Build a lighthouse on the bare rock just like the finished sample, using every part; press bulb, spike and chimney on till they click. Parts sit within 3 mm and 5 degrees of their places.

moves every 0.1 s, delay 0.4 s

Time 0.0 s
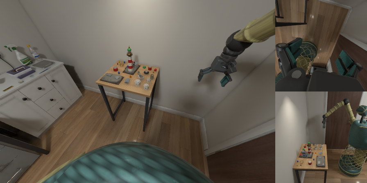C545 R610588360500600500592500461112e583460266 E523545

hold
R500498500
R500495500e500495500
R500490500e500490500
R499486499e500485500
R499482499e500482500
R500477500e500479499
R500473500e499478498
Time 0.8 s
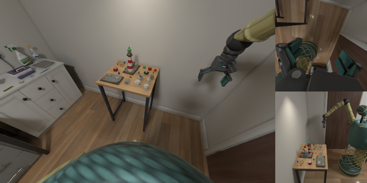C545 R610588360500600500592500461112e583460266 E523545

R500476500e499479499
R499480500e500480500
R499481501e501480501
R500480500e500479500
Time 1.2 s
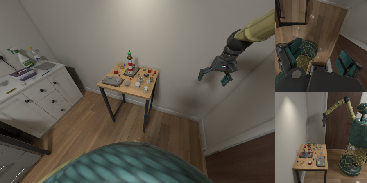C545 R610587360500600500592500461112e583459265 E523545

R500479500e500479500
R500478500e500479500
R500478500e500479500
R500480500e500480500
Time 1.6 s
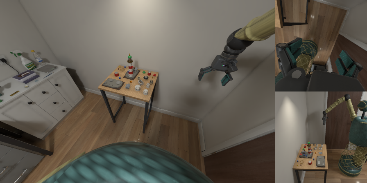C545 R609587360500600500592500461112e583461265 E523545

R499480500e500480500
R499480500e500480500
R500480500e500480500
R500480500e500480500
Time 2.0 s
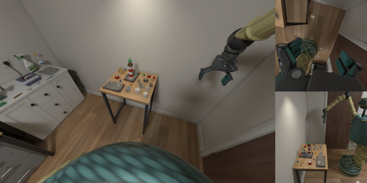C545 R610587360500600500592500461112e583459265 E523545

R500479500e500480500
R499479500e500480500
R499480500e500480500
R500481500e500480500
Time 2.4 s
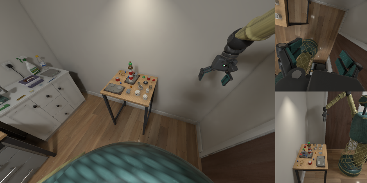C545 R610587360500600500592500461112e583460265 E523545

R500481500e500480500
R500481500e500480500
R499480500e500480500
R499481500e500480500
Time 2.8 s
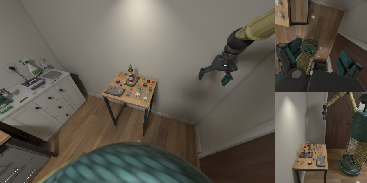C545 R610587360500600500592500461112e583459265 E523545

R500485500e501481502
R500490500e501486503
R500495500e500493501
hold
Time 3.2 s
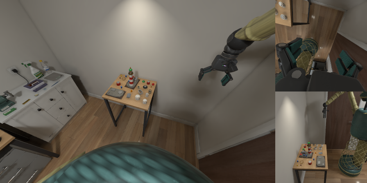C545 R609587360500600500592500461112e583461265 E523545

hold
hold
hold
hold
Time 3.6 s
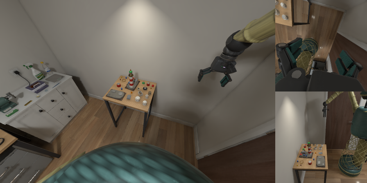C545 R610589360500600500592500461112e583460266 E523545

B502500503
B506500511
B512500523
R498501503 B519501534
B524501544
B529501552
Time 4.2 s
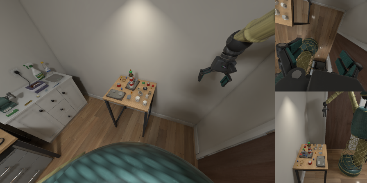C545 R610588360500600500592500461112e583460267 E523545

R499499501 B534502560
B537502568
B540503571
B542503575
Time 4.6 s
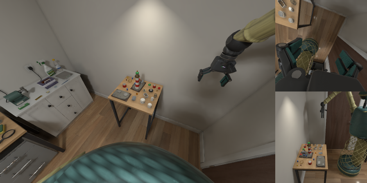C545 R609589360500600500592500461112e582460270 E523545

R498500501 B543503576
B543503576
B541503573
B539503570
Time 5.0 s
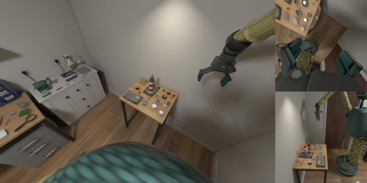C545 R609588361500600500592500461112e582460267 E523545

B536502564
B532502556
B528502550
R500498498 B523501540
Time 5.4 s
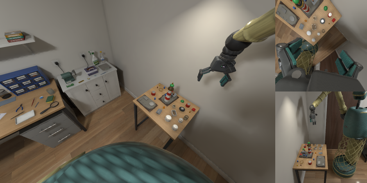C545 R609589361500600499592500461112e582460271 E523545

R500499498 B517501528
B510501519
hold
R500498497
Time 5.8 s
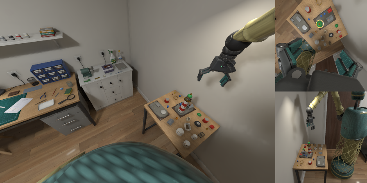C545 R609589361500600499592500461112e582460268 E523545

hold
hold
R500501501
hold
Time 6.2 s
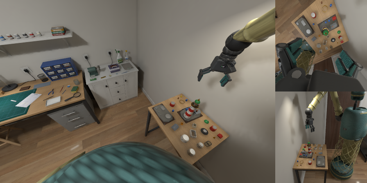C545 R609589360500600499592500461112e583460266 E523545

hold
B500500500 E498500
E482502
E453505
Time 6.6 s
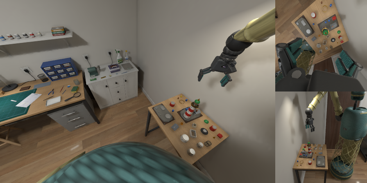C545 R609589360500600500592500461112e583460266 E523545

E419509
E393512
E382513
E389512
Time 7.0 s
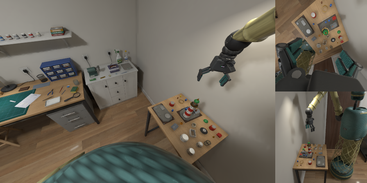C545 R607588362500600500593500462112e582460268 E522546

E413509
E448505
hold
hold
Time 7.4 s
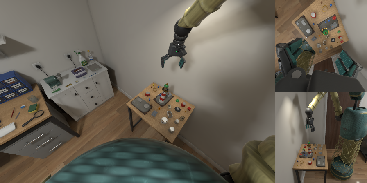C548 R546588395500600500600500502112e560459299 E499548

hold
hold
hold
hold
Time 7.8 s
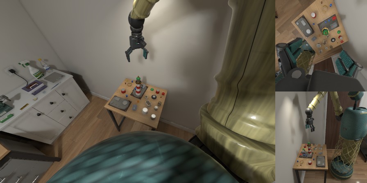C550 R495587403500600500595500531112e538458315 E482550

hold
R500501499
R499503498499498500500
R499505496498496500500e508503507
R499508494497495499500e513505511
R499511492496493499500e515507513
R499513491496491500500e517508515
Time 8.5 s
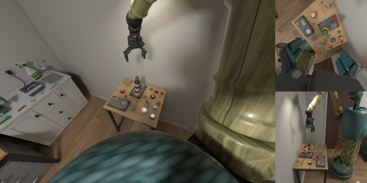C550 R494587402500600500595500533112e537459315 E481550

R498513490496490500500e521509517
R499513489496489500500e524512520
R499514489496488500500e527514521
R499514490496487500500e529517522
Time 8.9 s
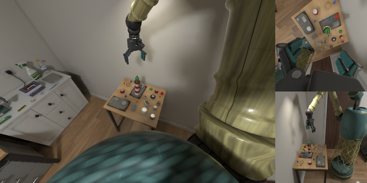C550 R493591400501600495591501541112e543461321 E481550

R500513490496486501500e531519523
R500512491497485501500e533520523
R501510492498485501500e534522522
R502509494498486502500e535524520
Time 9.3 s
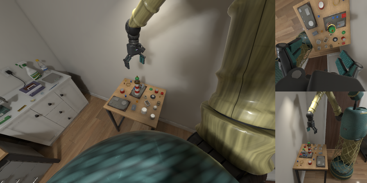C550 R493597396503599490584503555112e552465327 E481550

R503508496499486502500e535526519
R503506499501487502500e535526518
R503504500502488502500e534526515
R504503502502489503500e533526513
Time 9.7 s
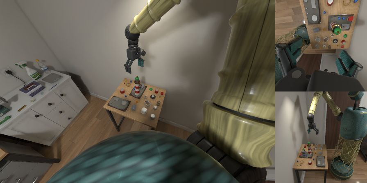C550 R493602392505599486569507572112e566474337 E481550

R505501504503490503500e532526511
R505500505503491502500e529524509
R505500505504492502500e526523507
R505500505504493502500e524521505
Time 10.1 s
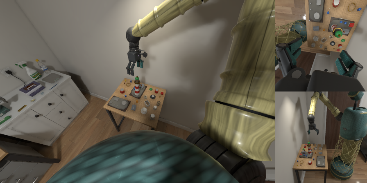C550 R495605391505599488553508585112e581485345 E481550

R505499506504494502500e521518504
R505498506503496501500e518516503
R505498505503497501500e514513502
R503499504503497501500e511510501
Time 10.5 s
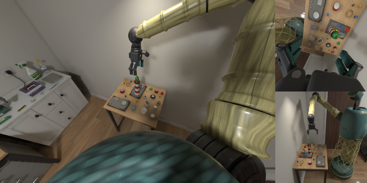C550 R497605393502600493540505592112e594496349 E481550

R502499502e507506501
Re503503500
hold
hold
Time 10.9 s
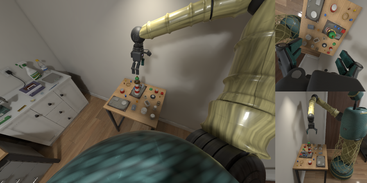C550 R500605396500600499532501595112e603504350 E481550

hold
hold
R503510497500498499463
R507522493500495499500
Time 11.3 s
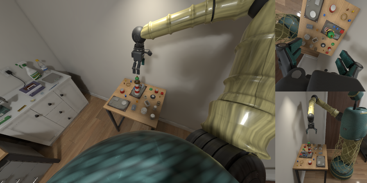C550 R501604397500600500531500595112e604505350 E481550

R511534490500493500500e509515505
R515543488500490500500e512521507
R517548486500487500500e512522507
R517547485500486500500e511522506
R516547485500486500500e510522506
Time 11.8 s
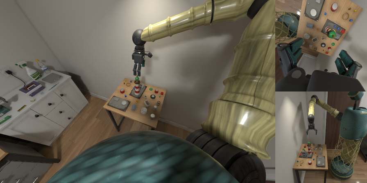C550 R502609395501600500528500596102e605506351 E481550

R516547485500485500500e509524507
R516547485500484500500e508523507
R516547486500485500500e506522507
R515548487500485500500e504523508
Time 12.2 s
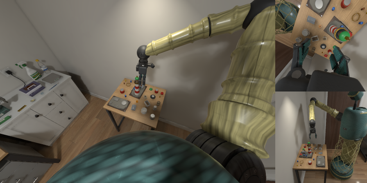C550 R510632388501600500507500600075e610518354 E481550

R513548488500485501500e500524509
R511549490500486500500e497524511
R509548492500488500500e492524513
R506544495500490500500e490522513
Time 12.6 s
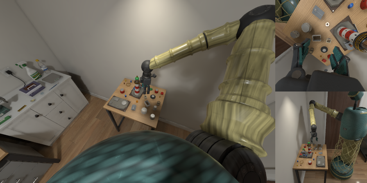C550 R517651383501600500486501599075e612526357 E481550

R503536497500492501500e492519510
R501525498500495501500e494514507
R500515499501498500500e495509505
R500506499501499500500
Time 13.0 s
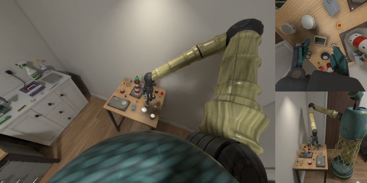C550 R522673379501600499465501594075e611537362 E481550

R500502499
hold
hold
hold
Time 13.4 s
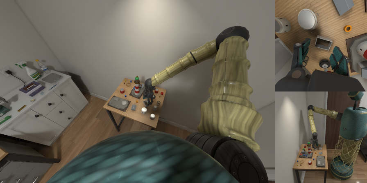C550 R523685378501600499458501591075e607543366 E481550

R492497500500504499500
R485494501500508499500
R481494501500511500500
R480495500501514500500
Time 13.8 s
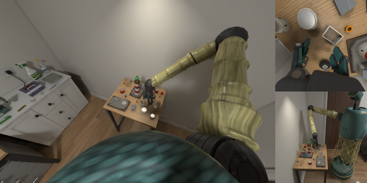C550 R523686378501600500457500590075e608543366 E481550

R480498500501514500500e484503508
R481501500500512500500e485506508
R487505500500509500500
R494507500500505500500
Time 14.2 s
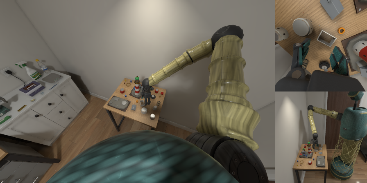C550 R517684378501600500470500595075e603542368 E481550

R498504500500502501500
hold
hold
R499499500
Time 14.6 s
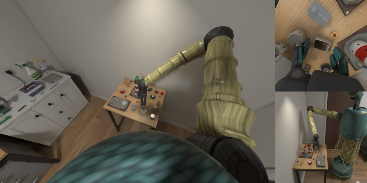C550 R510686378502600500486500599075e596544371 E481550

hold
hold
hold
R499506500
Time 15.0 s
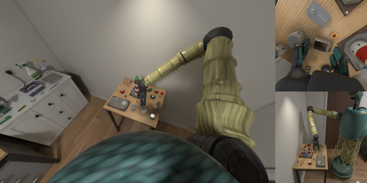C550 R510686378501600500487500599075e596545372 E481550

R499512499
R499514499500500499500
R499513500
R500510500e499508502
R501506499
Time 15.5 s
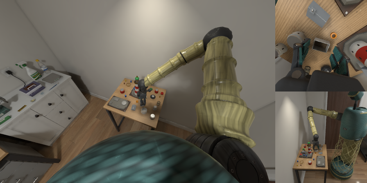C550 R509688379501600500487500599075e595546373 E481550

R500503500
hold
hold
hold
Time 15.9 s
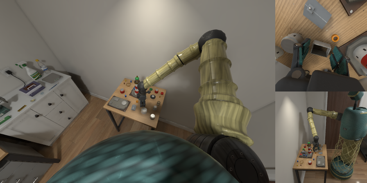C550 R509693378502600500487500599075e593549374 E481550

R500499499
hold
hold
R500499499
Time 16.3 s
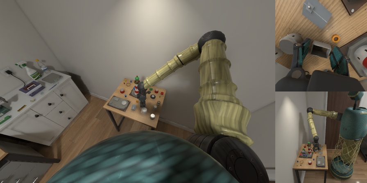C550 R509694378502600500487500599075e593549374 E481550

hold
hold
hold
R499500500500500500476
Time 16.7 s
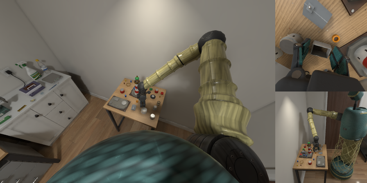C550 R509693378502600500487500599075e593549374 E481550

hold
hold
hold
hold
hold
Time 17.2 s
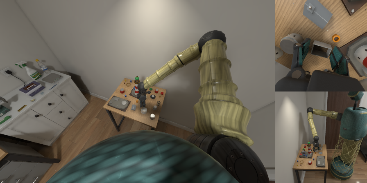C550 R509693378502600500487500599070e593549374 E481550

R500494500500501500500
R499485500500504500500
R490478501500512500500
R475475503500522500500e490491502
R464478506500529500500e479495506
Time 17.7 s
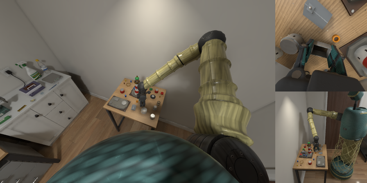C550 R509692378502600500487500599055e593549373 E481550

R460487507500533500500e471498509
R460493507500534500500e467503510
R463496506501535500500e469503509
R464497505501535501500e470502507
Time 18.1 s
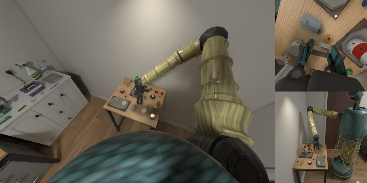C550 R500683380502600500518500598055e589545374 E481550

R464497505501534501500e470502506
R464497506500534500500e470503506
R465498507500535500500e470502505
R465498506501535500500e469502504
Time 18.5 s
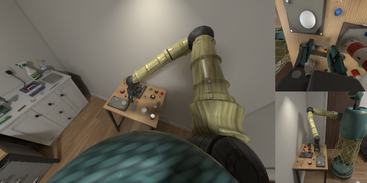C550 R485681382502600500561499579055e578545377 E481550

R463498505501535501500e469502503
R461498506501534501500e466504503
R460499507501534500500e464504502
R461501507501530500500e465505501
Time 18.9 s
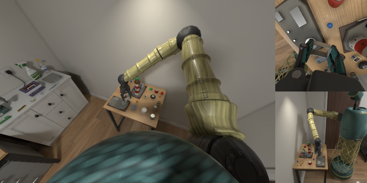C550 R469679385502600500593498537055e564546380 E481550

R466505505501524501500
R476507504501518501500
R486508502500511501500
R494507501500505501500
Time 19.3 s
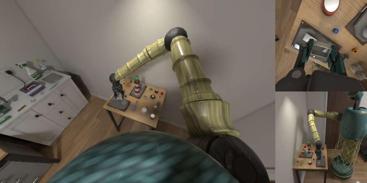C550 R452679388502600500599498485055e549548381 E481550

hold
hold
hold
hold
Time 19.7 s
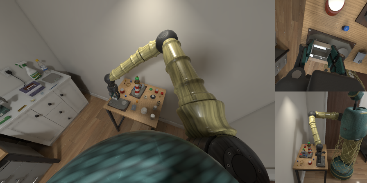C550 R442682390501600500593499462055e538551382 E481550

hold
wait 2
R500506500
R501512500499501500500e501511502
R501511499
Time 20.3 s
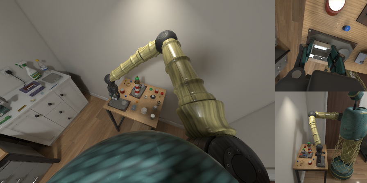C550 R442683390501600500592499462055e537551382 E481550

R500507500
R500506499
R500506499
hold
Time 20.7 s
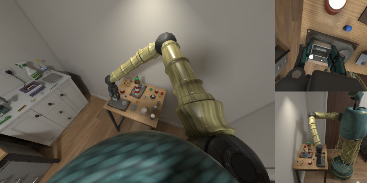C550 R443687390501600499592499461055e537554382 E481550

hold
R500501500500500500510
hold
hold
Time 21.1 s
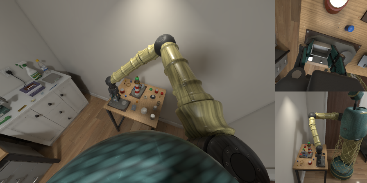C550 R443689390501600499592499461056e536556382 E481550

hold
hold
hold
R500492500
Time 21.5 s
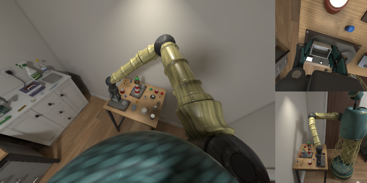C550 R443689390501600499592499461066e536556382 E481550

R502484499
R513479493500498500500e518485499
R526480486500497500500
R537486481500496500500
R544494478500495500500e536485497
R546499476499494500500e539490497
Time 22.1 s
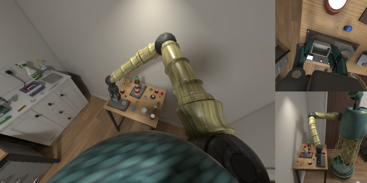C550 R444685389501600499592499462066e540551382 E481550

R547501476499494499500e537491496
R547502476500494499500e535492495
R544504476500494499500e534495495
R539506479499496499500
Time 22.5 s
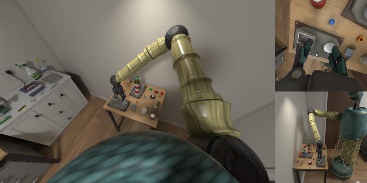C550 R461679381500600500595500468066e556543380 E481550

R531509484499497499500
R519511490
R509510495500499500500
R503506498500499500500
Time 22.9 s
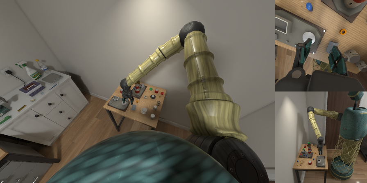C550 R478680371501600500597499476066e567541379 E481550

hold
hold
hold
hold
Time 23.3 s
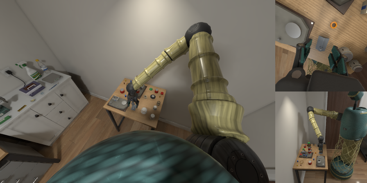C550 R488684366501600500598499479066e573542378 E481550

hold
hold
R500500501
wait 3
R500508500500500500495
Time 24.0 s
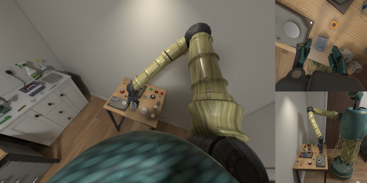C550 R488685367501600500598499480066e573543378 E481550

R501516500e498514504
R500520500
R500519501
R500514500
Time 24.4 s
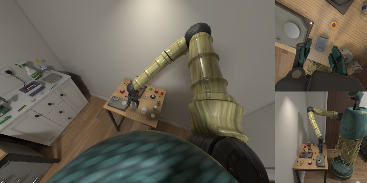C550 R488685367501600500598499479066e573543378 E481550

R499508499
R500504499
hold
hold
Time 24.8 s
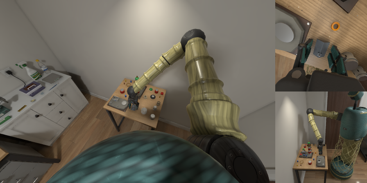C550 R489695367501600500598499480061e571549380 E481550

hold
R499500500500500500475
hold
hold
hold
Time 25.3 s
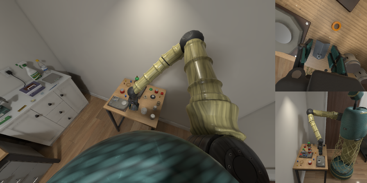C550 R489696367501600500598499479061e570551380 E481550

hold
hold
R498494500500498500500
R496484502500496500500
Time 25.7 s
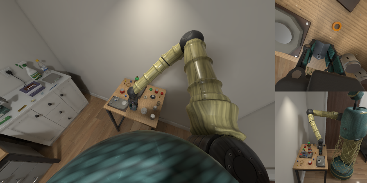C550 R489696367501600500598499479041e570551380 E481550

R486478506500488500500e496485498
R471476513500477500500e482486499
R461480518499469499500e471489501
R458484521500464500500e471495502
R459487520500463500500e472498502
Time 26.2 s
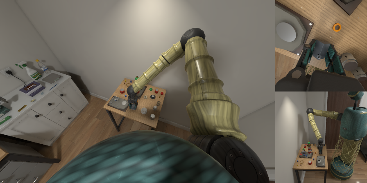C550 R487692368501600500599499485041e570548380 E481550

R461488519500463500500e473501502
R461489519500463501500e476505502
R458490520500463501500e475507502
R460493519501466500500e474510502
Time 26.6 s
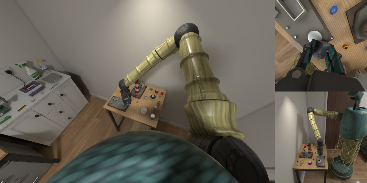C550 R471683376501600499594499534041e561543380 E481550

R464496517501473501500e477512502
R474501513500481501500e481511501
R485506508501488500500e488511501
R493506504501494500500e494508501
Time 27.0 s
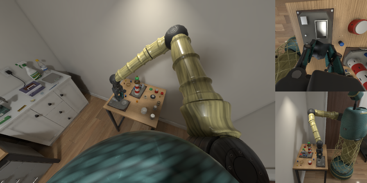C550 R452678384502600499562500579041e548545381 E481550

R498504501
R500501500
hold
hold
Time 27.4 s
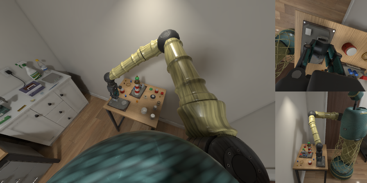C550 R442679389502600500539500592041e540550382 E481550

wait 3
R500505499
R499510499500499501500
R499511499
R500507500500500500500
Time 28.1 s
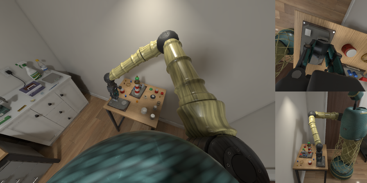C550 R442680390501600500539500592041e539551382 E481550

R500505500
R500504499
R500503499
hold
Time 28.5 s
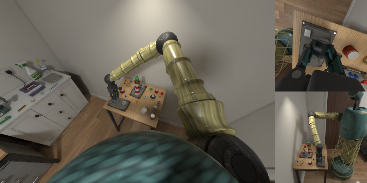C550 R442684389501600500538500593041e538554382 E481550

hold
R500501500500500500510
hold
hold
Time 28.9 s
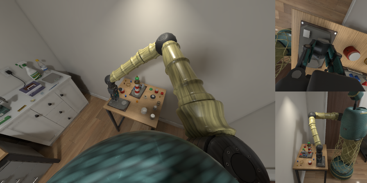C550 R442685390501600500538500592041e538554382 E481550

hold
hold
hold
R499492499
R500484500e505491499
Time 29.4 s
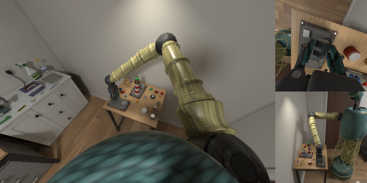C550 R442686390501600500538500592051e538554382 E481550

R501476507500501500500e510489499
R503473516500503500500e512488499
R506483531500505500500e510496500
R508496543500507500500e507508502
R509504549500508500500e505515503
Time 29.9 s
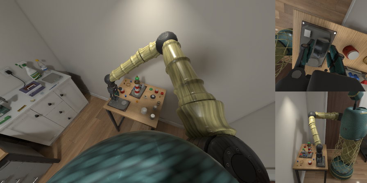C550 R442682389501600500538500592051e539552382 E481550

R509507549500509500500e503514502
R509508548500509500500e500516502
R509508548501510500500e497516502
R509508549501510500500e495518502
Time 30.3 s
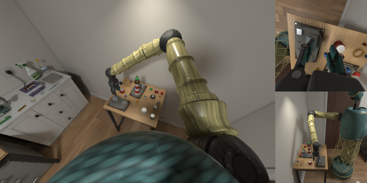C550 R445675402501600500545500589051e543551382 E481550

R509509549501509500500e493521502
R509510548501509500500e489520501
R509511546501509500500e488521500
R507512539502507500500e488522500
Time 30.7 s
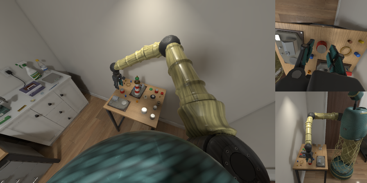C550 R449678427501600499559500581051e543560383 E481550

R505513530502505500500e488521500
R503513518
R501509509501501500500
R500506502
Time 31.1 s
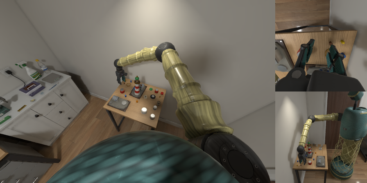C550 R454683447501600498569501572051e538571383 E481550

hold
hold
hold
hold
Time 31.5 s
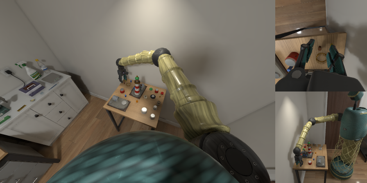C550 R455688454501600499572500570051e535575383 E481550

R500500500500500500479
hold
hold
hold
hold
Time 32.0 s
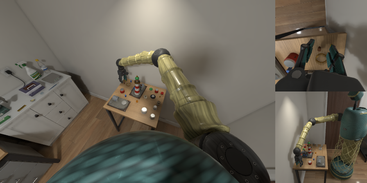C550 R455688455501600500572500570051e535575383 E481550

hold
R499503499
R498509498
R498513497
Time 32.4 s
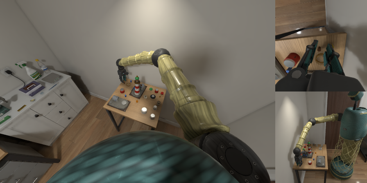C550 R455688455501600499572500570030e535575383 E481550

R499514499
R500512500
R501508500
R500504500
hold
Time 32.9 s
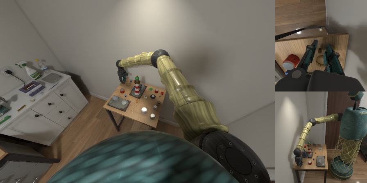C550 R454691454501600499572500570030e534577383 E481550

hold
hold
R500500499500500500469
hold
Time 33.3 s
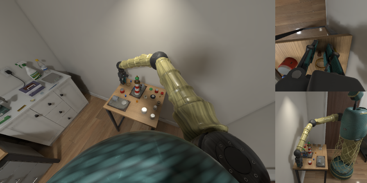C550 R455695454501600499572500570030e533580383 E481550

hold
hold
hold
hold
R500494499500501500500
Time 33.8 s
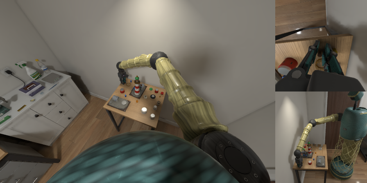C550 R455695454501600499572500570013e533580383 E481550

R499485496e507490501
R498477486500503500500e512479502
R496476470500507500500
R494478458500510499500e516465500
R493480453499511499500e514468499
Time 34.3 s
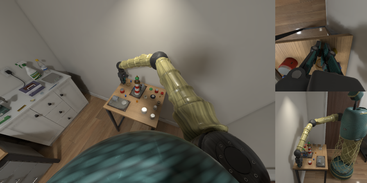C550 R455695454501600499572500569012e533579383 E481550

R493483452499512500500e509471499
R492484452499513500500e505472498
R493485451498513500500e503473497
R493485451498513500500e501473496
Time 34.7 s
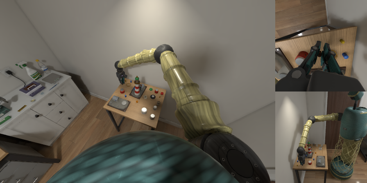C550 R453685442501600501578499562012e539567383 E481550

R493485451499512500500e500473495
R492486451499512500500e496475495
R493490455499510499500e494479495
R494495461499508499500e492486496
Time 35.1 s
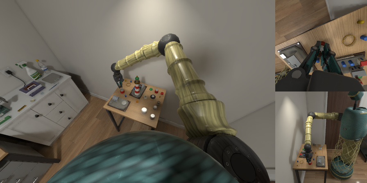C550 R449677419501600500590499544012e542550382 E481550

R495501471499506500500
R497505483
R499506492499501500500
hold
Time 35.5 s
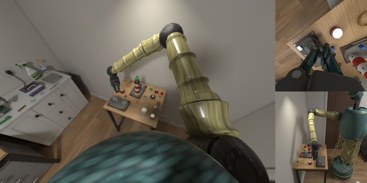C550 R446672398501600500596499529012e540541380 E481550

R499501500
hold
hold
hold
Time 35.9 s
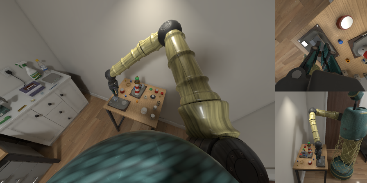C550 R445674392501600499597499524012e538540379 E481550

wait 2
R500505499
R501511499
R501511500
R500508500
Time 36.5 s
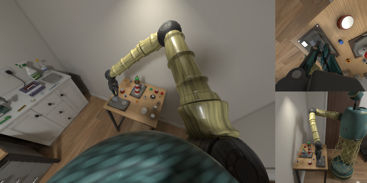C550 R445674392501600499597499524012e538541379 E481550

R500506499e500504501
R500505499e500504501
R500503500e501503501
hold
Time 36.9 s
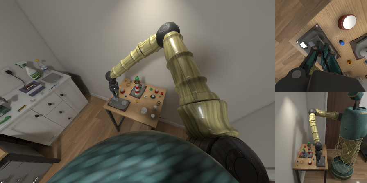C550 R445678392501600499597499524012e537543380 E481550

hold
hold
R500504500
R500505500
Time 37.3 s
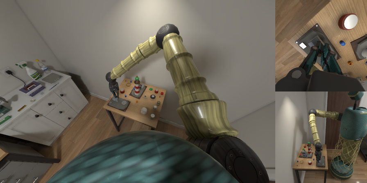C550 R445680392501600499597499524012e537544380 E481550

R500507500
R500508500
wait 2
R500503500
R500500500
R500497500
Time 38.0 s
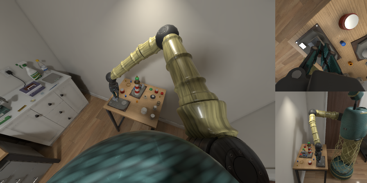C550 R445680392501600499597499524012e536545381 E481550

R500495500
R500495500
hold
hold
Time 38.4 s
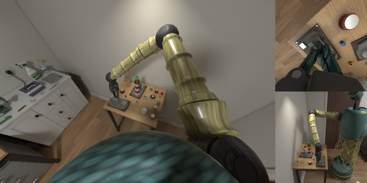C550 R445680391501600499597499524012e536544380 E481550

hold
hold
R500494499
R500489500e505495499
R500489500e505495499
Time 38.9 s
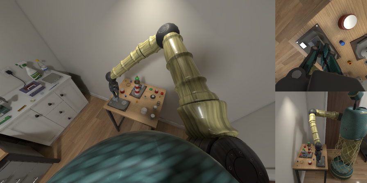C550 R445679391501600499597499524012e537543380 E481550

R500491499e503495499
Re501495499
R499498500
hold
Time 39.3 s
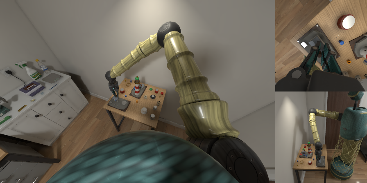C550 R445676392501600499597499524012e538542380 E481550

R500500500
hold
hold
hold
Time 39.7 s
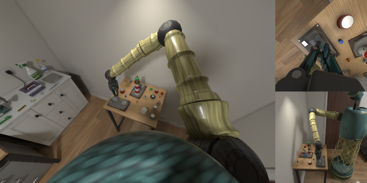C550 R445674391501600499597499524012e538540379 E481550

R500506500
R500511500
R500511500501501501500e499508502
R500508500
R500507499500500500500
R500506499
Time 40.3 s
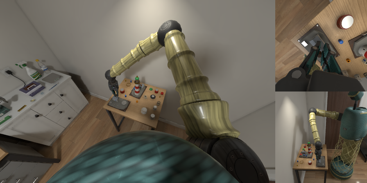C550 R445676392501600499597499524012e537542380 E481550

R500505500
R500504500
R500503500
hold
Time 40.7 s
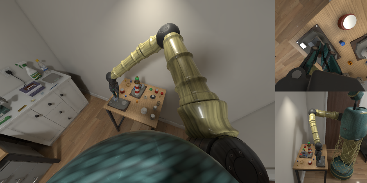C550 R445680392500600500597500524012e537544380 E481550

hold
R500503500500500500513
hold
hold
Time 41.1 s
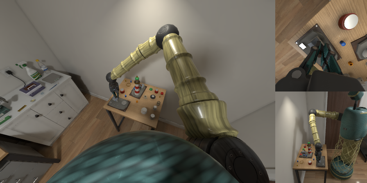C550 R445680392501600499597500524012e536545380 E481550

hold
R500499500
R501494500501500500500
R500489500
R500488500
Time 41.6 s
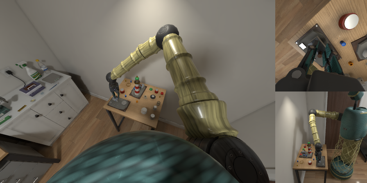C550 R445681392500600499597500524025e537545380 E481550

R500490499e504496499
R499492500e505499500
R499495501e502499500
R500498500
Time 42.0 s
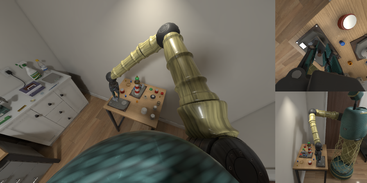C550 R445677392500600500597500524025e537542380 E481550

hold
hold
hold
R500500500500500500475
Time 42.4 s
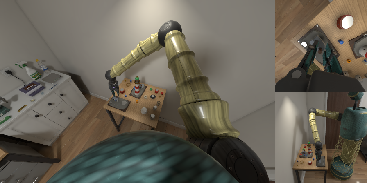C550 R445675392500600500597500524025e538541379 E481550

hold
hold
hold
R500501500
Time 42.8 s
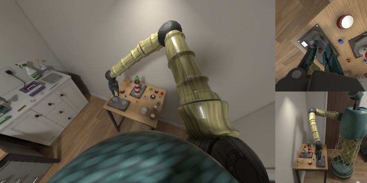C550 R445675391500600500597500524025e538541379 E481550

R500503500
R500506500
R500508500
R500509500
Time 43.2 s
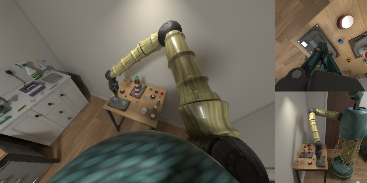C550 R445675392500600500597500524000e538541379 E481550

R500511499
R500511499
hold
R500509499
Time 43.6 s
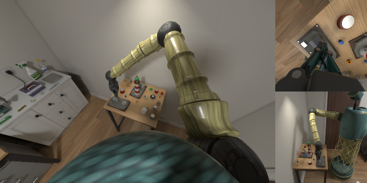C550 R445676392500600500597500524000e538542380 E481550

R500505499
R500501499
R500496499
R500495499e503498500
R500496500
R500499500
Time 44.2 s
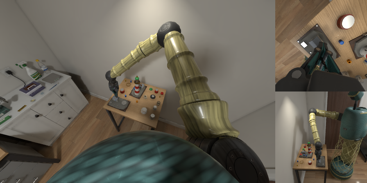C550 R445676392500600500597500524000e538541380 E481550

hold
hold
R500499500500500500525
hold
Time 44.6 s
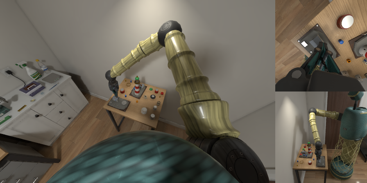C550 R445675392500600500597500524000e538541380 E481550

R500500500
hold
R500502499
R500506499
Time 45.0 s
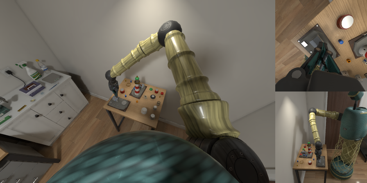C550 R445675392500600500597500524012e539541380 E481550

R500508500
R499508500
R499507500
R500506499
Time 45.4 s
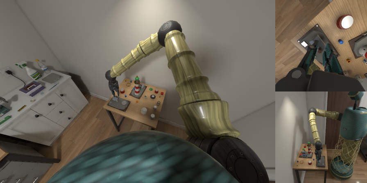C550 R445675392500600500597500524025e538541380 E481550

R500504499
hold
hold
hold
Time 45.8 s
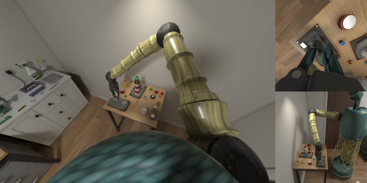C550 R445678392500600500597500524025e537543380 E481550

R500500500500500500475
hold
hold
hold
hold
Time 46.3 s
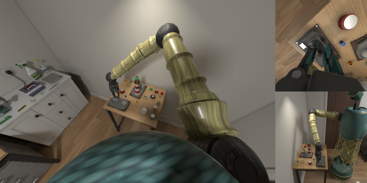C550 R445679392500600500597500524025e536543380 E481550

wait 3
R500502499
hold
R500503500
R500504500
hold
hold
R500503500
R500501500
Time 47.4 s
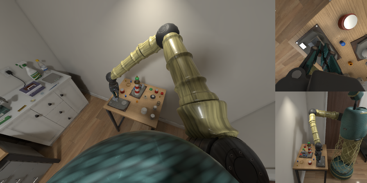C550 R445680392500600500597500524012e536544380 E481550

R500499500e502500500
R500496500e503500500
R500496499
hold
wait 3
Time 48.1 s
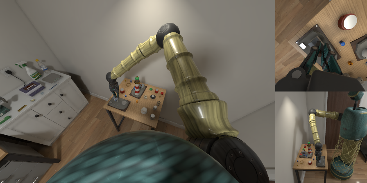C550 R445678392500600500597500524012e537543380 E481550

R500502500
R500504500
R500505500
R500503500
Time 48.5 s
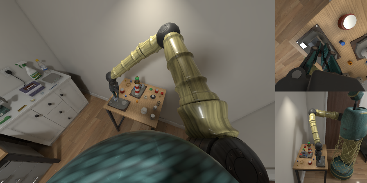C550 R445678391500600500597500524012e537543380 E481550

hold
hold
R500503500500500500511
hold
hold
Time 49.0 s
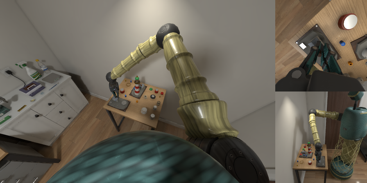C550 R445679392500600500597500524012e537544380 E481550

hold
hold
hold
R500492499500500500522
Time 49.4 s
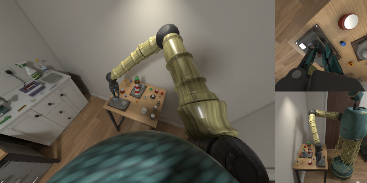C550 R445680392500600499597500524023e537544380 E481550

R502485498
R511480495e515486498
R522481490e523483497
R534489485500501500500e527482496
R542499481e532488497
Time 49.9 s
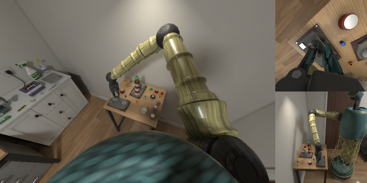C550 R446678391500600500597500524031e538541379 E481550

R544504480e532491497
R544506480499501499500e529491496
R544507480e530494496
R544507481e532496496
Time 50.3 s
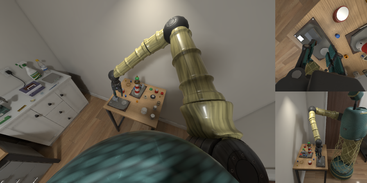C550 R457672386500600500597500523045e550534378 E481550

R546507484500501500500e533495494
R547508489e535497493
R546508498e538501493
R545508508500501499500e538504493
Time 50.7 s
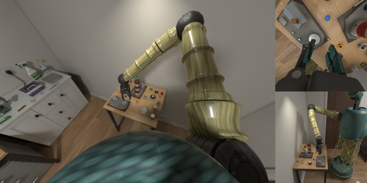C550 R475674379500600500598500522045e560532377 E481550

R541507520e535505492
R535506530e530506493
R529507537e524508495
R525508539500501499500e518509497
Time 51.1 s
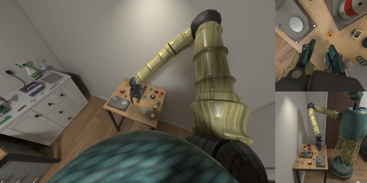C550 R498678375500600500598500521045e581531373 E481550

R521510533e512511499
R516511525e508509500
R509511515e502509502
R504509508
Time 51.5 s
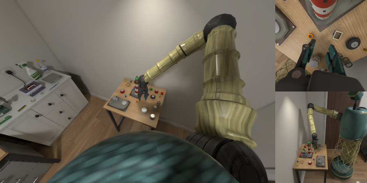C550 R511681386500600500598500520045e591534371 E481550

R501505503
hold
hold
hold
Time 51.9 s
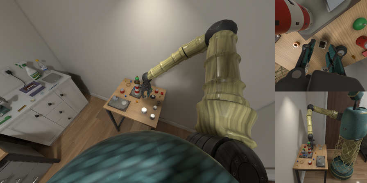C550 R519686398501600499598499519045e594539371 E481550

hold
R499508500
R499515500
R500515500
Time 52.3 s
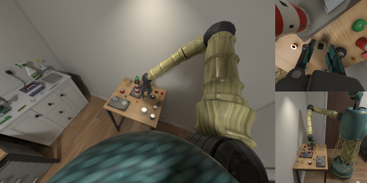C550 R519687399501600500598499520045e594539371 E481550

R500510500
hold
hold
R499499500
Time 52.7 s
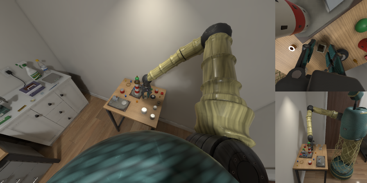C550 R519692399501600500598499520045e593541372 E481550

hold
R500500500500500500476
hold
hold
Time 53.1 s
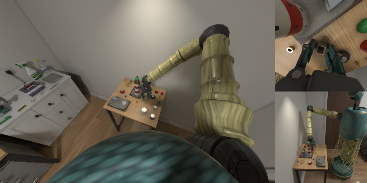C550 R519694399501600500598499519045e591543373 E481550

hold
R499498499
R498490497500499500500e505496497
R495481493500497500500e506490495
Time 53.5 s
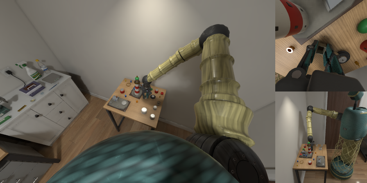C550 R519694399501600500598499519026e591543373 E481550

R486479480500495500500e497485497
R478481466500492500500e489483499
R473486459500490500500e481487502
R470489459499489500500e477489504
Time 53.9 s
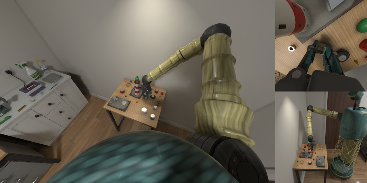C550 R519691398501600500598499521026e592542372 E481550

R466490463499487500500e471491506
R463490468499486500500e467492506
R457490476500486500500e463495507
R453489485500486500500e460496506
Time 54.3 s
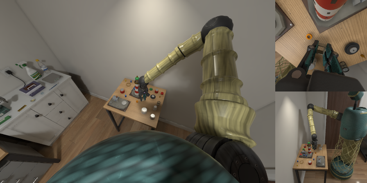C550 R507683381501600500594499535026e585534372 E481550

R451489494499486500500e460497505
R450489501499486500500e463501505
R450489506500485500500e464502504
R450490508500485501500e466504503
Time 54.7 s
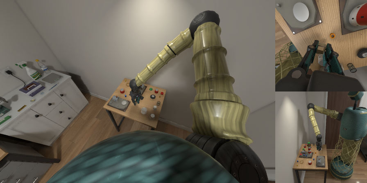C550 R491679371501600500585499552026e573531375 E481550

R450490509500486501500e469507503
R451489509500486501500
R451491509500486501500
R451495509501487500500e465511501
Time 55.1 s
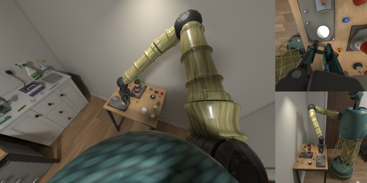C550 R466673372502600499569499572026e552531377 E481550

R452504509501488500500e465518502
R457515507500490501500e465524502
R470524505500492501500e473525502
R484529503501493501500e481524502
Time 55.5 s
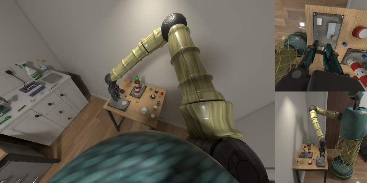C550 R444670376502600499552500585026e537535378 E481550

R494524502501496501500
R500515500501498501500
R501507500500499500500
hold
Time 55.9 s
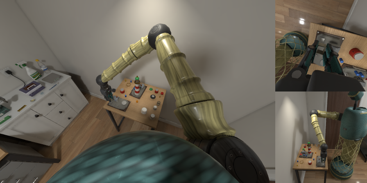C550 R430679379502600499540500592026e524546379 E481550

R500500500500500500500
hold
hold
hold
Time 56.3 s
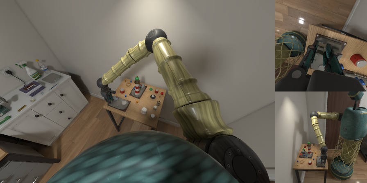C550 R430683379501600499538500592026e523549379 E481550

hold
R501505500
R501510501500500501500
R500510500
R500508500
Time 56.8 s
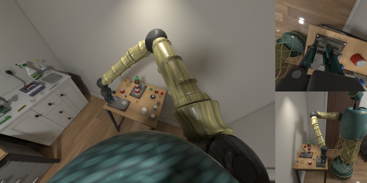C550 R430683379501600499538500592026e523549379 E481550

R500506500
R500505500
R500504500501500500500e501505501
Re502503501
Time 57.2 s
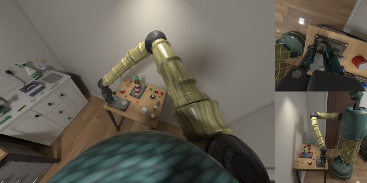C550 R430687379500600499538501592026e522551379 E481550

hold
hold
R501501500500500500510
hold
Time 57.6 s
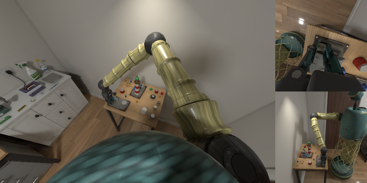C550 R430689379500600500538500592026e522553380 E481550

hold
hold
R499499500
hold
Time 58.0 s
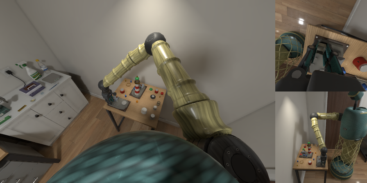C550 R430689379500600500538500592030e522553380 E481550

hold
hold
R500491499
R501481499
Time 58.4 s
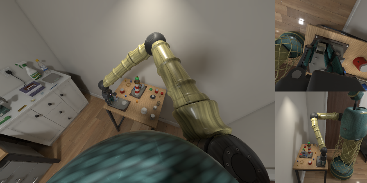C550 R430689379500600500538500592036e522553380 E481550

R508469500
R517463501e524475499
R531469502e536476500
R545481502e542480500
R551493503e545487500
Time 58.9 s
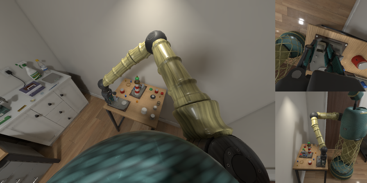C550 R431683379500600500538500592036e525547379 E481550

R553501503499499499500e544493500
R553504503e544495499
R553505503e543495497
R553505502e544497496
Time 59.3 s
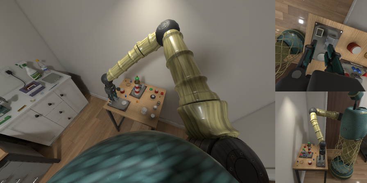C550 R446672380500600500538500592036e543537379 E481550

R553504502e545498494
R552505504500499500500e545497492
R552506505e545500491
R552504507500499499500e546500489
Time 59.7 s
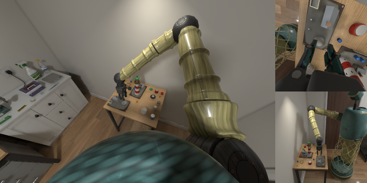C550 R467673381500600500537500593036e558535378 E481550

R551505509e544502488
R550505512e544502486
R550504515e542503485
R549505517e541505484
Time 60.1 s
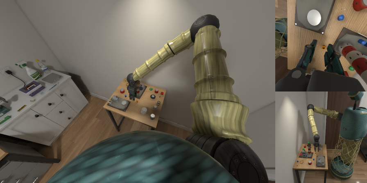C550 R491675383500600500537500593036e579535375 E481550

R548505520501499499500e538506484
R548505521e535506483
R548504522e532505483
R548505521e533507482
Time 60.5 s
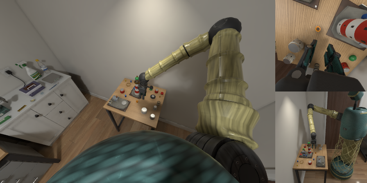C550 R516678389500600500536500593036e603537366 E481550

R547504522e532510482
R547506521500499499500
R545507521
R539509518e519511488
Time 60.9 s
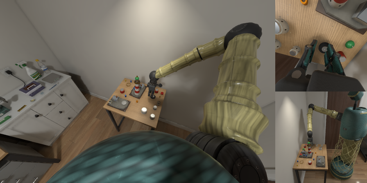C550 R538680398500600500535500594036e619540358 E481550

R531511514
R520511509
R510510504
R502506501
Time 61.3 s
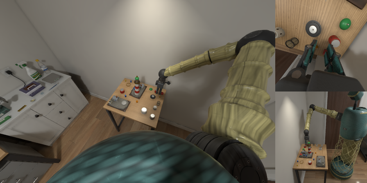C550 R559683408500600500534500594036e630545351 E481550

R500501500
hold
hold
hold
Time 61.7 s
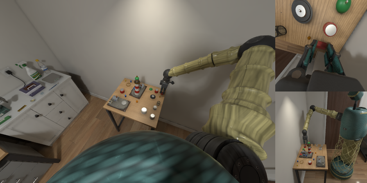C550 R567688411501600500534500594036e631548351 E481550

hold
R499499499500500500516
hold
hold
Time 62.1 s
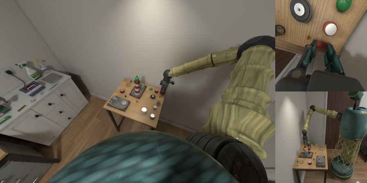C550 R567688411501600500534500594036e631547351 E481550

hold
R499503500
R500509500
R500512500
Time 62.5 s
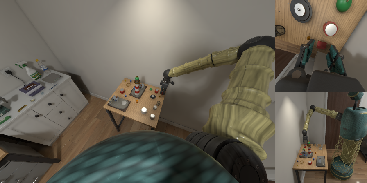C550 R567688411501600500534500594052e631547351 E481550

R500512500
R499510500
R499508500e498506503
R499504500
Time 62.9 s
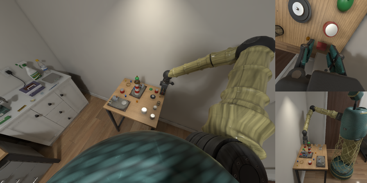C550 R567691411501600500534500594052e629549353 E481550

hold
hold
hold
hold
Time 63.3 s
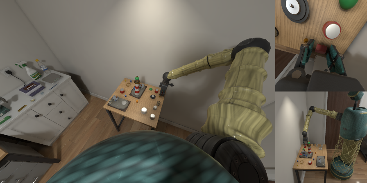C550 R567695411501600500534500594052e628550354 E481550

R500500500500500500476
hold
hold
R499499499
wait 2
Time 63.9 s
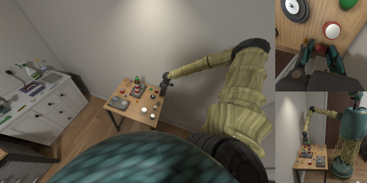C550 R567695411501600500534500594042e628551354 E481550

R499494500
R499484499500501500500
R494473496500504500500
R485464491500508500500e507483490
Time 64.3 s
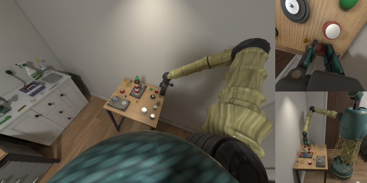C550 R567695411501600500534500594032e628551354 E481550

R475465485500511500500e501483494
R465475480499512499500e489483504
R458485477499513499500e481485511
R456492476499514500500e476488515
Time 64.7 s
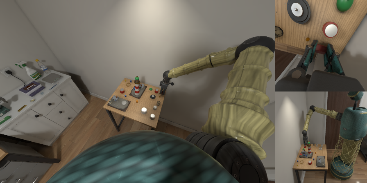C550 R565687410500600501538499592032e631545350 E481550

R456496475500514501500e473490516
R456497475500515501500e470491517
R455497475499516501500e469493517
R455497475499517500500e469493517
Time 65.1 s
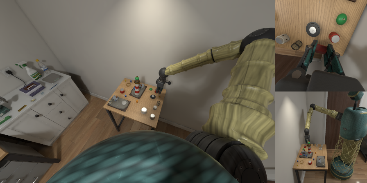C550 R549677401501600500556499583032e624539354 E481550

R455498476500517500500e467494517
R455498478500517501500e463496517
R454498480500517501500e463496516
R453497484500517500500e460498516
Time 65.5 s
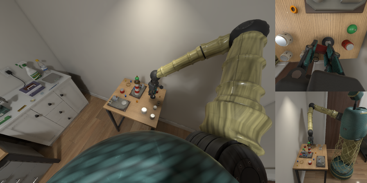C550 R532676392501600500571499570032e613535360 E481550

R453497487499517500500e458499515
R452498490499517501500e458499513
R451497494500517501500e457501512
R451497497500517500500e457502511
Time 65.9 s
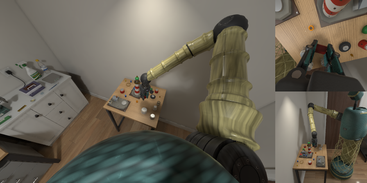C550 R509675382501600500589499546032e592533370 E481550

R450497499500517500500e456502509
R449498500500517501500e456503507
R449498501501517501500e456503505
R450497502501516501500e457503503
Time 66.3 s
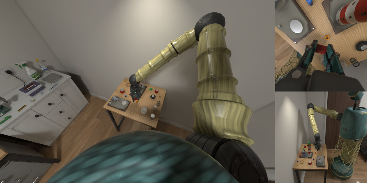C550 R490674378501600500597499524032e577533374 E481550

R450497501500515500500e457504502
R449497501500514500500e458506501
R450500502500513501500e459508500
R451504502501512501500e459511499
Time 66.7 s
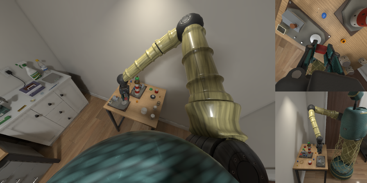C550 R468673378501600500600499498032e557534378 E481550

R458510501501510501500
R468517500500508501500
R480519500500506501500
R492515501501504500500e489512501
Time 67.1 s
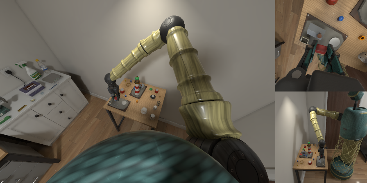C550 R443673379501600499596499473032e533538378 E481550

R499510501e496507501
hold
hold
R500500499500500500500
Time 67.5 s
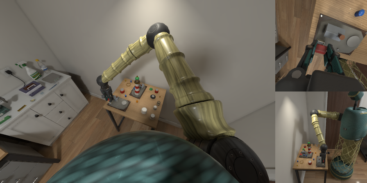C550 R431678379501600499593499463032e523543378 E481550

hold
R500500500
hold
hold
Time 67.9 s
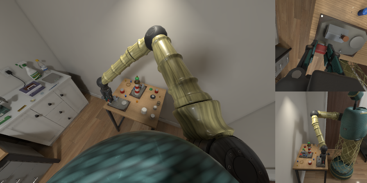C550 R430681379501600500592499462032e522545378 E481550

R500505500
R501510500500501501500
R501510499
R500507499
R499505500
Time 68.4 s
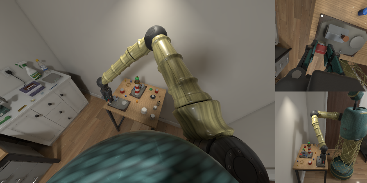C550 R430682379501600500592499461032e522545378 E481550

R500504500
R500503500
hold
hold
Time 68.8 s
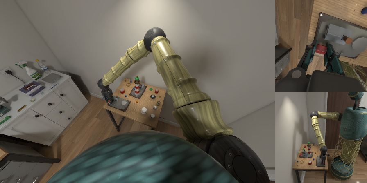C550 R430686379500600500592500461032e521548378 E481550

R500500500500500500510
hold
hold
hold
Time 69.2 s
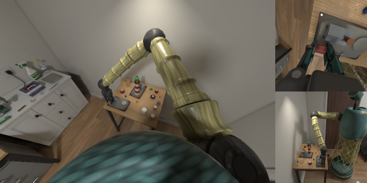C550 R430687379500600500592500461032e520548378 E481550

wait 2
R500493500e505499501
R500484500500499500500
R502473501500493500500
R507466504500485500500e518481499
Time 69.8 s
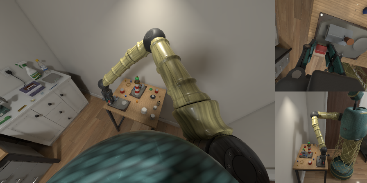C550 R430687379500600500592500461043e520548378 E481550

R517467513500477500500e531486502
R527473521500471499500e539493504
R534484527500467499500e541498504
R536495528500465499500e540507505
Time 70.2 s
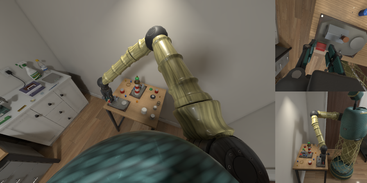C550 R431678380500600500595500468043e526542378 E481550

R535503528500464499500
R534509528500465499500
R531519525500466499500e526520504
R527527522500468499500e521524504
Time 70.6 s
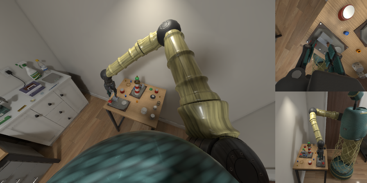C550 R443668389500600500599500514043e544541380 E481550

R519531515500474500500e510524504
R510529507500481500500e503520503
R503522503501488500500e499514502
R500514500501494500500
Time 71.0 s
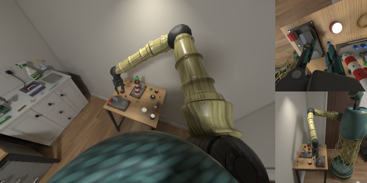C550 R457673400501600500582499557043e554546381 E481550

R500506500500497500500
hold
R500500500
hold
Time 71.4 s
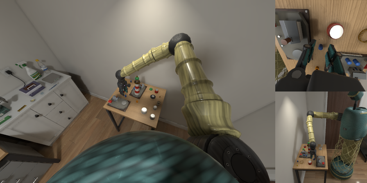C550 R462685404501600500560499580043e556556382 E481550

hold
hold
R500506500500500500493
R500512500
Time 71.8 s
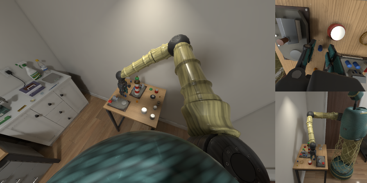C550 R462687404501600500559500581043e556556383 E481550

R500515500
R500513500
R500510500e497508501
R500506500e499508501
R500503500
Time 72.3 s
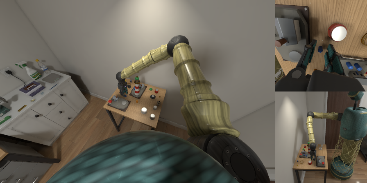C550 R462689404501600500558500581036e555558383 E481550

R500501500500501500500
hold
hold
R500499500501500500477
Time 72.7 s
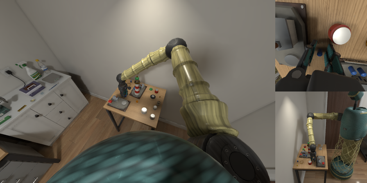C550 R462694404501600499558500581036e554562383 E481550

hold
hold
hold
R499498499
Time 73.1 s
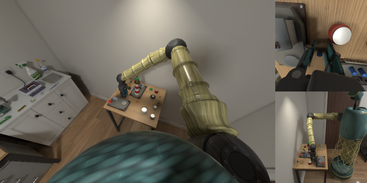C550 R462695405501600500559500581036e554561383 E481550

R499490499500497500500
R500479499500494500500
R499467498499485500500e511482497
R497459495499476499500e511482497
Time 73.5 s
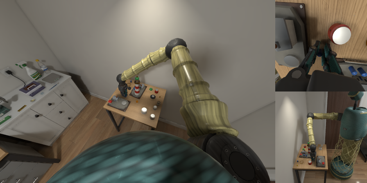C550 R463694405501600500559499581017e554561383 E481550

R493458489499470499500e509479496
R488462483500467500500e502481497
R484472475499466500500e496487498
R480480471499466500500e491491499
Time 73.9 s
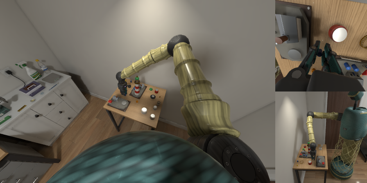C550 R462685404501600500549499587017e556555382 E481550

R479491468499465500500e487497500
R478496468500465500500e482498500
R478502467500466500500e481503501
R478507466499466500500e480508502
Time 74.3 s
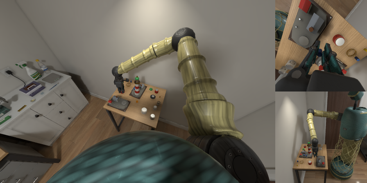C550 R457669397501600500502500600017e558548381 E481550

R479517468499467501500e476511502
R482525473500469501500e476516502
R488528482500475501500e481519502
R494528490500481501500e487520502
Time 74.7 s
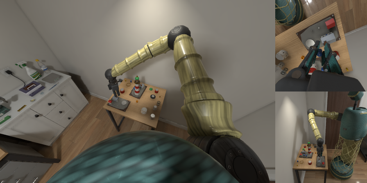C550 R447667381501600500445501583017e548548382 E481550

R498521497500488500500e495515502
R499514498500493500500
R499506499
hold
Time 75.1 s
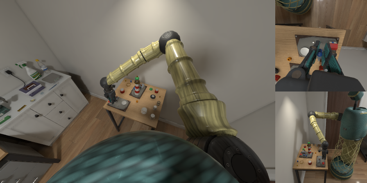C550 R440677371501600500417501555017e541553382 E481550

R500499500500500500500
hold
hold
R500500500
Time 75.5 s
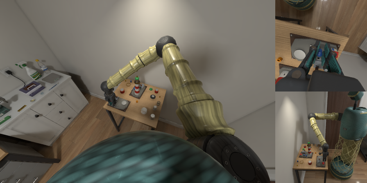C550 R439684370501600500410501544017e538558383 E481550

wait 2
R501505499
R501510499
R500509499
R500506500
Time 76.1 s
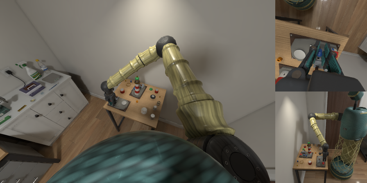C550 R440684370501600500410501544017e539558383 E481550

R500505500
R500505500
R500505500
R500505500500500500500
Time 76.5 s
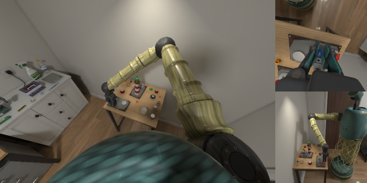C550 R440687370501600500410501544017e537560383 E481550

hold
hold
R500501500500500500511
hold
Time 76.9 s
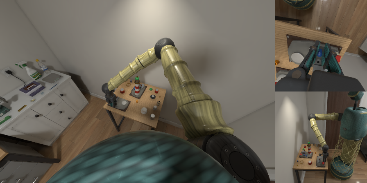C550 R440689370500600500410501544017e537561383 E481550

hold
hold
hold
hold
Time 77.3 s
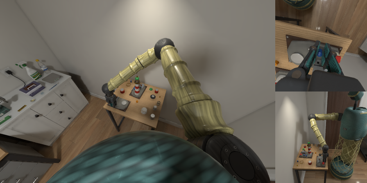C550 R440689370500600500410500544022e537561383 E481550

R500493499e503498500
R500483500e508492500
R501471503500504500500e510483499
R504464508500510500500e513477498
R509467520500515500500e519479498
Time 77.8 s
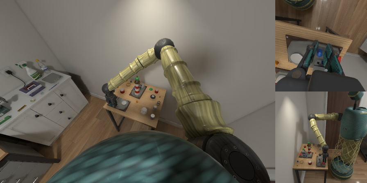C550 R440690370500600500410500544028e537561383 E481550

R514474533500519500500e525487499
R519485542500522500500
R521495545500523500500
R520501545500525499500e518503500
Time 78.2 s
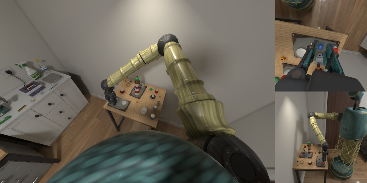C550 R441678371500600500414500550028e541554382 E481550

R520503546500526499500e515508501
R520504546500527500500e515505500
R521504546501528500500e512505500
R521504546501528500500e510505500
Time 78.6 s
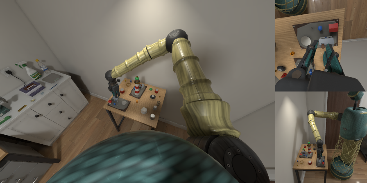C550 R448671388500600500434500575028e551550382 E481550

R521503546500528500500e508505500
R520503546500527500500e504508501
R520504546501526499500e503510501
R520504546501526499500
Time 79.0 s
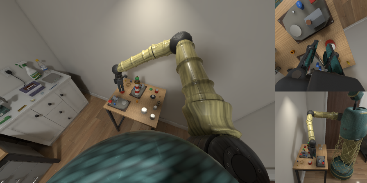C550 R459673411501600500476500597028e559554382 E481550

R520505545501525500500
R520507544501523500500
R519512542501520500500e495518502
R514518533501516500500e494522502
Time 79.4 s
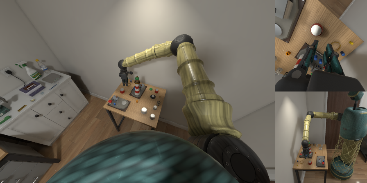C550 R467674430501600499512501599028e560557382 E481550

R510522523501513500500
R505519512501508499500
R501513504501504499500
R499506500
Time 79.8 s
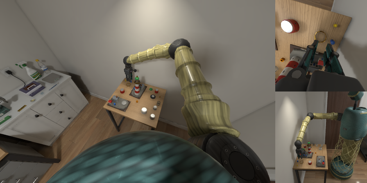C550 R476678450501600499546501589028e559563383 E481550

hold
R500500499501500500500
hold
hold
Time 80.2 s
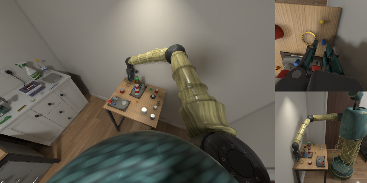C550 R479686456501600499559500581028e555570383 E481550

hold
R500500500
R503505502
R505511504
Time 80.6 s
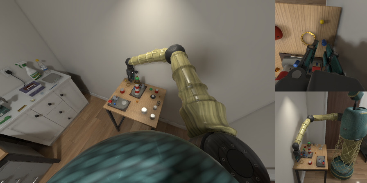C550 R479686456501600500559499581028e555570384 E481550

R504515503
R501514501
R500510500
R500507500
hold
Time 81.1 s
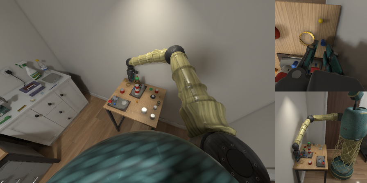C550 R480689457501600500559499581028e555571384 E481550

hold
hold
R499500499500500500484
hold
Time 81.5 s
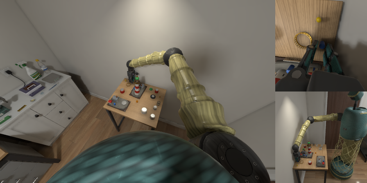C550 R481694457501600500559499581028e554575384 E481550

hold
R500499500
hold
hold
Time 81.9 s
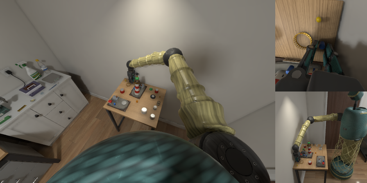C550 R481694457501600500559499581028e553575384 E481550

R499494499e505498501
R499485498e508492499
R494476491
R486472479
R478474469
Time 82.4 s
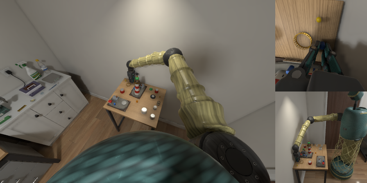C550 R481694457501600500559499581017e553575384 E481550

R474481462499500500500e499479499
R473486459e497483499
R474490459e494485499
R475491457e494483498
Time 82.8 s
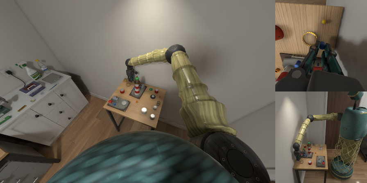C550 R476684451501600501559499581017e556565383 E481550

R477491455e494484498
R481490454e494483498
R485491453e496485498
R487491453
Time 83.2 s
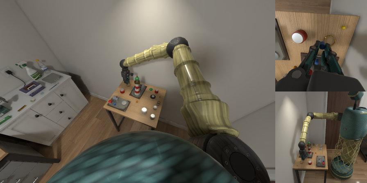C550 R465678433501600500559499581017e554557383 E481550

R490492451
R493491451e499484497
R495491450499500500500e500486497
R496492451e496484496
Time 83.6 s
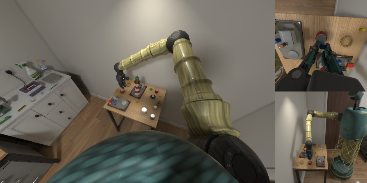C550 R457674413501600501559499581017e552549382 E481550

R497495451e493485496
R496502452499500500500e491492498
R496513455e485500500
R497522466e484509502
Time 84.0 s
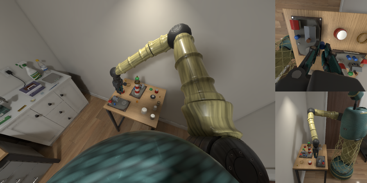C550 R454671394501600501559499581017e552543380 E481550

R498527480e487517504
R499526490
R500519497
R500510499
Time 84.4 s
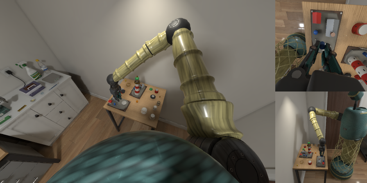C550 R453673371501600500559499581017e545540380 E481550

R500503499
hold
hold
hold
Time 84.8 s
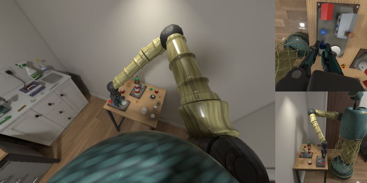C550 R452683367501600500559500581017e542545381 E481550

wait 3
R499505500
R499511500
R499511500
R500508500
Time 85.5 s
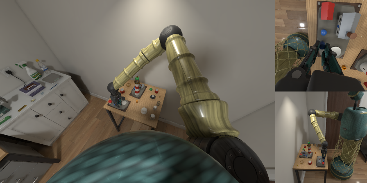C550 R452684367501600500559500581017e541546381 E481550

R500506500
R500506500500500500500
hold
hold
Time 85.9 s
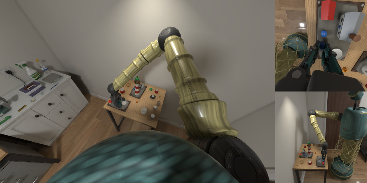C550 R452688367501600500559500581017e539548381 E481550

hold
R500500500500500500511
hold
hold
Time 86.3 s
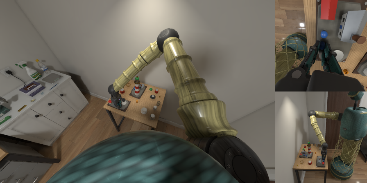C550 R452690367501600500559500581017e539549381 E481550

hold
hold
hold
R500492499e506498500
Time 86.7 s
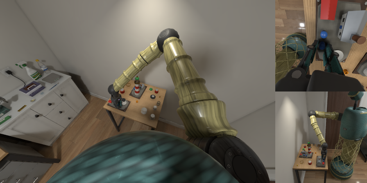C550 R452690367501600500559500581028e539549381 E481550

R502484499
R513478498
R525477495
R538484493e535482496
R548493492e542488496
R551497492e544492495
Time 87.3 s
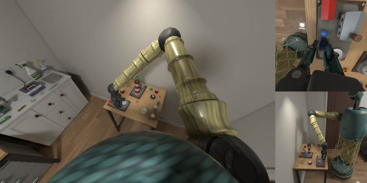C550 R453686367501600500559500581028e541547381 E481550

R551498491e545494494
R551499490e544495492
R551500491e544495490
R551501492e546497489
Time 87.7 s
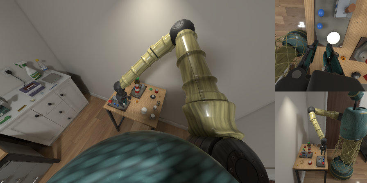C550 R471679364500600500559500581028e561538379 E481550

R550502492e546499487
R543505493e538501488
R534508494e529504491
R521509496e516504496
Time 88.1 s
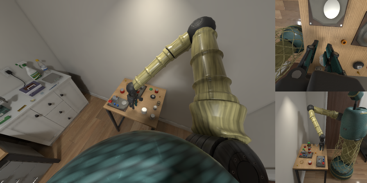C550 R494678360500600500559500581028e582536374 E481550

R510509498e505505500
R503506500e500505501
hold
hold
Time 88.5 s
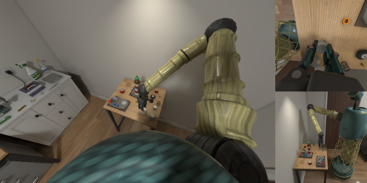C550 R510681358500600500559500581028e594537370 E481550

hold
hold
R500500500500500500540
R500500499500500500540
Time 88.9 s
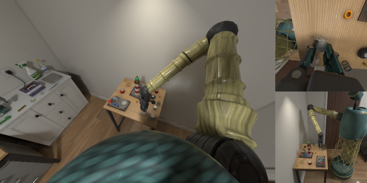C550 R513683357501600500559500581028e596539370 E481550

R500500499500500500540
R500500500500500500523
hold
hold
R500504500
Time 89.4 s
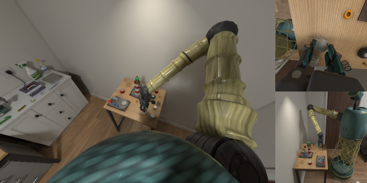C550 R513683357501600500559500581051e596539370 E481550

R500512500
R501517500
R501519500
R500516499
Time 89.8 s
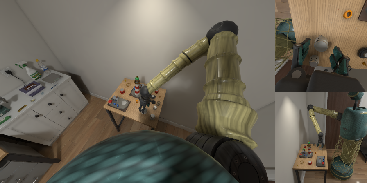C550 R514684357501600500559500581074e596539370 E481550

R500511500
R500506500
hold
hold
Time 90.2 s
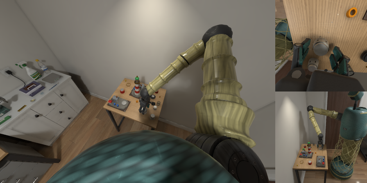C550 R514690357501600499559500581074e594544372 E481550

hold
R499500500500500500475
hold
hold
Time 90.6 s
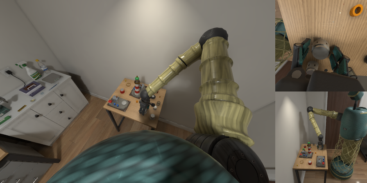C550 R514694357501600500559500581074e593546373 E481550

hold
hold
hold
R499494500
R496485501501501500500e502490497
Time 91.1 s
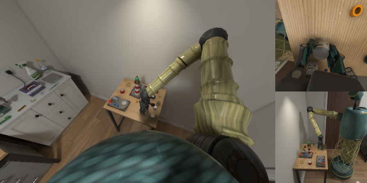C550 R514694357501600500559500581054e592546373 E481550

R486480505500504499500e495489499
R470480511500507499500e481490504
R458484517500509500500
R453488519500511500500
R453491519500512500500e464500510
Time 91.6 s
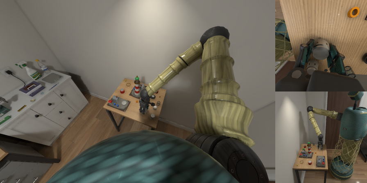C550 R513691358501600500559499581054e593544372 E481550

R454492519500512501500e466503508
R454493519500512501500e467503507
R454494519500511501500e466504506
R457496518501510500500e466504505
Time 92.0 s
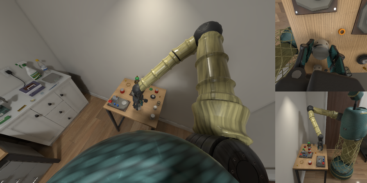C550 R497683364502600500570499572054e581540375 E481550

R464501515501508500500e472509505
R474505510501505501500e480510504
R486507506500503501500e486506502
R494507503e492504501
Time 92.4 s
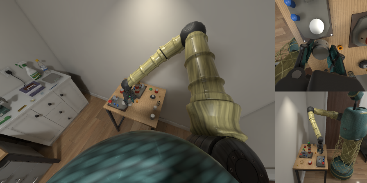C550 R476680373501600499582499558054e565542379 E481550

Re500504501
hold
hold
hold
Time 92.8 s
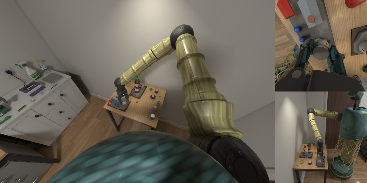C550 R464682378502600499587499550054e555545381 E481550

hold
hold
hold
R500506500
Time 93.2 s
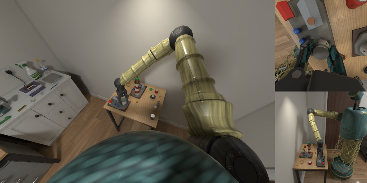C550 R464683378501600499587499550054e555546381 E481550

R500512500
R499511500
R499507500
R500506499
R500505499
R500503500
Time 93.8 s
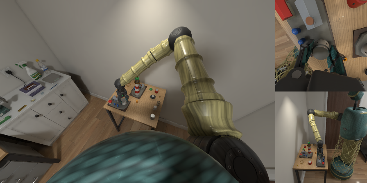C550 R464686378501600499587499550054e553548381 E481550

hold
hold
R500501500501500500511
hold
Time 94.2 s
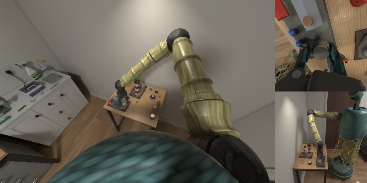C550 R464689378501600499587499550054e552549382 E481550

hold
hold
hold
hold
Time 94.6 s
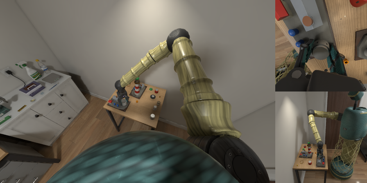C550 R464689378501600500587499550058e552549382 E481550

R500492500500500500504
R500482500e508491498
R499469502500499500500e512484496
R498461507e512477494
R494465523500499500500e509484496
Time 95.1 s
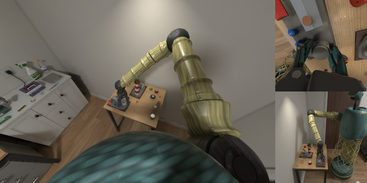C550 R464688378501600500587499550065e552548381 E481550

R491477538499498500500e504496499
R489494547499498500500e497508502
R489508550500498500500e490519505
R488514549501498500500e486524506
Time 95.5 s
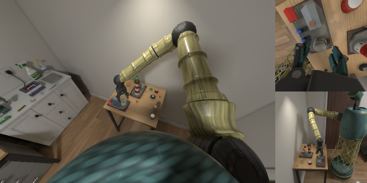C550 R463674381501600500586499551069e556542380 E481550

R489515547501498500500e486523505
R491517541e485525505
R492518533501499500500e485523504
R495517520
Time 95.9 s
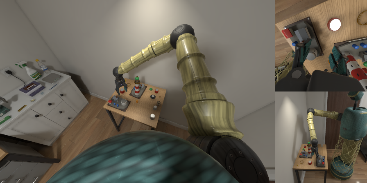C550 R459673401501600499584500554069e556545380 E481550

R498513510
R499506503
hold
hold
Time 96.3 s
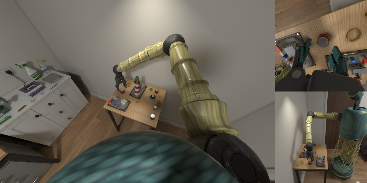C550 R455682418501600498583500555069e548557383 E481550

hold
hold
R500508500
R499516501
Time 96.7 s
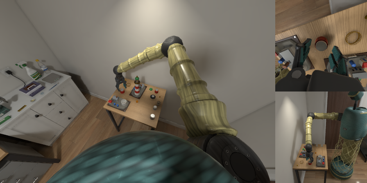C550 R455683419501600499583499555069e548558383 E481550

R499520501500499500500e496514501
R500518500e499514501
R500514499
R500508500
R500503500
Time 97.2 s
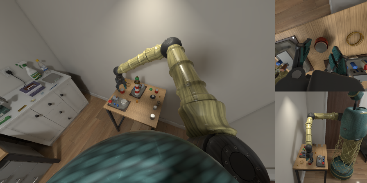C550 R455687420501600499583499555069e546560383 E481550

hold
hold
R500500500
R499500500500500500475
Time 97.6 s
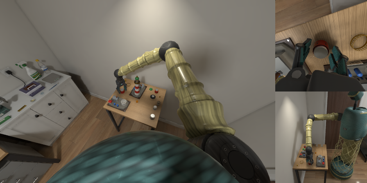C550 R455693420501600499583499556069e545565384 E481550

hold
hold
hold
R500498499
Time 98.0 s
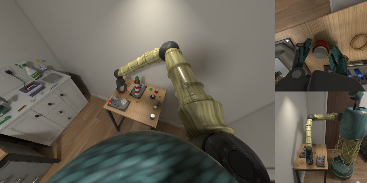C550 R455694420501600500583499556069e545565384 E481550

R501489497
R502479492501501500500
R505473478500503500500e513476498
R508473463500504500500e517473497
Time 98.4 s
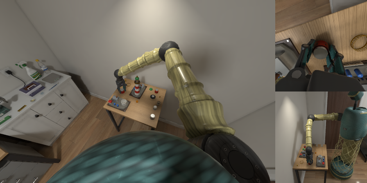C550 R455694420501600499583500556049e545565384 E481550

R510476455500505500500e515472496
R511479452499505500500e514473495
R511482451498505500500e512476495
R510484452498505499500e509478495
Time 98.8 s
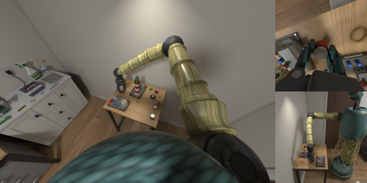C550 R457683410500600501585499553049e550554383 E481550

R510489457499504499500e506481495
R508494464499503499500e505489497
R505501476499502500500e501496499
R502506488e497500500
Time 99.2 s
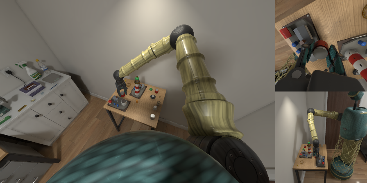C550 R461676392500600500588500547049e555545381 E481550

R501505495499501500500e500504501
Re500502500
R500500500
hold
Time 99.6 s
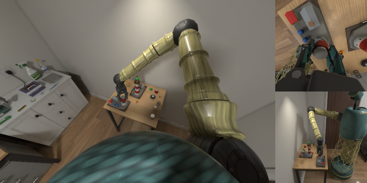C550 R464674379501600500590499543049e557539379 E481550

hold
hold
hold
R499506500
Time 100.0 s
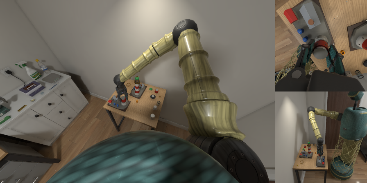C550 R464675378501600499590500543049e556540379 E481550

R499511500500499500500
R499511500
R499508500
R500506500e500507502
R500505500
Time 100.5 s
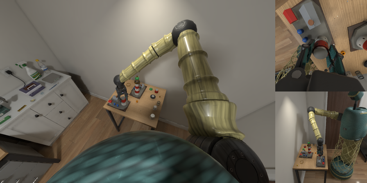C550 R464677378501600499590500543049e555541380 E481550

R499503500
hold
hold
hold
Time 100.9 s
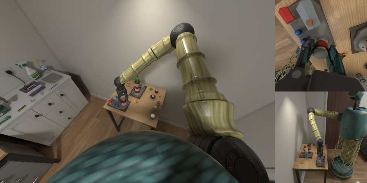C550 R464681378501600499590500544049e555544381 E481550

hold
R500501499500500500511
hold
hold
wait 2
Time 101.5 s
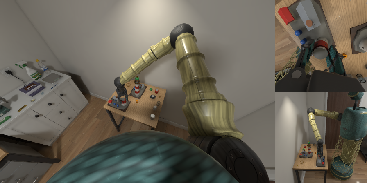C550 R464681378501600499590500544049e554544381 E481550

hold
R500492500500500500504
R501483500
R504472497e513483495
R510467493e520480493
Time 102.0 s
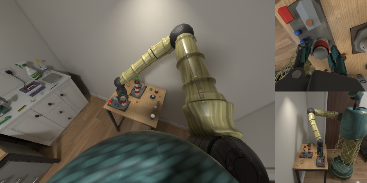C550 R464681378501600499590500544060e554544381 E481550

R525476487e526479491
R538489480e534485491
R545499476500501500500e537493492
R546505476e536497492
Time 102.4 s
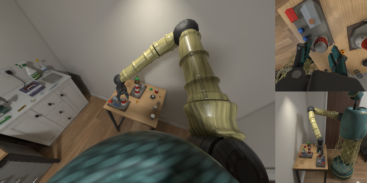C550 R466670377501600500590500544064e560537378 E481550

R545509476500501499500e535500492
R544509476e535502492
R544509476e536503491
R544509476499501500500e538505489
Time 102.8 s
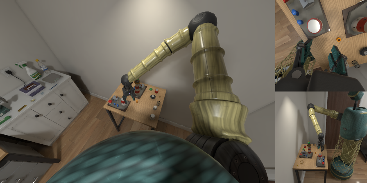C550 R482668369500600500590500543064e572532375 E481550

R544509476e539507487
R544509476500501499500e540507485
R543510476e540510484
R541511477
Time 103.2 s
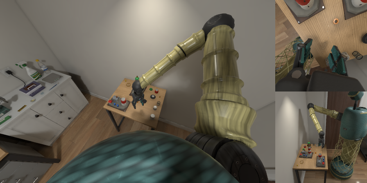C550 R502672358500600500591500542064e588533371 E481550

R535512481
R528514485
R517513491
R508510496
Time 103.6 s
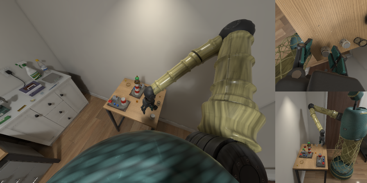C550 R521676348500600500591500541064e607537364 E481550

R502506498
R500502499500501500500
hold
hold
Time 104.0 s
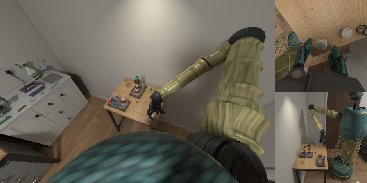C550 R532682342501600500591499541064e618542359 E481550

hold
hold
R499508500
R499516501
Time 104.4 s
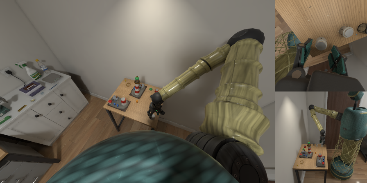C550 R533683342501600500592499540064e619543359 E481550

R499519501
R500518500
R500514499
R500509499
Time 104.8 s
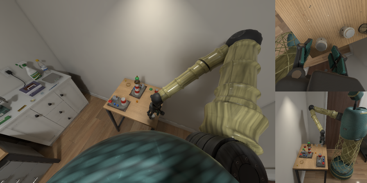C550 R532687342501600500591499540064e617546361 E481550

hold
hold
hold
R500500500
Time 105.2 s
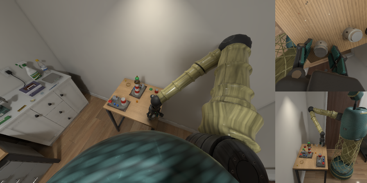C550 R532693342501600500592499540064e615551363 E481550

R500500500500500500475
hold
hold
hold
R499498500
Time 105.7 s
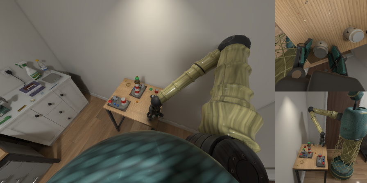C550 R532693342501600500592499540063e615551363 E481550

R498488500500499500500
R494478502500498500500e501483496
R482471509500496499500e488476502
R470470516500494499500
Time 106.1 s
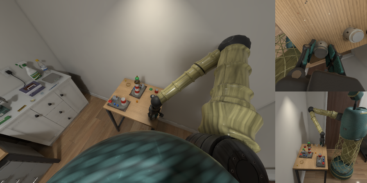C550 R532693342501600500592499540043e615551363 E481550

R460475521500492499500
R455481523500491500500
R454484523499491500500
R454485524500490501500e459487511
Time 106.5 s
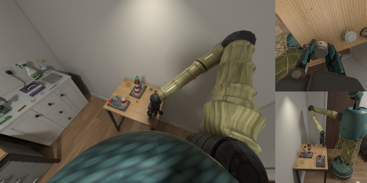C550 R527683345501600500590499545043e609541364 E481550

R454486524500490501500e463491509
R454487524500490500500e463492509
R454486524500490500500e464494508
R454486524500490501500e466496506
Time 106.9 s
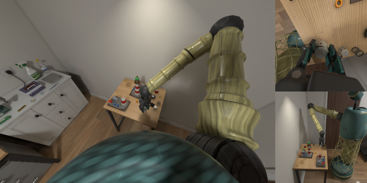C550 R508675355502600500583499556043e589532370 E481550

R454487524501491501500e469499506
R455489524501492501500
R460493521500493501500
R467498517500495500500
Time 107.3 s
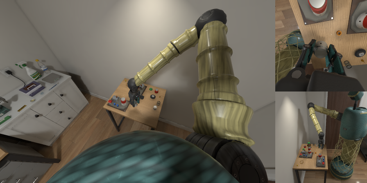C550 R490670364502600499574499567043e577530373 E481550

R478503511501497500500e482508504
R489507506
R496505503
hold
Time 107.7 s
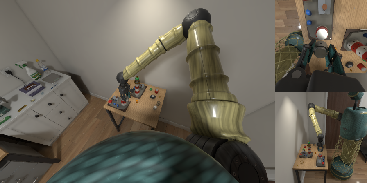C550 R470665375501600499565500576043e562530376 E481550

R500500499
R500500499500499500500
hold
hold
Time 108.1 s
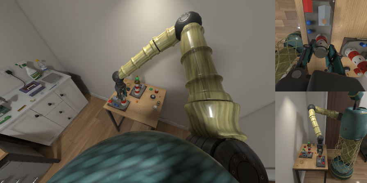C550 R463667378501600500563499578043e556532377 E481550

hold
hold
R500505500500501500500
R501511500
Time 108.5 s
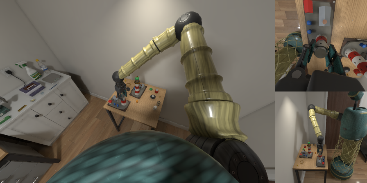C550 R464667378501600500562499578043e557533377 E481550

R500510500
R500506500
R500504499
R500504499
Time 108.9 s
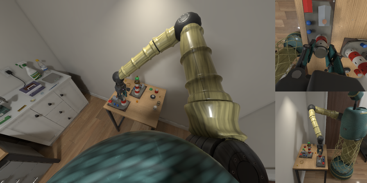C550 R464669378501600500563500578043e556534378 E481550

R500504500
R500503500
hold
hold
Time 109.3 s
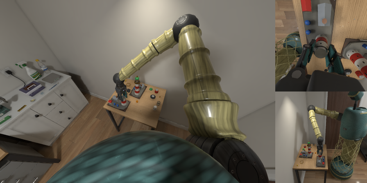C550 R464672378501600500563499578043e555535378 E481550

R500501500499500500511
hold
hold
hold
hold
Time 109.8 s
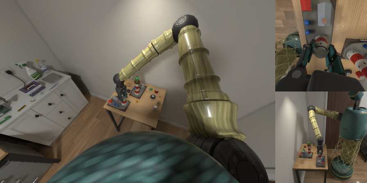C550 R464672378501600500563499578043e555535378 E481550

hold
R500492500501500500504e505497499
R501483500
R505472500500501500500
R512467500e523481492
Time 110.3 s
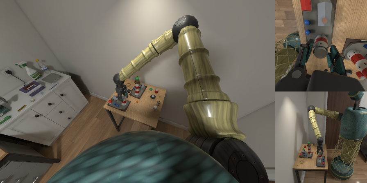C550 R464673378501600499563500578054e555536378 E481550

R528475504e536486491
R544489507500501500500e545492490
R551500508500502500500e548498490
R552506508e547502490
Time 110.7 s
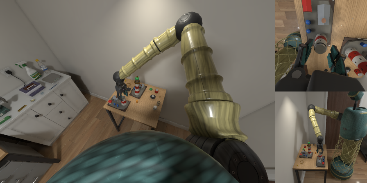C550 R465666378501600500563500577058e558531377 E481550

R550508509500502500500e545505489
R549509511e543506488
R548509515500502499500e542506487
R547508519500502499500e539509487
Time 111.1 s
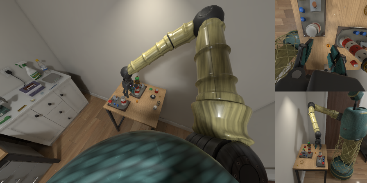C550 R482659381500600500565500576058e577527372 E481550

R546509522500502499500e536510487
R545509525500502499500e533510487
R542508528500502499500e528510488
R541508530501502500500e526510488
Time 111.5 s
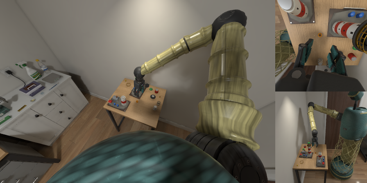C550 R507663387500600500567500574058e601531365 E481550

R540508530501502500500e523511489
R540509531500502499500e520512491
R539512531500502499500e515513494
R536516529e512514496
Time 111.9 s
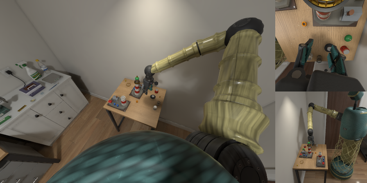C550 R524667397500600499569500573058e612535361 E481550

R528521522501501500500
R519523515
R510520508501501499500
R503514503
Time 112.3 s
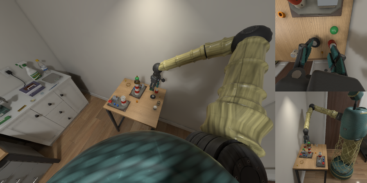C550 R543671411500600499571500570058e621541356 E481550

hold
R500501499
hold
hold
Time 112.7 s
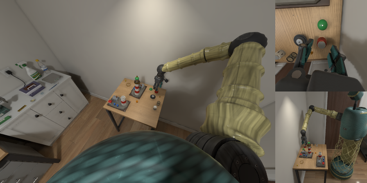C550 R552681418500600499572500570058e622546357 E481550

hold
hold
hold
R498498499
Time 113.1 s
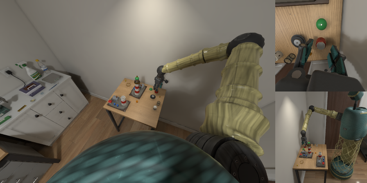C550 R553683419501600500572499569058e622547358 E481550

hold
R499499500
hold
hold
R500508500e498507503
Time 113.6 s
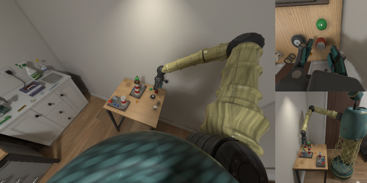C550 R552683418501600500572499569058e622547358 E481550

R500517500e496510505
R500521500e495512506
R500519500
R499514499500500500500
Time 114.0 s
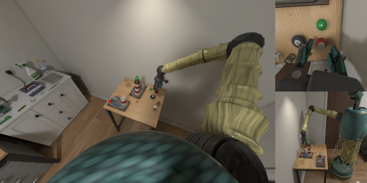C550 R552683419501600500572499569058e621547358 E481550

R499508499
R500504499
R500501499
hold
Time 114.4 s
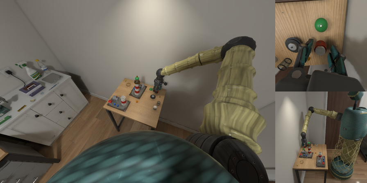C550 R552692419501600500572499569058e619551360 E481550

hold
R499499500500500500476
hold
hold
hold
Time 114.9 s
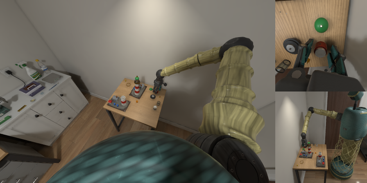C550 R552693419501600500572500569058e618552361 E481550

R500494499
R499484499
R495473496
R489463491e509482490
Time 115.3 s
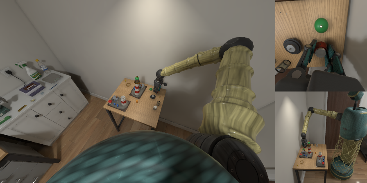C550 R552693419501600500572500569038e618552362 E481550

R480462484e505482492
R471468477499499500500e497481497
R465477473e490483502
R462483471499499500500e484485506
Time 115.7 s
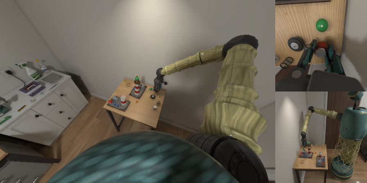C550 R551685417501600500572500569038e621546358 E481550

R461487470e481487508
R460488470500499500500e479488509
R460489470e476489510
R459488472499499500500e473489511
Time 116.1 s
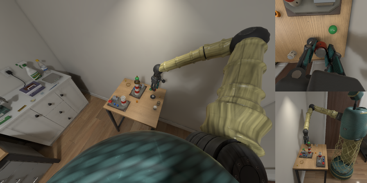C550 R540673409501600500572500570038e620540358 E481550

R458488475e471489511
R456489477e468490512
R455489480500499501500e465491512
R454489483e462492512
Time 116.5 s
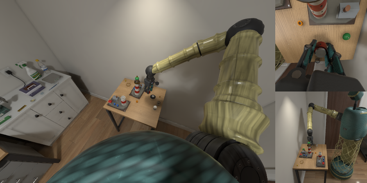C550 R520667394501600500571499571038e607533363 E481550

R453489486499499500500e461492511
R452489489e460495511
R452489491500499500500e460495509
R453491492e460495508
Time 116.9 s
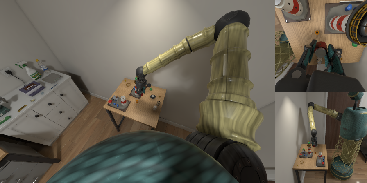C550 R503662386501600500570499572038e595529367 E481550

R457494492500499501500e463497506
R463498494e467501505
R473503496e476504505
R485506498
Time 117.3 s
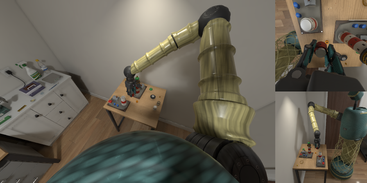C550 R482658381502600500569499573038e577526372 E481550

R493506499
hold
hold
R500500500
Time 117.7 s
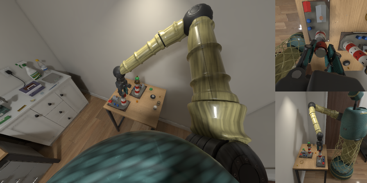C550 R465657378501600499568500573038e561527375 E481550

hold
hold
hold
hold
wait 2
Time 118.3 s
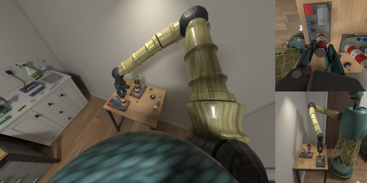C550 R464659378501600499568500573038e560528375 E481550

R501500500
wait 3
R499506500500499500500
R499511500
R500510500
R500506501
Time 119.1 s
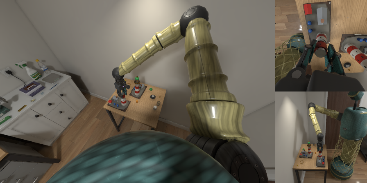C550 R464659378501600500568500573038e560528375 E481550

R499504500
R499504499
R499504499
R500503500e501505501
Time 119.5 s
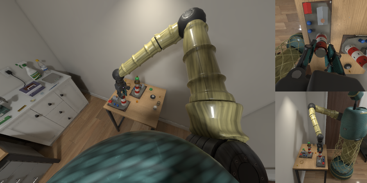C550 R464663378501600499567500574038e558530376 E481550

R500501500
hold
hold
hold
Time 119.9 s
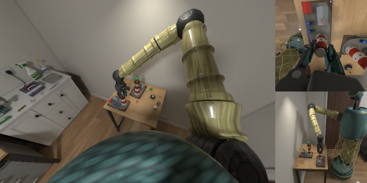C550 R464664378501600500568500574038e558531376 E481550

R500501500500499500511
hold
hold
hold
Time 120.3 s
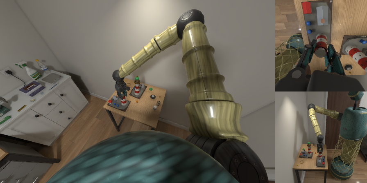C550 R464664378501600500568500574038e558531377 E481550

hold
hold
R500492500500500500504
R501482499
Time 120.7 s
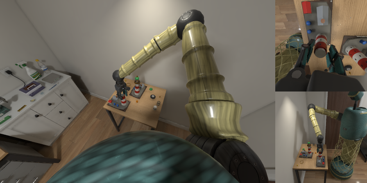C550 R464665378501600499567500574049e558531377 E481550

R505471497e514484493
R513467494500501500500e523482491
R529482488e531485490
R543501484500501500500e536494491
R549514484e539502493
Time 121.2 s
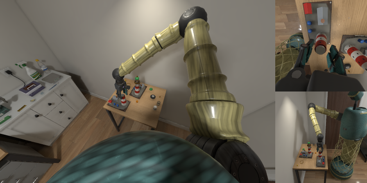C550 R465659378501600500567500574053e559528375 E481550

R549518486500501499500e538507494
R548519488499502499500
R548518490
R550518492500501500500e541509488
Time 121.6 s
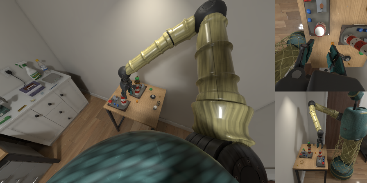C550 R482655372500600500568500573053e577523371 E481550

R550519494e543512487
R550519496500501499500e542513486
R549519497500502499500e541513484
R548519497e542514481
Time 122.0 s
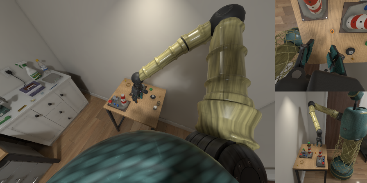C550 R501663368500600500569500572053e590526368 E481550

R547520496500501499500e539515481
R541521497e532515484
R531520498501501499500
R519517499
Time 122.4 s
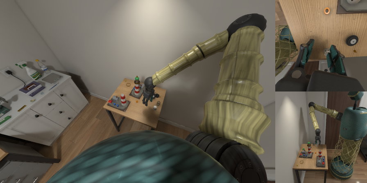C550 R523671366500600500571500570053e610531361 E481550

R509512499
R503506499
R500502500
hold
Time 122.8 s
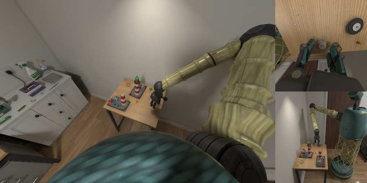C550 R540680365501600500572499570053e624538353 E481550

hold
hold
hold
R499507499
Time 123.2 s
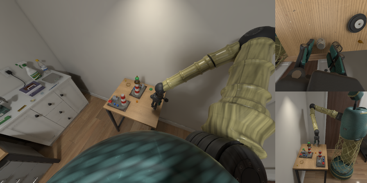C550 R541683365501600500572499570053e625540353 E481550

R498516499
R498519500
R499518501e496513507
R500513500
R500509499
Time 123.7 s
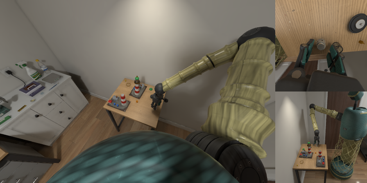C550 R541685365501600500572499569053e624540354 E481550

hold
hold
hold
hold
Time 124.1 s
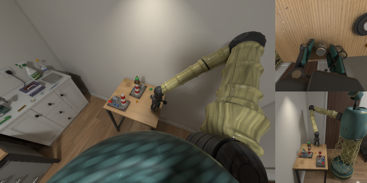C550 R541693365501600500572499570053e621546358 E481550

R500500499500500500476
hold
hold
hold
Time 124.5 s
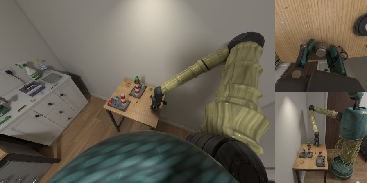C550 R541693365501600500572499570053e621546358 E481550

hold
hold
R499498500
R498489500
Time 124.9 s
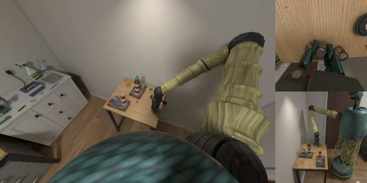C550 R541693365501600500572499570033e621546358 E481550

R493479501500499500500
R480471503499497500500
R467468505499496500500e478479508
R459470507500495500500e470481512
R457472507500494500500e466481513
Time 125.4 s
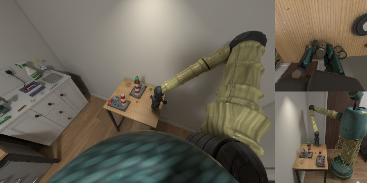C550 R540690365501600500572499570033e622545357 E481550

R456473507500494500500e465482513
R456473507500493500500e466484511
R455474507500493500500e466484510
R455474508500493501500e467485508
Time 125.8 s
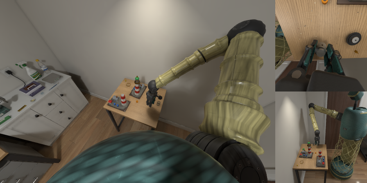C550 R523675368501600500566499575033e609534362 E481550

R456474508499493501500e468486507
R456474507499493500500e468489507
R456474508500493500500e468490506
R455475507500494501500e469490504
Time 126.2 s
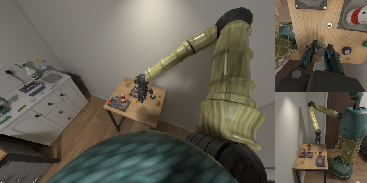C550 R503663371501600500558499582033e594526366 E481550

R455476507500494501500e468492504
R456480507500494500500e467495505
R461491507500496500500e468499506
R468503506500497501500e472506507
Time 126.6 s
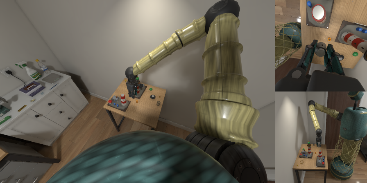C550 R486653374501600499550500587033e583522369 E481550

R481509504501498501500e483508506
R494511501501499501500
R500507500
hold
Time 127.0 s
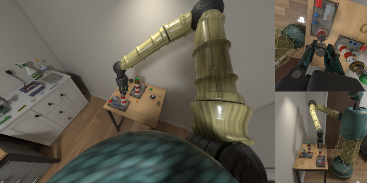C550 R468647377502600499543500590033e568520371 E481550

hold
hold
hold
hold
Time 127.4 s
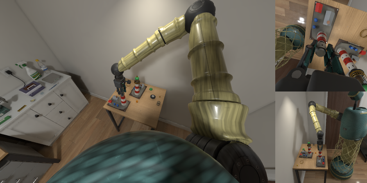C550 R464651378500600499542500591033e562523373 E481550

hold
R498506500
R497511500
R498510500
R499506500
R500504499
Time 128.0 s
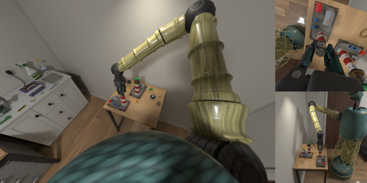C550 R465651378500600499542500591033e563523373 E481550

R499504499
R499503500
R499503500500501499500
hold
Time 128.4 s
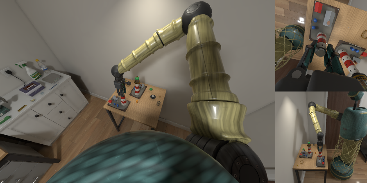C550 R464655378501600499542500591033e561525374 E481550

R500501499500500500500
hold
hold
R500501500500500500511
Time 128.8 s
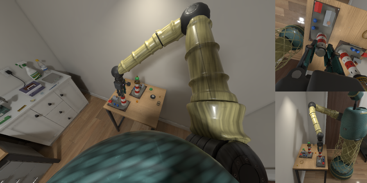C550 R464656378501600499542500591033e559525374 E481550

hold
hold
hold
hold
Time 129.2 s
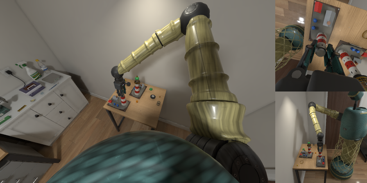C550 R464656378501600500542500591033e559525374 E481550

hold
R500492499500500500532
R501483499e510494497
R506473499
R515471499
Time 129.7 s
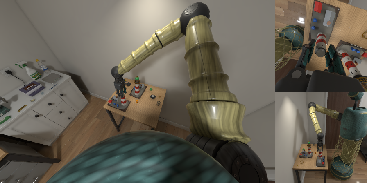C550 R464656378501600500542500591044e559525374 E481550

R530485500e532491491
R542504499e539501493
R547516500e540507494
R547521500e538511495
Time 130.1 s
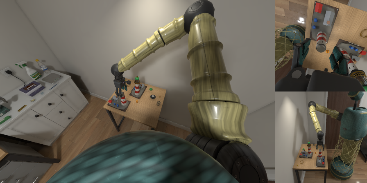C550 R465650378501600500542500591076e563522373 E481550

R545522501500501499500e536510494
R544522503e535511493
R544522507e535514493
R544523511e534514492
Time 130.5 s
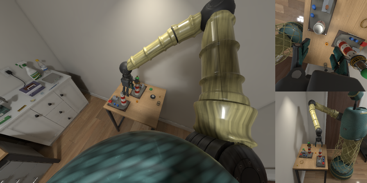C550 R484650378500600500542500591076e583522368 E481550

R543523514e531516492
R541523517e529516492
R539522520e527515492
R538522522501501500500e524515492
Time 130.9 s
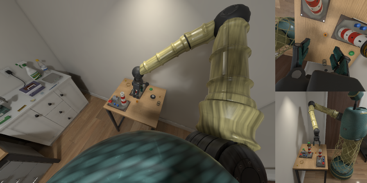C550 R502659380501600500543500590076e596527366 E481550

R537522524e521515493
R535523523e516516495
R529523519e512515497
R522521515e507513499
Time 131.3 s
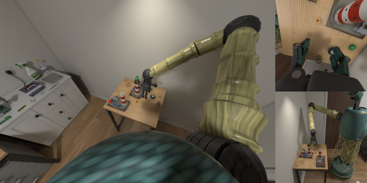C550 R523671388501600499543500590076e612536361 E481550

R513516509e503511501
R505511504
R501505501
R500502499
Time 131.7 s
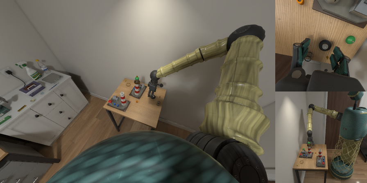C550 R536680397501600500544500590076e617541359 E481550

hold
hold
hold
hold
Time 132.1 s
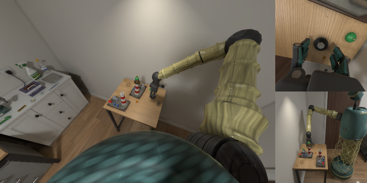C550 R540685399501600500544500590076e618544360 E481550

hold
hold
R499499500
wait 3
R499508499
R499516499
R499519500
R499518501
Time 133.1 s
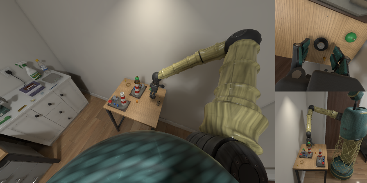C550 R540685400501600500544499590076e618544360 E481550

R500514500
R499508499500500500500e497507503
Re500505501
R500500500
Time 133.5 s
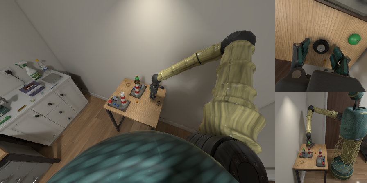C550 R540692399501600500544500590076e614548363 E481550

hold
hold
R499500499500500500475
hold
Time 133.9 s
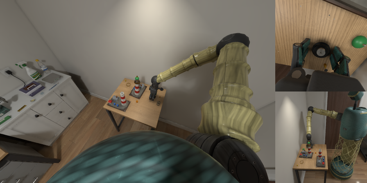C550 R539695399501600500544500590076e613549364 E481550

R500499500
R500499500
R499498500
R498490499
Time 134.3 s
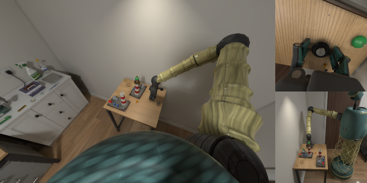C550 R540696399501600500544500590073e613549364 E481550

R495480496
R485471489e502484495
R475467483e495482498
R468468479e489481501
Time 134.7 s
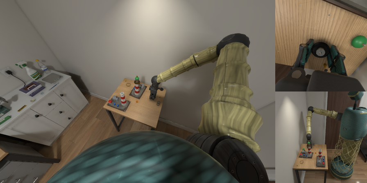C550 R539695399501600500544500590056e613549364 E481550

R465471477e483483504
R464473477e481482505
R464472478e479482505
R463472480e478483505
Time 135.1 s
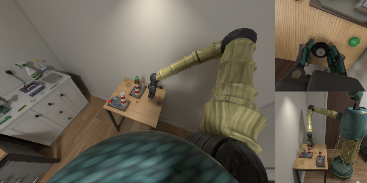C550 R531682394501600500544499590056e612540362 E481550

R461472482e477483505
R460473485e473483506
R460472489e471482505
R459472492e471484505
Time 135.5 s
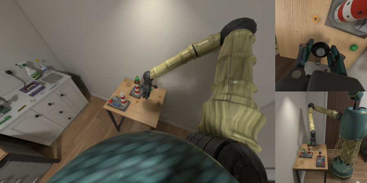C550 R516670385501600500544499590056e603532365 E481550

R458473495e471487505
R458473498e470487504
R458473500e469487503
R458475500e468489503
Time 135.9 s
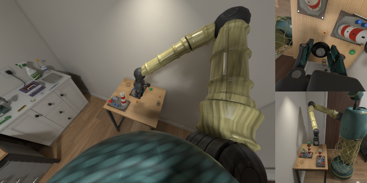C550 R498657379501600500544499590056e590524367 E481550

R458479500e467492504
R463491500e469498505
R470502501
R483509501
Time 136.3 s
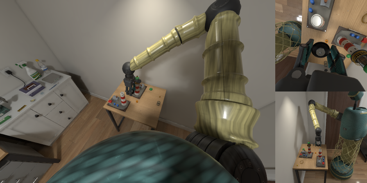C550 R479645378501600500544500590056e576518369 E481550

R494510500
R499507499
hold
hold
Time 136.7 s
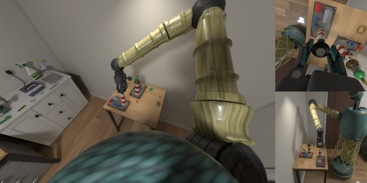C550 R465642378502600500544500590056e564518371 E481550

hold
hold
hold
hold
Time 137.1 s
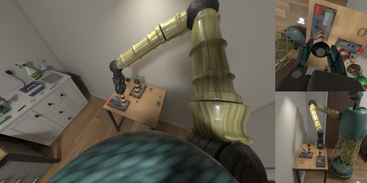C550 R464645378501600500544500590056e563519371 E481550

hold
R500505501
R500510501
R499510501
R499506500
R500504499e502507503
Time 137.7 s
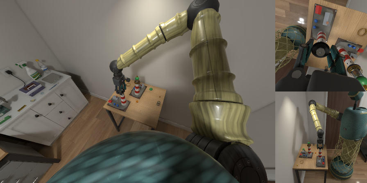C550 R464645378501600500544500590056e563520372 E481550

R500504499e501507503
R500504500e499502501
R500503500e498500500
hold
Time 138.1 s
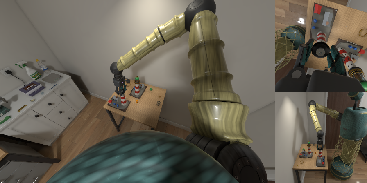C550 R464649378501600500544500590056e562522373 E481550

hold
hold
R500501499499500500511
hold
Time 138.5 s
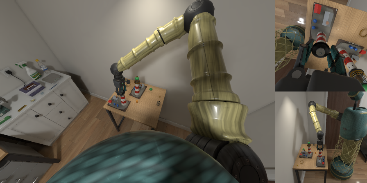C550 R464651378501600500544500590056e561522373 E481550

hold
hold
hold
hold
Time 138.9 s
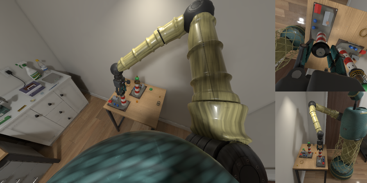C550 R464651378501600499544500590065e561523373 E481550

R500492500
R499483501
R498472504e507488494
R496468511e508489494
R491482526e499500500
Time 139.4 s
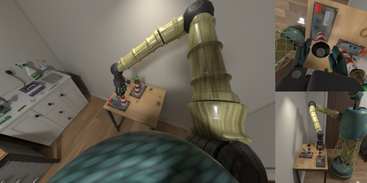C550 R464651378501600499544500590067e562523373 E481550

R486500541e489513507
R485513548e484520510
R487518548501500500500e483523511
R490519546e484525511
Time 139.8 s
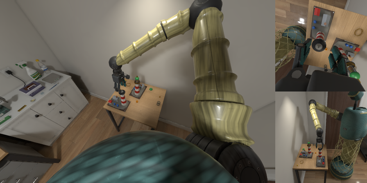C550 R462639385501600499544500590067e564519372 E481550

R492519546e485525510
R495521548e485525509
R497521549e487525508
R498520548e486527508
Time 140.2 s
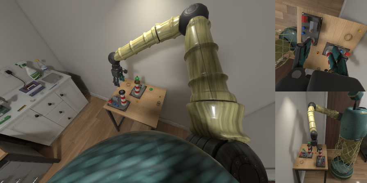C550 R457644402501600499544501590067e559526374 E481550

R499520547e484527507
R499520548e484529506
R499521548e481532506
R499523547e479534505
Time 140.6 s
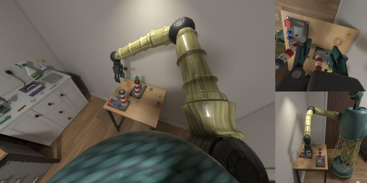C550 R455654426501600499544501590067e551541380 E481550

R499526544e476536504
R500533538e476538502
R499539531e475540500
R499538522e479536499
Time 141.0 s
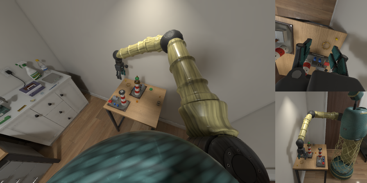C550 R455662445501600498544501590067e545551382 E481550

R499534512e485529498
R500525505e492518498
R500517501e495511499
Re498504500
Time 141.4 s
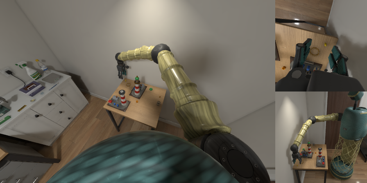C550 R455679461501600498544501590067e531572383 E481550

R499502500
hold
hold
hold
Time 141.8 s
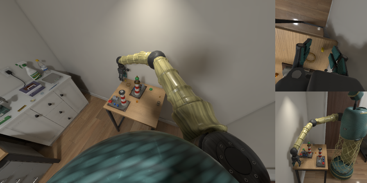C550 R455687462501600499544501590067e529578382 E481550

R500500500500500499463
hold
hold
R500500499
hold
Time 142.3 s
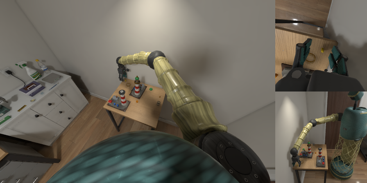C550 R455687463501600499544500590067e528578382 E481550

hold
R502502502
R507507505
R509513506
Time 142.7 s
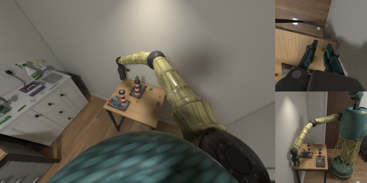C550 R455687462501600499544500590030e528578382 E481550

R505517504
R501516501
R500512500501500500500
R500506500
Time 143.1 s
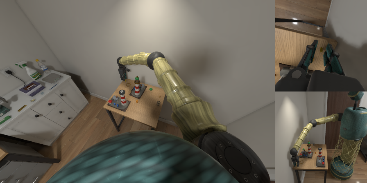C550 R457689464501600499544500590030e528580382 E481550

hold
hold
hold
hold
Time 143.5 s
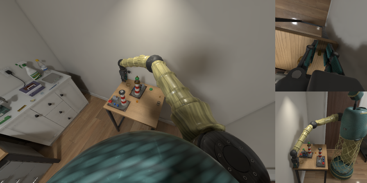C550 R457695465501600500544500590030e527585381 E481550

R500499500500500500470
hold
hold
hold
hold
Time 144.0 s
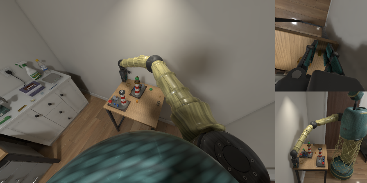C550 R457696465501600500544500590030e526585381 E481550

hold
R500494499e505498501
R500483499
R500470494
R500459486
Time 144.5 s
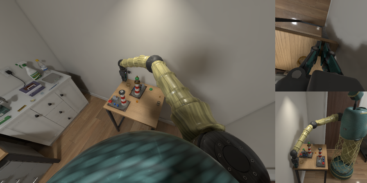C550 R457696465501600500544500590011e526585381 E481550

R501456477e527457503
R501459467e528458502
R502466460e529459499
R502471456e526461497
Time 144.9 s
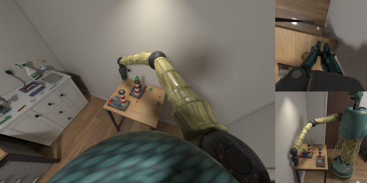C550 R457686463501600501544499590011e530579382 E481550

R501474453e523465496
R501475452498500500500e521468495
R502476453e519470494
R502476453e516471493
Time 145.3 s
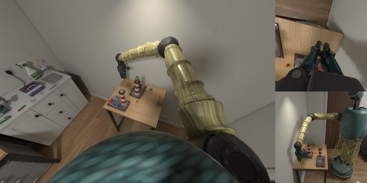C550 R458670448501600501544498590011e542559383 E481550

R502476453e515471492
R501475452e514472491
R502475452e513474491
R502476452e511474490
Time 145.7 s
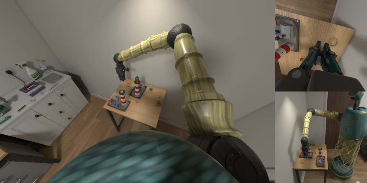C550 R459659427501600501544499590011e552544381 E481550

R502477453e509475490
R502477453e509476490
R501480456e507479491
R501486461e504484492
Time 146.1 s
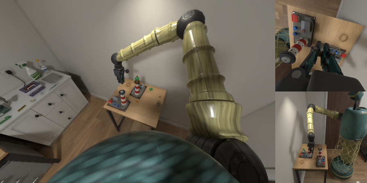C550 R460646404501600501544499590011e560528375 E481550

R501494470
R500502482
R500505491
hold
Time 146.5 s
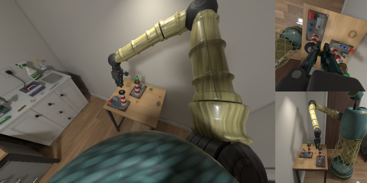C550 R460639387501600501544499590011e562520372 E481550

R500501499
hold
hold
hold
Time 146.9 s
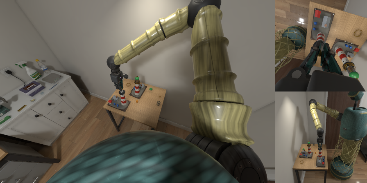C550 R461639380501600500544500590011e562517370 E481550

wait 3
R499506500
R499512500
R499510500
R499505500
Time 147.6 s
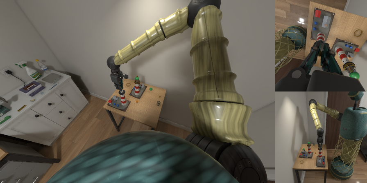C550 R461639380501600500544500590011e562517370 E481550

R499503499
R499503498
R500504499
R500504500e503506503
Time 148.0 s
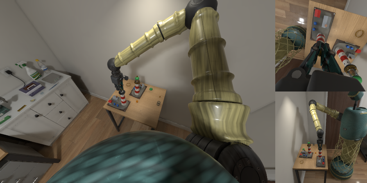C550 R461643380501600500544500590011e560518371 E481550

R500503500e503506503
Re501503501
hold
hold
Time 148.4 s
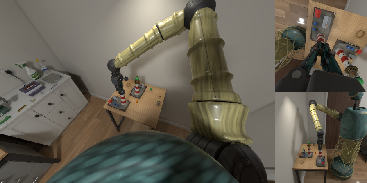C550 R460644380501600500544500590011e560519372 E481550

R500504500500499501513
hold
hold
hold
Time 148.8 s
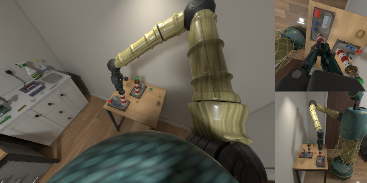C550 R460644380501600500544500590011e560520372 E481550

R500498499
R500494499
R500490500
R499488500500500499500
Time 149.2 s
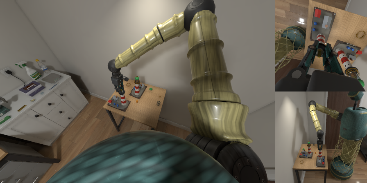C550 R460645380501600500543500590024e561521372 E481550

R499488500
R499490500
R500493500
hold
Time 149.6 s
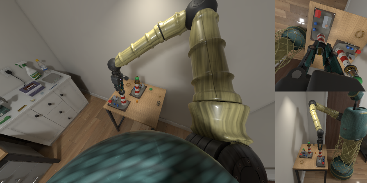C550 R460642380501600500543500590024e561519372 E481550

R500499500
hold
hold
R500500500500500500476
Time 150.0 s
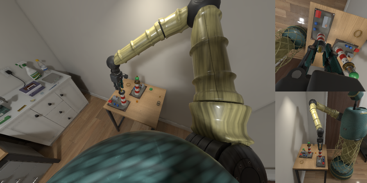C550 R460638380501600500543500590024e562517370 E481550

hold
hold
hold
R500501499
R500503499
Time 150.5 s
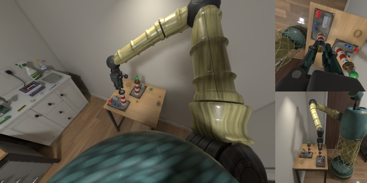C550 R460638380501600500543500590012e562516370 E481550

R500506500
R499508500
R499508500
R500510500
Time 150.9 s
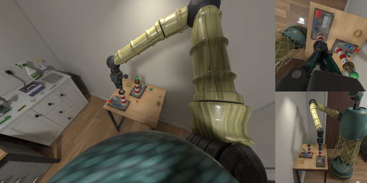C550 R460639380501600500543500590000e562517370 E481550

R500510500
hold
R500508500
R500504500e504505502
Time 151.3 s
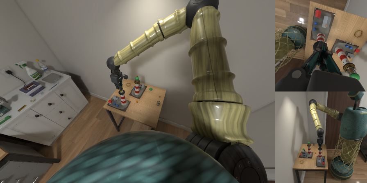C550 R460640380502600500543499590000e560517371 E481550

R501500499
R501496499
R500494500
R499495500
hold
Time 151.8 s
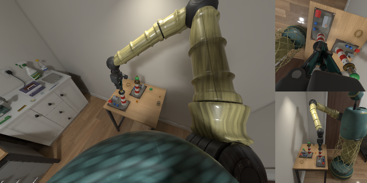C550 R460640380502600500543500590000e561518371 E481550

hold
hold
hold
R500500499
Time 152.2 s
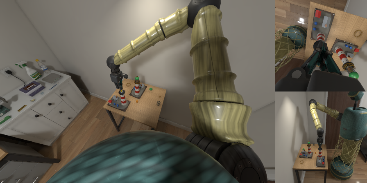C550 R460638380501600500543500590000e562517371 E481550

hold
hold
hold
R500500500500500500524
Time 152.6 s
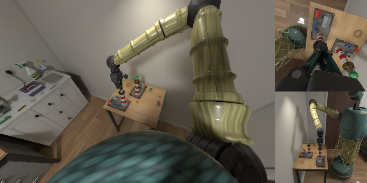C550 R460638380501600500543500590000e562517371 E481550

hold
hold
hold
hold
hold
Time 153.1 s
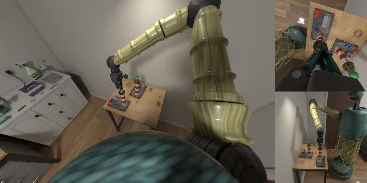C550 R460638380501600500543500590000e562517371 E481550

R500502499
R500505499
R500509500
R499511500
R499510500
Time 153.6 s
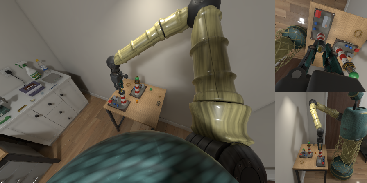C550 R461639380501600500543500590024e562517371 E481550

R499507500
R500504499
hold
hold
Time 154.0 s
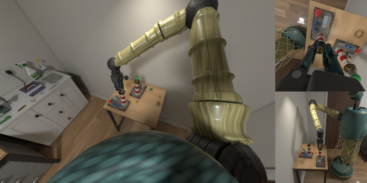C550 R461642380501600500543500590024e561518371 E481550

hold
R500500500500500500476
hold
hold
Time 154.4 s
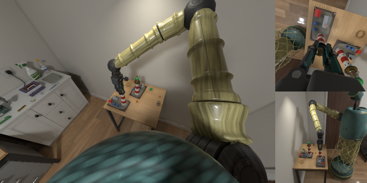C550 R461644380501600500543500590024e560519372 E481550

hold
hold
hold
hold
hold
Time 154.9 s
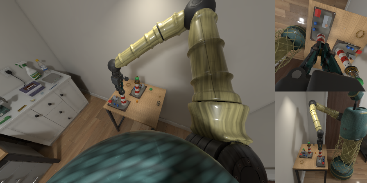C550 R461644380501600500543500590011e560519372 E481550

hold
hold
R499498500
R499496500e503502501
Re503502501
R500499499
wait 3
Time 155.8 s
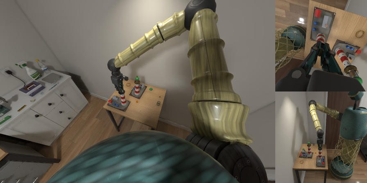C550 R461644380501600500543500590011e561520372 E481550

R500502500
R500504500
R500504500
R500503500
hold
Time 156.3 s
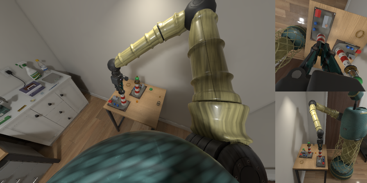C550 R461644380501600500543500590011e561520372 E481550

hold
R500503500500500500511
hold
hold
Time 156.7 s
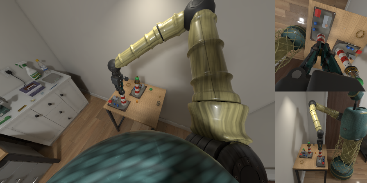C550 R461645380501600500543500590011e560520372 E481550

hold
hold
hold
R499492499500500500517
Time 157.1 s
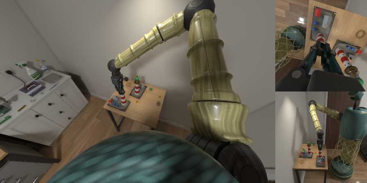C550 R461645380502600500543500590022e560520372 E481550

R500482499
R502470499e514488493
R508464497
R524476494
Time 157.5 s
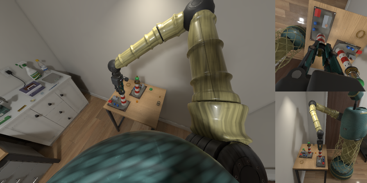C550 R461644380501600500543500590034e560519372 E481550

R538495490500501500500
R543514491e538506495
R542526495
R540531505
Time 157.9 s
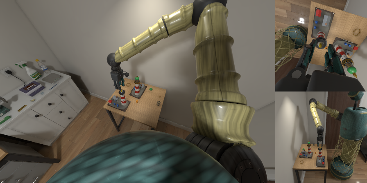C550 R464632379501600500543500590039e565515369 E481550

R535530515e525518501
R526534520e515521505
R517541522e502524510
R509547517e492526513
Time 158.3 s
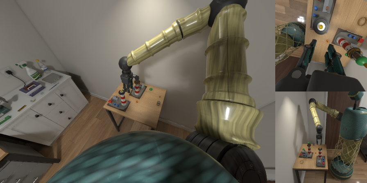C550 R482639376501600500544500590039e581515366 E481550

R504550509e487526514
R501551502e483529515
R499550500e484528514
R499545499e484526512
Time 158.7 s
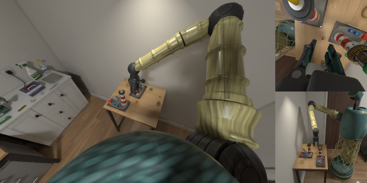C550 R493659385501600499544500590039e586528369 E481550

R500537500e487522509
R499525499e491516506
R499515499e493511504
R499506500e497503501
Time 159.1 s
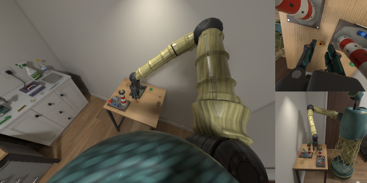C550 R494681386502600499544500590039e580540376 E481550

Re499502500
R500500499
hold
hold
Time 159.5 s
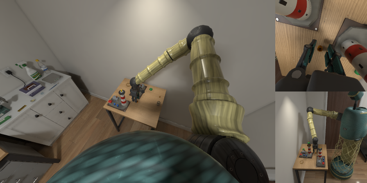C550 R493689386501600500544500590039e577545378 E481550

hold
R500508500
R500516500
R500516500
R499510500e498507502
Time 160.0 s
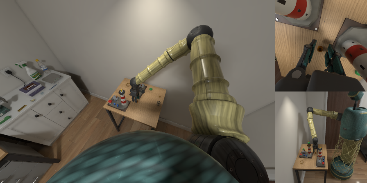C550 R493689386501600500544500590039e577545378 E481550

R500505499e500505501
Re501502500
hold
hold
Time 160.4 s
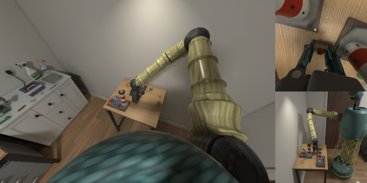C550 R494694386501600500544500590039e575548379 E481550

R499500500500500500477
hold
hold
hold
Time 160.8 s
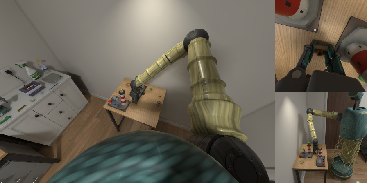C550 R494695386501600500544500590039e575549379 E481550

R500498500
R500489500
R500479500
R499467499e509480494
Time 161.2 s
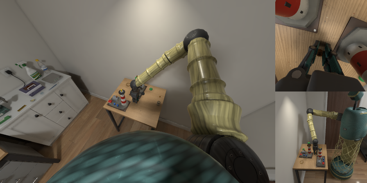C550 R493695386501600500544500590020e575549379 E481550

R499457499e515475491
R500452500e516471488
R500452499e516473487
R499451499e515474487
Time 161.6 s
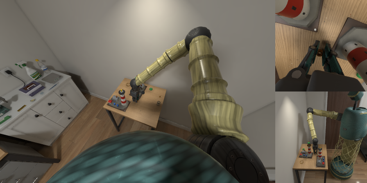C550 R494691386501600500544500590020e576545378 E481550

R499451499e513475487
R498451499e513475486
R496452497e511476486
R490456491e503478489
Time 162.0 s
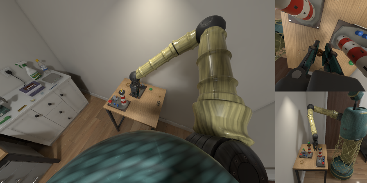C550 R493671386501600500544499590020e583534373 E481550

R481461487e493480493
R468472486e478484500
R458481489e466489505
R455487494e461493507
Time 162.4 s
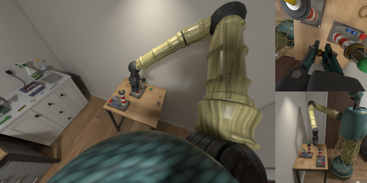C550 R493649386501600500544499590020e589522367 E481550

R456488498e463496507
R461493499
R469498500500499501500
R481505500
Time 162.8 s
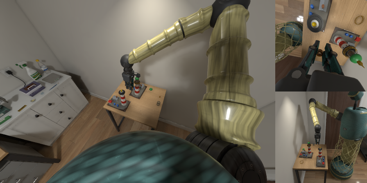C550 R477635380502600500544499590020e576514367 E481550

R491508500
R497505501
hold
hold
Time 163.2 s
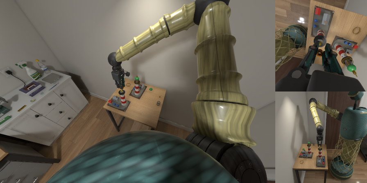C550 R463633380502600499543500590020e565514369 E481550

R500500499
hold
hold
hold
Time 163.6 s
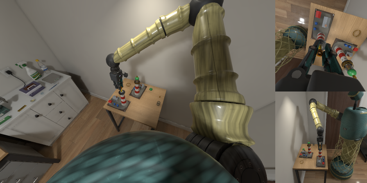C550 R460635380501600499543500590020e562515369 E481550

R500506500500501500500
R501512500e499508504
R501515500
R500514500
R500511499
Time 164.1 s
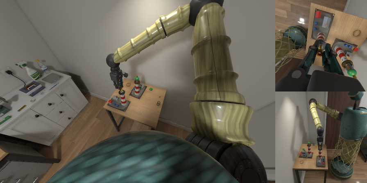C550 R460635380501600499543500590020e563515369 E481550

R499508499
R499506499
R500505499
R500504499
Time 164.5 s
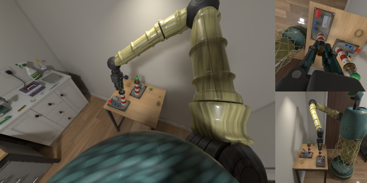C550 R461641380501600499544500590020e561518371 E481550

R500503499
hold
hold
R500501500500500500511
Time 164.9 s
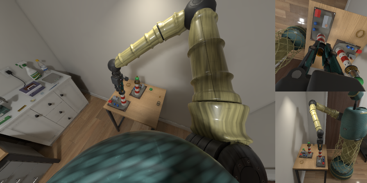C550 R461645380501600499544500590020e560519372 E481550

hold
hold
hold
hold
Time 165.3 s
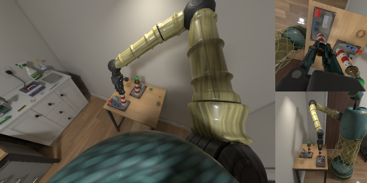C550 R461645380501600500544500590020e560519372 E481550

hold
R500492499500500500538e505499499
R499483501
R498475510
R496474521
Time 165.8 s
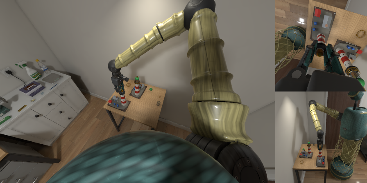C550 R461645380501600500544500590031e560519372 E481550

R494490535e501507503
R493508546e494521510
R494519550e490524511
R495521549e488524511
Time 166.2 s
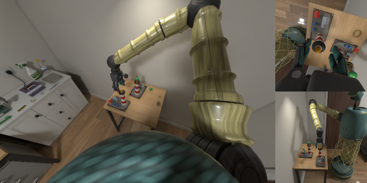C550 R460636384501600500544500590070e562516370 E481550

R498521547e490526511
R502521546e492526510
R508523547e495524508
R513524547e497523507
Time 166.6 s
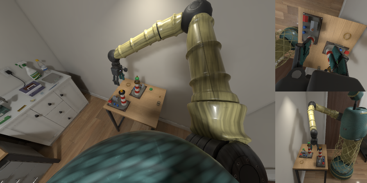C550 R458640402501600499544501590069e560523373 E481550

R516524545e500525507
R518525542502500500500e501527507
R518531537
R515539531
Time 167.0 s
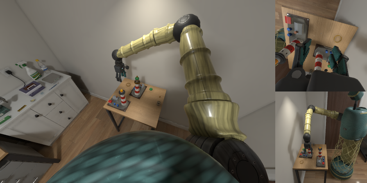C550 R461651426501600498544501590069e556537379 E481550

R511545523e493533506
R507548515e492534505
R504545507e491530504
R501538502e491524503
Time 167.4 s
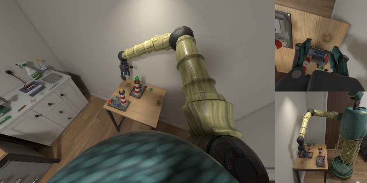C550 R468663441501600499544500590070e556547381 E481550

R500527499e493516502
R499517499e495510501
R500508500e499505500
hold
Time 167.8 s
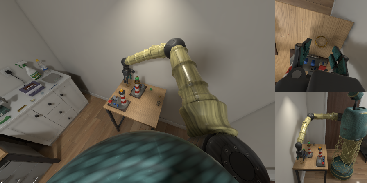C550 R470684447501600499544500590069e551564383 E481550

hold
hold
hold
R499505499
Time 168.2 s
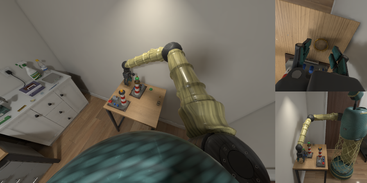C550 R470689447501600500544500590070e550566384 E481550

R499511499
R499514499
R499512500
R499508500
R500505499
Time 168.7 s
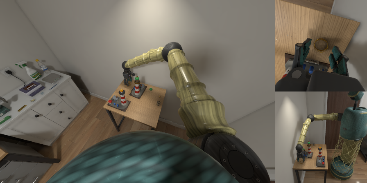C550 R470690447501600500544500590069e549568384 E481550

R500503499
hold
hold
hold
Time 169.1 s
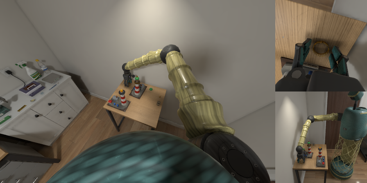C550 R470695447501600500544500590070e548570384 E481550

R499499500500500500476
hold
hold
R500500499
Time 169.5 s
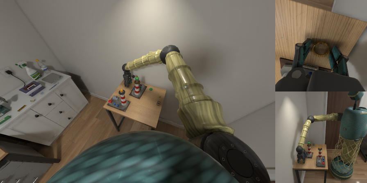C550 R470696446501600500544500590070e548571384 E481550

R500494499
R500484500e507493500
R500470499
R500458496
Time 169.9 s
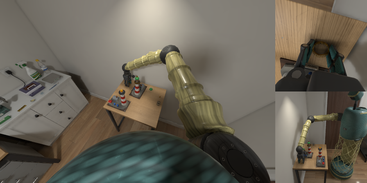C550 R470696447501600500544500590051e548571384 E481550

R499452492
R498452485e514467496
R498455477e516466494
R498459470e516466493
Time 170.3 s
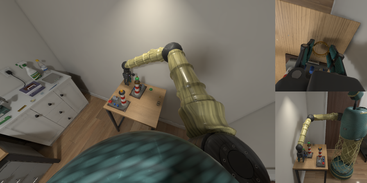C550 R470684446501600500544499590051e551563383 E481550

R497463464e516468492
R496468459e513470492
R496471457e512471491
R496472456e510473491
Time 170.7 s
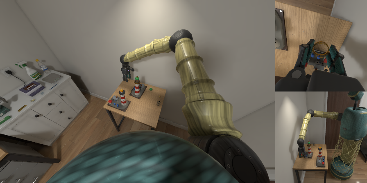C550 R469664437501600501544499590051e558547381 E481550

R496473455498500500500e509475491
R496473456e508475490
R496473456e507476490
R495473456e506477490
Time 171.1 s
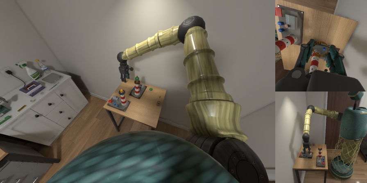C550 R468652421501600501544499590051e563536378 E481550

R495474455e505477489
R496476455e503478489
R497484458e501483492
R497496464e497490496
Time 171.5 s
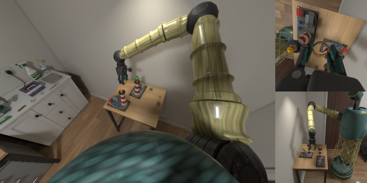C550 R466639399501600500544499590051e567522372 E481550

R497506475
R498511488
R499510496
R500505499
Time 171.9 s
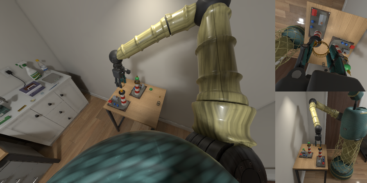C550 R464632382501600500544499590051e568514369 E481550

hold
hold
hold
hold
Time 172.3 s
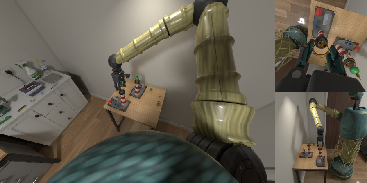C550 R464636378501600499544500590051e566515369 E481550

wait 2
R500507500
R500514501
R499518501e496512506
R499517500e496510505
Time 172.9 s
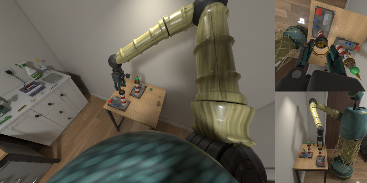C550 R464636378501600499544500590051e566514369 E481550

R500513499e496506503
R500508499
R500507499
R500507500
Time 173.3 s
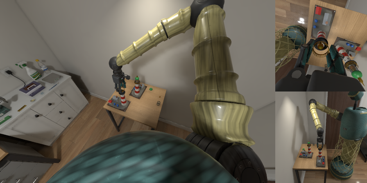C550 R464641379501600499544500590051e564517370 E481550

R500505500
R499502499
R499502499
R500502499
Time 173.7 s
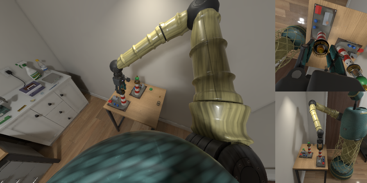C550 R464646378501600500544500590051e562520372 E481550

hold
R500501500
hold
hold
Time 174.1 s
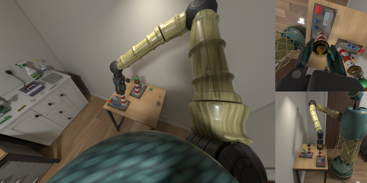C550 R464647378501600500544500590051e562520372 E481550

R500501500500499500510
hold
hold
hold
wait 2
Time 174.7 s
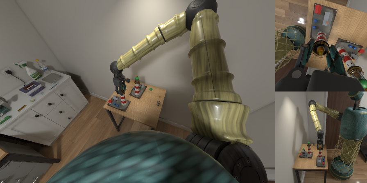C550 R464647378501600500543500590059e562520372 E481550

R500493499
R501484499e507494497
R505476497e515490494
R513475495
R528488491
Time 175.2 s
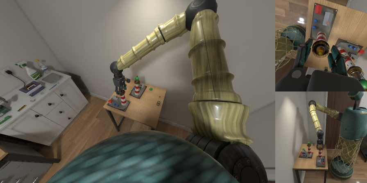C550 R464647378501600500543500590061e562520372 E481550

R541505487e536499492
R545516486e538506494
R545519488e536506493
R545520490e536507492
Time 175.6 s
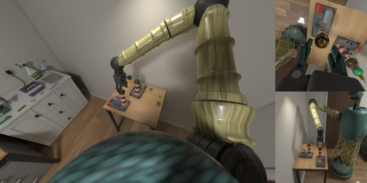C550 R468638377501600500543500590061e568516369 E481550

R545520492e537511492
R545521496500501499500e538514492
R546521500e538514490
R546521503e538514488
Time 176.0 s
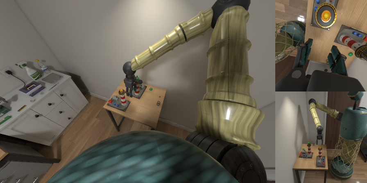C550 R491646371500600500543500590061e588517364 E481550

R545520505e538515486
R545519506e538515484
R545519507e537516483
R545520508e535516482
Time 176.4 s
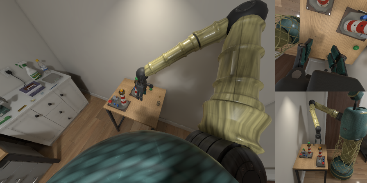C550 R509654370501600500544500590061e601522361 E481550

R544522508e533517482
R541524508e529518484
R538526507e524518487
R529528505e516517493
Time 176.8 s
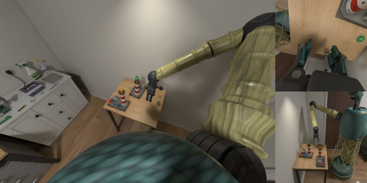C550 R532664373501600500544500590061e623531352 E481550

R519527503
R509521502
R503513501
R500506499
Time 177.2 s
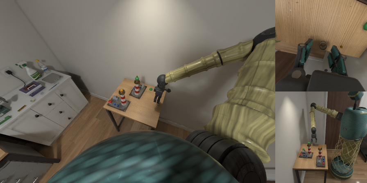C550 R547675376501600499544500590061e633538346 E481550

hold
hold
hold
hold
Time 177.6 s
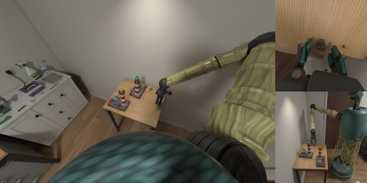C550 R551683377501600499544500590061e634543347 E481550

hold
R500507500500500500488
R500514501
R500517501
R500515500e496509506
R500512499e498509504
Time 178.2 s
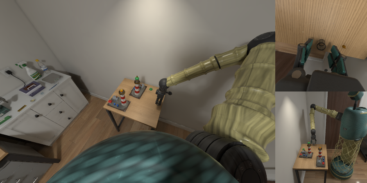C550 R551683377501600500544500590061e633543348 E481550

R499507499
R499503500
hold
hold
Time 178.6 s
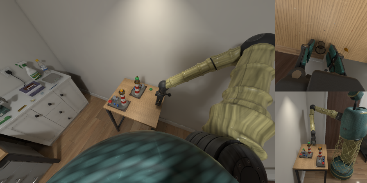C550 R552690377502600499544500590049e631546351 E481550

hold
R500500499500500500476
hold
hold
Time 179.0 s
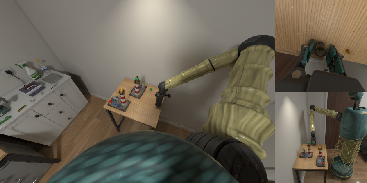C550 R551692377501600500544500590049e630547352 E481550

R499499500
hold
hold
R499494500
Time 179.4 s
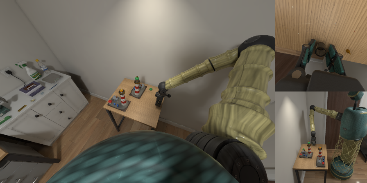C550 R552692377501600500544500590037e630547352 E481550

R497485500
R489475499
R477469499e491484502
R467467500e485482507
R461468500e476481512
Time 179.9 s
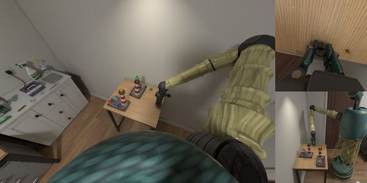C550 R551690377501600500544500590029e631545351 E481550

R460469500500499500500e475480512
R459470500e473482512
R459471500e472482512
R459471500e471482511
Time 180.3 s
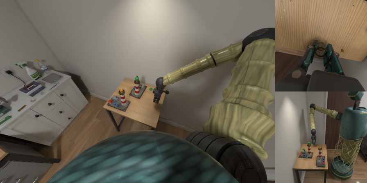C550 R542679377501600500544499590029e627540352 E481550

R459471500e472481509
R460471500499499500500e471482508
R460471500e471483508
R459471501e471484507
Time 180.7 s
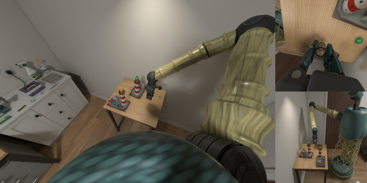C550 R524665377502600500543499590029e614531358 E481550

R459471500e470484506
R459471500e471486505
R459470501500499501500
R459471500
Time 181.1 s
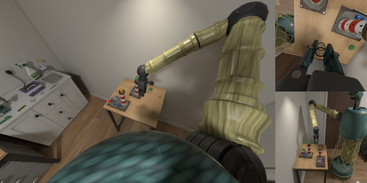C550 R506652378502600500543500590029e601523362 E481550

R459472500e469487502
R459474500e469490503
R461483501e469494504
R467495501e470499506
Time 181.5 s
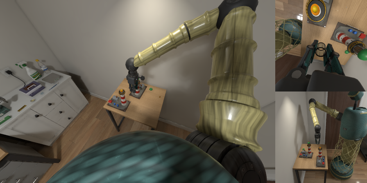C550 R488639378501600499542500591029e588516364 E481550

R477505500e478503506
R489510500e487505505
R497509500
R500504500
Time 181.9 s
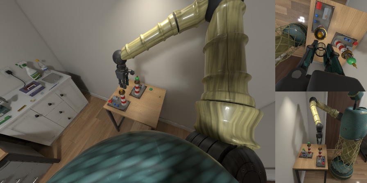C550 R470628378501600499542500591029e573510365 E481550

hold
hold
hold
hold
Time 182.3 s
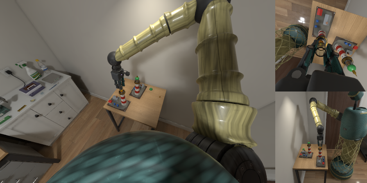C550 R464632378501600499542500591029e566512367 E481550

R500500500500499500500
hold
hold
R501506499
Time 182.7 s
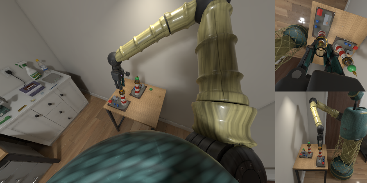C550 R464632378501600499542500591029e566512368 E481550

R502513499
R501516500
R500516500e495508505
R499513499e496507504
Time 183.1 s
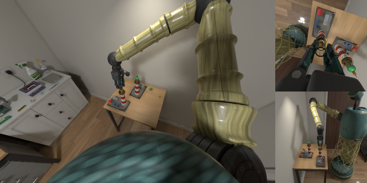C550 R464633378501600499541500591029e566513368 E481550

R499508499e497505502
R500505499e498503501
R500504500e499502501
R500504500e498503502
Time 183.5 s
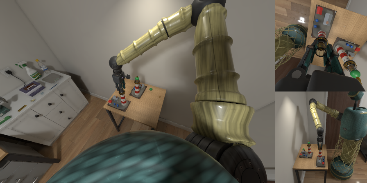C550 R464639378501600499541501591029e565515369 E481550

R500504499e498501501
R500503499e498501501
R500502499e499502501
Re499501500
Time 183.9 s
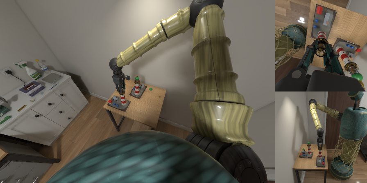C550 R464642378501600499541500591029e564517370 E481550

R500501500
hold
hold
R500501499500500500511
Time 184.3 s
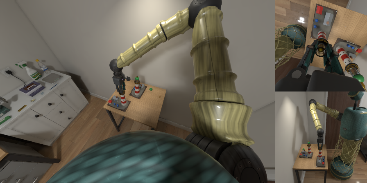C550 R464643378501600499541500591029e563517370 E481550

hold
hold
hold
hold
hold
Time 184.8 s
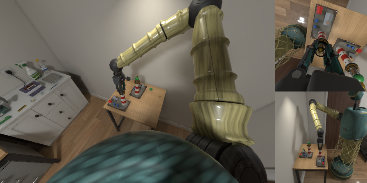C550 R464643378501600499541500591033e563517370 E481550

R499492500
R500483500e506493496
R503471500e513488492
R509465501e519485489
R523475504e530490489
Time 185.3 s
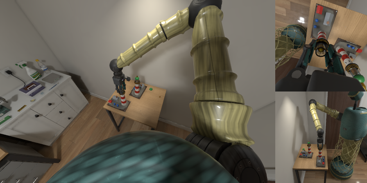C550 R464643378501600499541500591040e563517370 E481550

R538492507e539499491
R544509509e540507494
R545520509e536512496
R543526508500501499500e534515497
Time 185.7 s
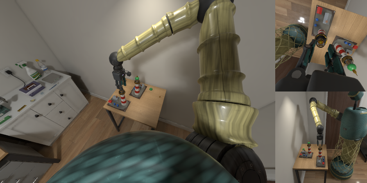C550 R469629379501600500541500591040e573511366 E481550

R541526508e532516496
R541526509e531516495
R541526512e530517495
R538527517e526518496
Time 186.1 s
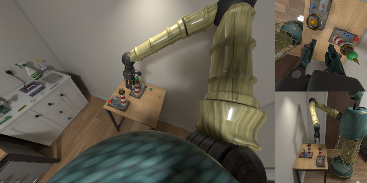C550 R486636382500600499541500591040e586514364 E481550

R535528521501501500500e522518497
R533528524e519518498
R530526528e514519500
R527526532e510519502
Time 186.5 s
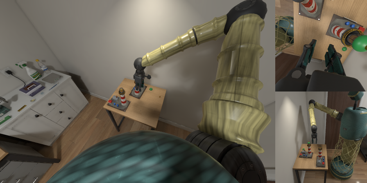C550 R505647387501600499542500591040e600522362 E481550

R525526535500501499500e506519504
R523526536
R522526537
R522526536
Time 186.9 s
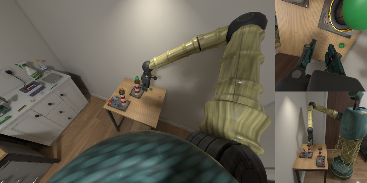C550 R519659399501600500542500591040e609530361 E481550

R520526534e498521507
R516525528501501500500e499521506
R513523521
R507517513
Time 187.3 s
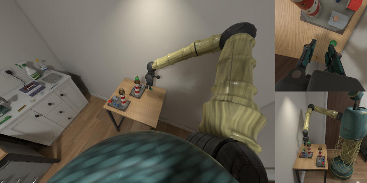C550 R531673417501600499543501590040e609541364 E481550

R502511506
R500506501
hold
hold
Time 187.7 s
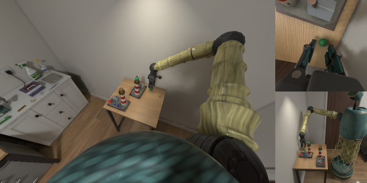C550 R537683426501600499544501590040e608548366 E481550

hold
hold
hold
R499499500
hold
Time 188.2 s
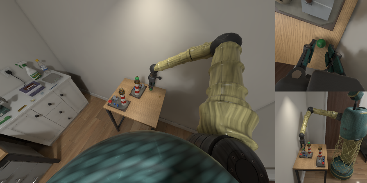C550 R538685427501600499544500590040e607550367 E481550

R499499500
R499499499
hold
hold
R499499500500500500515
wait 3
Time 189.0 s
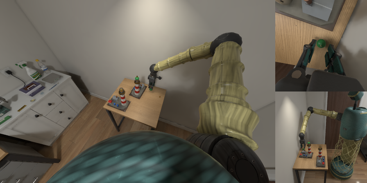C550 R537685427501600499544500590040e607549367 E481550

R500501499
R499508499
R498516500
R499520500
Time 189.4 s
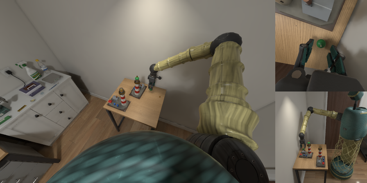C550 R537685427501600499544500590055e607549367 E481550

R499520499e496512504
R499514499
R500509499
hold
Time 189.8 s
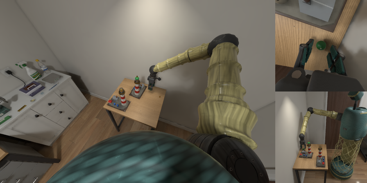C550 R537691427501600499544500590055e605552369 E481550

R500501500
hold
hold
R499499500500500500475
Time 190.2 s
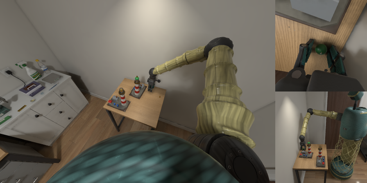C550 R537696427501600499544500590055e604555370 E481550

hold
hold
R500500499
R500498499
R500489499
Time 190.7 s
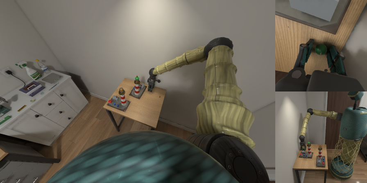C550 R537696427501600499544500590041e604556370 E481550

R499478498
R495466493e511481491
R491459486e511478490
R487459479e510475489
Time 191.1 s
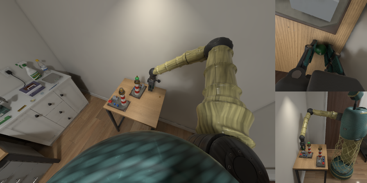C550 R537695427501600499544500590036e604555370 E481550

R483463473e507476490
R480468467e504478492
R478471464e501479493
R477474463e500481494
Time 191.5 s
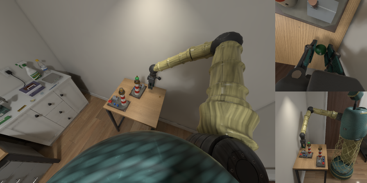C550 R534679423501600500544499590035e609544365 E481550

R476476463
R474475464
R472475466e491482498
R469474469e487484500
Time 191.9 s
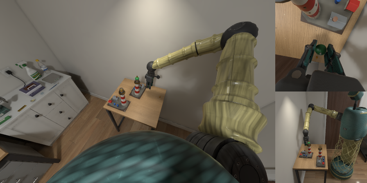C550 R527667411501600500544499590035e610537362 E481550

R467474473e482482502
R464474478e478480503
R461474482e474483505
R459475486e471484505
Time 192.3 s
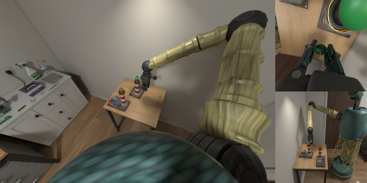C550 R514654394501600500544499590035e606526361 E481550

R458475489e469484505
R458475491e468485504
R458475492e468486504
R457478491e467488504
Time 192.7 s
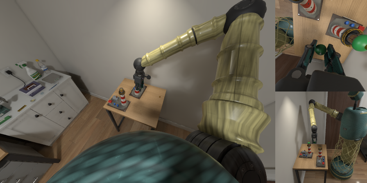C550 R498643385502600500544499590035e594518363 E481550

R457482492500499501500e465490504
R463494493e468496505
R472505494e473502506
R484510497e483505506
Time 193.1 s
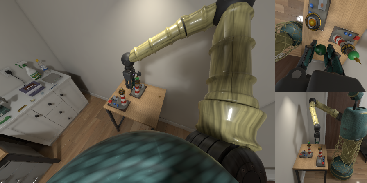C550 R482633381502600500544500590035e583513364 E481550

R495510499e492505504
R500507500
hold
hold
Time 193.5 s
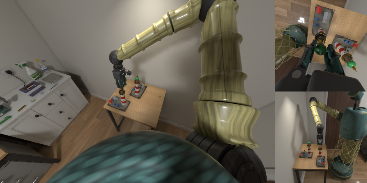C550 R466630378501600500543500590035e569511367 E481550

hold
hold
hold
hold
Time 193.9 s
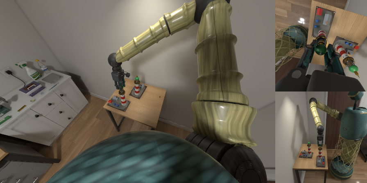C550 R464633378501600500543500590035e566512368 E481550

hold
R499505500
R499510500500501500500
R499510501
R499506500
R499504499
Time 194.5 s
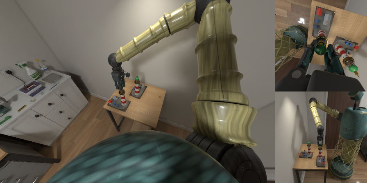C550 R464633378501600500543500590035e566512368 E481550

R499504499
R500503500
R500503500
hold
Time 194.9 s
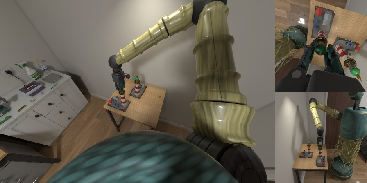C550 R464637378501600500544500590035e564514369 E481550

hold
hold
hold
R500500500500500500511
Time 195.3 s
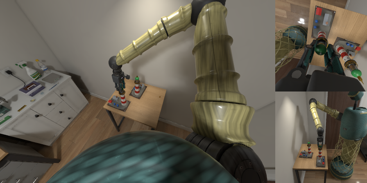C550 R464638378501600500544500590036e564514369 E481550

hold
hold
hold
hold
hold
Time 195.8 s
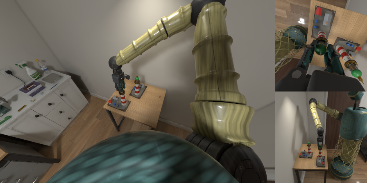C550 R464638378501600499544500590036e564514369 E481550

R499493500e503499499
R500484500e507494496
R504473500e513489492
R511468500e520487490
R527479503e532493490
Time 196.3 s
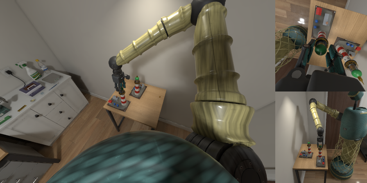C550 R464638378501600500544500590047e564514369 E481550

R542497505e541501491
R548510507e543508492
R548516507e541510492
R546518506500500499500e539512492
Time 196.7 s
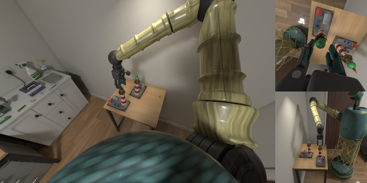C550 R467627379500600500544500590047e574510365 E481550

R545518507e538514492
R545518509e538515491
R546518510e537515489
R545519511e536516488
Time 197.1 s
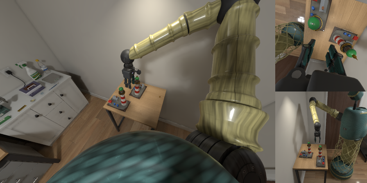C550 R486630381500600499544500590047e588512362 E481550

R544518513e534517488
R544518514e533516487
R544518515e531517486
R543518515e530518486
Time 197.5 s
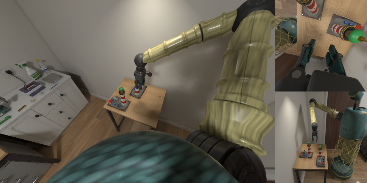C550 R509639386501600499544500590047e610521356 E481550

R543518516e528518486
R542521516e525517487
R540524514e521518489
R535530513e516518493
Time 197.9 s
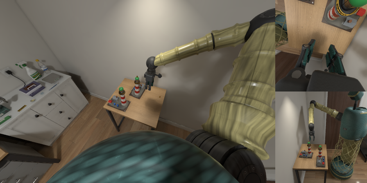C550 R527647391501600499544500590047e622527351 E481550

R529537510e507519500
R520543507e500518506
R512544505e494517511
R505540502e491514513
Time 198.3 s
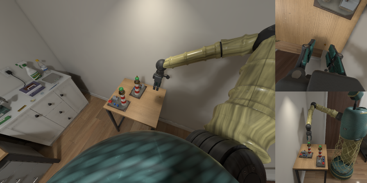C550 R548658399501600499544500590047e635538345 E481550

R501533500e489511513
R499523499e492507509
R499514500e496505505
R499506500
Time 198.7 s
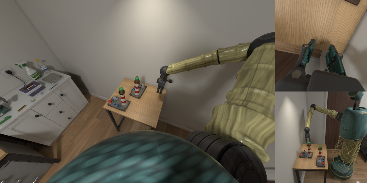C550 R556675401501600499544501590047e634544347 E481550

hold
hold
hold
hold
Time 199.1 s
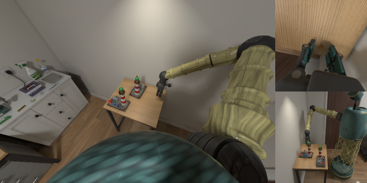C550 R556686402501600499544500590047e630548352 E481550

R500507499500500500483
R499515499
R499517500
R499516500
R500511500
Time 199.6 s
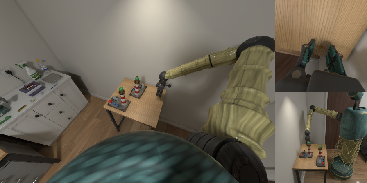C550 R556687402501600500544500590046e630548352 E481550

R500507499
R499503500
R499501500e502502499
Re502503499
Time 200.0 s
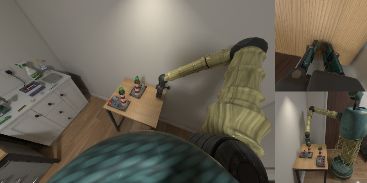C550 R556694402501600499544500590030e627551355 E481550

hold
R500499499500500500470
hold
hold
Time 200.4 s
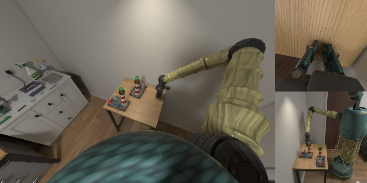C550 R556696402501600499544500590030e626552356 E481550

hold
R499498500
R498489500
R496478499
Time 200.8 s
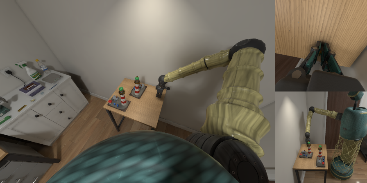C550 R556696402501600499544500590011e626552356 E481550

R487468496e505485493
R477462494e500483496
R467463492e491480502
R461466491e484480507
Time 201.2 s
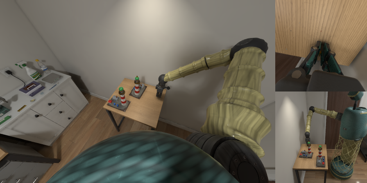C550 R555691402501600500544500590011e628549354 E481550

R460468491e480481509
R459470490e479481509
R459471490e477482509
R459471489e476482509
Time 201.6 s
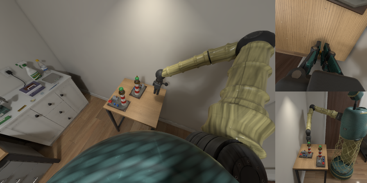C550 R542675399501600500544499590011e625542354 E481550

R458471490e475482509
R458471490e472482509
R459471490e473482507
R459471490e474482506
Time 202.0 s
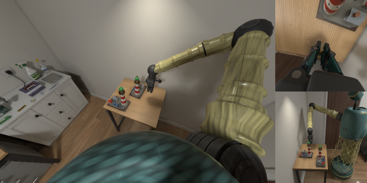C550 R526663395501600500544500590011e617535358 E481550

R459471490e472483506
R459471491e472482505
R459471490e471483504
R458471490e471484504
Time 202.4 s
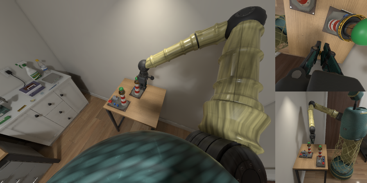C550 R506649390501600500544500590011e602524362 E481550

R458471490e470484503
R459471490e470483501
R459473490e469486501
R459477490e468488502
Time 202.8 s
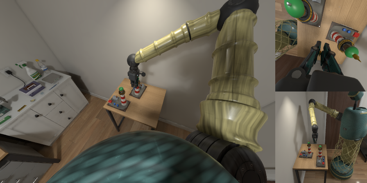C550 R490638386501600500544500590011e592518364 E481550

R463489491e469493503
R470500493e473499505
R483508496
R494510499
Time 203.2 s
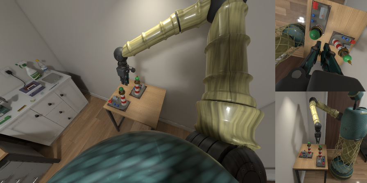C550 R469624381501600500544500590011e574510365 E481550

R499507499
R500502500
R500500500
hold
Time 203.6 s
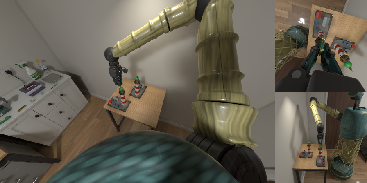C550 R461626379501600499544500590011e566510367 E481550

hold
hold
hold
hold
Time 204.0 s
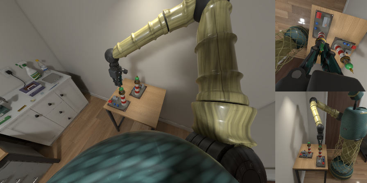C550 R460627379501600499544500590011e565511367 E481550

R500506500
R500512500
R500510500
R500505499
R500503499
R500504500
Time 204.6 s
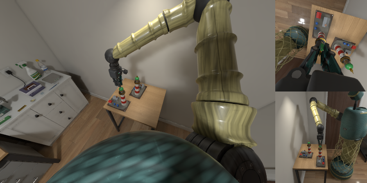C550 R461628380501600499544500590011e565511367 E481550

R499504500
R499504500
R500504500
hold
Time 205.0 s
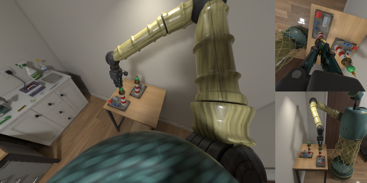C550 R461632380501600500544500590011e563513368 E481550

hold
R500504500500499501510
R500504500500499501508e503505502
R500504500500500500500e501505502
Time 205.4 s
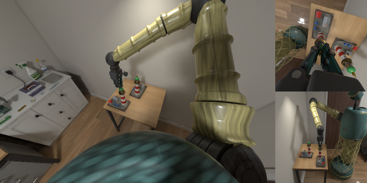C550 R460632380501600499544500590011e563513369 E481550

hold
hold
hold
R500498499
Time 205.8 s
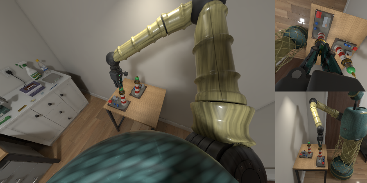C550 R460632380501600499543500590011e563513369 E481550

R500494499
R499490499
R499490500
R500491500
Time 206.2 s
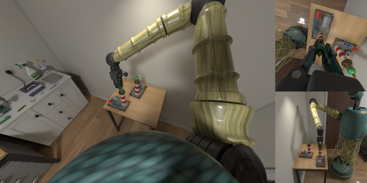C550 R461633380501600499543500590019e563514369 E481550

hold
hold
R499500500
hold
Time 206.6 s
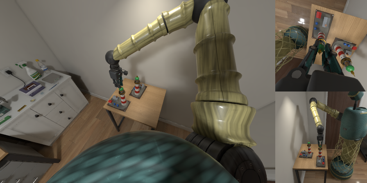C550 R461630380501600500543500590019e564512368 E481550

R500499499500500500481
hold
R500500500
hold
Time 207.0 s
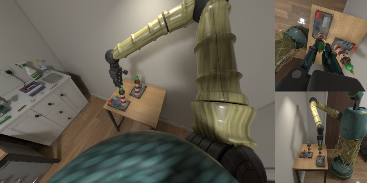C550 R460629380501600499543500590019e564511367 E481550

hold
hold
R500505500
R500509500
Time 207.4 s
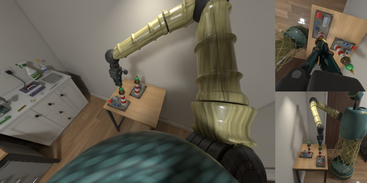C550 R461628380501600499543500590003e565511367 E481550

R500511500
R500512500e499507504
Re500508504
hold
hold
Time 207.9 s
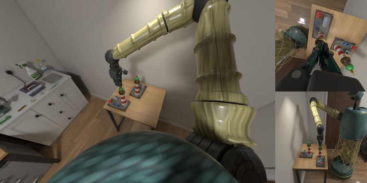C550 R460629380501600499543500590003e564511368 E481550

hold
R500508500
R500504500
R500501501
R500499500
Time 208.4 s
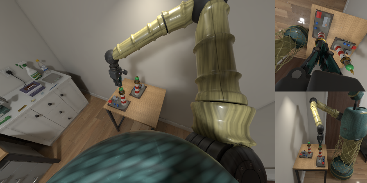C550 R460629380502600499543500590003e564512368 E481550

R500497500
R500497500
hold
R500500500
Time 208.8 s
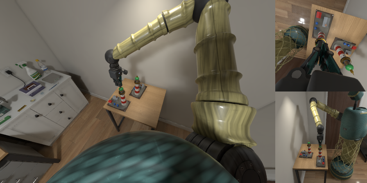C550 R460629380501600499543500590003e564512367 E481550

hold
hold
hold
hold
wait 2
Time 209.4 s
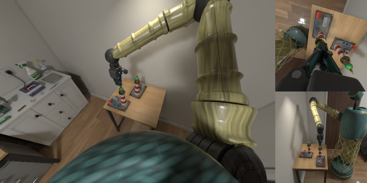C550 R461628380501600499543500590000e565511367 E481550

hold
hold
R500500500500500500522
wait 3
R499503500
R499507500
R500510500
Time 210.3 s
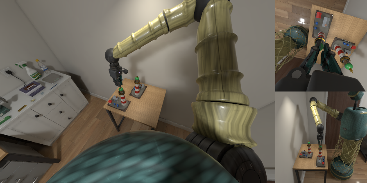C550 R461627380501600499543500590022e565511367 E481550

R500513500
R500513500
R500510501
R500508500
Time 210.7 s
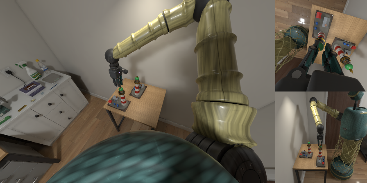C550 R460628380501600499543500590020e565511367 E481550

hold
hold
hold
R500505500499500501490
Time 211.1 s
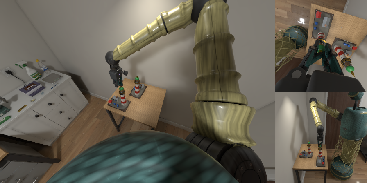C550 R460631380501600500543500590020e563512368 E481550

hold
hold
hold
hold
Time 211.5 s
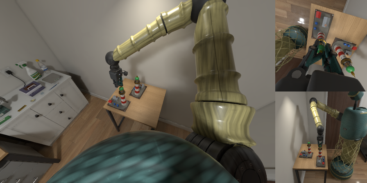C550 R460631380501600500543500590020e563512368 E481550

hold
hold
hold
hold
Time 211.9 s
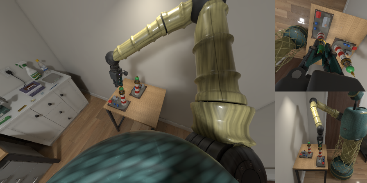C550 R460631380501600500543500590019e563512368 E481550

hold
hold
hold
hold
hold
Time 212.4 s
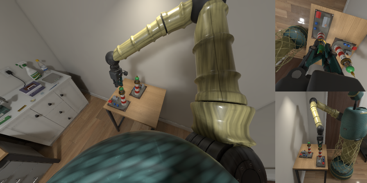C550 R460631380501600500543500590019e563512368 E481550

hold
hold
hold
hold
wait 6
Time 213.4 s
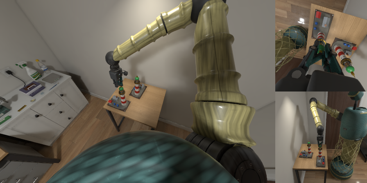C550 R460631380501600500543500590019e563512368 E481550

hold
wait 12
R500505499
hold
hold
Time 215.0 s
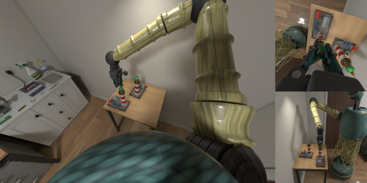C550 R460631380501600500543500590020e563512368 E481550

R500501499
R500497499
R500497499500501501490
R500498499500501501490
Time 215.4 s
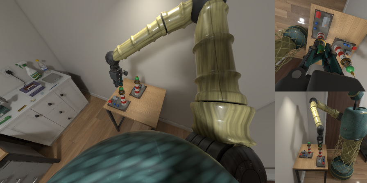C550 R460631380501600500543500590019e563512368 E481550

R500500499500500500490
R499501500500500500490e501504502
R499502500499500500490
R500502500499500500490
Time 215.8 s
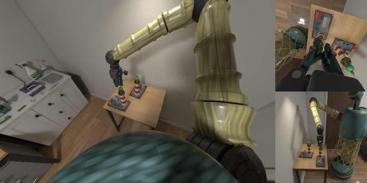C550 R461630380500600500544500590017e564511367 E481550

hold
hold
R499504499
R500507499
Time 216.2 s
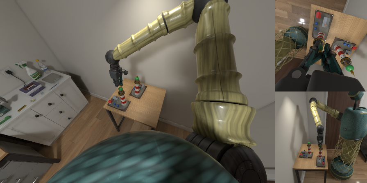C550 R461630380501600499544500590016e564512368 E481550

R500508499
R500508499
hold
R500508499
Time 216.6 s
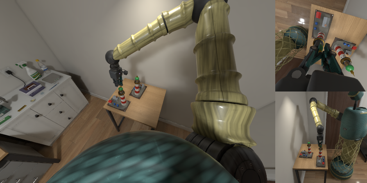C550 R460630380501600500544500590016e564512368 E481550

hold
hold
R499504499
R499502499
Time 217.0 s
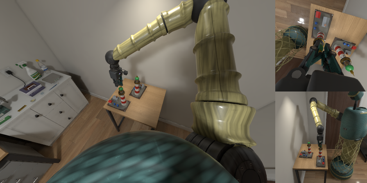C550 R460630380502600500544499590016e563512368 E481550

R500500499
R500498499
R500497499
R500496500
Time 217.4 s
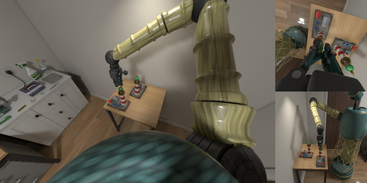C550 R460630380501600500544500590016e564512368 E481550

R499496500500500500490
R499496500500500500490
R500495500500500500484
R500495499
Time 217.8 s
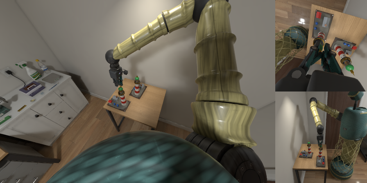C550 R461629380501600499544500590014e564511367 E481550

R500497499
hold
hold
hold
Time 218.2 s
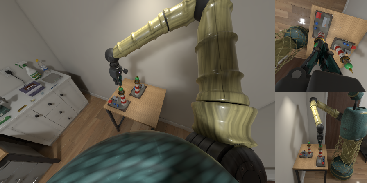C550 R461627380501600499544500590000e565510367 E481550

hold
hold
R500498500500500500526
R500497500
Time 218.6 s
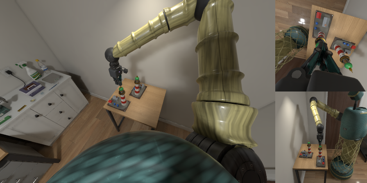C550 R461626380501600499544500590000e565510366 E481550

hold
hold
hold
hold
hold
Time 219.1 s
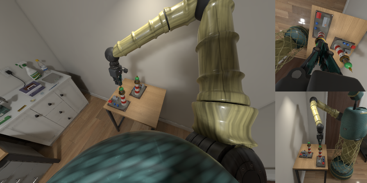C550 R461626380501600499544501590012e565509366 E481550

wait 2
R499505499
R499510499
R500513499
R500513500
R500510500
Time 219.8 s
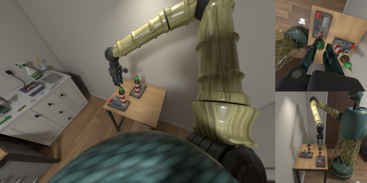C550 R461626380501600499544501590026e565510366 E481550

R500506500
hold
hold
R500500500
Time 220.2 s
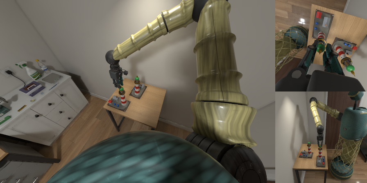C550 R461631380501600499544501590026e563511368 E481550

hold
R499500500500500500474
Re501503501
R500500499
hold
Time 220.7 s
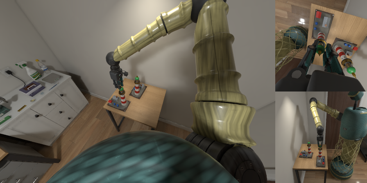C550 R461632380501600499544501590026e563512368 E481550

hold
R500498500
R499496500
hold
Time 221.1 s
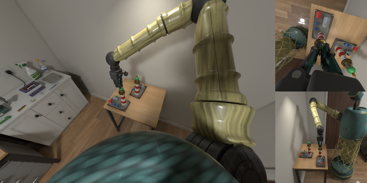C550 R461632380501600499544501590011e563512368 E481550

hold
hold
hold
hold
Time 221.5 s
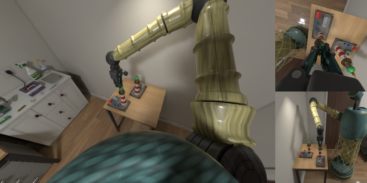C550 R460631380501600499544501590011e563512368 E481550

R500501499
R500503499
R500504500
R500503500
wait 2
R500502500500500500511
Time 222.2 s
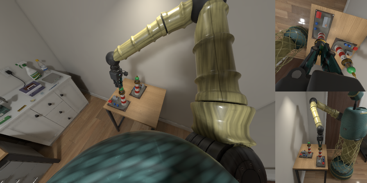C550 R460632380501600499544501590011e563512368 E481550

hold
hold
hold
hold
hold
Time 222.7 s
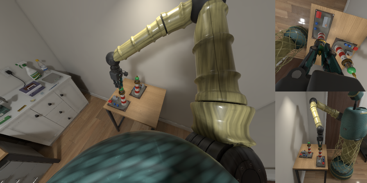C550 R461633380501600499544501590022e563512368 E481550

hold
R500492500500500500540
R499484500500500500540
R493475502501500500540e502492496
R486470505500500500540
R474472510500500500540
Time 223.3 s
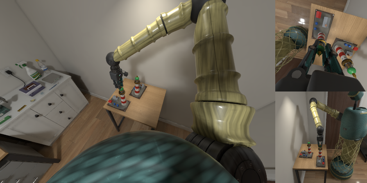C550 R461633380501600499544501590022e563512368 E481550

R464478515500500500537
R463483514e472501503
R470488511e477504503
R480493508
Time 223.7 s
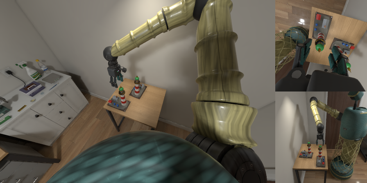C550 R456621382500600499544501590083e560508366 E481550

R489495505
R494497503
hold
hold
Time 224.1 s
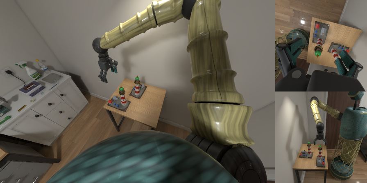C550 R443615387501600499544501590112e552508367 E481550

hold
hold
hold
hold
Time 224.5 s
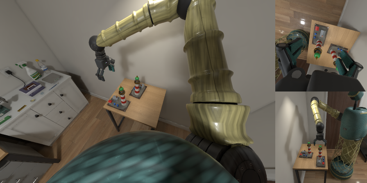C550 R440614388500600499544501590112e549509367 E481550

hold
hold
hold
hold
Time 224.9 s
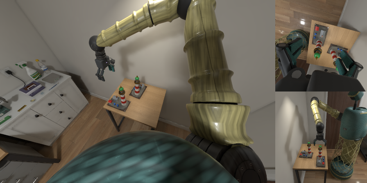C550 R440614388500600499544501590112e549509367 E481550

hold
hold
hold
hold
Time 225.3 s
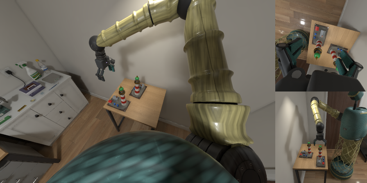C550 R440614388500600499544501590112e549509367 E481550

hold
hold
hold
hold
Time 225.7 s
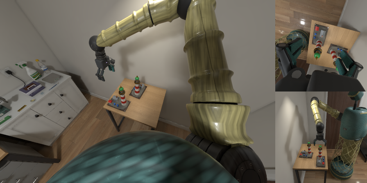C550 R440614388500600499544501590112e549509367 E481550

done
